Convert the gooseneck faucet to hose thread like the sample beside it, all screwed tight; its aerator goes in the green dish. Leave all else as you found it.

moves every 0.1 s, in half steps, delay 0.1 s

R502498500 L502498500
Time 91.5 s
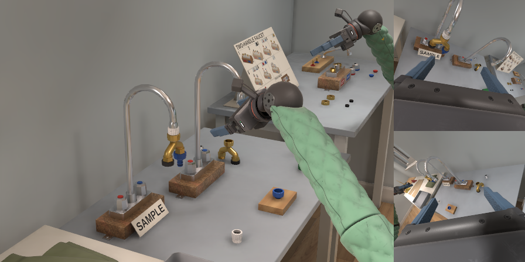C521 R604618755414540470486538591110e719681833 L521625605446545571559460570110e606664473

B500502500
B500507500
B499515500
L502498494 B498522500
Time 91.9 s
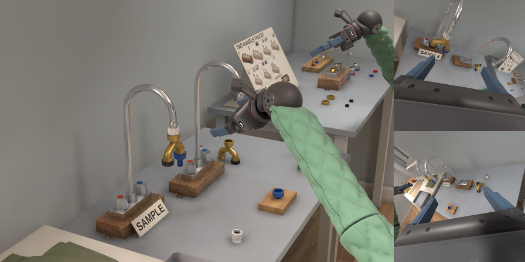C521 R603618753414540470486538591110e718680830 L520625603446545571559460570110e605664470

B498529500
B498536500
B497542500
B497547500
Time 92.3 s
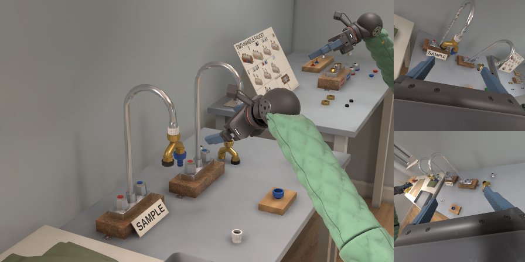C521 R599618737414540470486538591110e714680815 L516625587446545571559460570110e602664455

B496553501
B496557501
B496561500
B496564500
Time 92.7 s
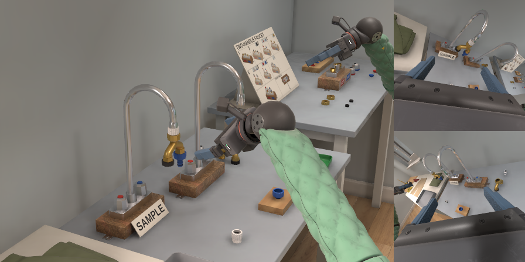C521 R592618713414540470486538591110e708680791 L510625563446545571559460570110e595664431

B496565501
B496566501
B496566500
B495564500
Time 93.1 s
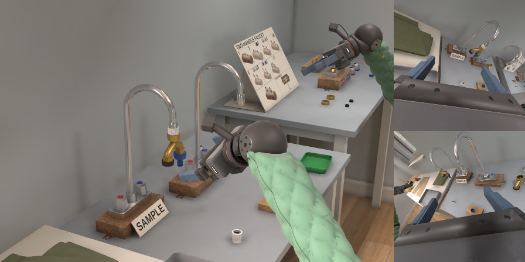C521 R584618685414540470486538592110e700680763 L502625534446545571559460570110e588664403

B495564501
B496561501
B497558500
B497554500
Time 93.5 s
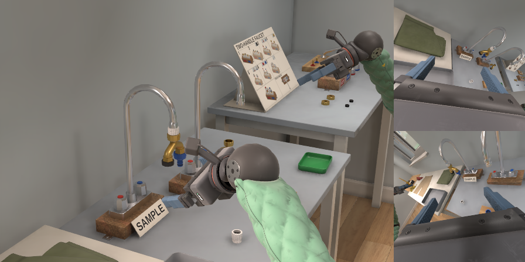C521 R577617658414540470486538592110e693680737 L495625508446545571559460570110e581664376

B496550500
B497544500
B498538500
B498532500
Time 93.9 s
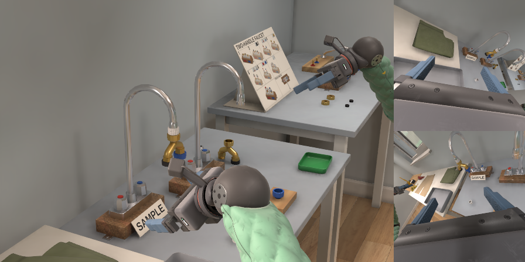C521 R572617639414540470486538592110e688681718 L490625488446545571559460570110e576664357

B498524500
B499516501
B499510500
hold
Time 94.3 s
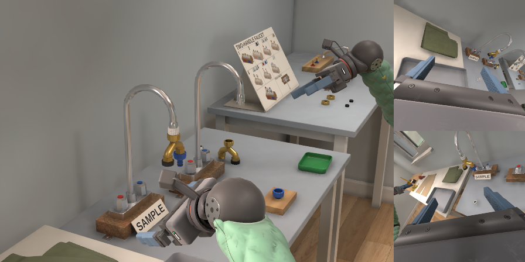C521 R570618631414540470486538591110e686681710 L488625481446545571559460570110e573664349

hold
hold
hold
hold
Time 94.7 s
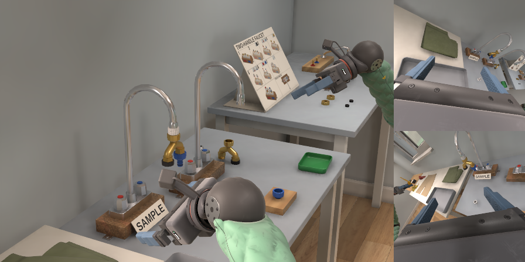C521 R570618631414540470485538591110e686680710 L488625481446545571559460570110e574664349

R497506524502500496460
R489514553501498490460
R482522577489492473460 L504496502
R477530591480484457460
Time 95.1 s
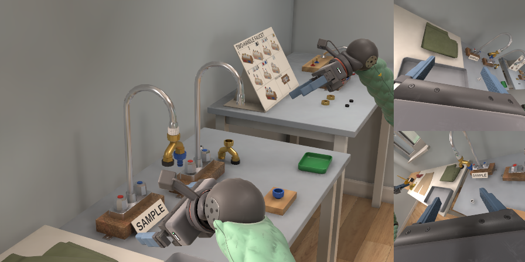C521 R567622644422551464487544589061e688680710 L488625481446545571559460570110e574664349

R477532595487476451479e466480506
R475532597500468456500e442484505
R471532597517458479500e430502498
R469532594528448501500e434516494
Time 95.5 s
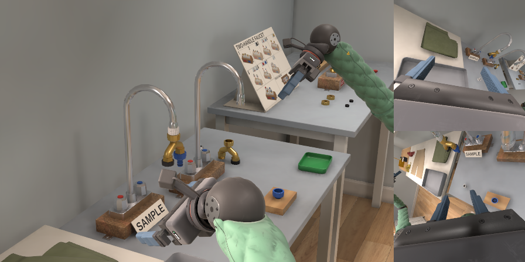C521 R560630666449569449474544586050e679678711 L488625481446545571559460570110e574664349

R465534594529444520500
R457532592526444531500
R447536585518446533500
R440532571508452532500e437524485
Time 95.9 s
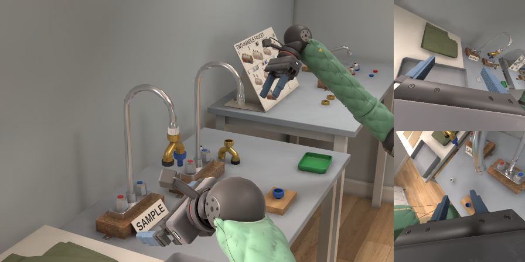C521 R550638685458567439433522571050e667684708 L488625481446545571559460570110e574664349

R430522540504454542500e437518485
R429510512503456548500
R452502497504472534500
hold
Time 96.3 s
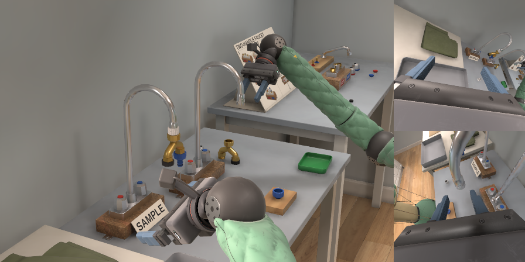C521 R537640689459557429414500551050e654689705 L487625481446545571559460570110e574664349

hold
R504498500500500500500
R502498500
hold
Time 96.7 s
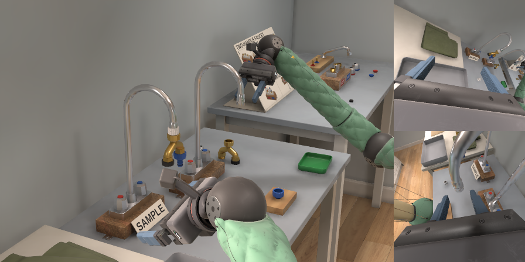C521 R538640689459557429414500550050e654689704 L488625481446545571559460570110e574664349

hold
hold
hold
R506494498
hold
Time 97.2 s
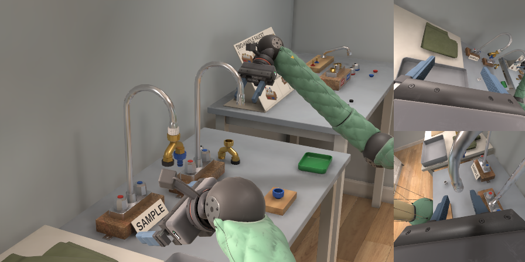C521 R538640689459557429414500551050e654689705 L488625481446545571559460570110e574664349

hold
hold
R495504490500500500490 L502498498
R489512481
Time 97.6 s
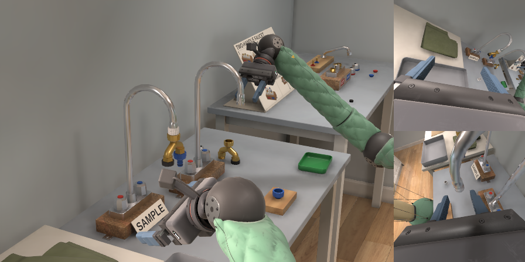C521 R537640688459557429414500551047e654689704 L488625481446545571559460570110e574664349

R485512475
R485508473
R487504475
R491502481
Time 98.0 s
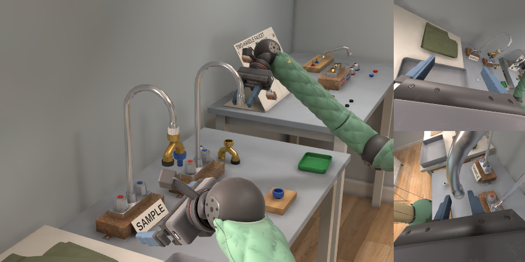C521 R534643683459558429414500551040e652691703 L488625481446545571559460570110e574664349

R497498488
hold
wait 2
R502498500500500500460
hold
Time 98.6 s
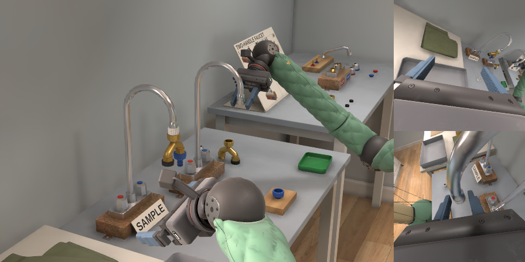C521 R533643681459558429414500551040e651691703 L488625481446545571559460570110e574664349

hold
hold
hold
hold
R502498500500514502500
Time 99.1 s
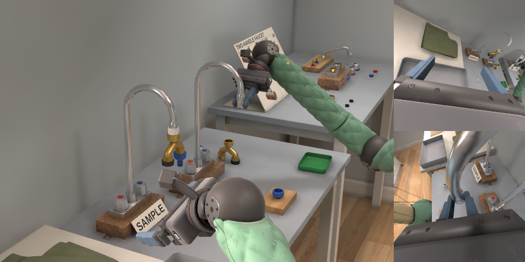C521 R533643681459558429414500551024e651691703 L488625481446545571559460570110e574664349

R500498502500536502500
R500498504500562500500
R500498506500586500500e591494517
R500498506500596500500e585484517
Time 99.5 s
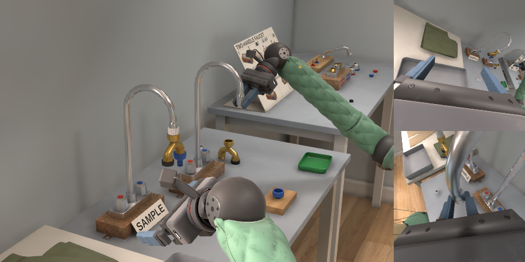C521 R532643682432558455444500583024e667691706 L488625481446545571559460570110e574664349

R502498506500592500500
R502498506500586500500e524480509
R502500504500588500500
R502500504500594500500e432504492
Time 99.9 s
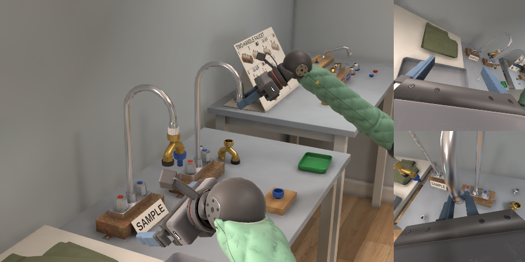C521 R532643683419558509511500599024e673685708 L488625481446545571559460570110e574664349

R502500506500598502500
R504498504500598502500
R504496502500574500500
R502496500500538500500
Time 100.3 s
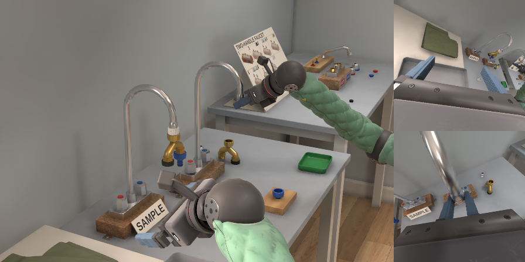C521 R532643685443557559572500570024e651686705 L487625481446545571559460570110e574664349

R504496502500518502500
R506496502500516502500
R504496502500516500500
R504496500500516500500
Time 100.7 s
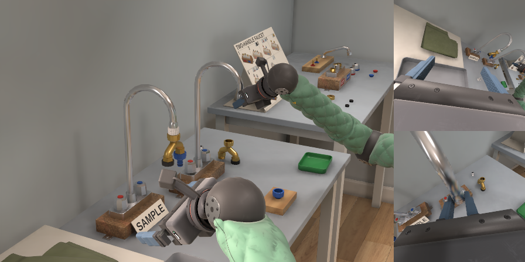C521 R533643685451557566580500560024e645686703 L488625481446545571559460570110e574663349

R502496500500516502500
R502496498500516500500e486470505
R502496498500516500500e501442518
R500494496500514502500e509422523
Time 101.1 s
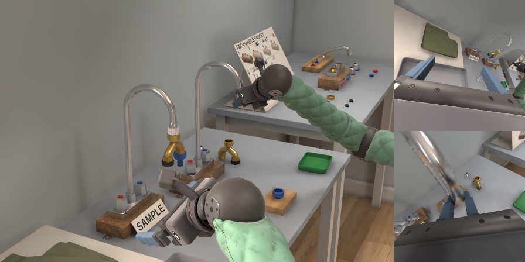C521 R533643685460557572587500549024e643679704 L488625481446545571559460570110e574663349

R502494498500514500500e511408523
R502494498500514500500e511402521
R502496498500516502500e511402517
R502496498500516502500e505410510
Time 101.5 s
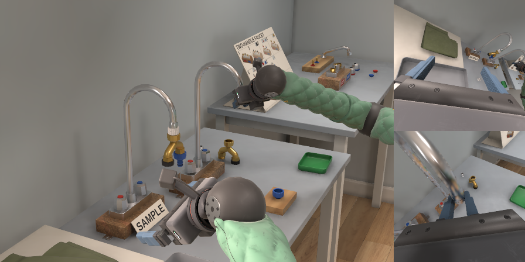C521 R533643685468557576592500538024e647658709 L488625481446545571559460570110e574664349

R502496498500514500500e502410506
R502496498500514500500e496416500 Le490514507
R502496498500516500500e490418495
R502496498500516500500e490420493
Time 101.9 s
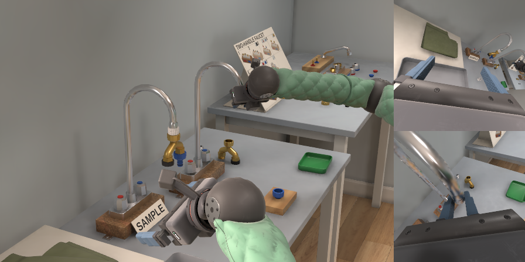C521 R533643685479557579597500525024e648639710 L488625481446545571559460570110e574664349

R502496498500514500500e487424489
R502496498500514500500e487426487
R502496500500514500500e485438487
hold
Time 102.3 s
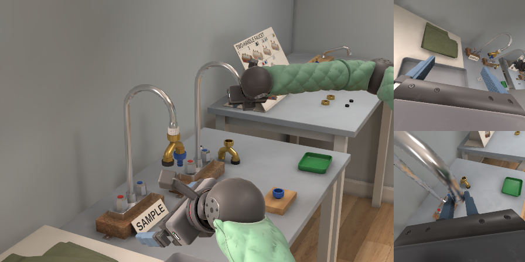C521 R534643685487557581599500516024e647624708 L488625481446545571559460570110e574664349

hold
R502496500
hold
R502496500500500502526
hold
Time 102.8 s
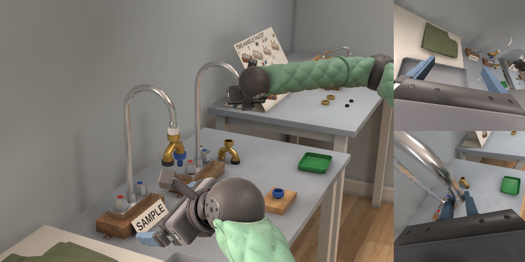C521 R534643685488557581599500515024e647623708 L488625481446545571559460570110e574663349

R502496500500500500500
hold
hold
hold
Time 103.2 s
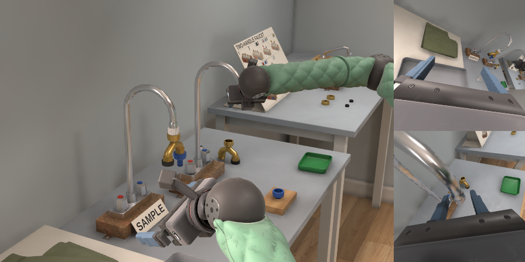C521 R533643685488557581599500515050e647623708 L488625481446545571559460570110e574663349

R504502496496500504500e498492498
R507514478481496511500e508496500
R510526462465494520500e524518509
R517538451448496531500e543536516
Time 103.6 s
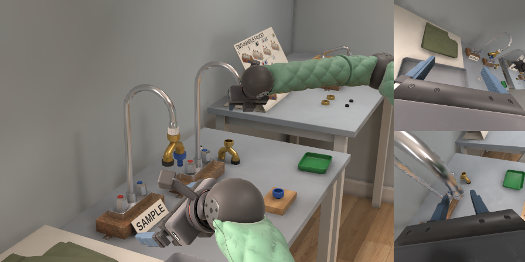C521 R534646681481566572598510516050e651623709 L488625481446545571559460570110e574664349

R523546449436498539500e563548519
R528546455430504538500e579550520
R534544466426510534500e593550519
R537538482422516528500e599546513
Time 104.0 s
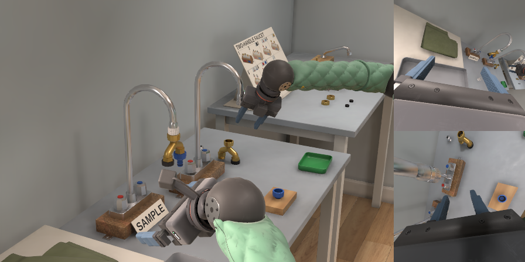C521 R540656671461585534591542500050e669633713 L488625481446545571559460570110e574663349

R540532496419522522500e602542507
R541522512419526514500e602534503
R539512522417528508500e590522497
R535504526416528500500
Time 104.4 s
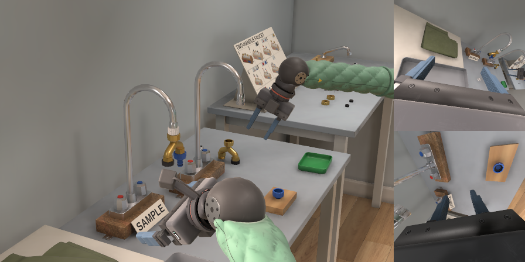C521 R548662672452587489581538456050e692640714 L488625481446545571559460570110e574664349

R527498527418526494500
R519490527416522490500
R513484523417518488500
R505478516420514490500
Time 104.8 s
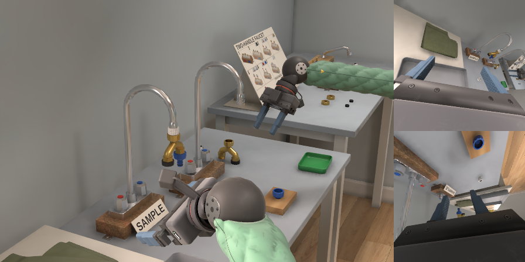C521 R552660678452566441571489430050e703644713 L488625481446545571559460570110e573664349

R501474514420512490500
R497472510420506492500
R494472508420504496500
R490472505420502498500
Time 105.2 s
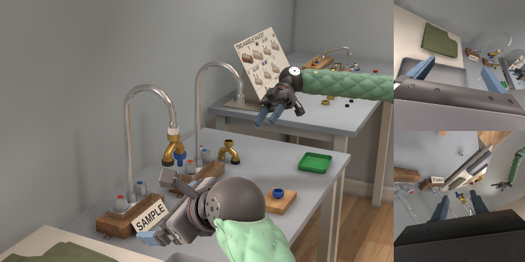C521 R551655681451524416566447446050e704647713 L488625481446545571559460570110e573664349

R490472501422498500500
R492476500424492502500
R494480498424486500500e454520506
R496484496424478496500
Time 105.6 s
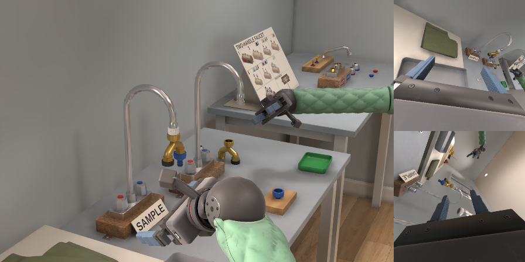C521 R549650682457474413567427489050e699651713 L488625481446545571559460570110e574664349

R498486496426472494500
R496490496424466490500
R494488498425460486500
R490486497427458484500
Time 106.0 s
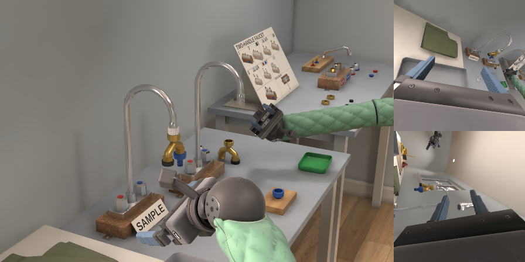C521 R548649682474432431555431547050e687658714 L488625481446545571559460570110e574664349

R484484497429456486500
R478480497429454488500e428536494
R472476501430454492500e424534492
R464468502432454500500e413540487
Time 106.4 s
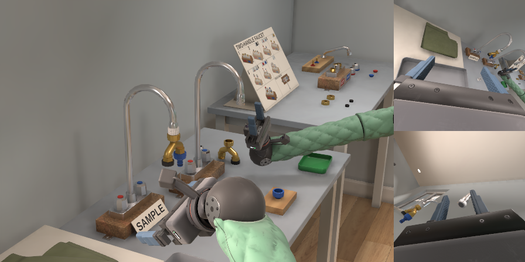C521 R543645682484409462531459586050e674665713 L488625481446545571559460570110e574663349

R460466502435458509500e405544483
R464468502449468515500e411536481
R472474503465476518500
R486484501483488511500
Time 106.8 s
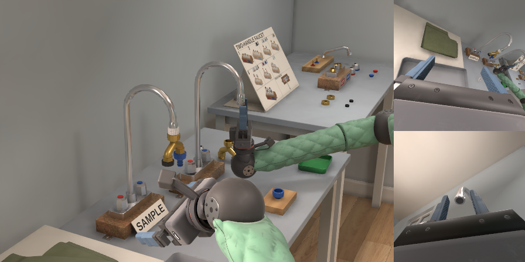C521 R534639683500400499506499600050e657672710 L488625481446545571559460570110e574664349

hold
hold
hold
hold
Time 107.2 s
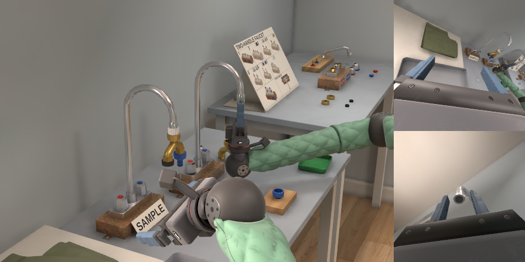C521 R534639683501400500506500600050e656672709 L488625481446545571559460570110e574663349

hold
hold
R502498500
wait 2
R502498500500500500460
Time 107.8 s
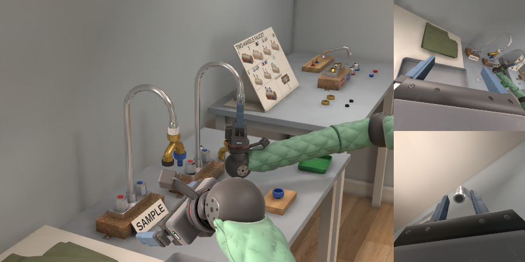C521 R534639683500400500506500600050e656672709 L488625481446545571559460570110e574664349

R502498500500500500460
R502498500500500500460
R502498500500500500490
R502498500500514500490
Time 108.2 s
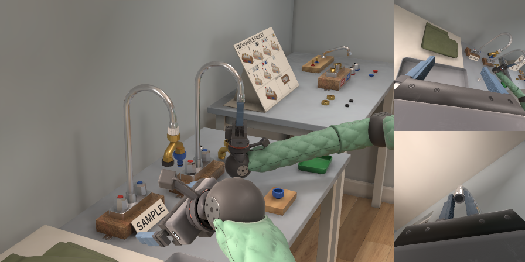C521 R534639683500400500507500600024e656672709 L488625481446545571559460570110e574664349

R502496502500554500490
R502496502500592500500e494506498
R502496500500606500500
R502496500500608500500
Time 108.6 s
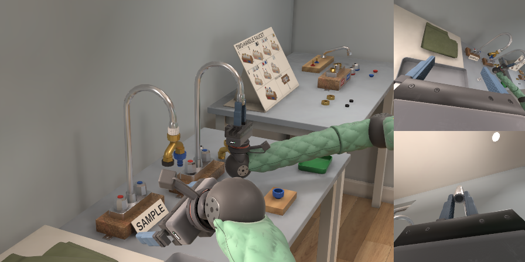C521 R534639683500400500560500580024e656674709 L488625481446545571559460570110e574664349

R502496500500608500500e492512496
R502498500500608500500
R502498500500610500500e490510495
R502498500500608500500
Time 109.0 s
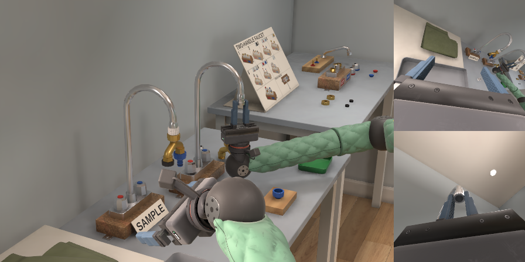C521 R534639683500400500600500500024e657675709 L488625481446545571559460570110e574664349

R502498500500608500500e490512495
R500498500500608500500
R500498500500608500500e490512495
R500498500500608500500
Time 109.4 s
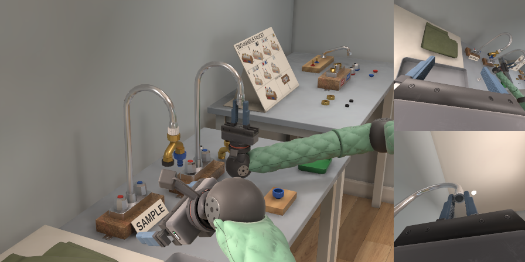C521 R534639683500400500569500427024e657677708 L488625481446545571559460570110e574664349

R500498500500606500500e490510495
R500498500500610500500
R500498500500606500500
R500498500500608500500e488516493
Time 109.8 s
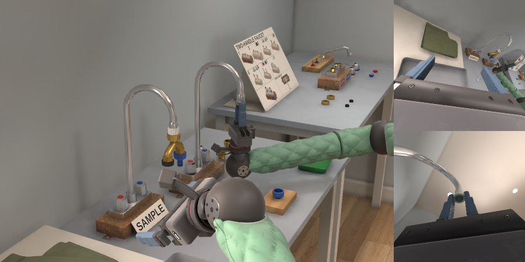C521 R534639683500400500493500400024e657680708 L488625481446545571559460570110e574664349

R500498502500606500500
R500498502498608500500e490510495
R500498502498608500500
R500498502500608500500
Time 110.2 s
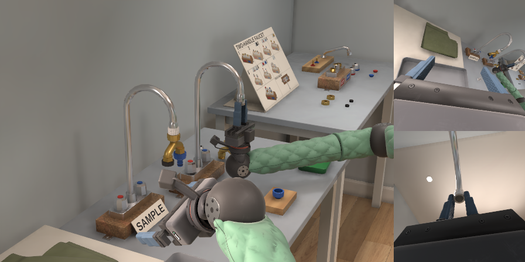C521 R534639683500400500422500437024e657682707 L488625481446545571559460570110e574664349

R500498502500608500500e492516494
R500498502498608500500
R500498502498608500500e492516494
R500498502500608500500
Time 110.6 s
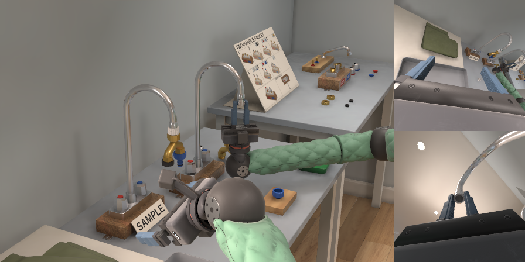C521 R534639683500400500401500514024e658684707 L488625481446545571559460570110e574664349

R502498502500608500500e490516493
R502498502498608500500
R502498502498602502500e490516493
R502498502500566500500
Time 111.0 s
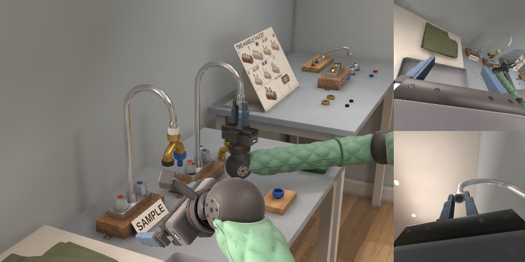C521 R534639683500400500434500575024e658687706 L488625481446545571559460570110e574664349

R502498502500524500500
hold
hold
R502498502500500500512
hold
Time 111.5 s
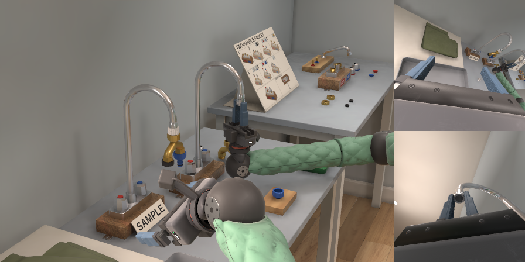C521 R534639683500400500443500582028e658687706 L488625481446545571559460570110e574664349

hold
hold
R504496500500478502500
R502496500500436500500e490494499
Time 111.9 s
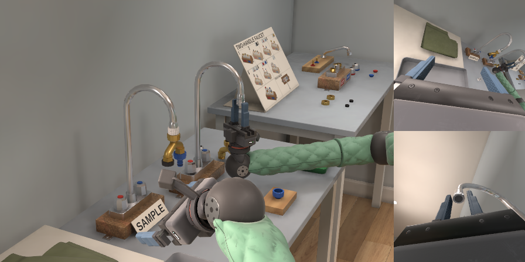C521 R534639683500400500438500578036e658687706 L488625481446545571559460570110e574664349

R502498500500404500500
R504498500500394500500e488494499
R502498500500392500500
R502496500500392500500e490490501
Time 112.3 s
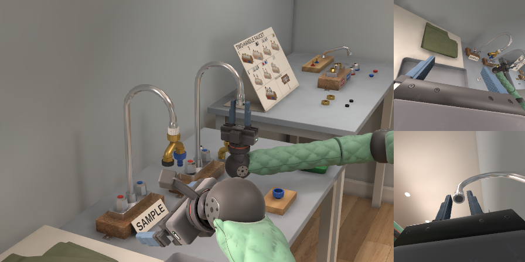C521 R534639683500400500403500523036e658685707 L488625481446545571559460570110e574664349

R502498500500392500500
R504496500500392500500e492488502
R504496500500394500500
R502496500500392500500
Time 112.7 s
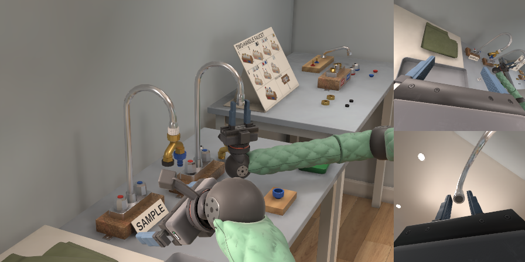C521 R534639683500400500423500436036e657682707 L488625481446545571559460570110e574664349

R502500500500392500500e488494499
R502498500500394500500
R502496500502394500500e490494499
R502498500500392500500
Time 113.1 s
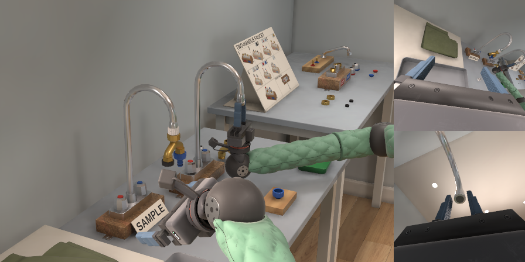C521 R534639683500400500495500400036e657680708 L488625481446545571559460570110e574664349

R504496500500392500500e488492499
R502498498500392500500
R502496500500394500500e488494499
R502498500500394500500
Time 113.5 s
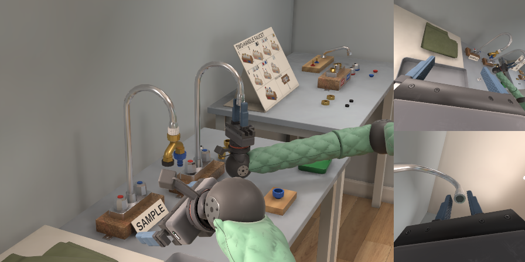C521 R534639683500400500562500422036e657678708 L488625481446545571559460570110e574664349

R502498500500394500500e488494499
R502498500500394500500
R504496500500392502500e488492499
R504498500500392502500
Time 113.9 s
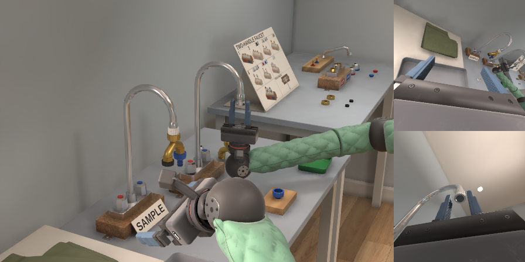C521 R534639683500400500600500492036e656675709 L488625481446545571559460570110e574664349

R502496500500394500500
R502498500500392500500e492494500
R502498500500392500500
R502496500500394500500
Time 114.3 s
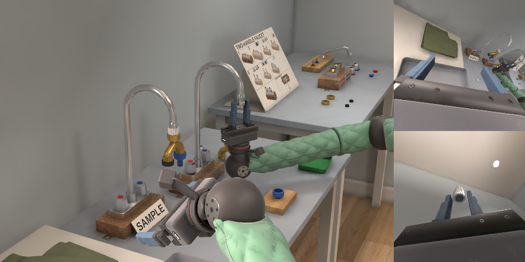C521 R534639683500400500573500568036e656674709 L488625481446545571559460570110e574664349

R502498500500394500500e486498497
R504498500500404500500
R504496500500440500500
hold
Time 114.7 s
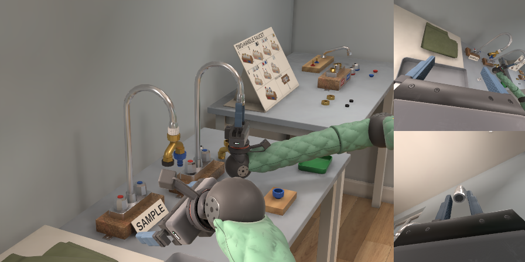C521 R534639683500400500509500600036e656673709 L488625481446545571559460570110e574663349

R502498500500498502500
hold
hold
R502496500500500500464
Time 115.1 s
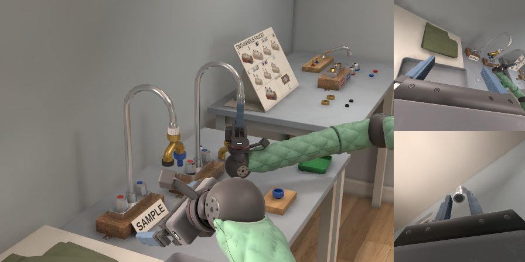C521 R534639683500400500506500600036e656673709 L488625481446545571559460570110e574664349

hold
hold
hold
R504496500500512500500
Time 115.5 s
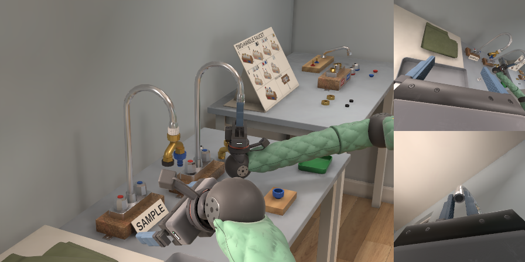C521 R534639683500400500506500600024e656673709 L488625481446545571559460570110e574663349

R504496500500550500500e492504498
R504498500500588500500
R504498500500604500500e490512495
R502498500500608500500
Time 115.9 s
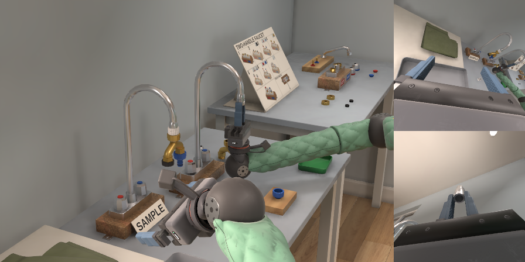C521 R534639683500400500558500581024e656674709 L488625481446545571559460570110e574663349

R502498500500608500500e490512495
R502498500500608500500
R502498500500606500500e490510495
R502498500500606500500
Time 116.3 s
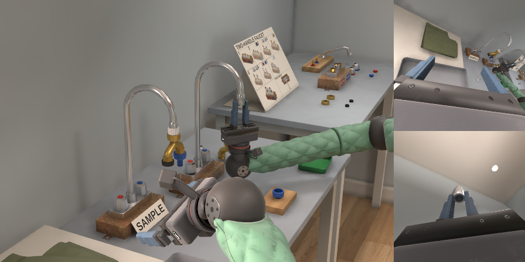C521 R534639683500400500599500513024e657676709 L488625481446545571559460570110e574664349

R502498500500610500500e490512495
R502498500500608500500
R500498500500606500500e490512495
R500498500500606500500
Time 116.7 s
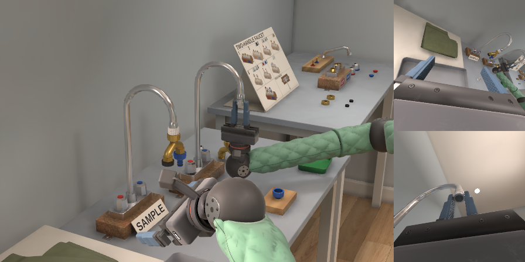C521 R534639683500400500583500444024e657677708 L488625481446545571559460570110e574664349

R500498500500606500500e490510495
R500498500500608500500
R498498500500610500500
R498498500498606500500e488516493
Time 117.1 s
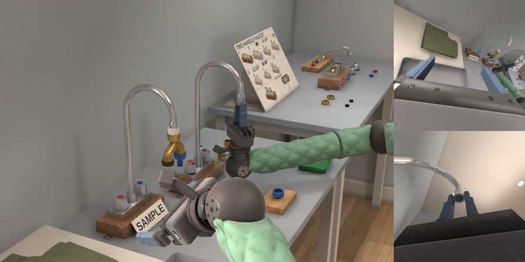C521 R534639683500400500515500401024e657680708 L488625481446545571559460570110e574664349

R498498502498606500500
R498498502498610498500e494512496
R500498502498608498500
R500498502498606500500e496512496
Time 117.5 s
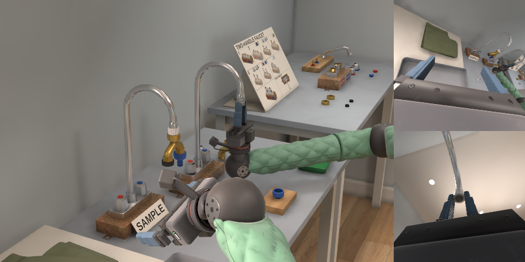C521 R534639683501400500438500421024e657682707 L488625481446545571559460570110e574664349

R500498502498608500500
R500498502498608500500e492516494
R500498502498608500500
R500498504498608500500e494516494
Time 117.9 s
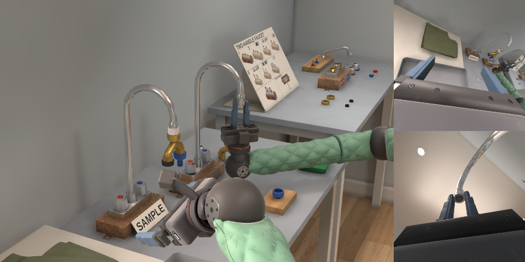C521 R534639683501400500400500492024e658684707 L488625481446545571559460570110e574664349

R500498504498608500500
R502498504498608500500e494516494
R502498502498604500500
R502498502500572500500
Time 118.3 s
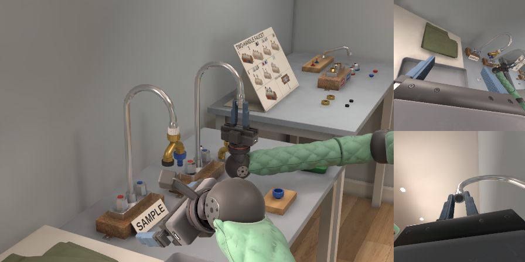C521 R534639683500400500433500574024e658687706 L488625481446545571559460570110e574664349

R502498502500526500500
hold
hold
R502498502498500500512
hold
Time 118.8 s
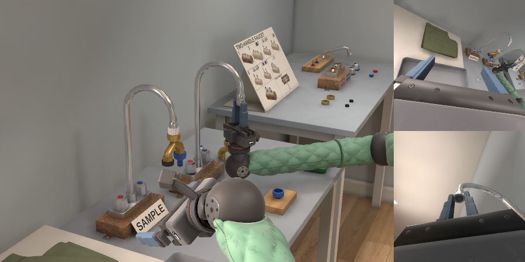C521 R534639683500400500443500582024e658688706 L488625481446545571559460570110e574664349

hold
hold
R504498500500482500500e490496499
R504496500500440500500
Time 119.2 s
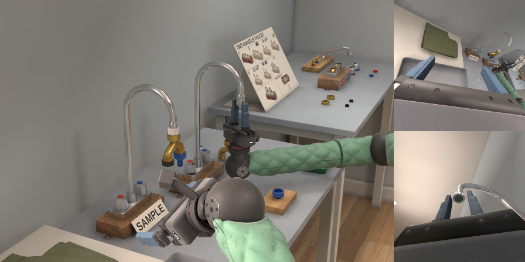C521 R534640683500400500441500581036e658687706 L488625481446545571559460570110e574664349

R502496500500406500500e490490501
R502498500500392500500
R502496500500392500500e486494499
R502498500500392500500
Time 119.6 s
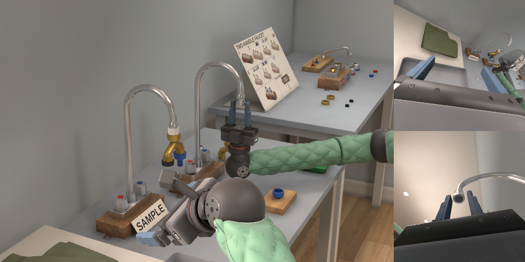C521 R534640683500400500403500524036e658685707 L488625481446545571559460570110e574664349

R504498500500392500500e490490501
R504498500500394500500
R502496500500392500500e488492499
R502498500500394500500
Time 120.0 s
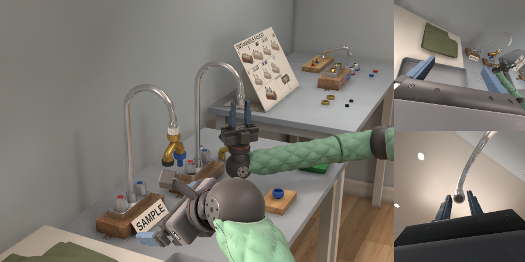C521 R534640683500400500417500445036e657682707 L488625481446545571559460570110e574664349

R502498500500394500500e488492499
R502498500500394500500
R502496500500392500500e486494499
R504498500500394500500
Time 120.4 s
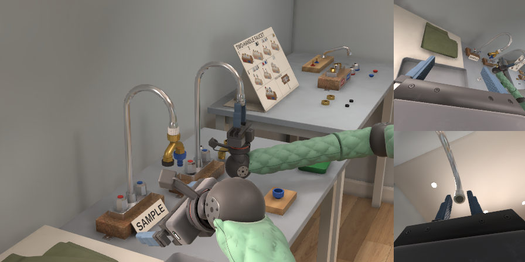C521 R534640683500400500482500402036e657680708 L488625481446545571559460570110e574664349

R504496500500392500500e488492499
R502496500500392500500
R502496500500394502500e486494499
R502500500500394500500
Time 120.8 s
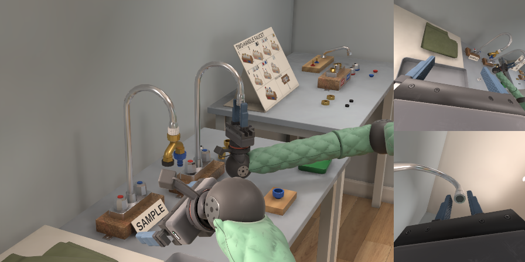C521 R534639683500400500561500421036e657677708 L488625481446545571559460570110e574664349

R502498500500394500500e490494499
R504496500500392500500
R504496500500394500500
R502498500500394500500e486498497
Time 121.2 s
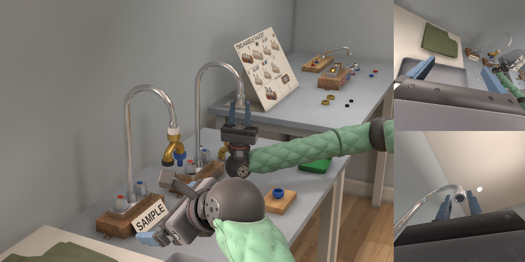C521 R534640683500400500600500500036e657676709 L488625481446545571559460570110e574664349

R502498500500392502500
R502496500500390502500e486492499
R502498500500392500500
R502496500500394500500
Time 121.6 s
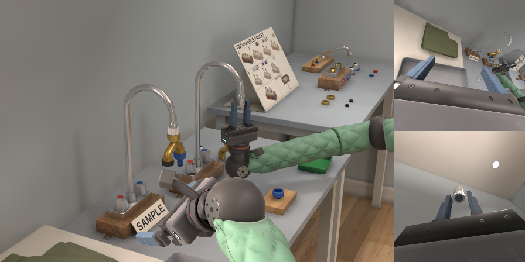C521 R534640683500400500575500566036e656674709 L488625481446545571559460570110e574664349

R502498500500392500500e492492500
R504498500500400500500
R504496500500438500500
hold
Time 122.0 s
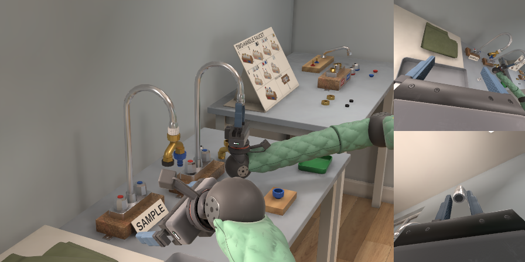C521 R534640683500400500510500600036e656672709 L488625481446545571559460570110e574664349

hold
hold
R502498500500500502464
hold
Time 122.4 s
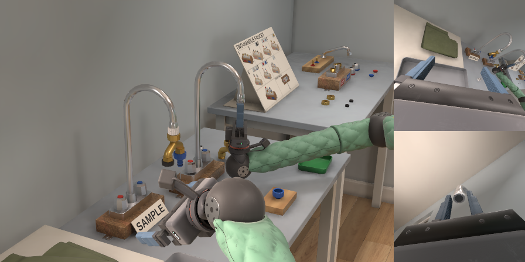C521 R534640683500400500506500600036e656673709 L488625481446545571559460570110e574664349

R502496500500500500500
hold
hold
hold
R502496500500524500500
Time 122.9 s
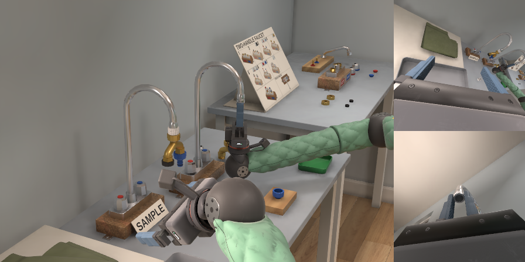C521 R534640683500400500506500600024e656673709 L488625481446545571559460570110e574664349

R502496500500568500500e492504498
R502496500500598500500
R502496500500606500500
R502496500500606500500e492512496
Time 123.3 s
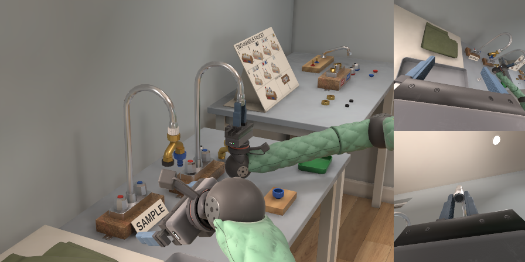C521 R534640683500400500565500576024e656674709 L488625481446545571559460570110e574664349

R502496500500608500500
R502496500500606500500e492512496
R502496500500610500500
R502496500500610500500e492512496
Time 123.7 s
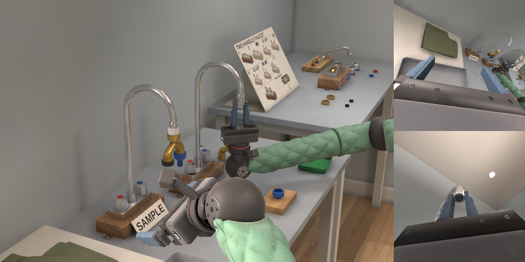C521 R534640683500400500600500504024e657676709 L488625481446545571559460570110e574664349

R502498500500608500500
R500498500500608500500e490510495
R500498500498608500500
R500498500498610500500e490512495
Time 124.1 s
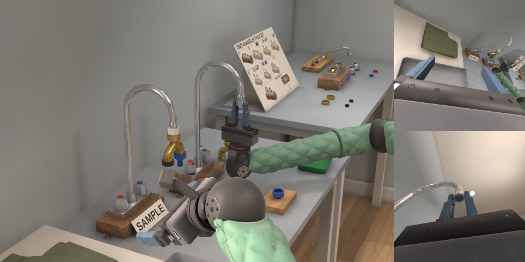C521 R534640683500400500571500430024e657678708 L488625481446545571559460570110e574664349

R500498500500608500500
R500498500500606500500e492512496
R500498500500606500500
R498498500500608500500e492516494
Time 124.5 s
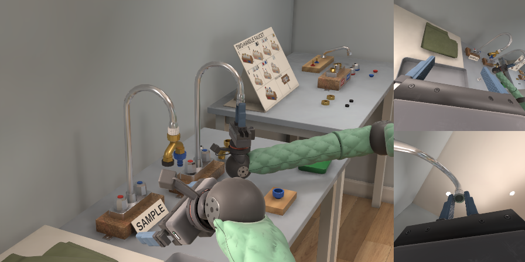C521 R534640683501400499486500401024e657680708 L488625481446545571559460570110e574664349

R498498502498606500500
R500498502498606500500e492512496
R500498502498606498500
R502498500498608500500e494512496
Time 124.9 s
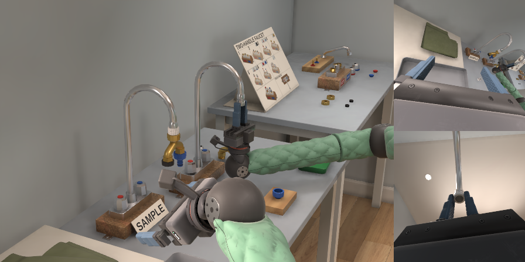C521 R534640683500400500424500434024e657682707 L488625481446545571559460570110e574664349

R502498500500606500500
R502498500500608500500e492516494
R500498500498608500500
R500500500498608500500e494516494
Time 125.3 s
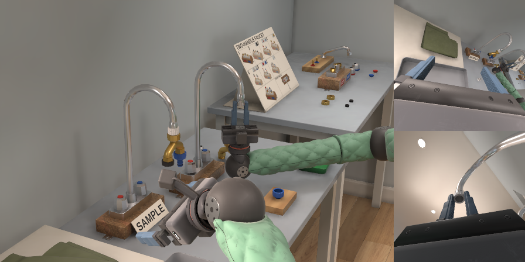C521 R534640683500400500402500521024e658685707 L488625481446545571559460570110e574664349

R500502500500606500500
R500504500500606500500e492520492
R500506500500592500500
R500506500500552500500
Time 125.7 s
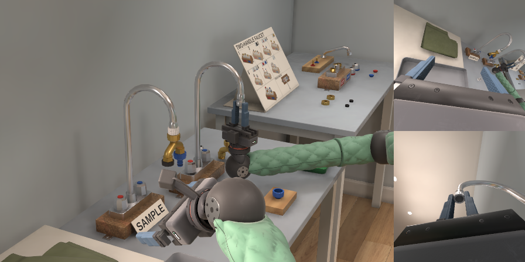C521 R534641683500400500437500578023e658688706 L488625481446545571559460570110e574664349

R502500500
hold
hold
hold
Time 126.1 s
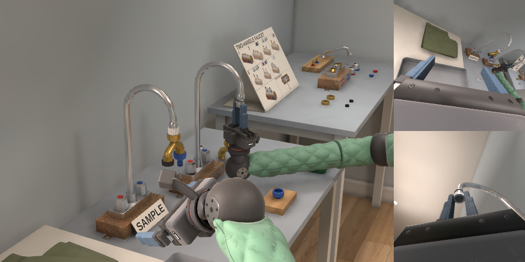C521 R534641683500400500442500582023e658688705 L488625481446545571559460570110e574663349

R484504495505498486500
R467512488512496471500e510482509
R463514486522492457500e531462518
R465514486531488444500e553448523
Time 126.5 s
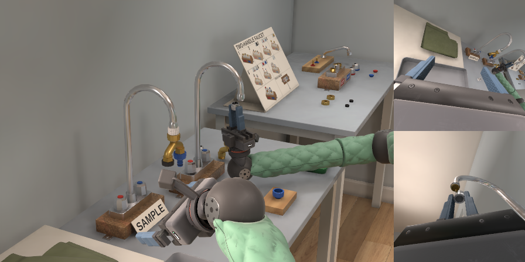C521 R528643681481402491440504580023e662684708 L488625481446545571559460570110e574664349

R480518493535486440500e571432526
R500526504539482440500
R519532513539480440500
R535538520539480442500
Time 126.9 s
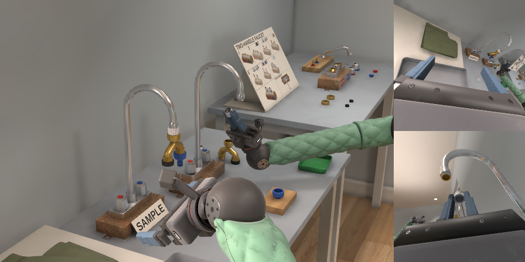C521 R526649681445426461433511574023e681668713 L488625481446545571559460570110e574664349

R551544527539482442500
R564548533539486440500
R572548536539490442500
R576550538539494444500
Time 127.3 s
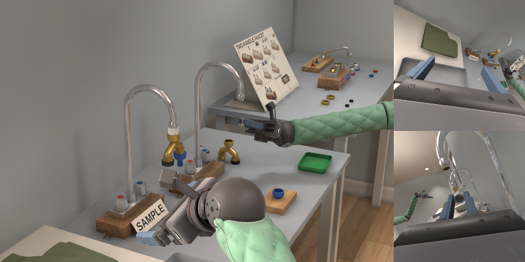C521 R541662689426476438433522571023e704653713 L488625481446545571559460570110e574664349

R574550536539502446500
R572548536539506448500
R568546536537510452500
R564544533537514454500
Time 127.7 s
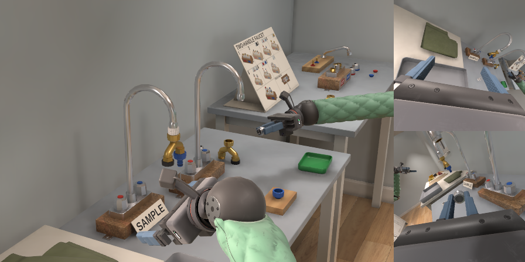C521 R555672696422517440445524580023e722645709 L488625481446545571559460570110e574664349

R564542533539520454500
R562542531536524456500
R562542533534526456500
R562540535534530456500
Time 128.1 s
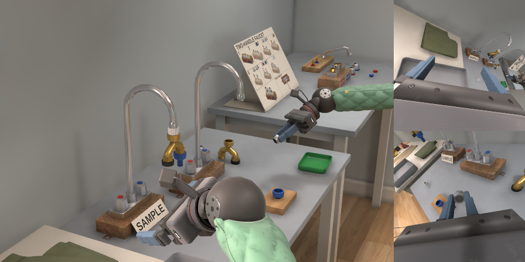C521 R569681704426556464467516593023e734639704 L488625481446545571559460570110e573664349

R564542539534536456500
R568540544532544460500
R576540548532552466500
R577536552529562478500
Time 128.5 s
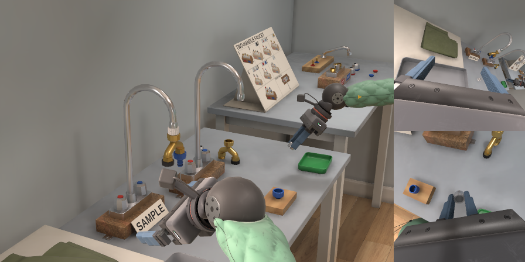C521 R584691714442581503501497600023e741631700 L488625481446545571559460570110e573664350

R571530554523568489500
R567530556512576499500
R565532560500584508500
R557530557491580512500
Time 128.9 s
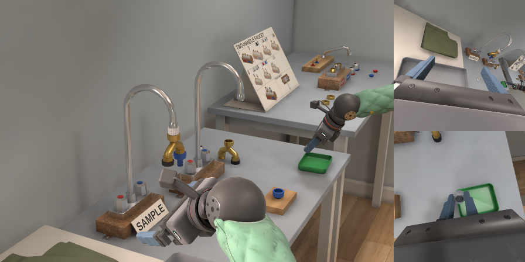C521 R599698726457581540555489583023e746626697 L488625481446545571559460570110e573664350

R546524545485568513500
R532516532485548511500
R515506515494522506500
hold
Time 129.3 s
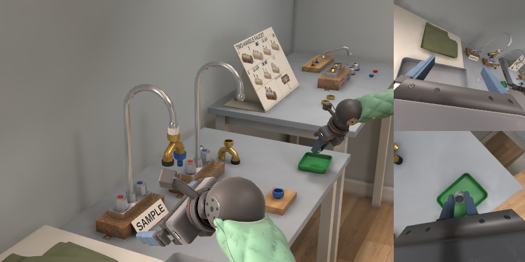C521 R606702734466582547581500558023e746626697 L488625481446545571559460570110e573664350

R500498496500500500500
hold
R502504496
R502520496
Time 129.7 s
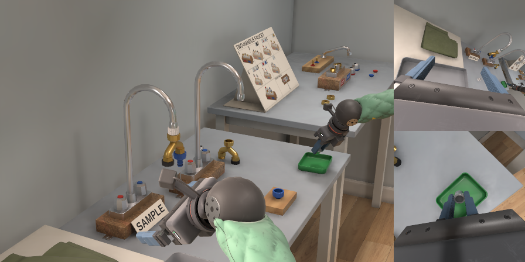C521 R606704734466582547581500558023e746626697 L488625481446545571559460570110e573664350

R500532496
R500538496
R500534496
R500526496
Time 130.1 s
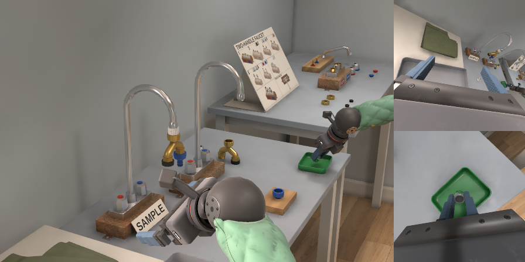C521 R605711733466582547581500558023e744628698 L488625481446545571559460570110e573664350

R502516498
R502506498
hold
hold
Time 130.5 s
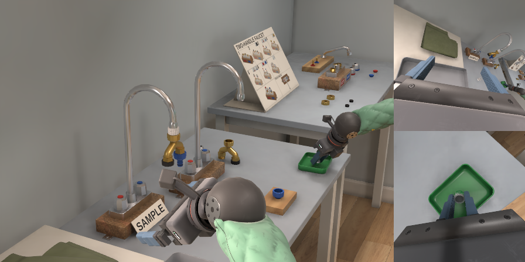C521 R605713733466581547581500558023e743628699 L488625481446545571559460570110e573664350

hold
R502506498498500498520
hold
R502504498498500500500
hold
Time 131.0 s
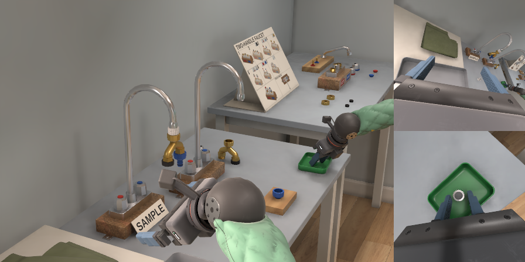C521 R605714733467582547581500558043e743628699 L488625481446545571559460570110e573665350

R503482490500506504500
R502462470502516508500
R493448446499520510500
R474446421495514512500e487522509
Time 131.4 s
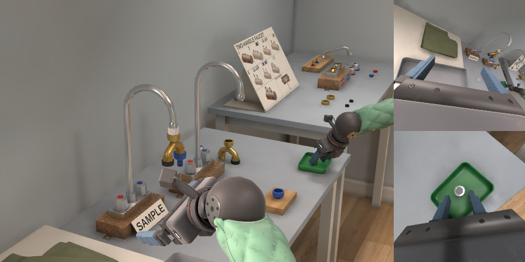C521 R605708726467580550586504550043e744628698 L488625481446545571559460570110e573664350

R455452405493502510500
R443462401492492508500
R437474399490486505500
R433480400490480503500
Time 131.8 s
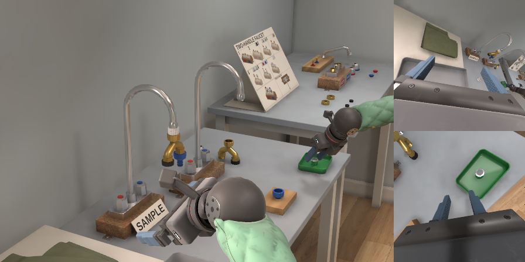C521 R593700705460581544584513553043e737634702 L488625481446545571559460570110e574664349

R431482400490476501500
R431484402490474499500
R429488402492470500500
R427488402492468500500
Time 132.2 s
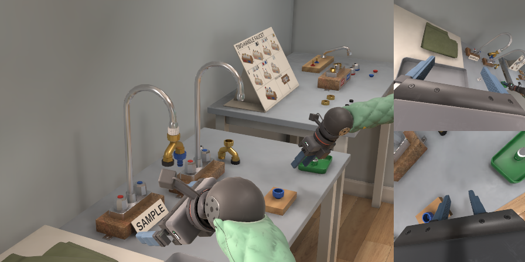C521 R579697686454583531574516565043e722643709 L488625481446545571559460570110e574664349

R425488402494466502500
R425486406498464504500
R425488404502460508500
R425490406509450515500
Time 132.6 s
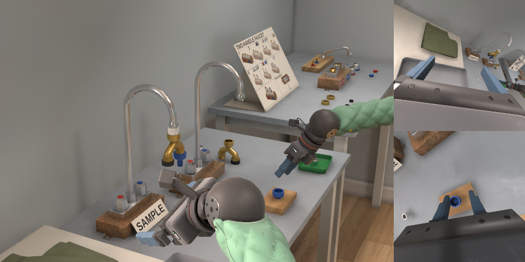C521 R562695665447583515554519582043e702654713 L488625481446545571559460570110e574664349

R425498404521440517500e412538505
R431512404533436518500e414542503
R437520399535436520500e414550497
R450522395527448519500e418550494
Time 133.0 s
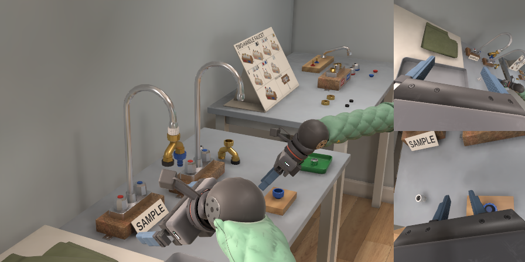C521 R544697640432573501504503600043e683663713 L488625481446545571559460570110e574664349

R458516390515460521500e424550492
R464512386503470522500e429552488
R470508394493478522500
R479504415487484515500
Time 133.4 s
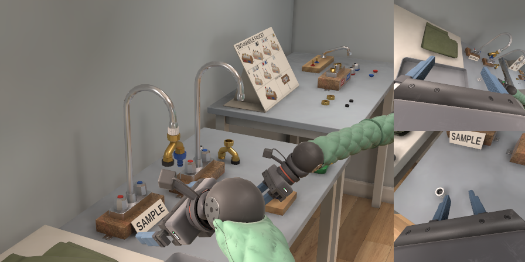C521 R536700619424563488481496598043e668674711 L488625481446545571559460570110e574664349

R487500441489490511500
R495498474494496506500
hold
hold
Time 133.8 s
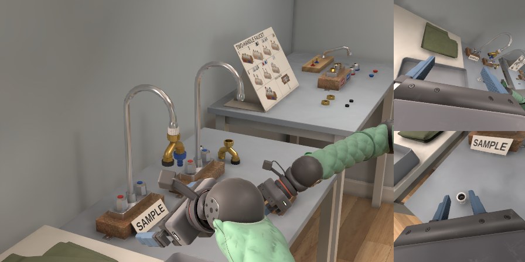C521 R533701608421557480475500597043e664679709 L488625481446545571559460570110e574664349

hold
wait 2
R502498502
R504498504
hold
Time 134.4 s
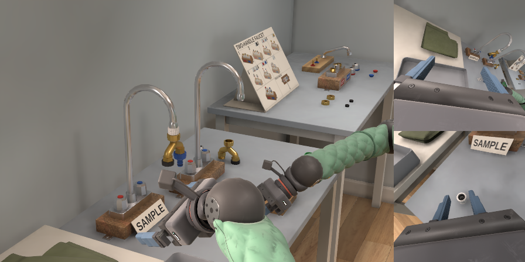C521 R533701608421557480475500597043e664678709 L488625481446545571559460570110e574664349

R502498500
hold
R500500500
R494516500
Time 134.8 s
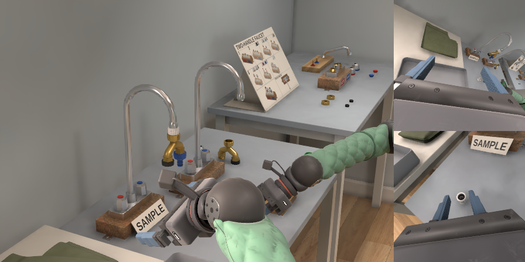C521 R533701609421557480475500597043e664679709 L488625481446545571559460570110e574664349

R486534497
R480544495e478524491
R480546493
R484536495
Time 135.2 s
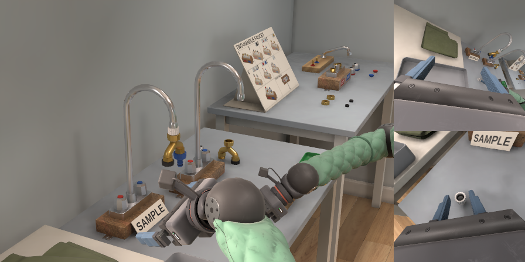C521 R528710607421557480475500597043e661683708 L488625481446545571559460570110e574664349

R490526497
R496512498
hold
hold
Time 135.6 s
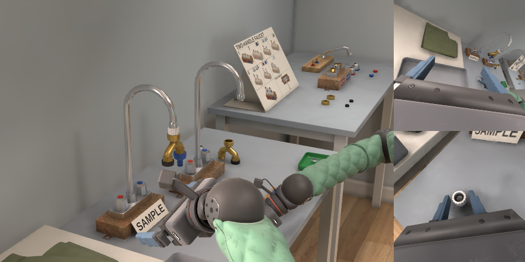C521 R527714607421557480475500597043e660686707 L488625481446545571559460570110e574664349

R502498502500500500460
R502498502500500500460
R502498502500500500460
hold
R502496500500500500490
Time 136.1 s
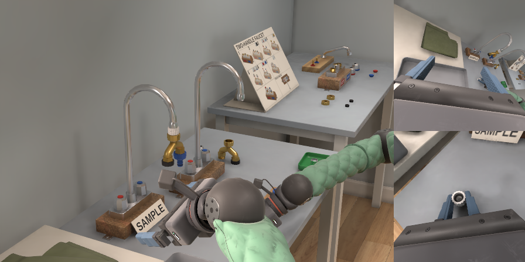C521 R527714607421558480475500597028e660686707 L488625481446545571559460570110e574664349

R502496500500500500490
R502496500500500500490
R502484504498502500500
R501468510494506498500
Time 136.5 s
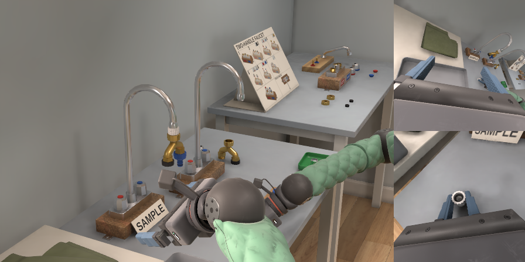C521 R527713607421558480476501597028e660686707 L488625481446545571559460570110e574664349

R503450528481522487500
R503436548469536476500e494466508
R505424564473540475500e495454512
R506416574485534479500e495450510
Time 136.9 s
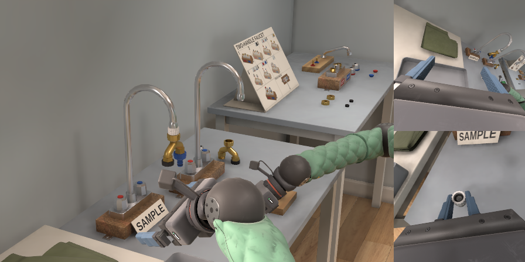C521 R527697619427567488503521598028e660678709 L488625481446545571559460570110e574664349

R508414581511520487500
R509416587532506492500
R513420593537512490500
R517426597533526490500
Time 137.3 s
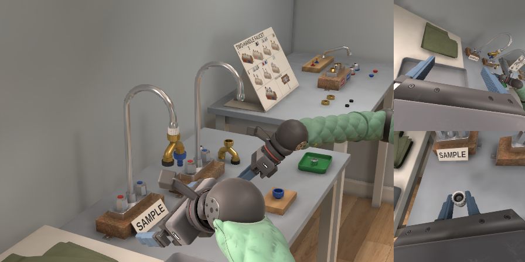C521 R529680638432573511516500599028e661667711 L488625481446545571559460570110e574664349

R517428601523546489500e474464501
R515428601511566489500e456468498
R515426599504576494500e444474491
R515422599504580504500e448478491
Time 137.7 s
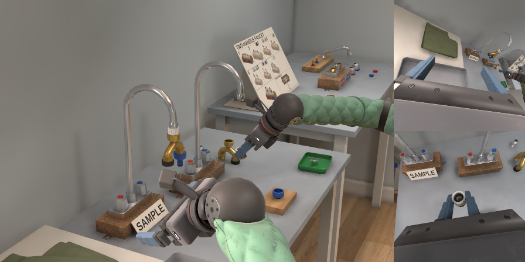C521 R532666658448575541553491584028e655659711 L488625481446545571559460570110e574664349

R515418595509576517500
R513418589515566523500e472470497
R510430573519550525500e490454501
R509442557519536523500e500446502 Le492508506
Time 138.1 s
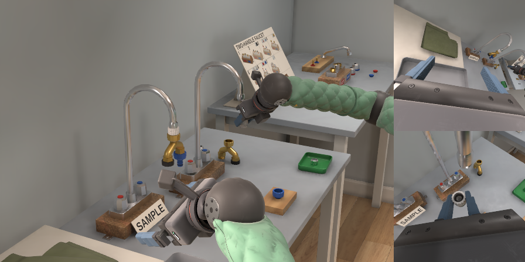C521 R535649677465564569588497548028e651651711 L488625481446545571559460570110e574664349

R506466532513518515500e500464500
hold
hold
hold
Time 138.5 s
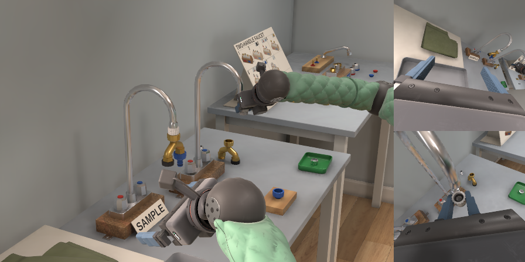C521 R535645680467557575591500541028e652646711 L488625481446545571559460570110e574663349

R500498506e494498500
R497498512e498490498
R495496516e502484500
R495496520e498486498
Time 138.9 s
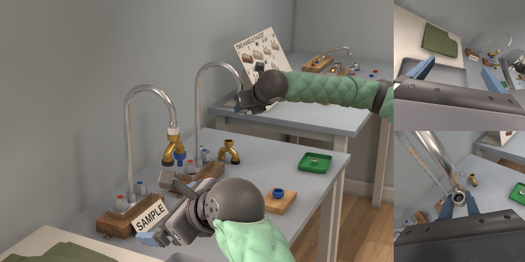C521 R534645683467557575591500541028e653644711 L488625481446545571559460570110e574663349

R495488518e498494500
R497482512e492494498
R500480504
R502486502
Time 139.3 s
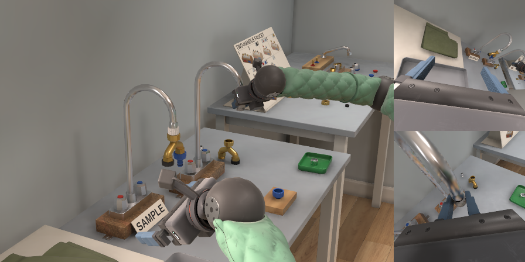C521 R533642685467557575591500541028e654642711 L488625481446545571559460570110e574663349

R502490500
R502494500500498500500
R500494500500476500500
R498494498500450500500
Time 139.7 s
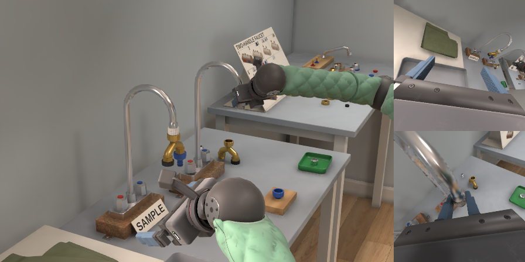C521 R533642685457558570585500553028e657642712 L488625481446545571559460570110e574663349

R498496500500428500500
R500496498500412502500
R500496496500410502500
R502496494500416500500
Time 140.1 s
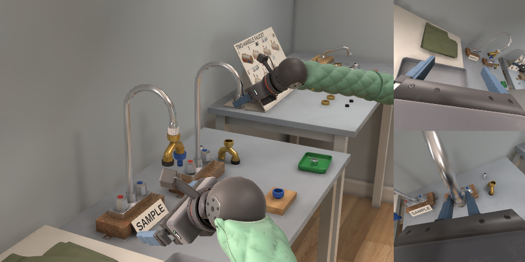C521 R531642684426558535543500590028e682644715 L488625481446545571559460570110e574663349

R502496494500424500500
R502496494500430502500
R502496494500436502500
R504496496500438502500
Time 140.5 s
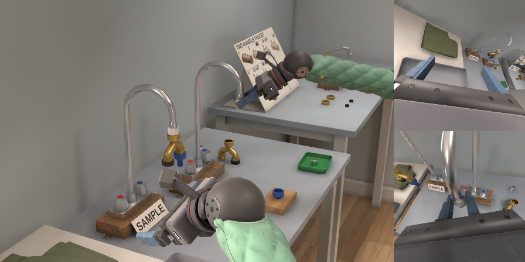C521 R531642683419558491489500599028e694645714 L488625481446545571559460570110e574664349

R504498496500438500500
R504500496500438500500
R504500498500438502500
R506502498500438502500
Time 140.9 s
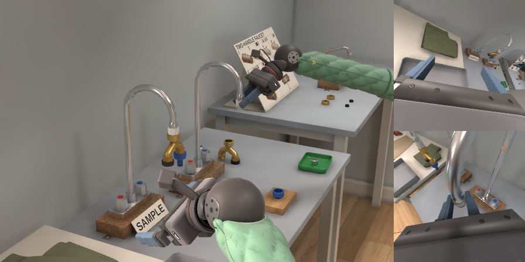C521 R532642682432557453443500582028e690647714 L488625481446545571559460570110e574663349

R506504500500446500500e438510503
R504504500500464500500
hold
R504504504
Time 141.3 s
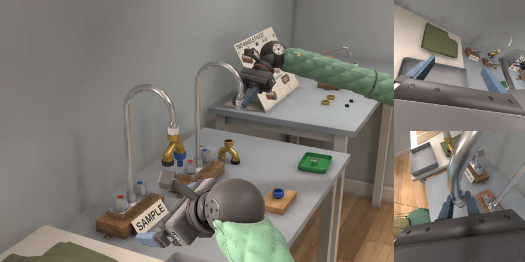C521 R532642681447557437424500565028e682648714 L488625481446545571559460570110e573664349

hold
R504504504500500500526
R504504504
R504504504
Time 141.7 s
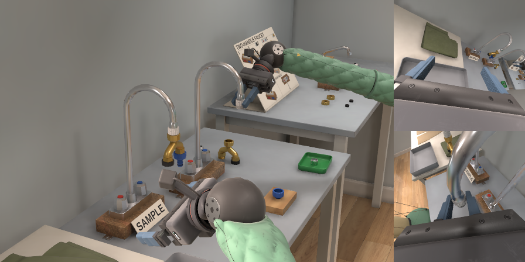C521 R532643682447557437424500565052e683648715 L488625481446545571559460570110e573664349

hold
R504496500
R515498515491496510500
R530502534481490519500
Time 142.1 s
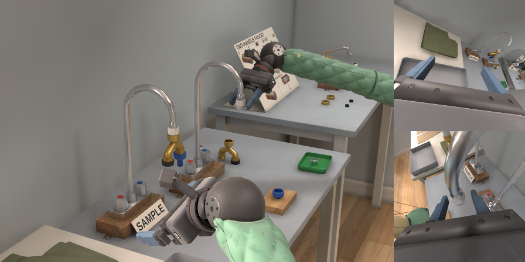C521 R534643683446554435423500564054e685649715 L488625481446545571559460570110e573664349

R547504555466488530500
R557504565454492538500
R555502563446502539500
R541498548446512537500
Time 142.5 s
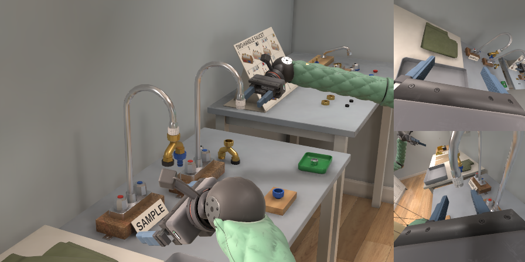C521 R544644696440516421420499560054e700652713 L488625481446545571559460570110e574664349

R526496529448520535500
R515494513450524535500
R506494498454520540500
R503494490455516548500
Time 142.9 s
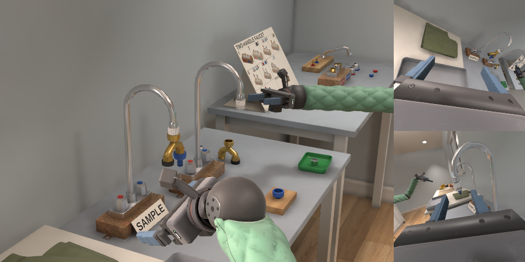C521 R548643700432464437431502573054e710652712 L488625481446545571559460570110e573664349

R497494482459508554500e456540506
R497494480465500556500e430560506
R493492478463500558500e416578504
R489494473459502556500
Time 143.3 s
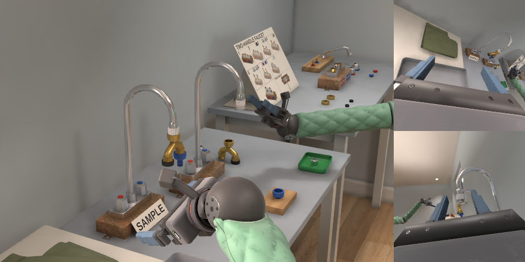C521 R547643696454424455434495575054e699663712 L488625481446545571559460570110e574664349

R480488467455508554500
R472486462453512548500
R464484458455516546500
R458482458460520544500e370602463
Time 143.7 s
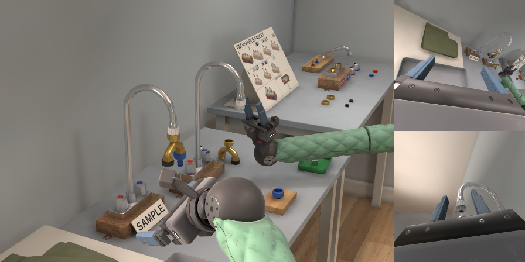C521 R541641690480403484442498582054e677684709 L488625481446545571559460570110e574664349

R462484464472520537500
R472486468483516527500
R487490483491508516500
R498494494
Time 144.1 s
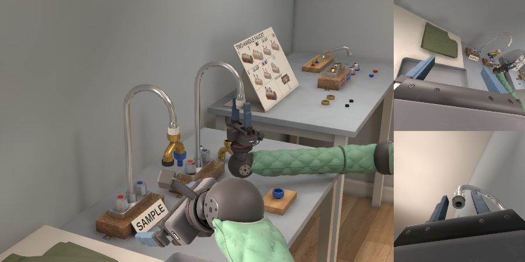C521 R534639684499400500452500588054e659697703 L487625481446545571559460570110e574664349

R502496500500500502500
hold
R502498500500500500460
R502498500500500500460
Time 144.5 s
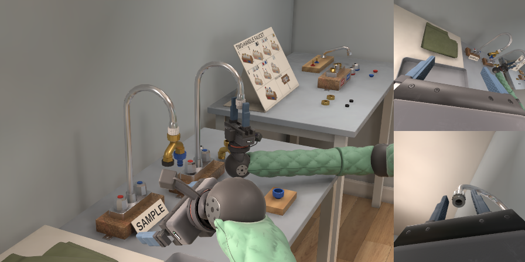C521 R534639683500400500452500588054e658697702 L488625481446545571559460570110e574664349

R504498500500500500460
R504498500500500500460
R502498502500500500490
R502498502500500500490
R502498502500498500490
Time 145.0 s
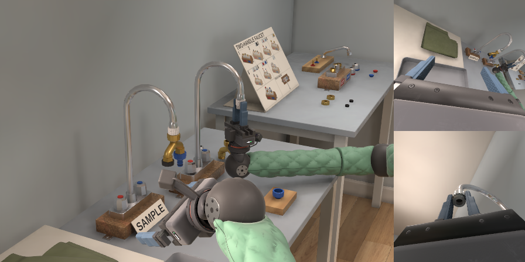C521 R534639683500400500452500588028e659697702 L488625481446545571559460570110e574664349

R502498502500462500500
R502498502500418500500e492486504
R504498502500396500500
R502498502500390500500e492482506
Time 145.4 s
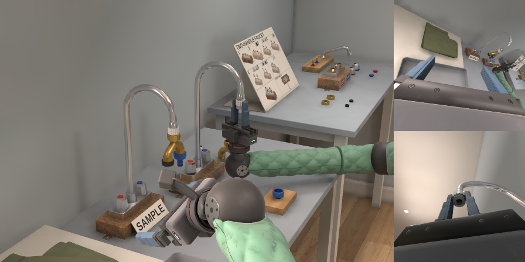C521 R534639683500400500411500545028e659694703 L488625481446545571559460570110e574663349

R502498504500388500500
R502498504500390500500e492486504
R502498504500390500500
R502498504500392500500e488488501
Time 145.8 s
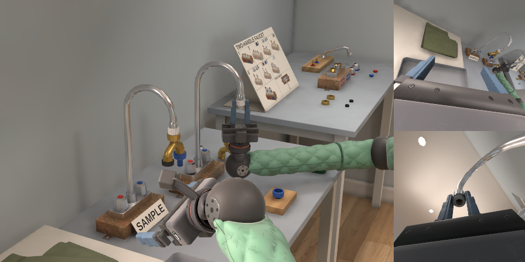C521 R534639683500400500407500465028e658691705 L488625481446545571559460570110e574664349

R500498504500390500500
R500498504500390500500e490488501
R500498504500392500500
R500496504500390500500e490490501
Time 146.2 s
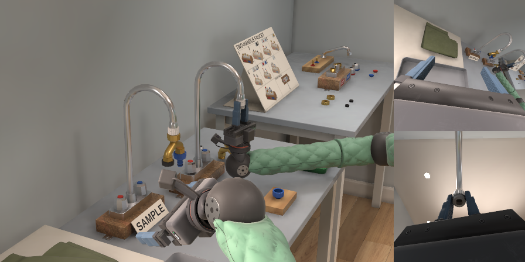C521 R534639683501400500463500407028e658688706 L488625481446545571559460570110e574663349

R500496502500390498500
R500496502500388498500e492486504
R500496502500388498500
R500496502500390498500e490488501
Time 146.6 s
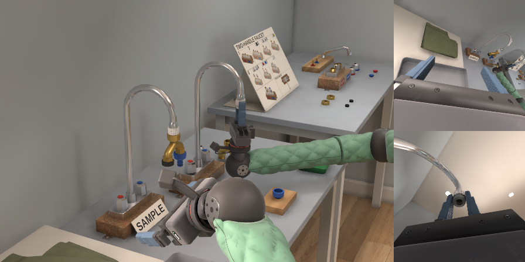C521 R534639683501400500534500406028e658685707 L488625481446545571559460570110e574664349

R500496500500388500500
R500496500500392500500e490494499
R500496500502388500500
R500496500502392500500e490488501
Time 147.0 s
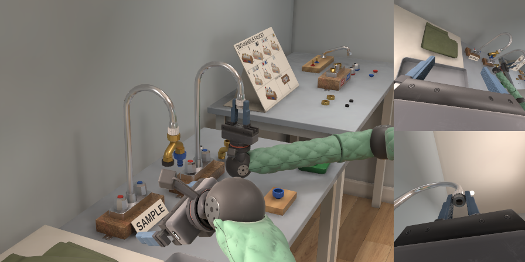C521 R534639683500400500596500472028e658682707 L488625481446545571559460570110e574663349

R500496500500390500500
R500496500500390500500
R500496500502390500500e490492499
R502496500500388500500
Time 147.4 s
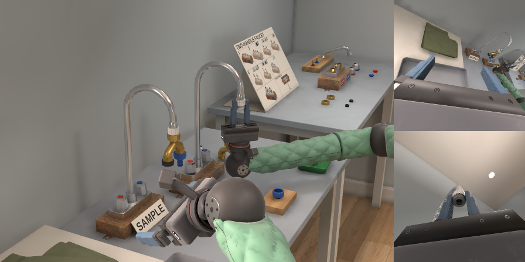C521 R534638683500400500585500552028e657680708 L488625481446545571559460570110e574663349

R502496500500388500500e488494499
R502496500500390500500
R502496500500390500500e488494499
R502496500500394500500
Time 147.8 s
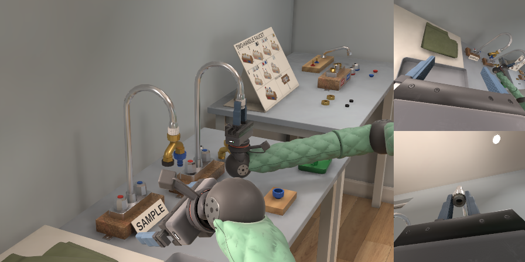C521 R534638683500400500529500596028e657678708 L488625481446545571559460570110e574663349

R502496500500428500500
R504496500500474500500e492496500
R504496502500494500500
hold
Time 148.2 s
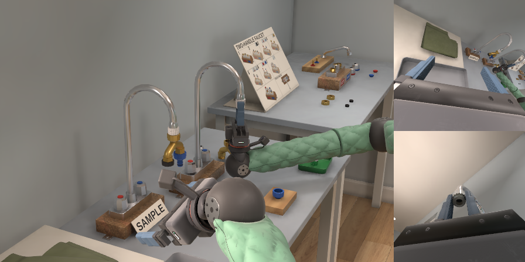C521 R534638683500400500496500600028e657676709 L488625481446545571559460570110e574664349

hold
R504496502500502500511
hold
hold
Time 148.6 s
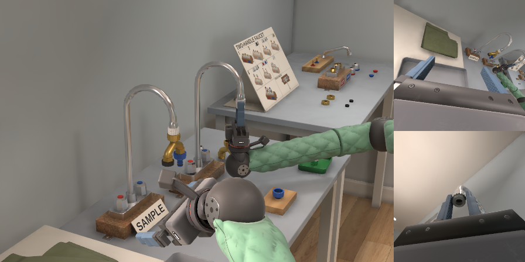C521 R534638683500400500496500600039e657676709 L488625481446545571559460570110e574663349

hold
R500500498500504502500
R502498498500538502500
R502498500500580500500
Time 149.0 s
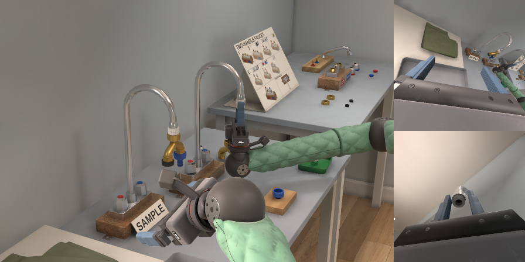C521 R534638683500400500509500600039e657677709 L488625481446545571559460570110e574664349

R502498500500602500500e494510496
R502498500500608500500
R502496500500608500500e492512496
R502498500500606500500
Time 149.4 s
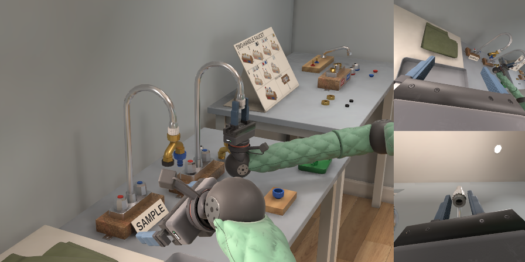C521 R534638683500400500578500563039e657679708 L488625481446545571559460570110e574663349

R504496500500608500500e492512496
R504498500500608500500
R504496500500610500500e490516493
R502498500500610500500
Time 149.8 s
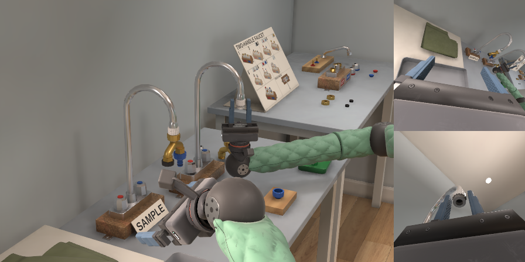C521 R534638683500400500597500474039e658681708 L488625481446545571559460570110e574663349

R502498500500608500500e490516493
R502500500500608500500
R502496500500608500500e492512496
R504496500500608500500
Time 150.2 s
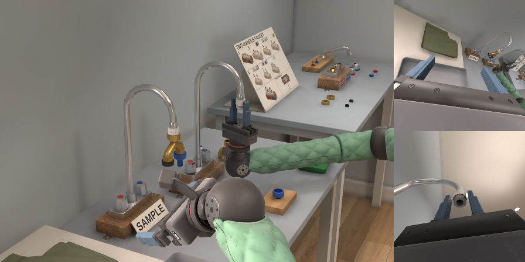C521 R534638683500400500546500411039e658684707 L488625481446545571559460570110e574663349

R504498500500608500500e492514494
R502498500500608500500
R502498500500606500500e490516493
R502498500500610500500
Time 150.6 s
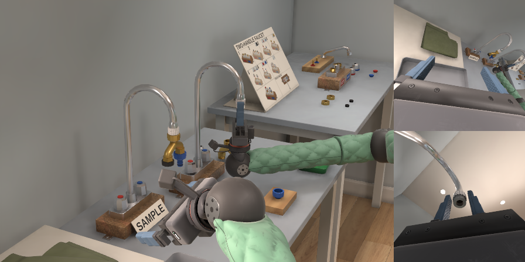C521 R534638683500400500476500403039e658686706 L488625481446545571559460570110e574663349

R502496500500610500500e492516494
R502498500500608500500
R504496500500606500500e492518492
R502500500500608500500
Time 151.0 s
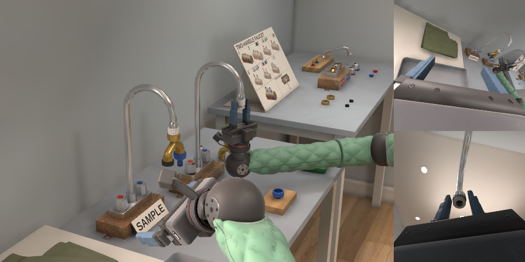C521 R534638683500400500412500453039e659689705 L488625481446545571559460570110e574663349

R502498500500608502500e490520491
R502498500500610502500
R504496500500610500500e492520492
R504498500498608500500
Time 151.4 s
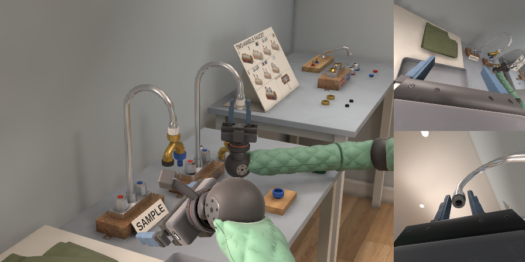C521 R534638683500400500406500533039e659693704 L488625481446545571559460570110e574663349

R504498500500610500500e491522489
R502500500500606500500
R502496500500572500500e492512494
R502498500500528500500
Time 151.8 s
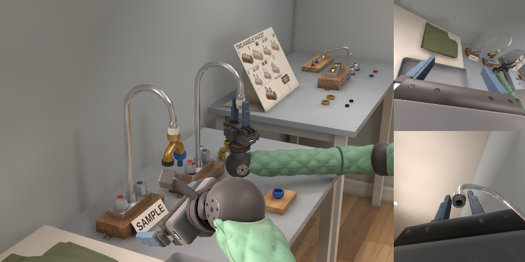C521 R534638683500400500451500587039e659696703 L488625481446545571559460570110e574663349

hold
hold
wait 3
R502498498
hold
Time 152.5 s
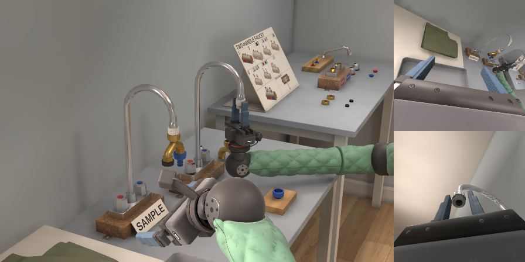C521 R534638683500400500452500588039e659696703 L488625481446545571559460570110e574663349

hold
hold
R504496500500500500461
hold
R502498502
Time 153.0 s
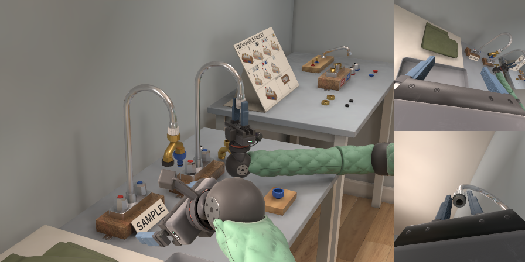C521 R534638683500400500452500588028e659696703 L488625481446545571559460570110e574663349

R502498500
R502498500500484500500
R502498500500440500500
R502498500500406500500e490488503
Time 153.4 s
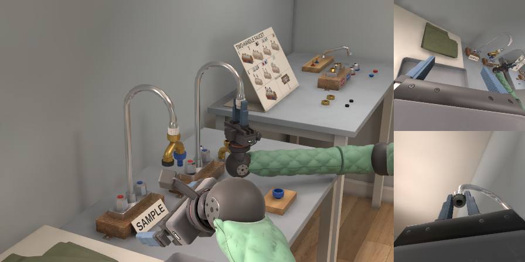C521 R534638683500400500435500576028e659696703 L488625481446545571559460570110e574663349

R502498500500394500500
R502498500500392500500e490484503
R502498500500390500500
R502498500500392500500e490490501
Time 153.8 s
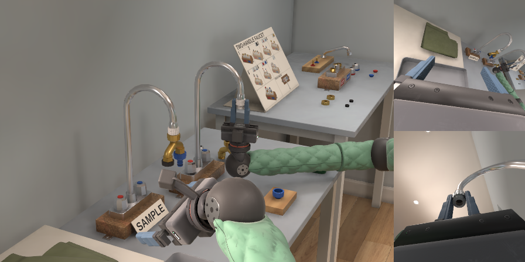C521 R534638683500400500400500493028e659691704 L488625481446545571559460570110e574663349

R502498500500392500500
R502498500500394500500e490486503
R502498500500392500500
R500498500500390500500e490488501
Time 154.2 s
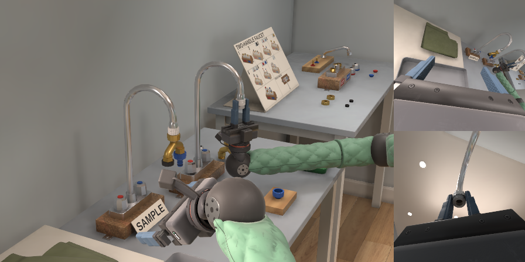C521 R534638683500400500437500422028e658688706 L488625481446545571559460570110e574664349

R500498500500390500500
R500498500500392500500e490490501
R500498500500392500500
R500498500500388500500e492490502
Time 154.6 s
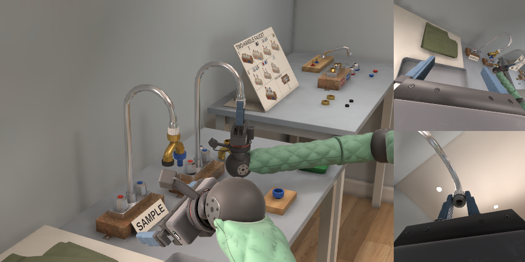C521 R534638683500400500515500401028e658685707 L488625481446545571559460570110e574664349

R500498500500390500500
R500498500500390500500
R500498500500392500500e490494499
R500498500500390500500
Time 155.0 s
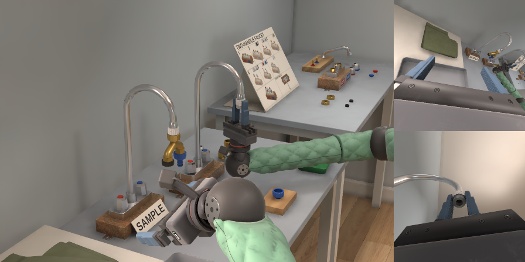C521 R534638683500400500577500436028e658683707 L488625481446545571559460570110e574664349

R500498500502390500500e492488502
R500498498502392500500
R502498498500392500500e488494499
R502498498500390500500
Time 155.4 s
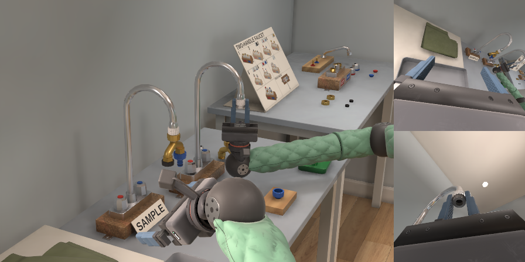C521 R534638683500400500597500523028e657680708 L488625481446545571559460570110e574663349

R502498498500390500500e488494499
R502498498500388500500
R502498498500390500500e488494499
R502498498500392500500
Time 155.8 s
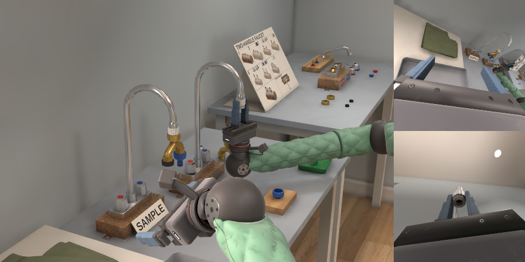C521 R534638683500400500557500582028e657678708 L488625481446545571559460570110e574664349

R502498500500390500500e488492499
R502498500500410502500
R502498500500452500500
hold
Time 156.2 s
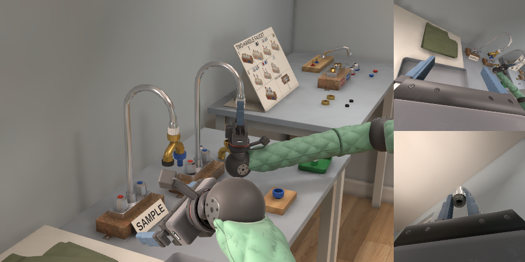C521 R534638683500400500497500600028e657676709 L488625481446545571559460570110e574663349

hold
R502498500500500500511
hold
hold
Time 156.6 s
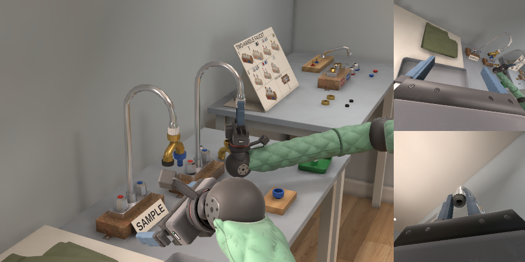C521 R534638683500400500496500600037e657676709 L488625481446545571559460570110e574663349

hold
R504496500500504500500
R504496500500538500500
R502498500500580500500e490510495
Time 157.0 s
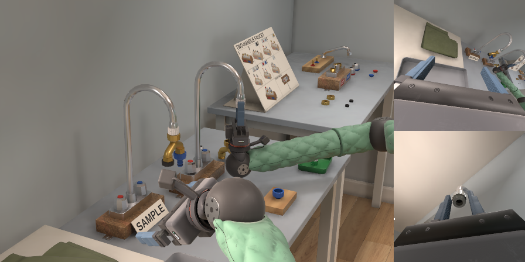C521 R534638683500400500508500600039e657677709 L488625481446545571559460570110e574663349

R502498500500602500500
R502496500500606502500e490512495
R502498500500610500500
R502496500500612500500
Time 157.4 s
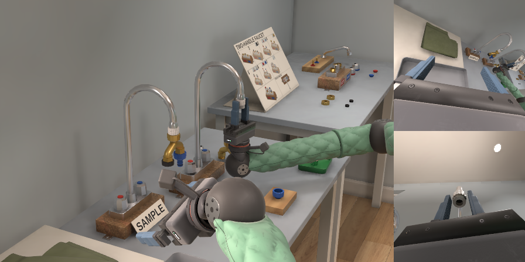C521 R534638683500400500577500563039e657679708 L488625481446545571559460570110e574664349

R504498500500610500500e494510496
R504498500500606500500
R502496500500608500500
R502498500500610500500e490516493
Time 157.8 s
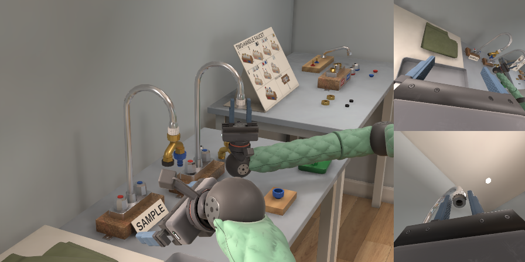C521 R534638683500400500597500475039e658681708 L488625481446545571559460570110e574663349

R502498500500610500500
R502496500500608500500e494512496
R502500500500608500500
R504496500500608500500e494518494
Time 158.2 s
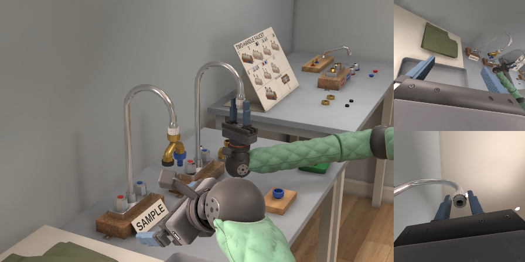C521 R534638683500400500556500417039e658683707 L488625481446545571559460570110e574663349

R504498500500610500500
R502498500500610500500e492514494
R502498500500610500500
R502496500500610500500e492516494
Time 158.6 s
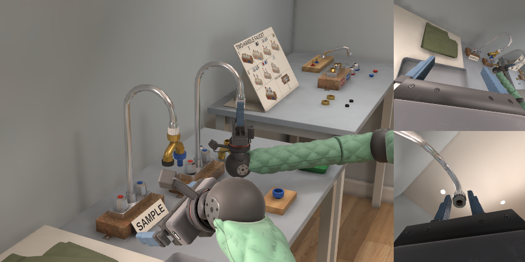C521 R534638683500400500475500403039e658686706 L488625481446545571559460570110e574663349

R502500500500608500500
R502498500500610500500e492516494
R504496500500608500500
R504496500500610500500e492520492
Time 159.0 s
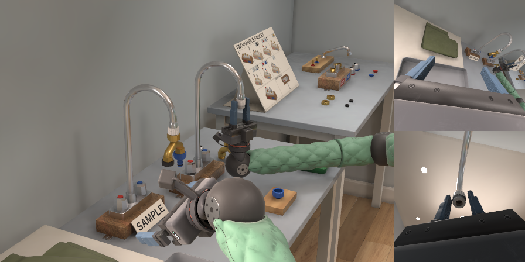C521 R534638683500400500412500452039e659689705 L488625481446545571559460570110e574663349

R502498500500610502500e490520491
R502498500500610502500
R502498500498610500500e492520492
R502498500498608500500
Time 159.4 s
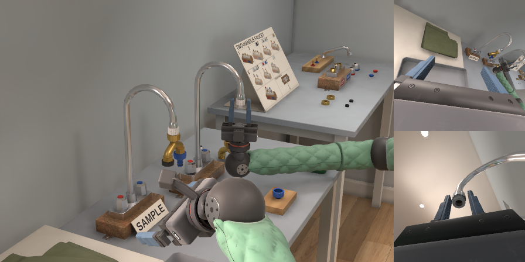C521 R534638683500400500406500534039e658692704 L488625481446545571559460570110e574664349

R504496500500606500500e493520490
R504500500500606500500
R502498500500572500500
R502498500500528500500
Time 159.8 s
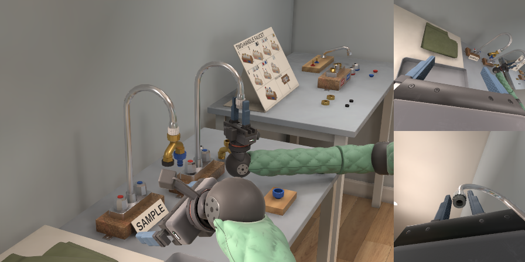C521 R534638683500400500451500587039e659697702 L488625481446545571559460570110e574663349

hold
hold
R502498500500500500461
hold
hold
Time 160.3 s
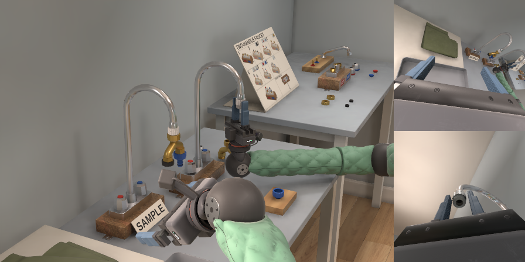C521 R534638683500400500453500588032e659697702 L488625481446545571559460570110e574663349

hold
R504498500500496500500e490498499
R504498500500462500500e490492501
R502498500500420502500
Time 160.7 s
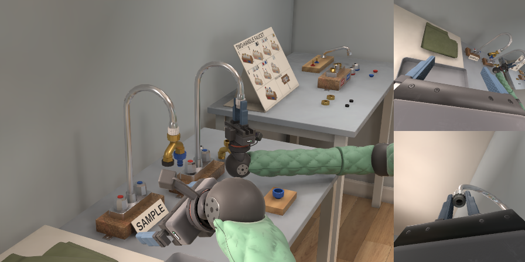C521 R534638683500400500442500581027e659695703 L488625481446545571559460570110e574663349

R502496500500398502500e490486503
R502496500500392500500
R502496502500392500500e492486504
R502496502500392500500
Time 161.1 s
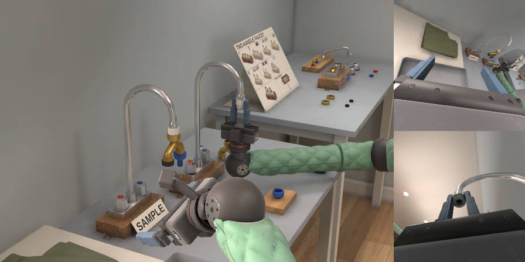C521 R534638683500400500403500525027e659692704 L488625481446545571559460570110e574663349

R502496502500392500500e490486503
R502496502500394500500
R502496502500392500500e490490501
R500496502500392500500
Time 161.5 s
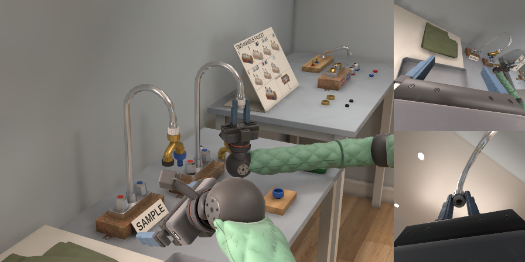C521 R534638683500400500416500446027e659688706 L488625481446545571559460570110e574663349

R500496502500390500500e488488501
R500496502500390500500
R500496500500390500500e488488501
R500496500500390500500
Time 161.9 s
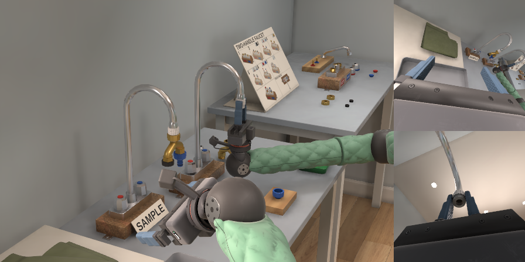C521 R534638683500400500484500401027e658685707 L488625481446545571559460570110e574663349

R500496500500390500500e490490501
R500496500500390500500
R500496500500392500500e488492499
R500496500500390500500
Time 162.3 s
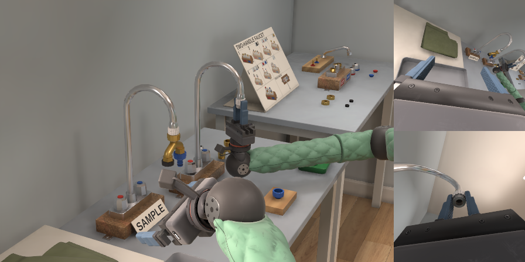C521 R534638683500400500563500422027e658682707 L488625481446545571559460570110e574663349

R500496498500392500500e488494499
R500496498500394500500
R500496498500392500500e486494499
R500496498500390500500
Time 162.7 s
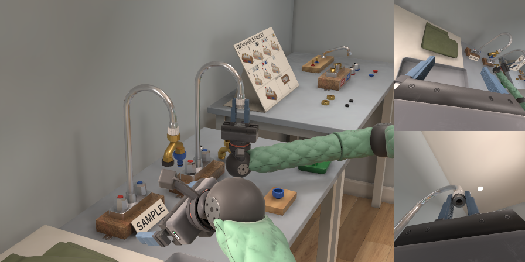C521 R534638683500400500600500492027e657680708 L488625481446545571559460570110e574663349

R502496498500388500500e488492499
R502496498500390500500
R502496498500392500500e488494499
R502496498500392500500
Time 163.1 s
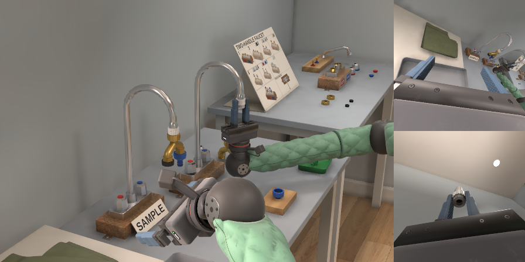C521 R534638683500400500573500569027e657678708 L488625481446545571559460570110e574663349

R502496498500388500500e488494499
R502496500500392500500
R502496500500428500500
R502496500500470500500
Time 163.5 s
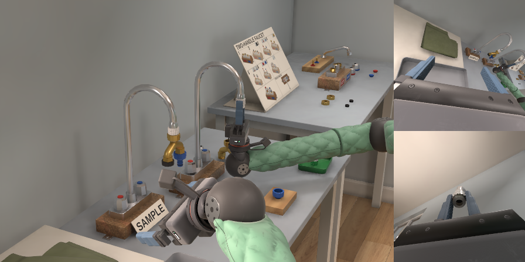C521 R534638683500400500500500600029e657677709 L488625481446545571559460570110e574663349

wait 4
R504496500
hold
hold
R504496500500498502511
hold
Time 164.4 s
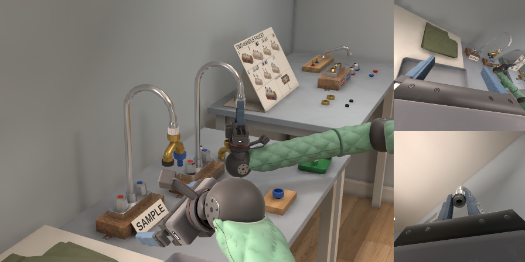C521 R534638683500400500497500600028e657677709 L488625481446545571559460570110e574663349

hold
hold
R502496500500514500500
R500498500500550500500e490502497
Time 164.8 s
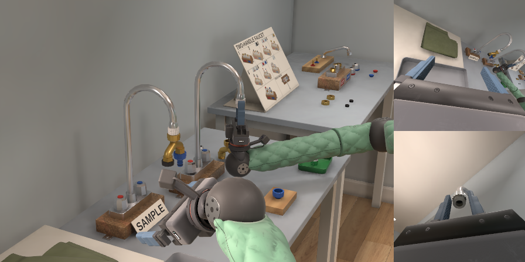C521 R534637683500400500498500600039e657677709 L488625481446545571559460570110e574663349

R502498500500578500500
R502498500500588500500
R502498500498592500500e492512496
R502498500498590500500
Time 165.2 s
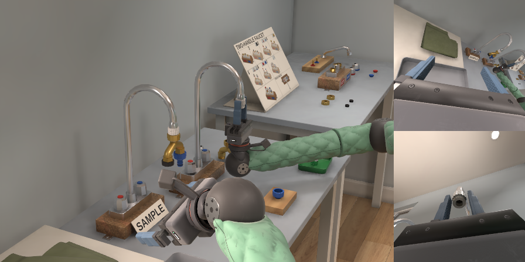C521 R534637683500400500560500580039e657678708 L488625481446545571559460570110e574663349

R504496500500576500500
R504498500500542500500
hold
hold
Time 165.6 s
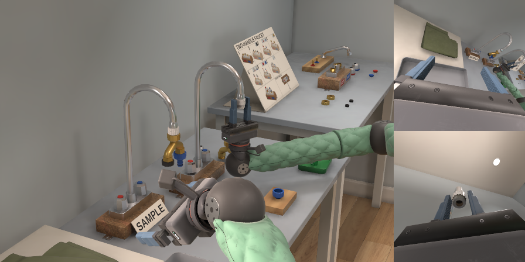C521 R534637683500400501584500554039e657679708 L488625481446545571559460570110e574663349

R502496500500500500461
hold
hold
R502498500
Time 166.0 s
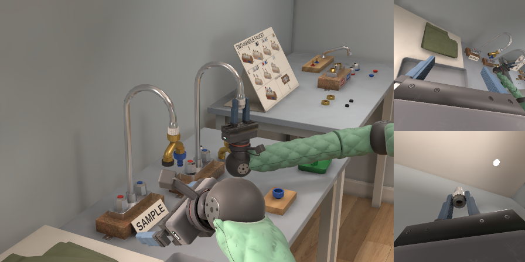C521 R534637683500400501584500554028e657679708 L488625481446545571559460570110e574663349

R502498500500496500500
R502498500500468500500e490494499
R502498500500432500500
R502498500500412500500
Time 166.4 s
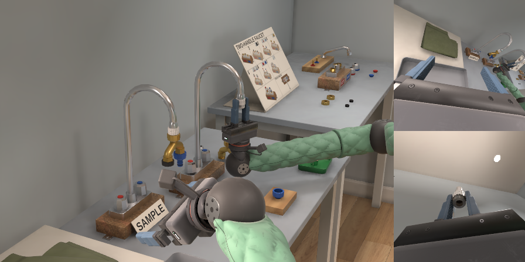C521 R534637683500400500562500579029e657678708 L488625481446545571559460570110e574663349

R502498500500408502500e488500497
R502498500500408502500
R502496500500410500500e488494499
R504496500500440500500
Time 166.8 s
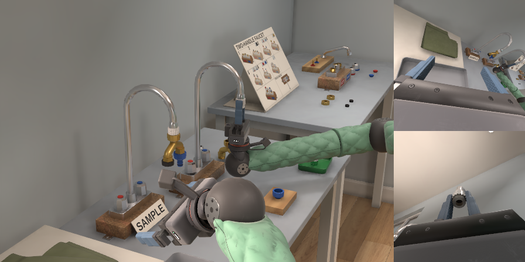C521 R534637683500400500502500600029e657676709 L488625481446545571559460570110e574663349

R504496500500474500500
hold
hold
R504496500500500502520
hold
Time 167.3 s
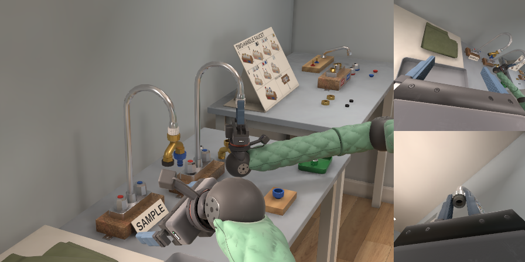C521 R534637683500400500497500600028e657676709 L488625481446545571559460570110e574664349

hold
hold
R504500500500500498500
R520510499511510487500
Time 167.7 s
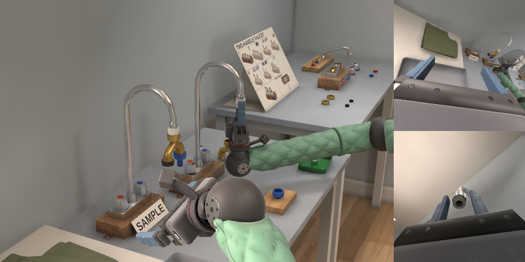C521 R534637683500400500496500600048e657676709 L488625481446545571559460570110e574664349

R542522498523522473500
R556528501540530472500
R556532499557538477500
R546532500567542490500
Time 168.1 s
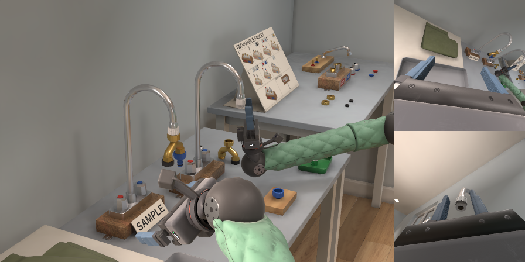C521 R544643683478406475516471594048e678668713 L488625481446545571559460570110e574663349

R534528502572542504500
R524524505573542518500e528470503
R518520507573540526500
R512514507570542534500
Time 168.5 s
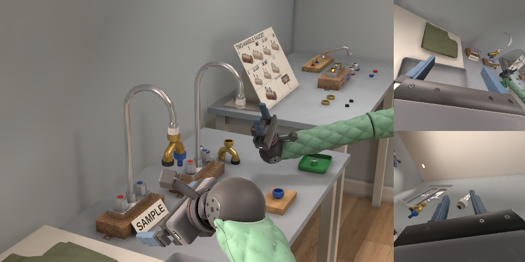C521 R550650684472428437547432557048e688661714 L488625481446545571559460570110e574664349

R505514510570542538500
R499514512570542542500
R497512514570540544500
R495512518570540546500
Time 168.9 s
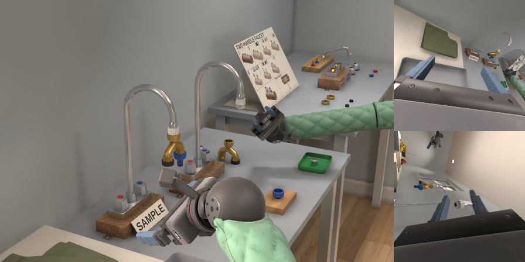C521 R550653687466458416578437500048e692657714 L488625481446545571559460570110e574664349

R493512520572538548500
R493516520572534546500
R493514524574530546500
R495514524576524544500
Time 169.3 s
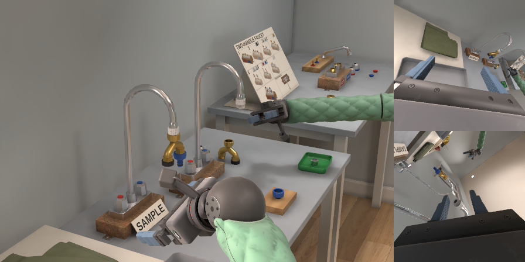C521 R548657691454488412587475457048e698653713 L488625481446545571559460570110e574664349

R495516524578522542500
R497518528580516540500
R496518530580510538500
R496518532584506535500
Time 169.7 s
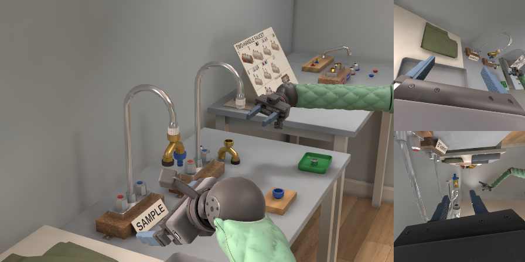C521 R546662699439525425577540451048e704650713 L488625481446545571559460570110e574664349

R496520534584502531500
R496520534585496527500
R496520538587492523500
R494520542589486519500
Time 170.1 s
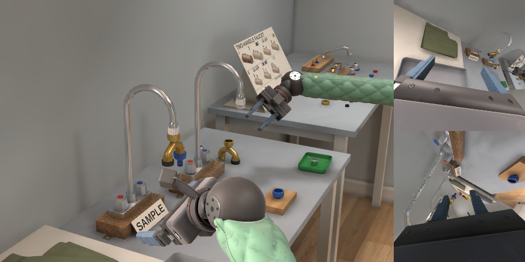C521 R545666706432550446566574486048e707648712 L488625481446545571559460570110e574664349

R492522546589480515500e486496505
R487526549591476515500e482498505
R483526555591474517500e484500503
R477530563589476519500
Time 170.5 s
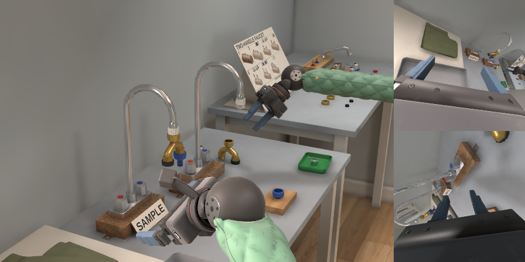C521 R543672717431568477553570548048e706647712 L488625481446545571559460570110e574664349

R470532567587482519500
R468540570581492514500
R470540569572502508500
R472540567564508503500
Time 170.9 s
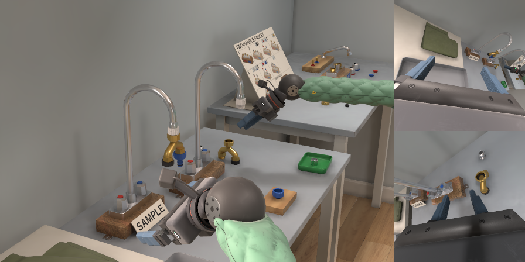C521 R536680732424564511540531586048e703649713 L488625481446545571559460570110e574664349

R477540559552512497500
R484528543534512496500
R493512520
R502502504502504500500
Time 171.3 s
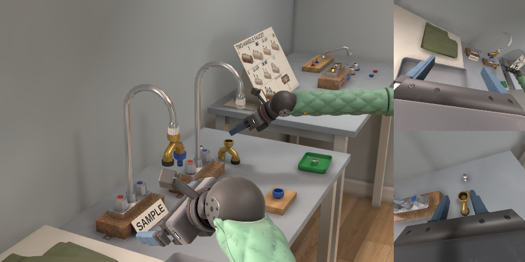C521 R531688743427557537545500589048e698652713 L488625481446545571559460570110e574663349

hold
hold
hold
hold
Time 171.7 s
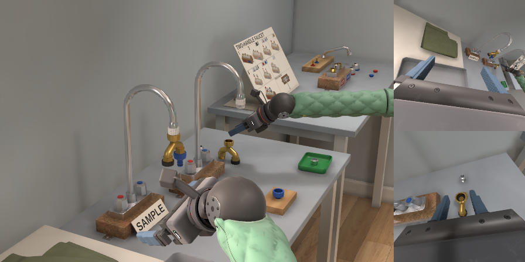C521 R532688743427557538546500589048e698652713 L488625481446545571559460570110e574663349

R500498496
R500498496
hold
hold
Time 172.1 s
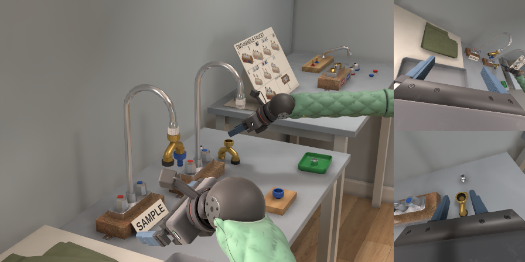C521 R531688743427557538546501589048e698652714 L488625481446545571559460570110e574663349

R492516502500500500503
R484536507
R481546509e468512502
R483544509e468508502
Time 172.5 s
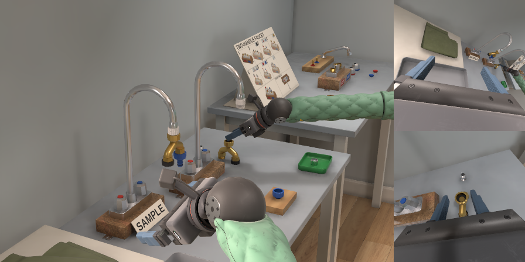C521 R528695744427558538546501589051e694654714 L488625481446545571559460570110e574663349

R488534505502500500500
R492520504
R496510500
hold
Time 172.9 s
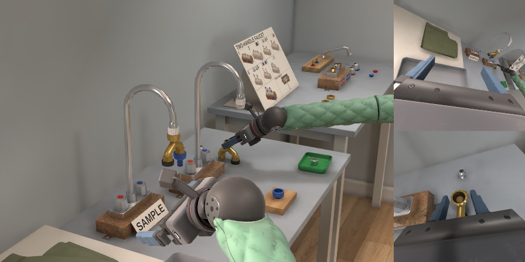C521 R526702746427557538546500589051e691655714 L488625481446545571559460570110e574663349

hold
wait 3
R502494500
hold
hold
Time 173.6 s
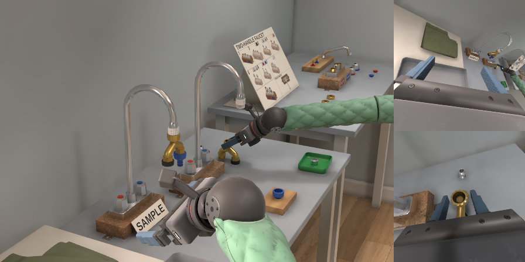C521 R526701746427557538546500589051e691655714 L488625481446545571559460570110e574664349

hold
R502496498500500500460
R502496498500500500460
R500496498500500500460
R500496498500500500460
R502496498500500500490
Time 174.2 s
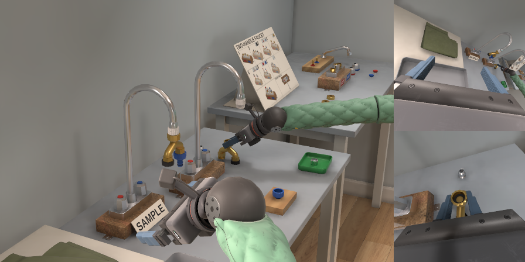C521 R526701746427557538546500589034e691655714 L488625481446545571559460570110e574664349

R502496498500500500490
R502488496500500498490
R504474492500498498500
R513464473503494490500
R527460441505490478500
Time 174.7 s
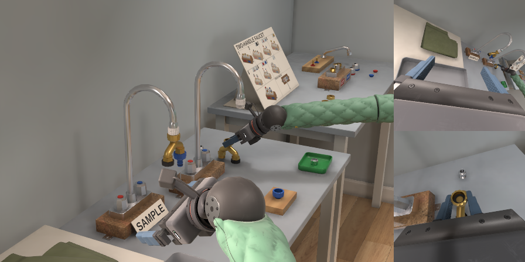C521 R527698745428559537545499589034e692654714 L488625481446545571559460570110e574663349

R536454418504490470500
R541450404500492466500
R542448396492500466500
R538446394480514467500
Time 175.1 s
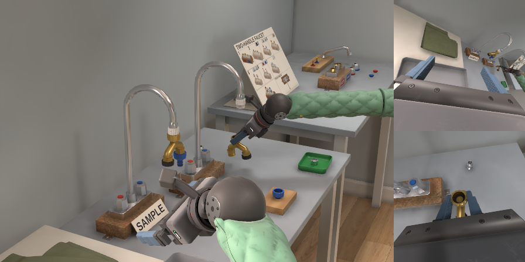C521 R535689727441573534538489592034e693650714 L488625481446545571559460570110e574664349

R538446396477532479500
R544452396484548499500e476486503
R541456404503556512500e470494500
R533452410523560515500e438500503
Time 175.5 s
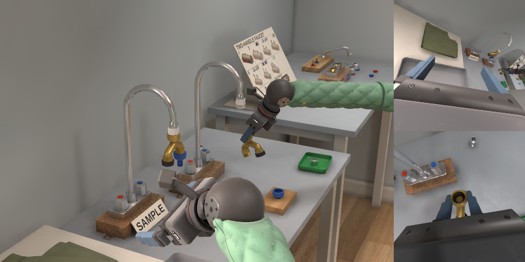C521 R543679704457582538561496579034e688648714 L488625481446545571559460570110e574663349

R514450421534562510500
R492440431532564504500
R479442443526556501500
R482456465516536503500e393482484
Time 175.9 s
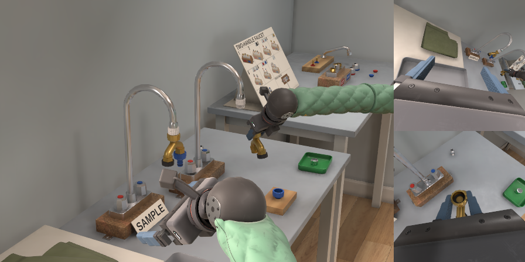C521 R544667687481567572591485538034e661648713 L487625481446545571559460570110e573664349

R487468481508522504500e439454487
R491470487504516506500e458434490
R491472489504514506500e463424486
R487474487504514506500e463424484
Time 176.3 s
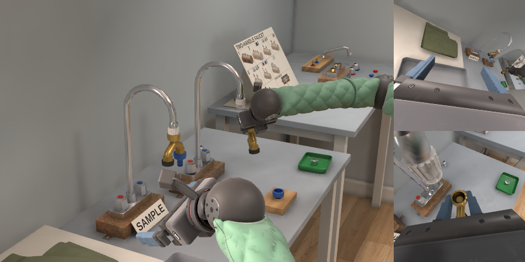C521 R541661684488563577596487525034e652634711 L488625481446545571559460570110e574663349

R487476489504514506500e465428482
R487472489504514506500e465430480
R485464487505518512500e459432476
R475452485505520520500e454428469
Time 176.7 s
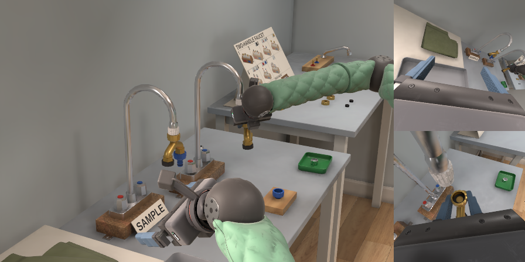C521 R537655681495559581599493512034e645618706 L488625481446545571559460570110e574663349

R479462489503514516500e463450476
R494482496502506506500e479478487
R502496502e488498495
hold
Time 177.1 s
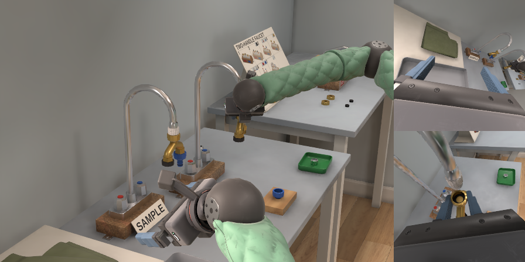C521 R534650679496557582600500505034e642611704 L488625481446545571559460570110e574664349

hold
hold
hold
R504500500
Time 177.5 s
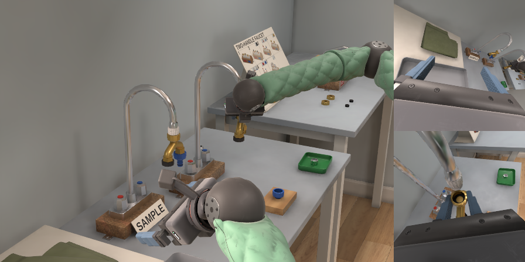C521 R534650679496557582600500505034e642611704 L488625481446545571559460570110e574663349

hold
hold
hold
R502496506e492494496
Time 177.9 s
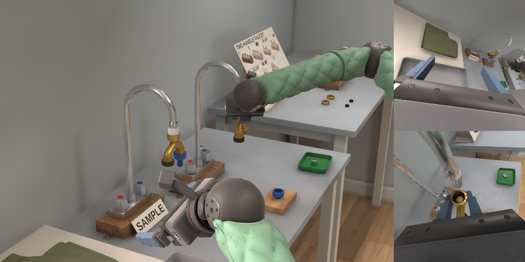C521 R534651679496557582600500505034e642612704 L488625481446545571559460570110e574664349

R501496512e496488496
R503496516e500492498
R503496520
R503494520
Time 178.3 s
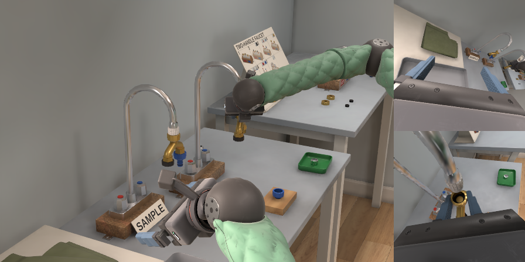C521 R534651682496557582600500505034e644610704 L488625481446545571559460570110e574663349

R503488518
R501482512
R502478506
R502480502
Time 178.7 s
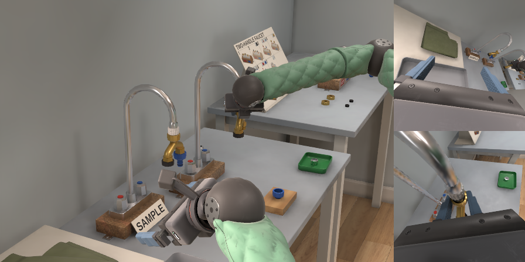C521 R534648685496558582600500505034e645610704 L488625481446545571559460570110e574663349

R502484500
R502490500
R502492500500496500500
R502492500500478500500
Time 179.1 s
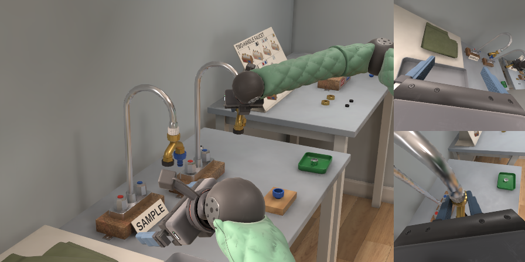C521 R534647685495558582600500506034e646609704 L488625481446545571559460570110e574664349

R500492500500456500500
R498494500500432502500e587524527
R498494500500414502500
R498494498500408500500
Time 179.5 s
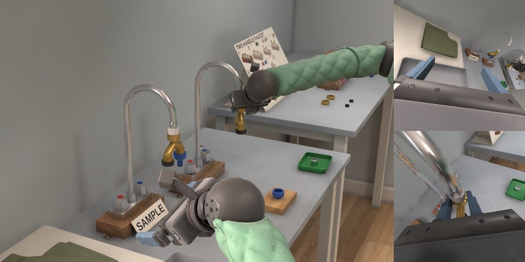C521 R533646685464558573590500545034e666615710 L488625481446545571559460570110e574663349

R500494498500410502500e629562521
R498494496502414502500
R500494494502420502500
R500494494500428502500
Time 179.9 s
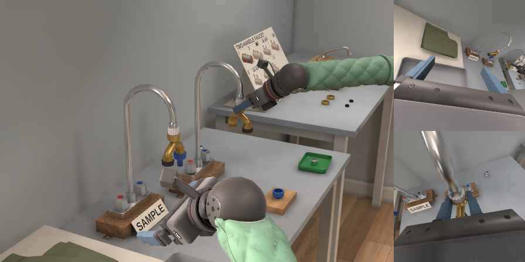C521 R532646684426558534541500591034e691628713 L488625481446545571559460570110e574664349

R500494494500436502500
R502494494500442502500
R502494496500446502500e512504499
R502494496500446502500
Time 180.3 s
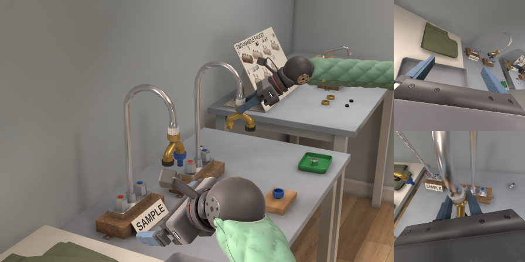C521 R532646683419558495494500600034e699633713 L488625481446545571559460570110e574664349

R502494496500448502500
R504494496500444502500
R504496496500442500500
R504496496500440500500
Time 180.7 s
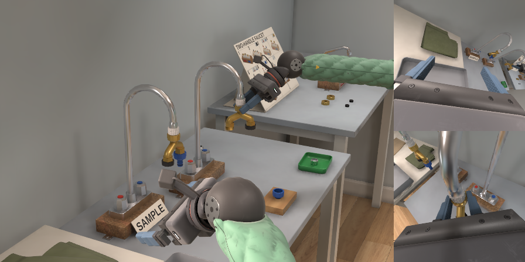C521 R532646682428558462453500588034e695633713 L488625481446545571559460570110e574664349

R504498496498438502500
R504500496498442502500
R504502498500450500500e430486500
R504502498500470500500
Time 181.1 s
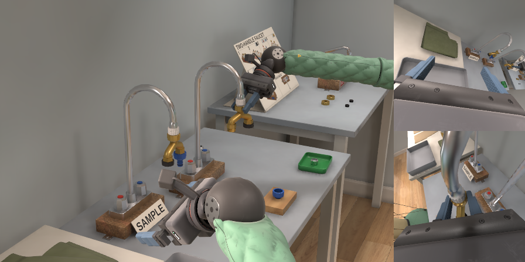C521 R533646681451557434419500559034e684632714 L488625481446545571559460570110e574663349

hold
hold
hold
R504504500500498500540
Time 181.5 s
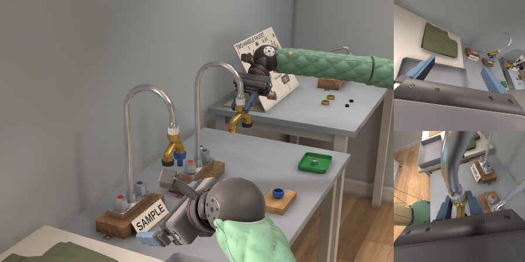C521 R533646681457557430415500552034e682631714 L488625481446545571559460570110e574663349

R504504500500498500540
R502504500500500498540
R502502500500500500540
R502496500500500500540
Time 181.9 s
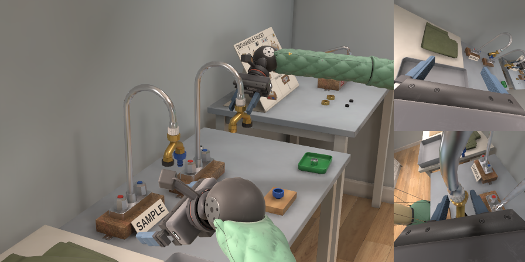C521 R533647681458557429414500552071e682631714 L488625481446545571559460570110e574663349

R504496498500500500531
hold
hold
R502498500
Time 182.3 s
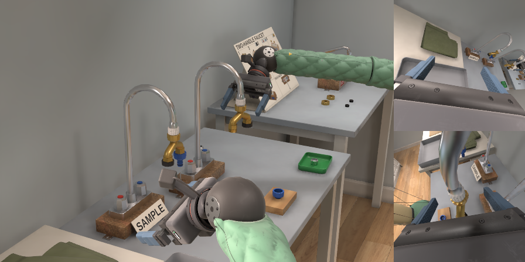C521 R533647681458557429414500552110e682631714 L488625481446545571559460570110e574663349

R508502508486504503500
R515504517470508508500
R523506523455510516500
R527506527445512525500
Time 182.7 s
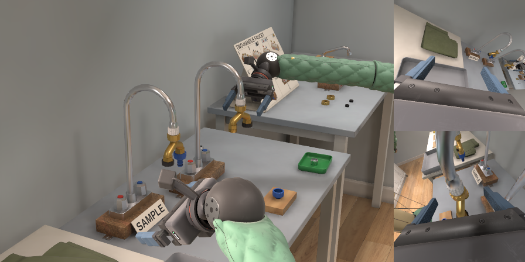C521 R536648685451538422417506555110e688637714 L488625481446545571559460570110e574663349

R525506525444512533500
R523504523448510541500
R519502517453512548500
R517500513457516552500e510524501
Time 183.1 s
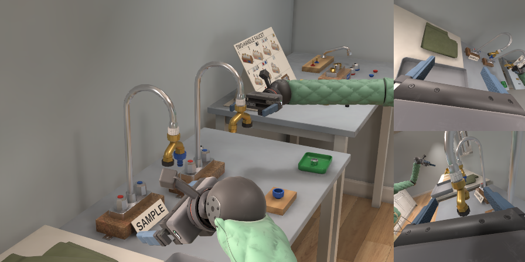C521 R540650690440491420420504560110e698646714 L488625481446545571559460570110e574663349

R515498511461518556500e496518502
R514496509465520558500e480524501
R510496505465520558500e466530502
R508494502465520558500e450532503
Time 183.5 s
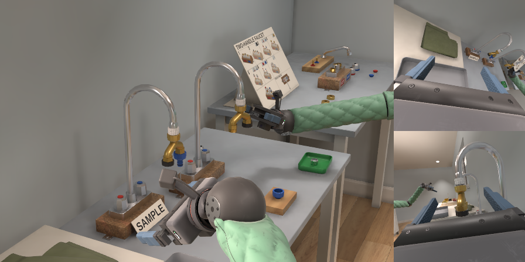C521 R543650692444445438431490572110e697650714 L488625481446545571559460570110e574664349

R504490500465520558500e428530504
R496490496463520556500e416536502
R489484487459516554500
R481482477457512552500
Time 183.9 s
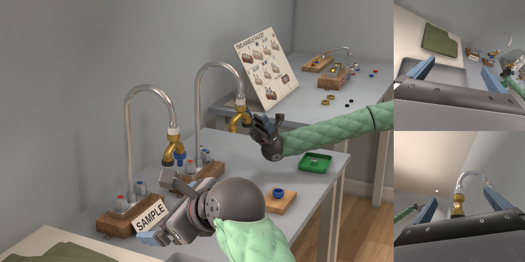C521 R542648692470410469450487585110e681658714 L488625481446545571559460570110e574663349

R474478467457508548500
R468476460458504544500e377544481
R472478462466500532500e399534481
R478480471477498521500e425538480
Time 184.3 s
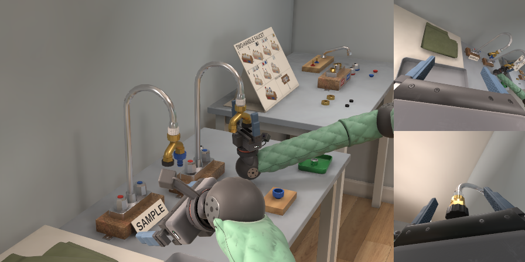C521 R536644685495400495455497589110e659667711 L487625481446545571559460570110e574664349

R491488485487498511500
R500494494
hold
hold
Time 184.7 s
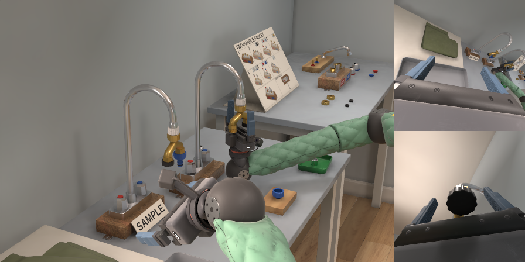C521 R534643683500400500454500589110e655669710 L488625481446545571559460570110e574663349

R502498500500500500460
R502498500500500500460
R502498500500500500460
R502498500500500500460
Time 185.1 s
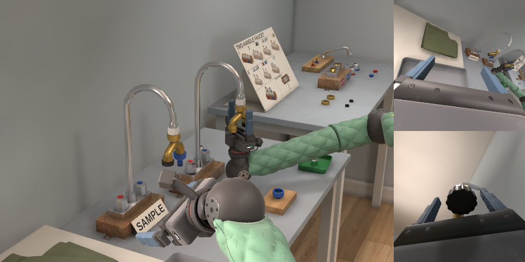C521 R534643683500400500454500589069e655669710 L488625481446545571559460570110e574663349

R502498500500500500460
R502498500500500500460
R502496500500500500460
R502496500500500500466
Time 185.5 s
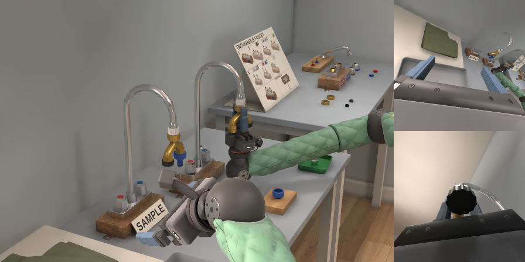C521 R534643683500400500454500589034e655670710 L488625481446545571559460570110e574663349

R502496500500492500500
R502496500500454500500
R502496500500416500500e488500497
R502496500500396500500
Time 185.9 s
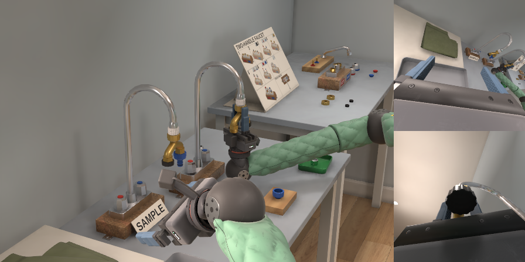C521 R534643683500400500428500569034e655669710 L488625481446545571559460570110e574663349

R502496500500392500500e486498497
R502496500500392500500
R502496500500388500500e490492499
R502496500500388500500
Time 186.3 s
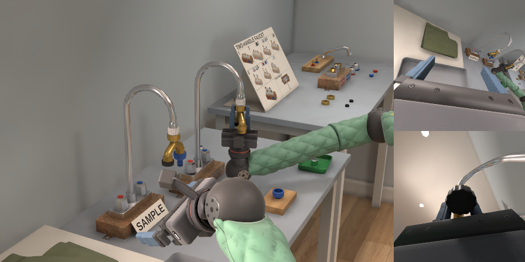C521 R534643683500400500400500492034e654668710 L488625481446545571559460570110e574663349

R502496500500392500500e486498497
R502496500500392500500
R502496500500388500500e486498497
R502496500500388500500
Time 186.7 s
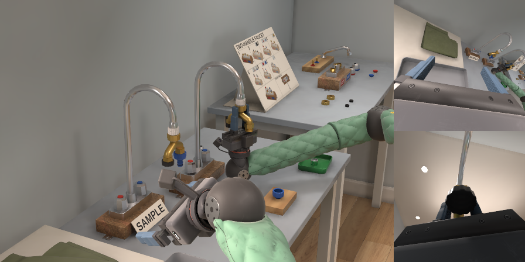C521 R534643683500400500447500415034e654667710 L488625481446545571559460570110e574663349

R502496500500388500500e486498497
R502496500500388500500
R502496500500390500500e486496497
R502496500500390500500
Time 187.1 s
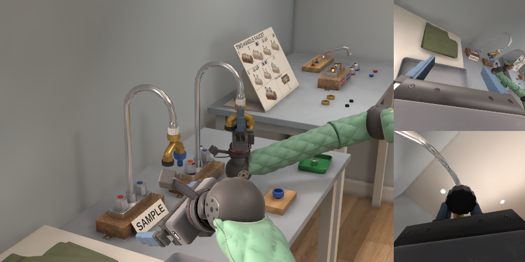C521 R534643683500400500529500404034e654665710 L488625481446545571559460570110e574663349

R502496500500388500500e486496497
R502496500500390500500
R502496500500390500500e486498497
R502496500500392500500
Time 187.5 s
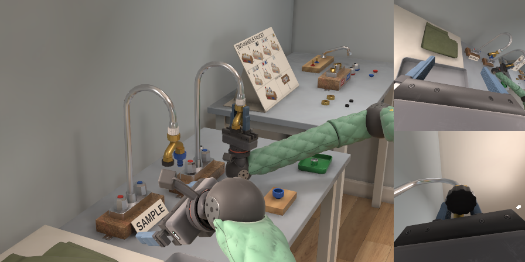C521 R534643683500400500585500448034e653664710 L488625481446545571559460570110e574663349

R502496500500390500500e486498497
R502498500500388500500
R502498500500390500500e484496497
R502498500500392500500
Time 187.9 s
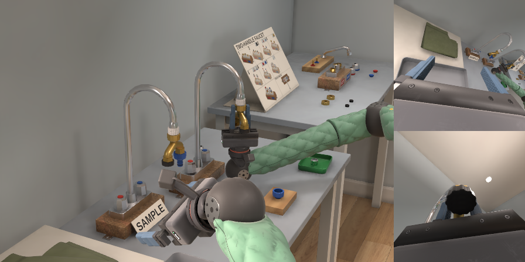C521 R534643683500400500596500529034e653663710 L488625481446545571559460570110e574663349

R502498498500390500500e488498497
R502498500500392500500
R502498500500390500500e488498497
R502498500500390500500
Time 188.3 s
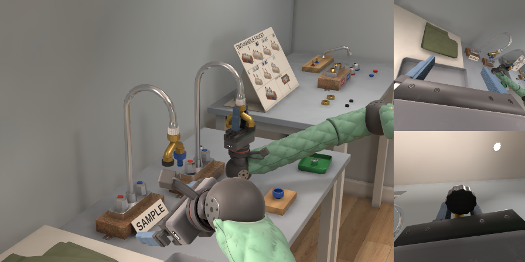C521 R534643683500400500542500591034e653662710 L488625481446545571559460570110e574663349

R502498500500394500500e486498497
R502498500500434500500
R502498500500476500500
hold
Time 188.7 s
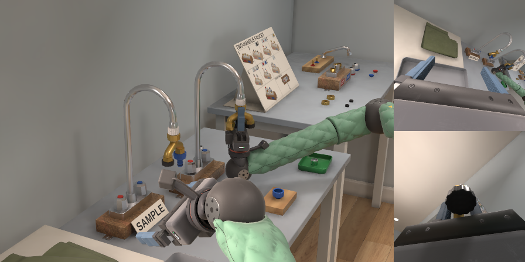C521 R534643683500400500492500600034e652661710 L488625481446545571559460570110e574663349

hold
R502498500500502500540
R502498500500502500540
R502498500500500500540
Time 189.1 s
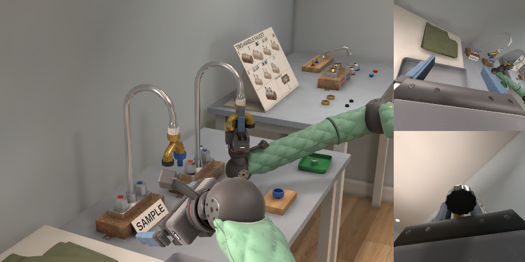C521 R534643683500400500492500600039e652661710 L488625481446545571559460570110e574663349

R504498500500500500540
R504496500500500500540
R502496500500500500534
hold
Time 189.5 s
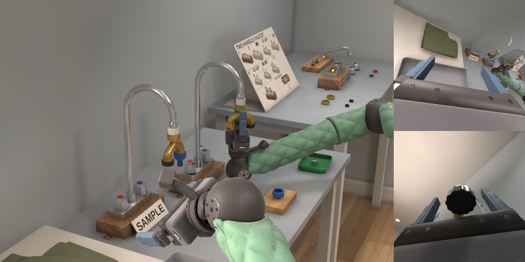C521 R534643683500400500492500600110e652661710 L488625481446545571559460570110e574663349

hold
R504498500500504502500
R504498500500540502500
R502496500500582500500e490504497
R502498500500602500500
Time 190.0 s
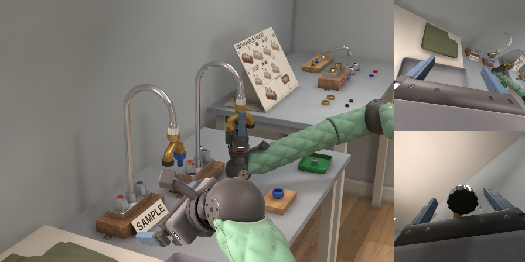C521 R534643683500400500513500599110e652661710 L488625481446545571559460570110e574663349

R502498500500606500500e492506498
R502498500500604500500
R502496500500604500500e494506498
R504498500500606500500
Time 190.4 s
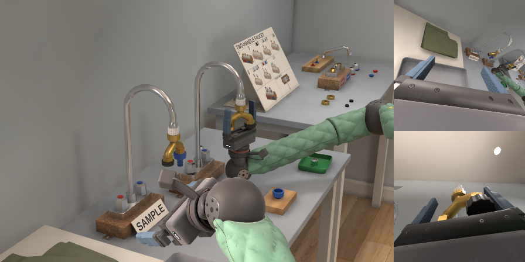C521 R534643683500400500581500559110e653662710 L488625481446545571559460570110e574664349

R504498500500604500500e494506498
R502498500500606500500
R502496500500606500500e492506498
R502498500500606500500
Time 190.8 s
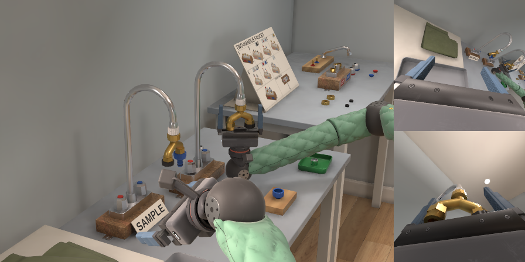C521 R534643683500400500596500473110e653663710 L488625481446545571559460570110e574664349

R502496500500606500500e494508498
R502498500500606500500
R502498500500604500500e490510495
R502498500500604500500
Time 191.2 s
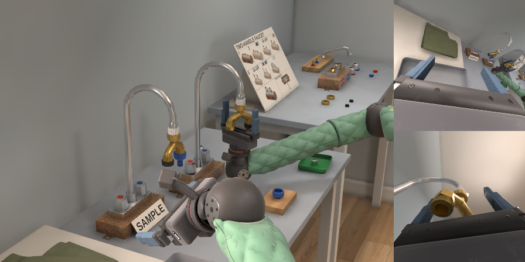C521 R534643683500400500555500417110e653665710 L488625481446545571559460570110e574663349

R504496500500606500500e492506498
R504500500500606500500
R502498500500606500500e494508498
R502496500500606500500
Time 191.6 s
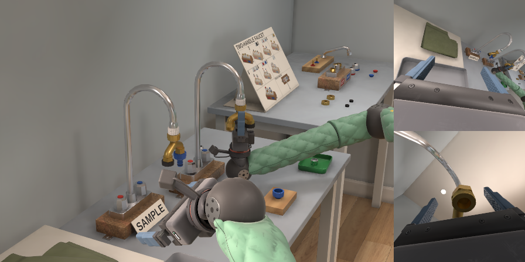C521 R534643683500400500479500402110e654666710 L488625481446545571559460570110e574664349

R502498498500608500500e488510495
R502498500500606500500
R502496500500604500500e492506498
R502498500500606500500
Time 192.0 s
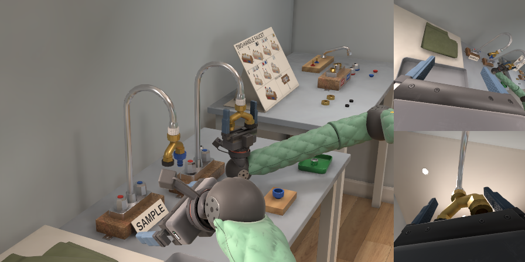C521 R534642683500400500414500448110e654667710 L488625481446545571559460570110e574663349

R502498500500604500500e488512495
R504498500500606500500
R504496500500608502500e494506498
R502498500500608502500
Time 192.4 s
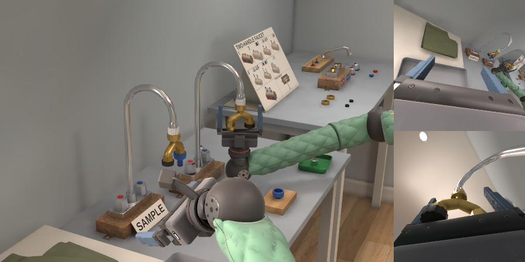C521 R534643683500400500407500536110e654668710 L488625481446545571559460570110e574663349

R502498500500604500500e488512495
R502498500500604500500
R504496500500580500500e492504498
R502498500500538500500
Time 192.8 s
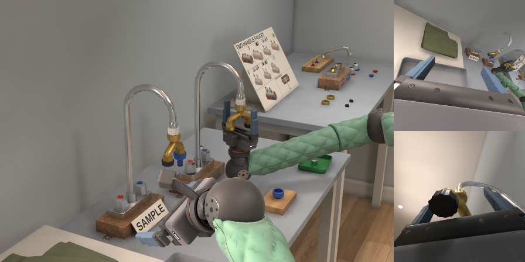C521 R534643683500400500455500589110e655669710 L488625481446545571559460570110e574663349

R502496500
hold
hold
R502498500500500500460
R502498500500500500460
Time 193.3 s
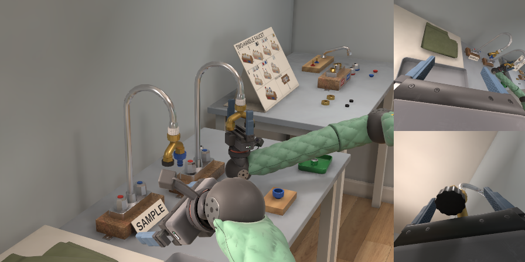C521 R534643683500400500459500591110e655669710 L488625481446545571559460570110e574663349

R502498500500500500460
R504498500500500500460
R504496500500500500460
R502496500500500500460
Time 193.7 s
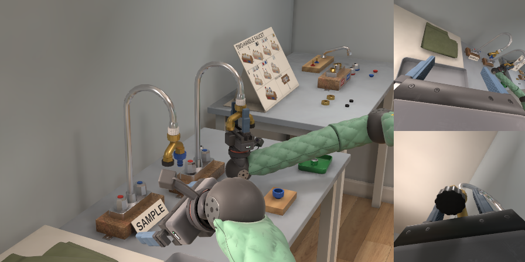C521 R534643683500400500459500591044e655669710 L488625481446545571559460570110e574663349

R502498500500500500466
hold
R502498500500474500500
R502498500500430500500
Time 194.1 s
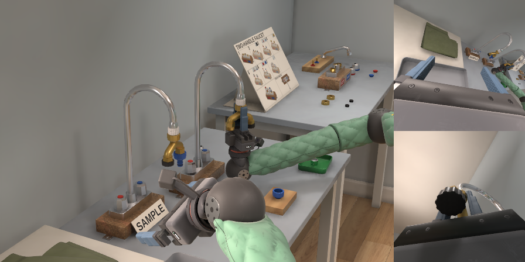C521 R534643683500400500452500588034e655669710 L488625481446545571559460570110e574663349

R502498500500402500500e488500497
R502498500500394500500
R502498500500392500500e486498497
R502498500500390500500
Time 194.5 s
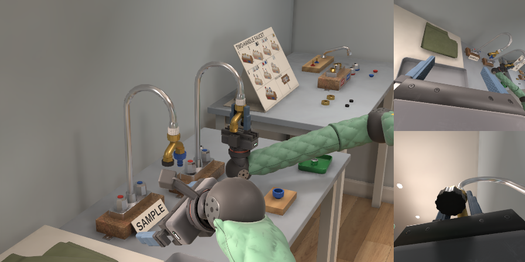C521 R534643683500400500407500537034e654668710 L488625481446545571559460570110e574663349

R502498500500394500500e490492499
R502498500500394500500
R502498500500394500500e488498497
R502498500500390500500
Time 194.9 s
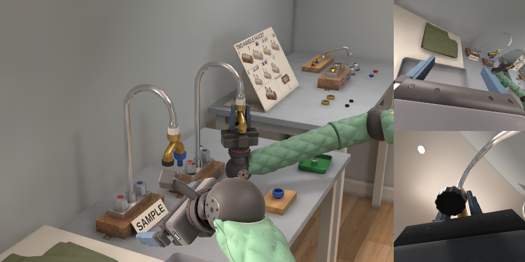C521 R534643683500400500415500448034e654667710 L488625481446545571559460570110e574663349

R502498500500392500500e486498497
R502498500500394500500
R502498500500394500500e488498497
R502498500500394500500
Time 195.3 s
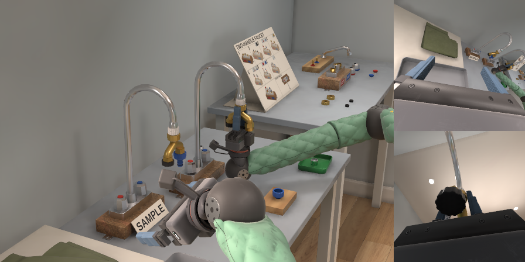C521 R534642683500400500470500405034e654666710 L488625481446545571559460570110e574663349

R502498500500394500500e488498497
R502498500500392500500
R502498500500392500500e492494500
R502498500500392500500
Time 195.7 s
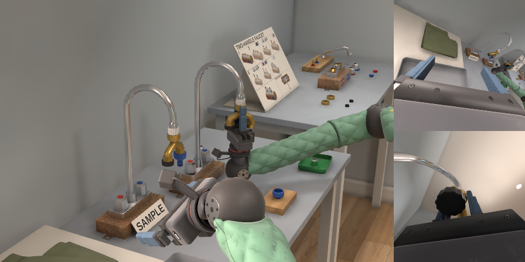C521 R534642683500400500550500413034e653664710 L488625481446545571559460570110e574663349

R502498500500394500500e488500497
R502498500500390500500
R502498500500390500500e486496497
R502498500500390500500
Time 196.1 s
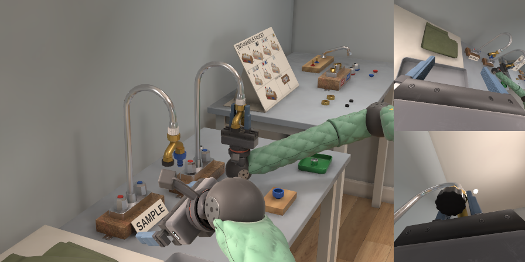C521 R534642683500400500597500477035e653663710 L488625481446545571559460570110e574663349

R502498500500416500500
R502498500500460500500
hold
hold
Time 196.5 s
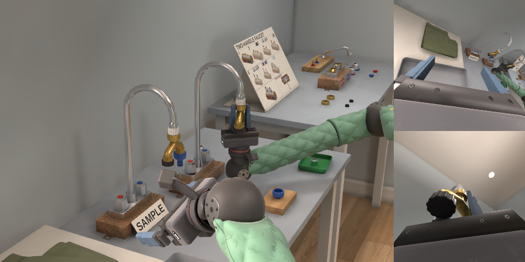C521 R534642683500400500597500525035e653663710 L488625481446545571559460570110e574663349

R502496500500498500540
R502496500500498500540e486496497
R502496500500498500540
R502496500500498500540
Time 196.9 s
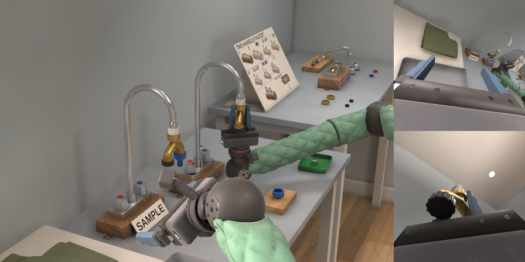C521 R534642683500400500597500525034e653662710 L488625481446545571559460570110e574663349

R502496500500498500540
R502496500500500500540
R502496500500500500540
R502498498500498500540
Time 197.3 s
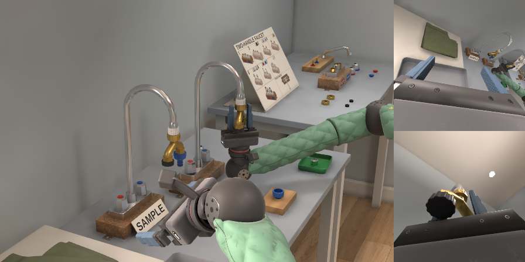C521 R534642683500400500597500525068e653662710 L488625481446545571559460570110e574663349

R502498500500498500535
R504498500
R504500504502504498500
R507508522513522483500
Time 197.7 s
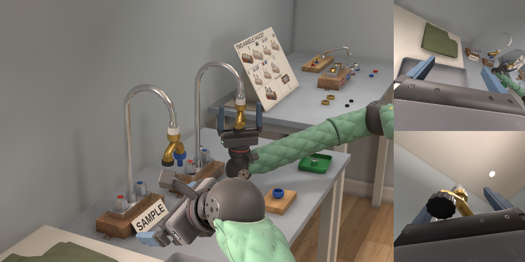C521 R534643683499400500597499525110e653662710 L488625481446545571559460570110e574663349

R512516545524542467500
R517520555538552464500
R519524553550550467500
R518524547558546473500e576472508
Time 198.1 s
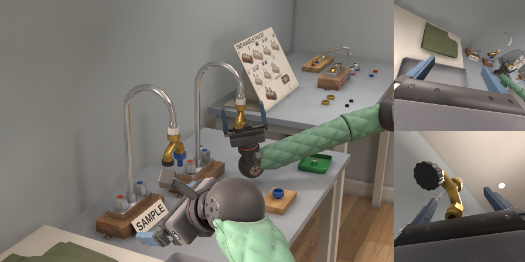C521 R537647694471407478595474486110e672658714 L488625481446545571559460570110e574663349

R518524541565542479500e564470505
R518522533569536486500e554474503
R522524529573532490500e552480501
R525522517573528492500e554480499
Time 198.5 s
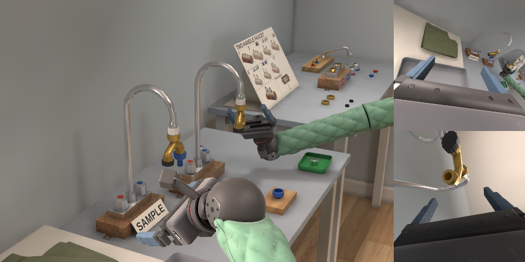C521 R540653701452427451584478451110e687652714 L488625481446545571559460570110e574664349

R528522509573528492500e558480497
R528524501575528490500
R528524494575528490500
R529526486573528492500
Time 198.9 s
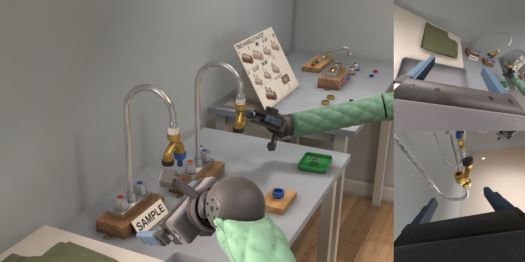C521 R546659703435465432570507429110e704648713 L488625481446545571559460570110e574664349

R531528482574528494500
R531528480580526496500
R529528480582522498500
R527526479576514500500
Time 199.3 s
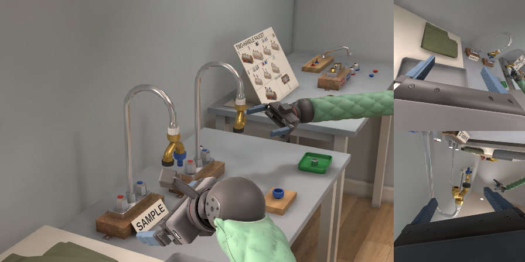C521 R552665700421506439556547432110e721647709 L488625481446545571559460570110e574664349

R525528479574510498500
R523528481572506498500
R523524481570500498500
R525526479572496496500e514500493
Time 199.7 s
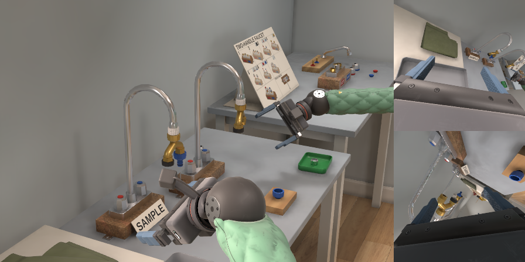C521 R558672695418539459553579469110e729646706 L488625481446545571559460570110e574664349

R525530473577490492500e506502498
R526532471581486490500e498500500
R524532463583480488500e492496504
R523536451585476489500e484496507
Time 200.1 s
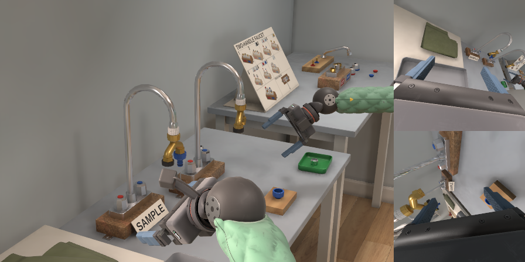C521 R563679690423560479558580517110e731646705 L488625481446545571559460570110e573665350

R517538439584474496500e480498507
R512538429584472504500e477500509
R510538422584468506500e471502510
R508538422584464506500e463504512
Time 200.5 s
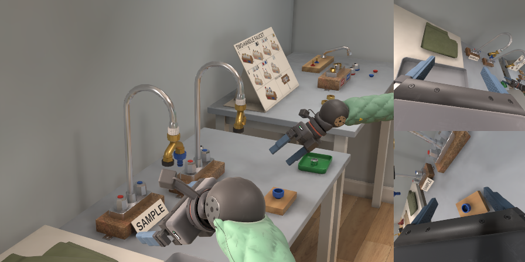C521 R566688676425566505549549572110e728646707 L488625481446545571559460570110e573665350

R508536430578466504500
R509530446564472501500
R506520466542482498500
R503506488518492499500
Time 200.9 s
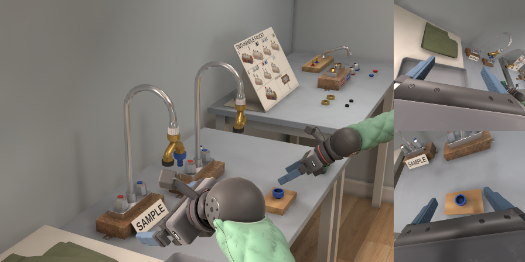C521 R567696662421558521528504596110e721648709 L488625481446545571559460570110e573664350

R502500498
hold
hold
R492516502500500500460
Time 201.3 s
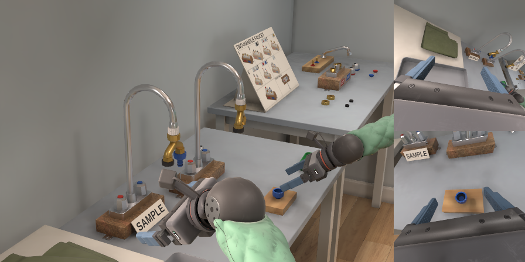C521 R568696661421557522527500596110e720648709 L488625481446545571559460570110e573664349

R482536505500500500460
R480546507500500500460
R482544505
R484534503500500500462
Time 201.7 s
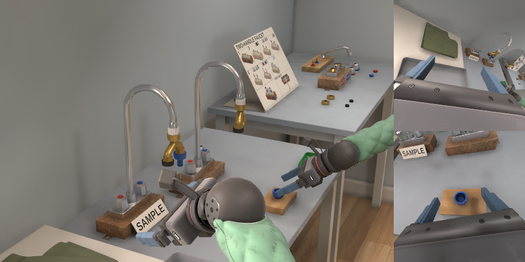C521 R563706662421557522527500596070e714650711 L488625481446545571559460570110e573664350

R490522503e474502509
R496510502e484498505
hold
hold
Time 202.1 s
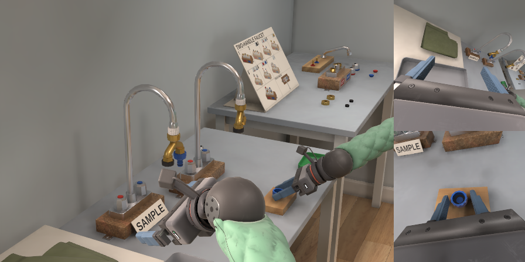C521 R561709663421558522526500596049e712650711 L488625481446545571559460570110e574664349

hold
R502498500500500500460
R502498500500500500460
R502496498500500502460
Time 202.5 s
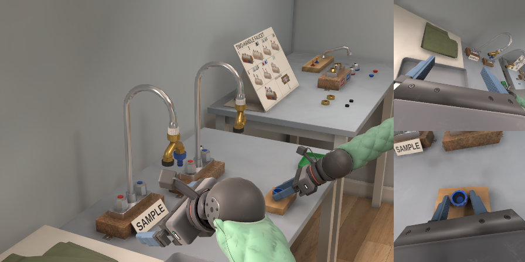C521 R561709663421558522526500596034e712650711 L488625481446545571559460570110e574664349

R502496498500500502490
R502494500500500500490
R502482500500500500490
R500464502
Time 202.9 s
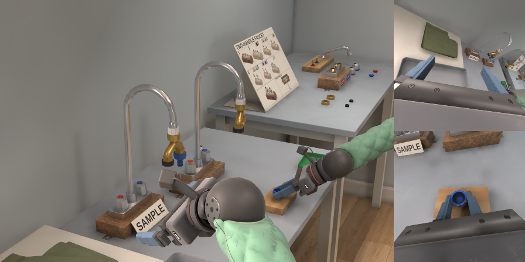C521 R561708663421557522527500596033e712649711 L488625481446545571559460570110e574664349

R493446512496502500500
R485434527490508497500
R473428547488518493500
R463424562491524487500
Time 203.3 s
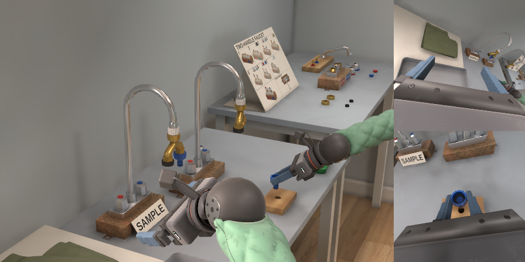C521 R558695669424560523533505594033e712648711 L488625481446545571559460570110e574664349

R452422568509516486500
R448422565527500489500e441484511 Le494508504
R447420559524486501500
R447416555513480513500
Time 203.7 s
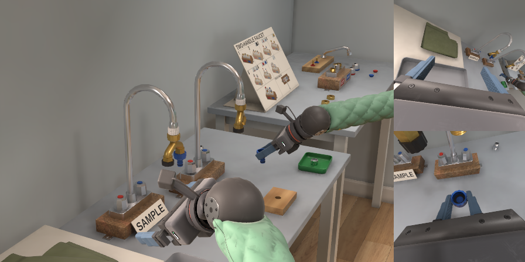C521 R545676685427561531533492594033e703645713 L488625481446545571559460570110e574664349

R460432544497488514500
R470448530487496511500
R485470515490498507500
hold
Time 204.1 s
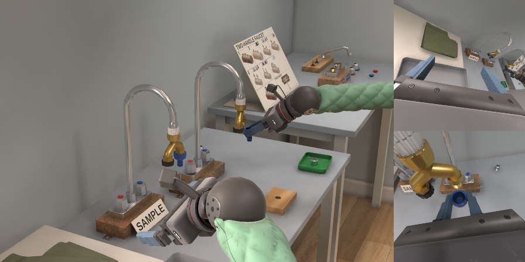C521 R539667690422557524530500596033e703644713 L488625481446545571559460570110e574664349

R502496500
hold
hold
R496498500
R492498502
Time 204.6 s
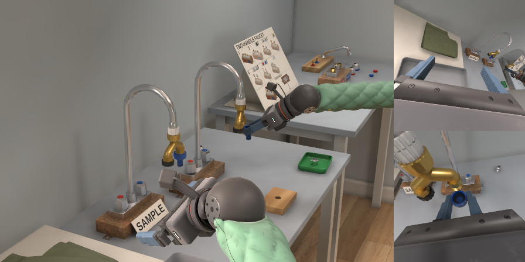C521 R539667690422557524530500596033e703644713 L488625481446545571559460570110e574664349

R488498505
R484496505
R484494503
R486490503
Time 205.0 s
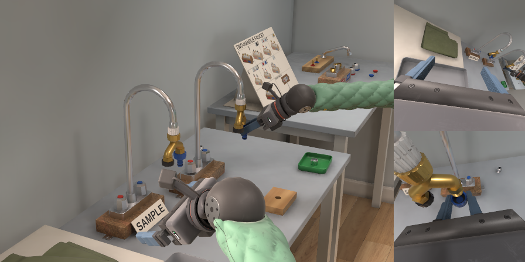C521 R535667691422557524530500596033e699644713 L488625481446545571559460570110e574664349

R490484503
R496482502
R502484500
R502486500
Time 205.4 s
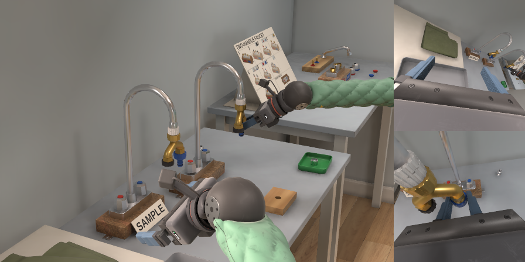C521 R534664692422557524530500596033e698643714 L488625481446545571559460570110e574664349

R502490500
R502494500500498498500
R500496498500478500500
R500496496500458500500
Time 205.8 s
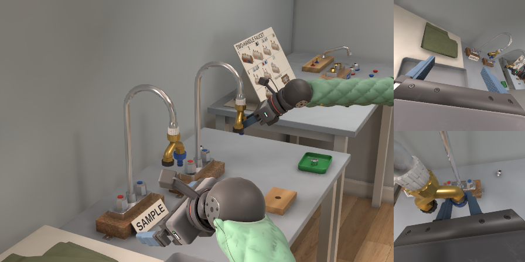C521 R533663692420558519523500597033e699643713 L488625481446545571559460570110e574664349

R502496496500450500500
R502496496498448500500
R502496496500448500500
R502496496500448500500
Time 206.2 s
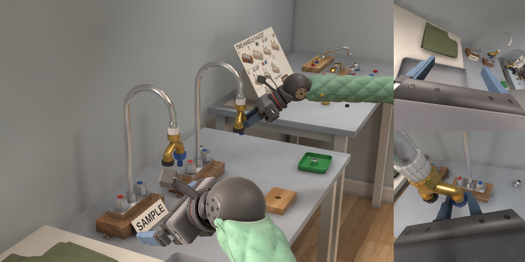C521 R533663691420558484480500598033e703644713 L488625481446545571559460570110e574664349

R502496496498446500500
R502496496500446500500e466496504
R502494496500444500500 Le492512506
R504494494498434500500e434500504
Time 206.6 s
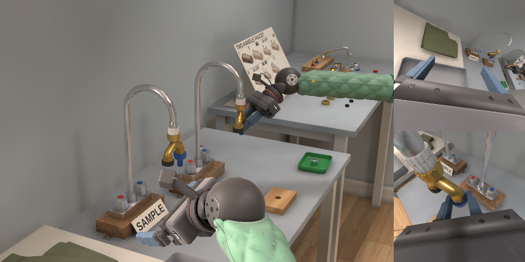C521 R534663690431558456446500584033e697644714 L488625481446545571559460570110e574663349

R504494494498424500500
R506494494500416500500
R508494496500410500500
R508496496498406500500e348500490
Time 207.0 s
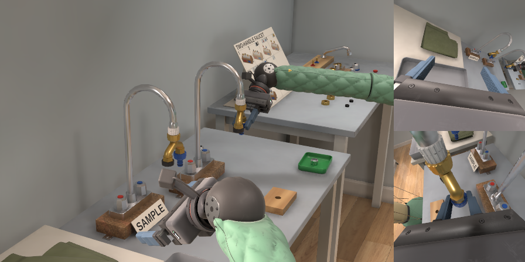C521 R535663689470558424407500537033e676645714 L488625481446545571559460570110e574664349

R508500498500406500500e343496482
R508502498500418500500e363496477
R506504500500436498500
R506504502502460498500
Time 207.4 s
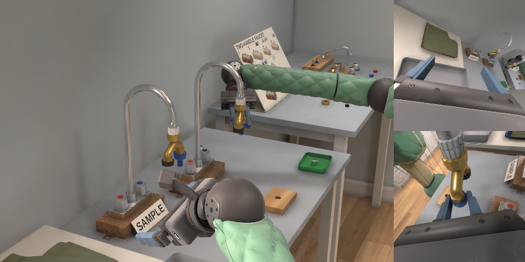C521 R536663689517557420402499478033e651644711 L488625481446545571559460570110e574664349

hold
hold
R504504502500500500511
hold
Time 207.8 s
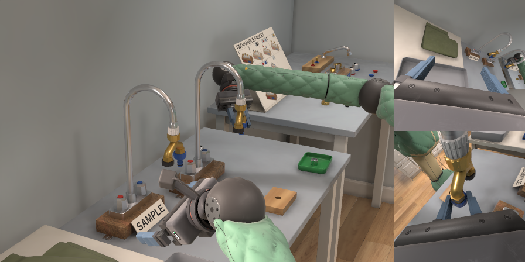C521 R536663689523557421404499471033e648644710 L488625481446545571559460570110e574664349

hold
hold
hold
R502496498502516500500
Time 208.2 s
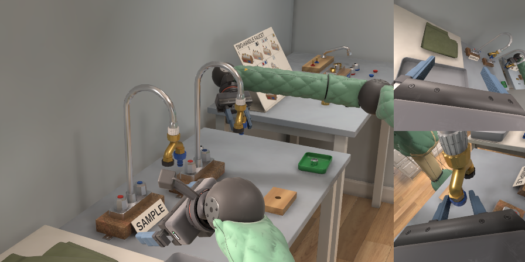C521 R536664689523557421404500471044e648644710 L488625481446545571559460570110e574664349

R500496498502538500500
R498496498500564500500
R496496500500586500500e619502518
R496496502500598500500
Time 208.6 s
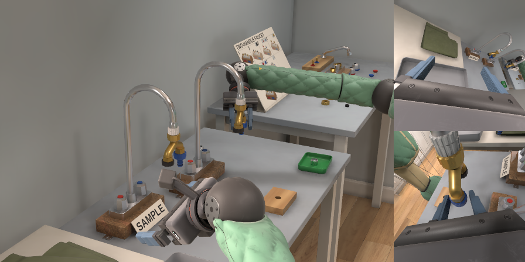C521 R535664689480558421403501525044e667644714 L488625481446545571559460570110e574664349

R496494504500602502500
R494496504500594502500
R494494504498582502500
R496496504500574500500
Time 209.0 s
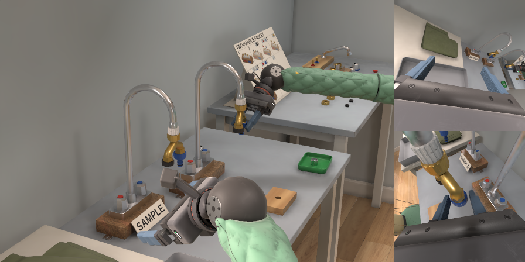C521 R534664690435558451440500580044e693644714 L488625481446545571559460570110e574664349

R498496504500564500500
R500496502500558502500
R502496502500554502500
R502496500500552500500
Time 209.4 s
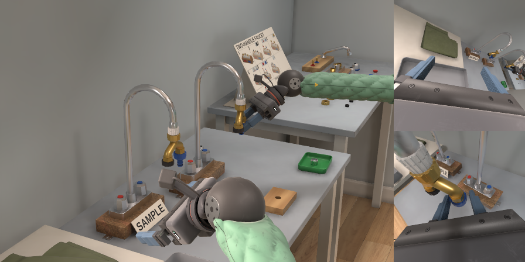C521 R534664691421558479475500597044e702644713 L488625481446545571559460570110e574664349

R500496502500552500500
R500496504500552500500
R502496504500554500500e474492503
R504496504500552500500
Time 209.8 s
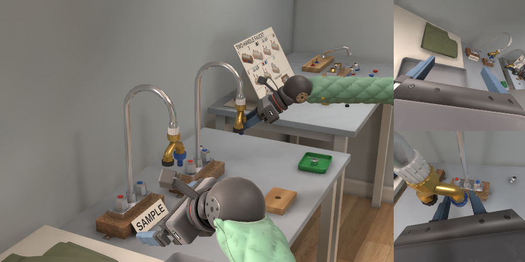C521 R533664692419558511513500599044e701643713 L488625481446545571559460570110e574664349

R502494504500554500500
R502496502500544500500
R502496500502524502500
hold
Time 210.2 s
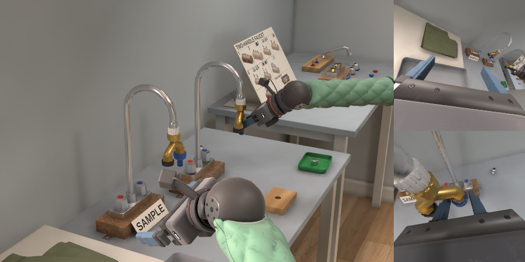C521 R534663692426557535543500590044e694642714 L488625481446545571559460570110e574664349

hold
R502496500500500498460
R502498500500500498460
R502498500500500500460
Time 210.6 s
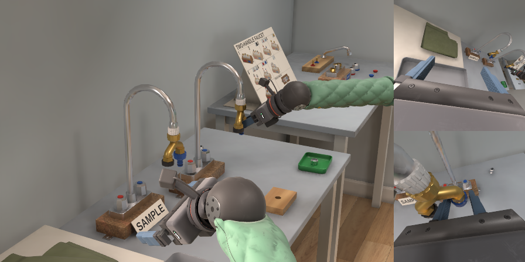C521 R534663692426557535543500590034e693642714 L488625481446545571559460570110e574664349

R502498500500500500490
R502498500500498500490
R500500498500478500490
R500500496498458500500
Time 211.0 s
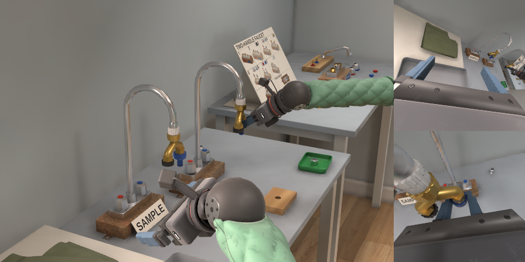C521 R534663692423558527532499595034e695643714 L488625481446545571559460570110e574664349

R500500496498448500500
R502500496500446500500
R502500496500448500500
R500500496498448500500
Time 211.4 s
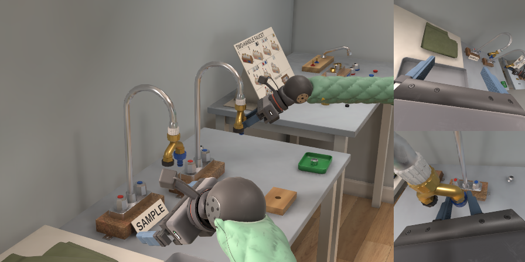C521 R533663691418557499498500600034e702644713 L488625481446545571559460570110e574664349

R502500494498448500500
R502500496500448500500
R502500496500448500500e468496502
R502500496500444498500
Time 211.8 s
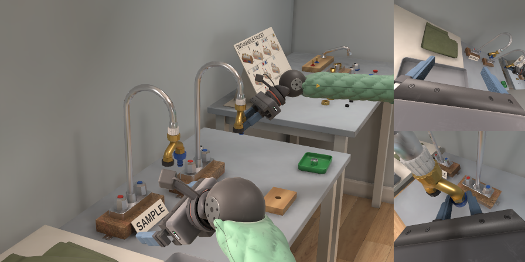C521 R534663690425557467459500591034e701644713 L488625481446545571559460570110e574663349

R504500494500436498500
R504498494498430500500
R504498494500418500500e396500504 Le490508507
R506498494500408500500
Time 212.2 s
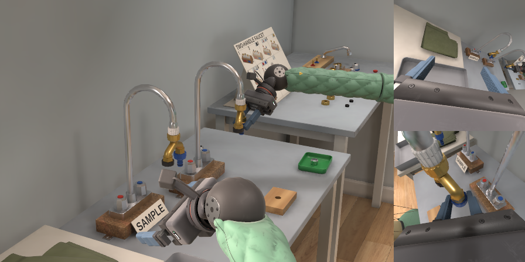C521 R534663689452557433419500558034e686644714 L488625481446545571559460570110e574663349

R508498496500402498500
R508498496500398498500e331498483
R508498498500412498500e351492476 Le487514511
R508498500500430498500e379496476
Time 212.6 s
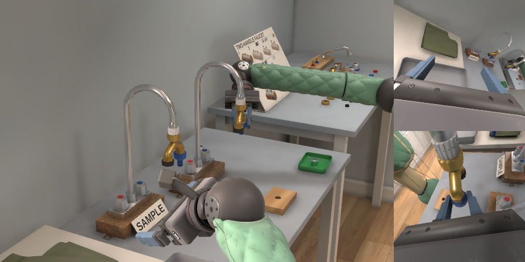C521 R536663689507557418400500491034e657643712 L487625481446545571559460570110e574663349

R506498500500454500500e421498480
Le490510507
R504498500502496500500e480500495
Re482508497
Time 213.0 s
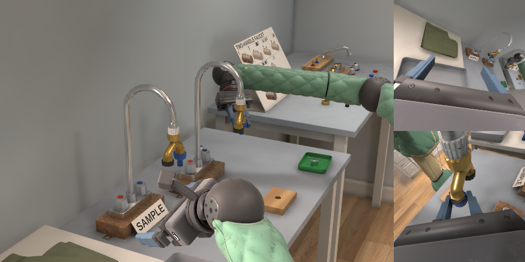C521 R536663689523557421404500471034e648642710 L488624481446545571559460570110e574663349

Le490512507
Re486500495
Le481520515
Re484500497
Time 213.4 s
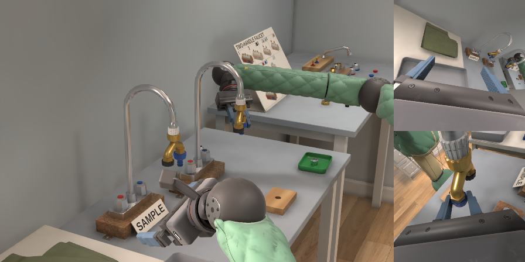C521 R536663689524557422404500471034e648642710 L488625481446545571559460570110e574664349

hold
hold
R502496500500500500511
hold
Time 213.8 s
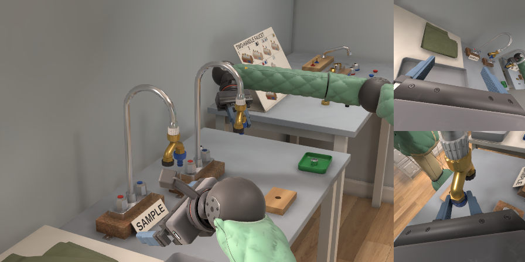C521 R536663689524557421404500471043e648643710 L488625481446545571559460570110e574663349

hold
hold
R502498498
R500498498500514500500
R498498498500536500500
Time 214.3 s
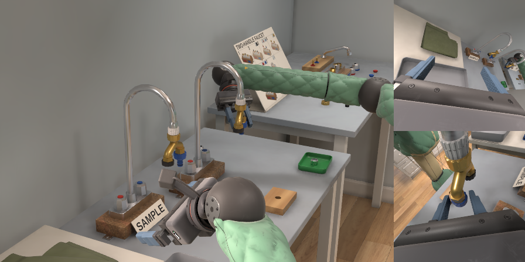C521 R536663689518557420402500479045e650643711 L488625481446545571559460570110e574663349

R498496498500562500500
R498496500500586500500
R498496504500598500500e633500515
R496496504500598502500
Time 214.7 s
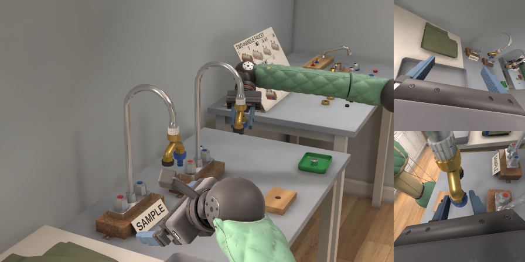C521 R535663689467558425409501541045e674644714 L488625481446545571559460570110e574663349

R494496504500594502500
R494496504500584500500
R496498504500576500500
R498498502500568502500
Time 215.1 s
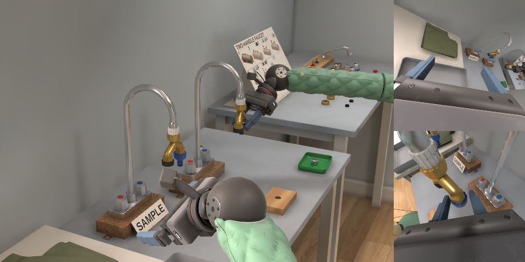C521 R534663690433558454444501583045e697644714 L488625481446545571559460570110e574664349

R500496502500558502500
R502496502500552500500
R502496502500552500500
R500496502500552500500
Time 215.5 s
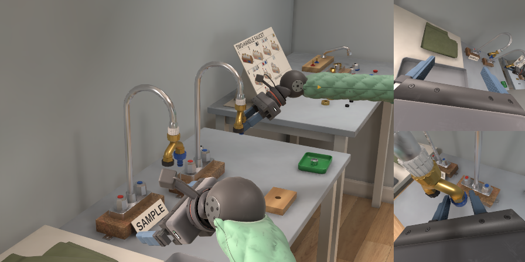C521 R534663691420558486483500598045e703643713 L488625481446545571559460570110e574664349

R500496502500552500500
R502498504500550500500e474488501
R502498504500552500500
R502494504502554500500
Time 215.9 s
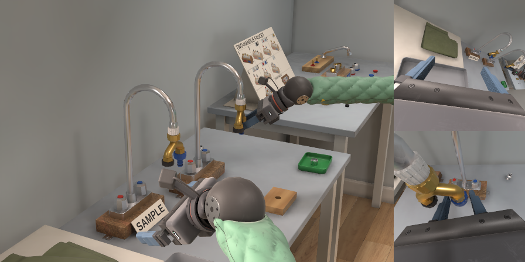C521 R534663692420558518522500598045e699642713 L488625481446545571559460570110e574664349

R502498504500544500500
R502496502500524500500
hold
hold
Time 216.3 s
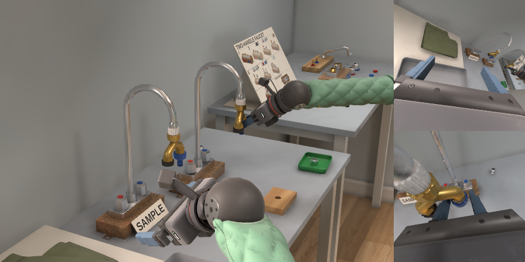C521 R534663692426558534541500591045e694641714 L488625481446545571559460570110e574664349

R504498500500500502460
R502498500500500502460
R502498500500500500460
R502496498500500498465
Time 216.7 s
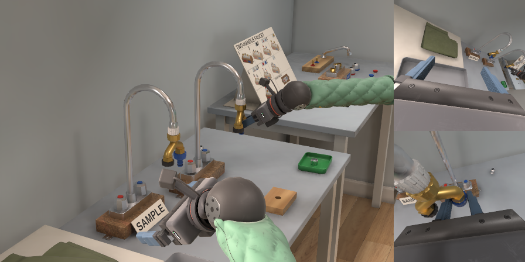C521 R534663692425557534541500591034e694641714 L488625481446545571559460570110e574664349

R502498498500496500500
R500498498500478500500
R500498496500458498500
R500498496500448500500
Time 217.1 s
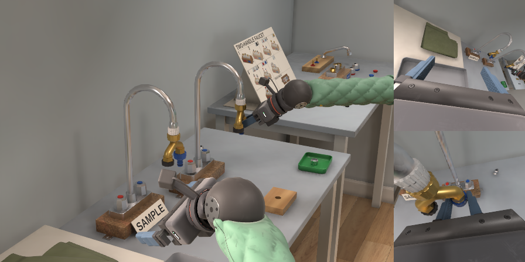C521 R534663692421558522526500596034e698642714 L488625481446545571559460570110e574664349

R502498496500448500500
R502498496500448500500
R502498494500448500500
R502498494500448500500
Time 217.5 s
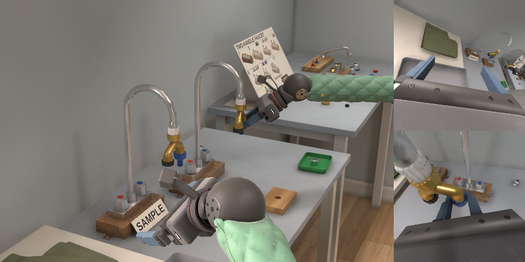C521 R534663691419558489487500599034e703643713 L488625481446545571559460570110e574664349

R502498496500448500500
R502498496500450500500
R502498496500444500500
R504498494500434500500e438494505
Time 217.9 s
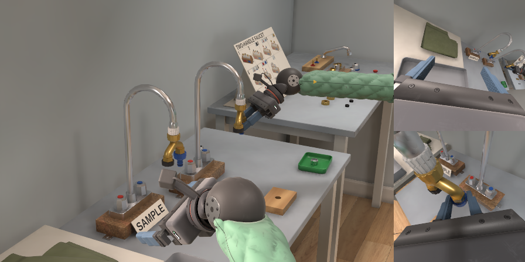C521 R534663690432558454444500583033e698643714 L488625481446545571559460570110e574664349

R504498494498426500500
R506498494500416500500
R506498494500408500500
R508498494500404498500
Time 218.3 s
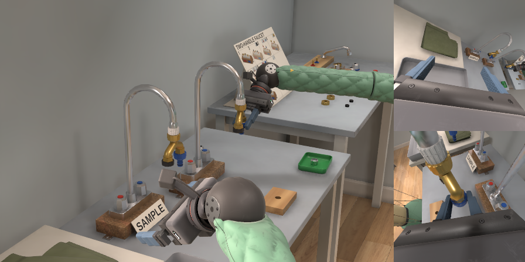C521 R535663689466557425409499540034e678643714 L488625481446545571559460570110e574664349

R508498496500400498500e339494481
R508496498500412498500
R506496500502434498500
R506496500500458500500
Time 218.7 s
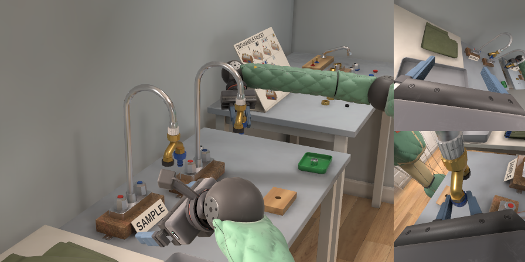C521 R536663689517557420402499479033e651642711 L487625481446545571559460570110e574664349

hold
hold
hold
R502496500500498500511
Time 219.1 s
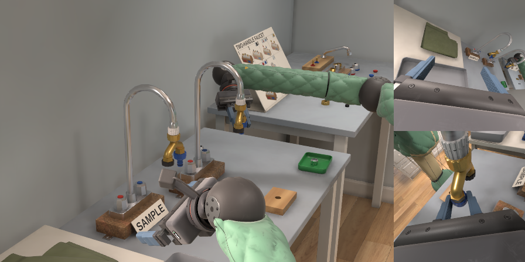C521 R536663689523557421404499471033e648642710 L488625481446545571559460570110e574663349

hold
hold
hold
hold
R502498498500516500500
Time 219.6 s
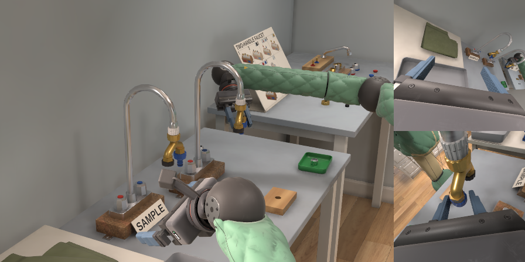C521 R536663689524557421404500471044e648642710 L488625481446545571559460570110e574663349

R500498498502540500500
R500498500502566500500e581500518
R498496500500584500500
R496496502500596500500
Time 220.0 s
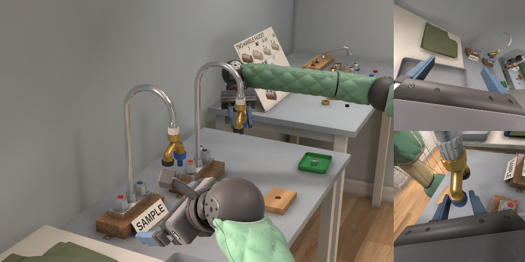C521 R536663689487558419401500516044e668642714 L488625481446545571559460570110e574664349

R494498504500598502500
R494498504500592502500
R496496504498584502500
R496496504500576502500
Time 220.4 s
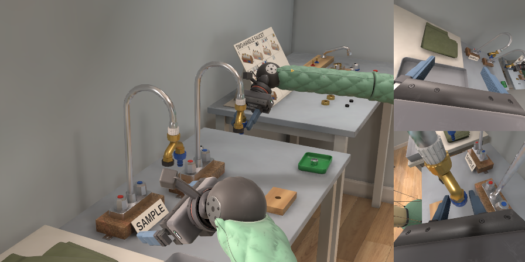C521 R534663690444558441428500569044e693643714 L488625481446545571559460570110e574664349

R498496502500564500500
R500496500500556500500
R502498502500554500500
R502496502500552502500e506492496
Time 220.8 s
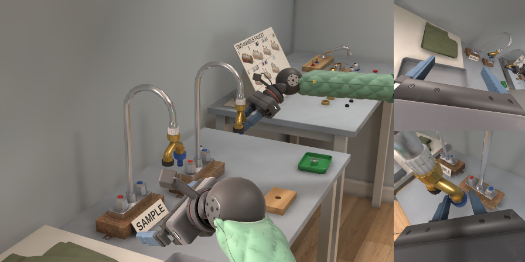C521 R534663691423558474469500595044e702643713 L488625481446545571559460570110e574664349

R500496502500552502500
R500496502500552500500
R502498504500552498500
R502496506500552500500
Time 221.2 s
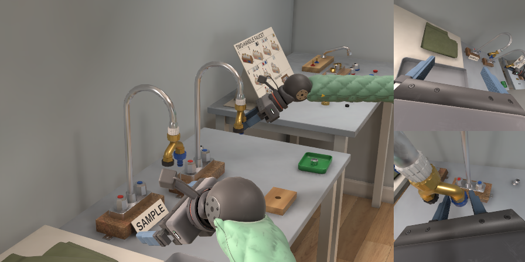C521 R533663691419558506507500600044e701642713 L488625481446545571559460570110e574664349

R502496504500554500500
R502494502500540502500
R502496500502518502500
hold
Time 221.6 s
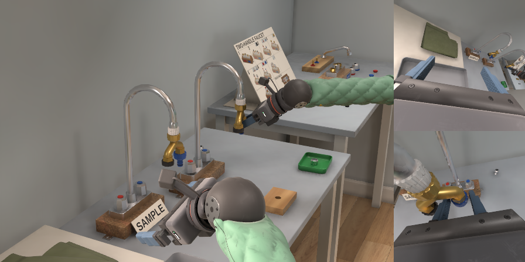C521 R534663692424557531538500592044e695641714 L488625481446545571559460570110e574664349

hold
R502498500498500500460
R502498500498500500460
R502496500500500500460
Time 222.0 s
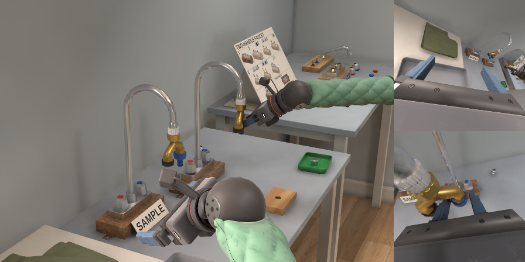C521 R534663692424557532539501592034e695641714 L488625481446545571559460570110e574664349

R502496500500500500490
R502496498500500500490
R502498498500486498490
R500498496500464498500
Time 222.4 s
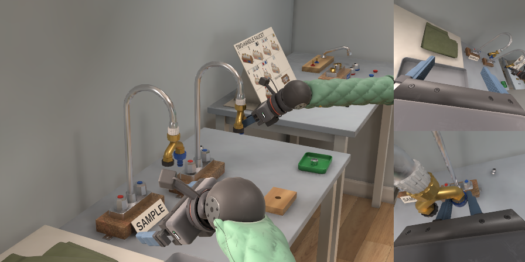C521 R534663692423558529535500594034e696642714 L488625481446545571559460570110e574664349

R500498496500450500500
R502498496500446500500
R502498496500448500500
R502498496500450500500
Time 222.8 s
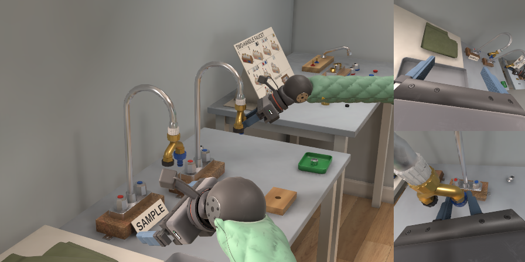C521 R533663691418558498497500600034e702643713 L488625481446545571559460570110e574664349

R502498496500450500500e492496500
R502498496500448500500
R502498496500446500500
R504498496498444500500
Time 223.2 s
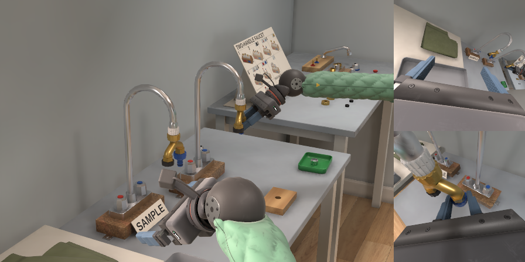C521 R534663690425558467459500591034e701643713 L488625481446545571559460570110e574664349

R504498494498436500500
R504496494500430500500
R506496494500420500500e398494505
R506498494500408498500
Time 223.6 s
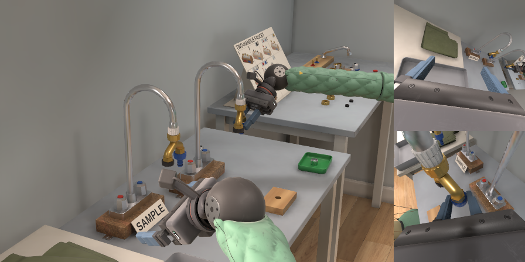C521 R535663689458557429414499550034e686642714 L488625481446545571559460570110e574663349

R508496494500402498500
R508496496500404498500e343496484
R508496498500410500500e349492478
R508496500500428498500e379492476 Le490512507
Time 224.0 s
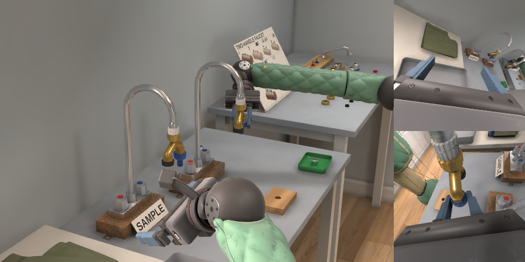C521 R536663689506557418400499492033e657641712 L487625481446545571559460570110e574663349

R506496500500452498500
hold
R504496500500494500500
hold
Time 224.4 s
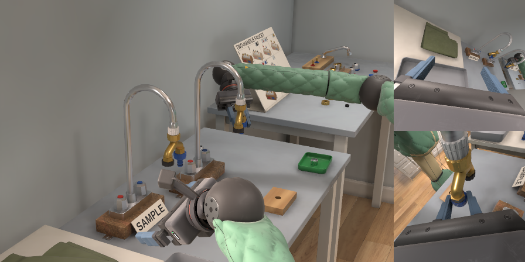C521 R536663689523557421404500471033e648640710 L488625481446545571559460570110e574663349

hold
R502496500500500500511
hold
hold
hold
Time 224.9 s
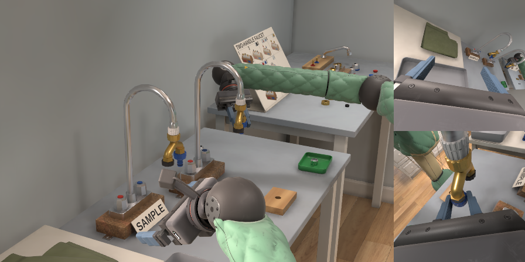C521 R536663689524557421404499471044e648640710 L488625481446545571559460570110e574663349

hold
hold
R502498498500512500500
R500498498500534500500
R498498498500558500500
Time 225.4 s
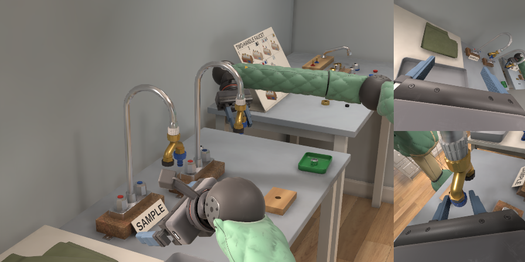C521 R536663689518557420402500478044e653641711 L487625481446545571559460570110e574663349

R498496500500580500500
R496494502500592500500e627504515
R496494504500596500500
R494496502500592502500
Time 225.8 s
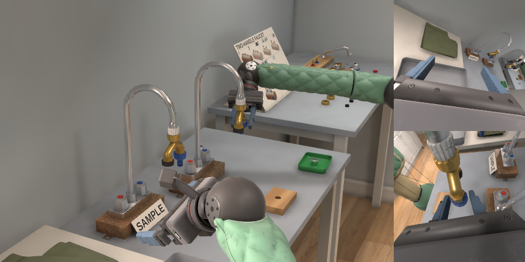C521 R535663689469558424407501538044e681642714 L488625481446545571559460570110e574663349

R494496502500582502500
R496496504500576500500
R498496504500568500500
R500496502500556502500
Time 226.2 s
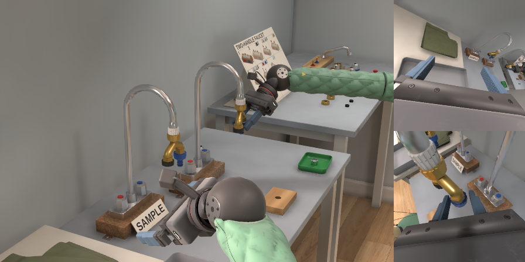C521 R534663690429558460451501587044e698643714 L488625481446545571559460570110e574664349

R500496502500552502500
R500496502500550500500
R502496502500552500500
R502496502500552500500
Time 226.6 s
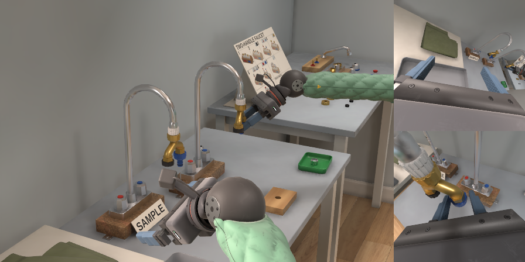C521 R533663691420558486483500599044e703643713 L488625481446545571559460570110e574664349

R502496502500552500500e478488501
R502496504502552500500
R502494504502554500500
R502498502500542500500
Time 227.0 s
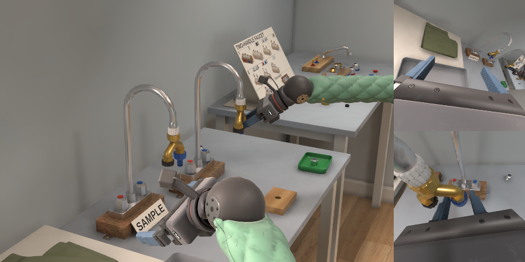C521 R534663692420558518522500597044e698641714 L488625481446545571559460570110e574664349

R502496502500520502500
hold
hold
hold
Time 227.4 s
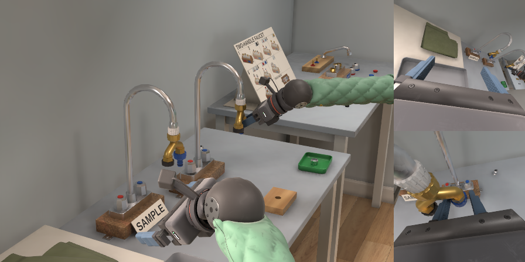C521 R534662692423557529536500593044e696641714 L488625481446545571559460570110e574664349

R500498498500500500460
R500498498500500500460
R502498500500500500460
R502496500500500500466
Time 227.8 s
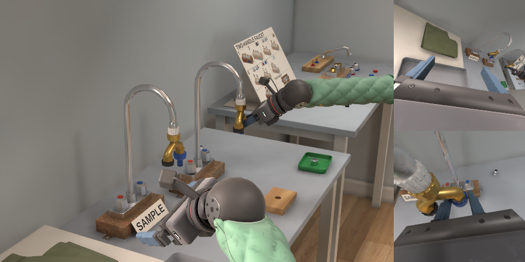C521 R534663692423557529536500593034e696641714 L488625481446545571559460570110e574664349

hold
hold
R502498498500488500500
R502498496498466500500
R502498496500452498500
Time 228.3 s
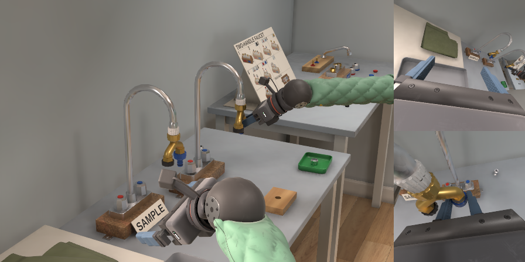C521 R533663692422557524529500596034e699641713 L488625481446545571559460570110e574664349

R502498496500448500500
R502498496498448500500
R502498496500448500500
R502498496500450500500
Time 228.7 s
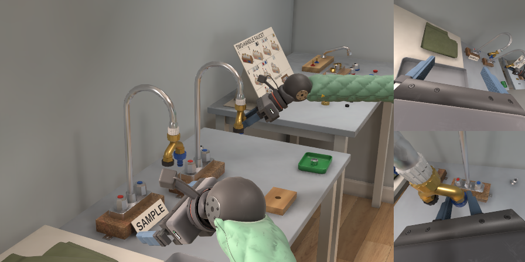C521 R533663691419558492490500600034e703642713 L488625481446545571559460570110e574664349

R502498496498448500500
R502498496500446500500
R504498496500446500500e458494504
R504498494500438500500
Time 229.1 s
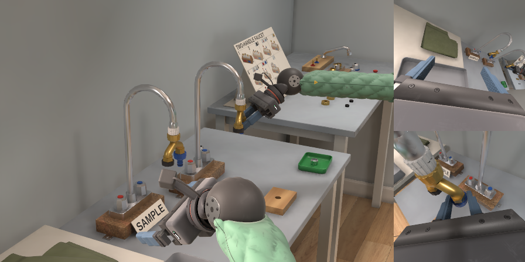C521 R534663690428557461452500588034e698642714 L488625481446545571559460570110e574664349

R506498494500428500500
R506498494500416498500
R506498494500410498500e370490499
R508498496500406498500
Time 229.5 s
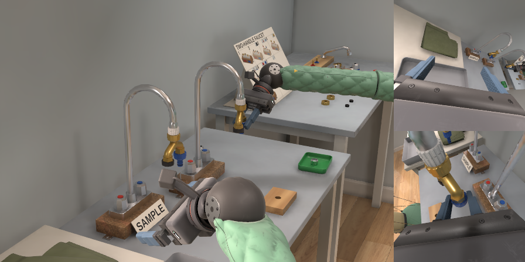C521 R535663689460557428412499548034e678641714 L488625481446545571559460570110e574664349

R510498497500402498500
R508498498500412498500
R506496500500434498500
R506496500500458500500
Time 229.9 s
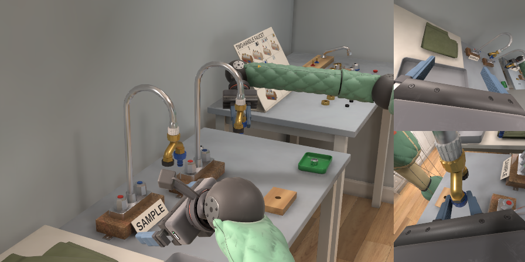C521 R536662689513557419401500484034e652640711 L487625481446545571559460570110e574664349

R506496502500480500500
hold
hold
R502496500500500500511
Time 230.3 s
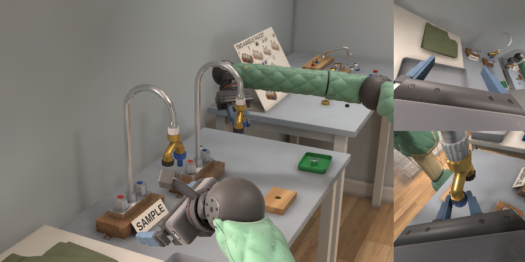C521 R536662689524557421404500471034e648640710 L488625481446545571559460570110e574664349

Re486492495
hold
hold
hold
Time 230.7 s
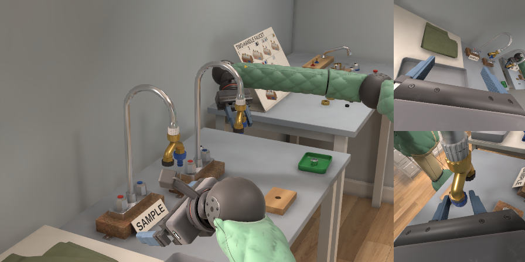C521 R536662689524557421404500471045e648639710 L488625481446545571559460570110e574664349

R502498500500512500500
R500498498500534500500
R500498498500556500500
R498498500500576500500
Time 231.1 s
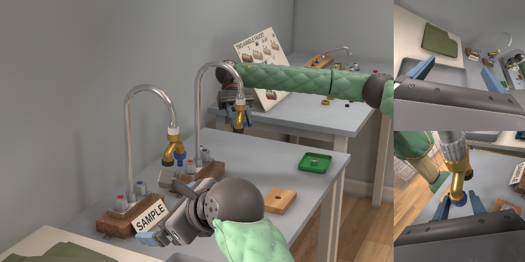C521 R536662689510557419401500488045e658640712 L488625481446545571559460570110e574664349

R496498502500588500500
R496496504500590500500e624504509
R494496504500590500500
R494498504500590500500
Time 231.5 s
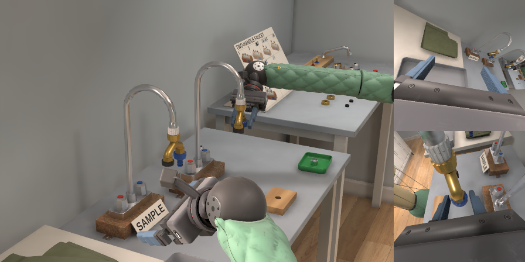C521 R535663689460558429413501550045e685641714 L488625481446545571559460570110e574664349

R496496502500582502500
R500494502502568502500
R500496502502560500500
R500498502500556500500
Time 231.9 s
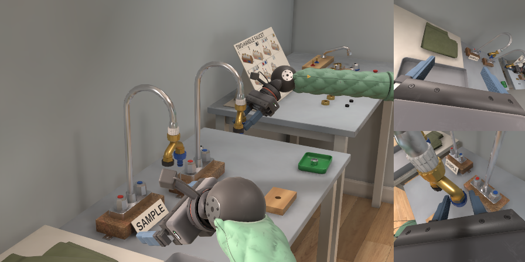C521 R534663690427558463455500589045e700642713 L488625481446545571559460570110e574664349

R500498502500552502500
R502496502500552502500
R502496502500552500500
R502496502500552500500e478486501
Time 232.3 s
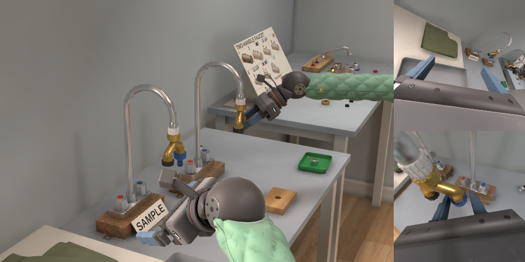C521 R534663691418558498498500600045e703642713 L488625481446545571559460570110e574664349

R500496504500550500500
R502492504500534502500
hold
R502498500500502500500
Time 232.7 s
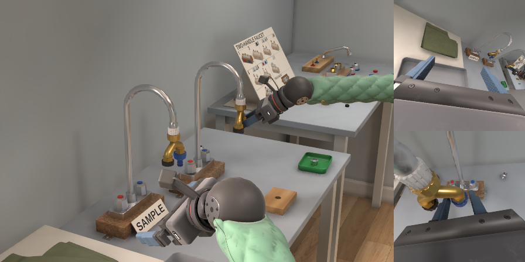C521 R534662692420557518522500597045e700640713 L488625481446545571559460570110e573664349

R502498500
R502496500500500500460
R502496500500500500460
R502498498500500500460
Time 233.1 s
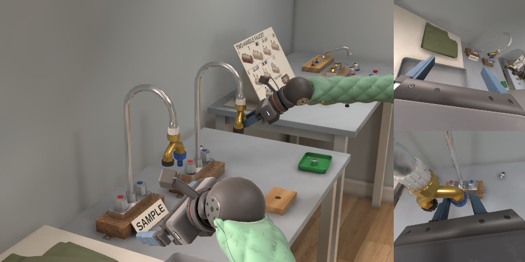C521 R534662692420557518522500597045e700640713 L488625481446545571559460570110e574664349

hold
hold
R502496500
R502496500500500500490
R502496500500500500490
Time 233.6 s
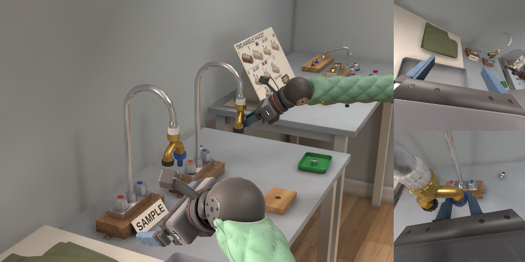C521 R534663692420557518522500597034e700640713 L488625481446545571559460570110e574664349

R502496500500498500490
R500496498500482500500
R500498496500464500500
R502498496500452500500
R502498496500450500500
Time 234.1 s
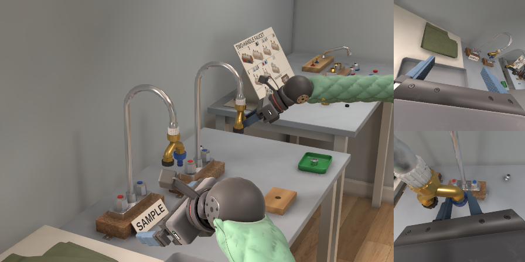C521 R534663691418558504504500600034e703641713 L488625481446545571559460570110e574664349

R502498496500448500500
R502498496500448500500
R502498496500446500500
R502498496500444500500
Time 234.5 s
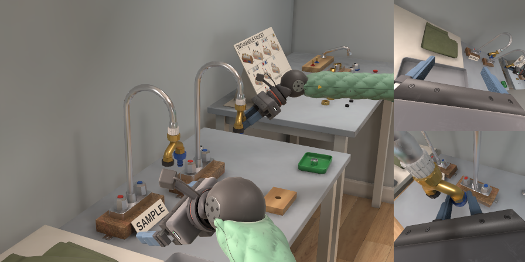C521 R534663691423557472466500594034e701642713 L488625481446545571559460570110e574664349

R502498494500440500500
R504498494500430500500
R506496494500420500500e402488505
R506496494500414500500
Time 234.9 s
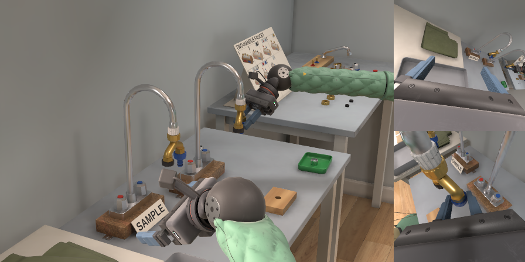C521 R534662690450557435420500560034e687641714 L488625481446545571559460570110e574664349

R508496494500408498500
R508496494500408498500
R508496496500408500500
R508496494500422500500e367492477
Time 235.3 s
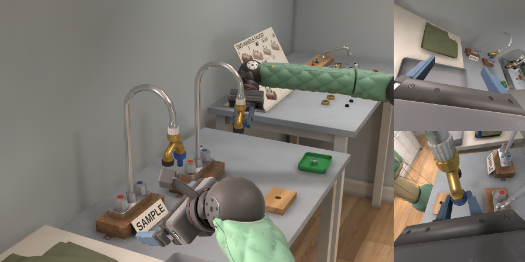C521 R536662690495557418400500506035e659640713 L488625481446545571559460570110e574664349

R508496496500444500500e403490479 Le492508506
R506496498502466500500
hold
hold
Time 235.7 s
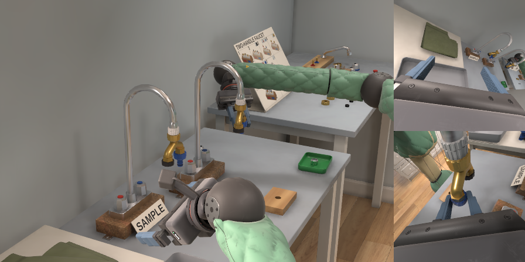C521 R536662690523557421404500472034e649638710 L488625481446545571559460570110e574663349

hold
R504496496500498500521
hold
hold
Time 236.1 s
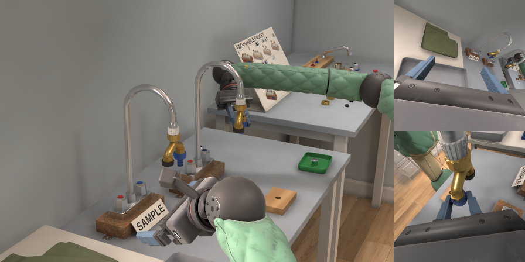C521 R536662689523557421404500472051e649638710 L488625481446545571559460570110e574663349

R502496498
R500496504500500500500
R495496528502514494500
R493494554507530490500
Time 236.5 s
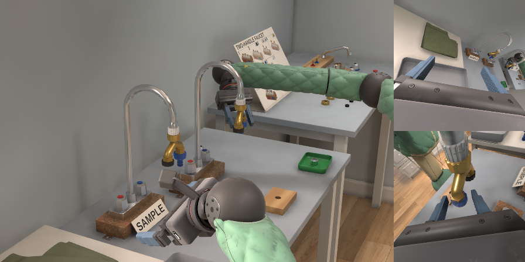C521 R536662692521558421403502475054e648638710 L488625481446545571559460570110e574663349

R506488574506540494500
R520482581502544502500
R524482571498538508500e551498511
R519486549495524510500e534498506
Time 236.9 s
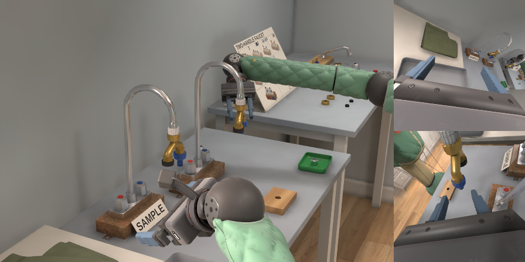C521 R538659708497559419400503505054e660638712 L488625481446545571559460570110e574663349

R509490526498512506500e512506501
hold
R498496498500500500500
hold
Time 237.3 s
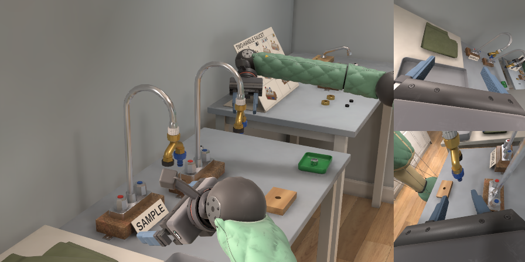C521 R539659712492557419401500510054e662638713 L488625481446545571559460570110e574664349

R504496498
hold
hold
hold
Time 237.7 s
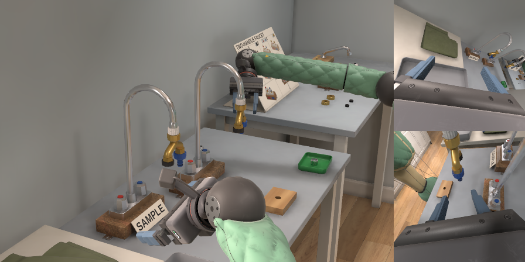C521 R539659712491557418401500510054e663638713 L488625481446545571559460570110e574664349

hold
hold
hold
hold
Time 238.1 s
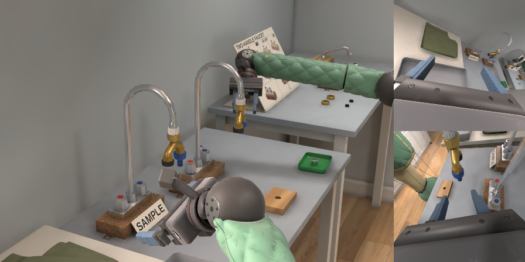C521 R539659712492557418401500510054e663638713 L488625481446545571559460570110e574664349

hold
hold
hold
hold
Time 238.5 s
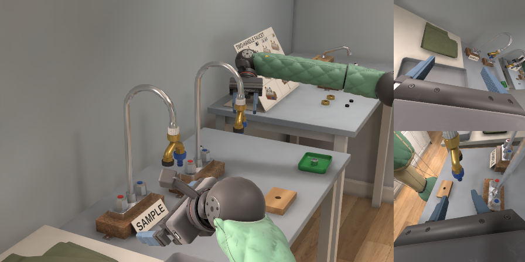C521 R539659712492557418401500510054e663638713 L488625481446545571559460570110e574664349

done
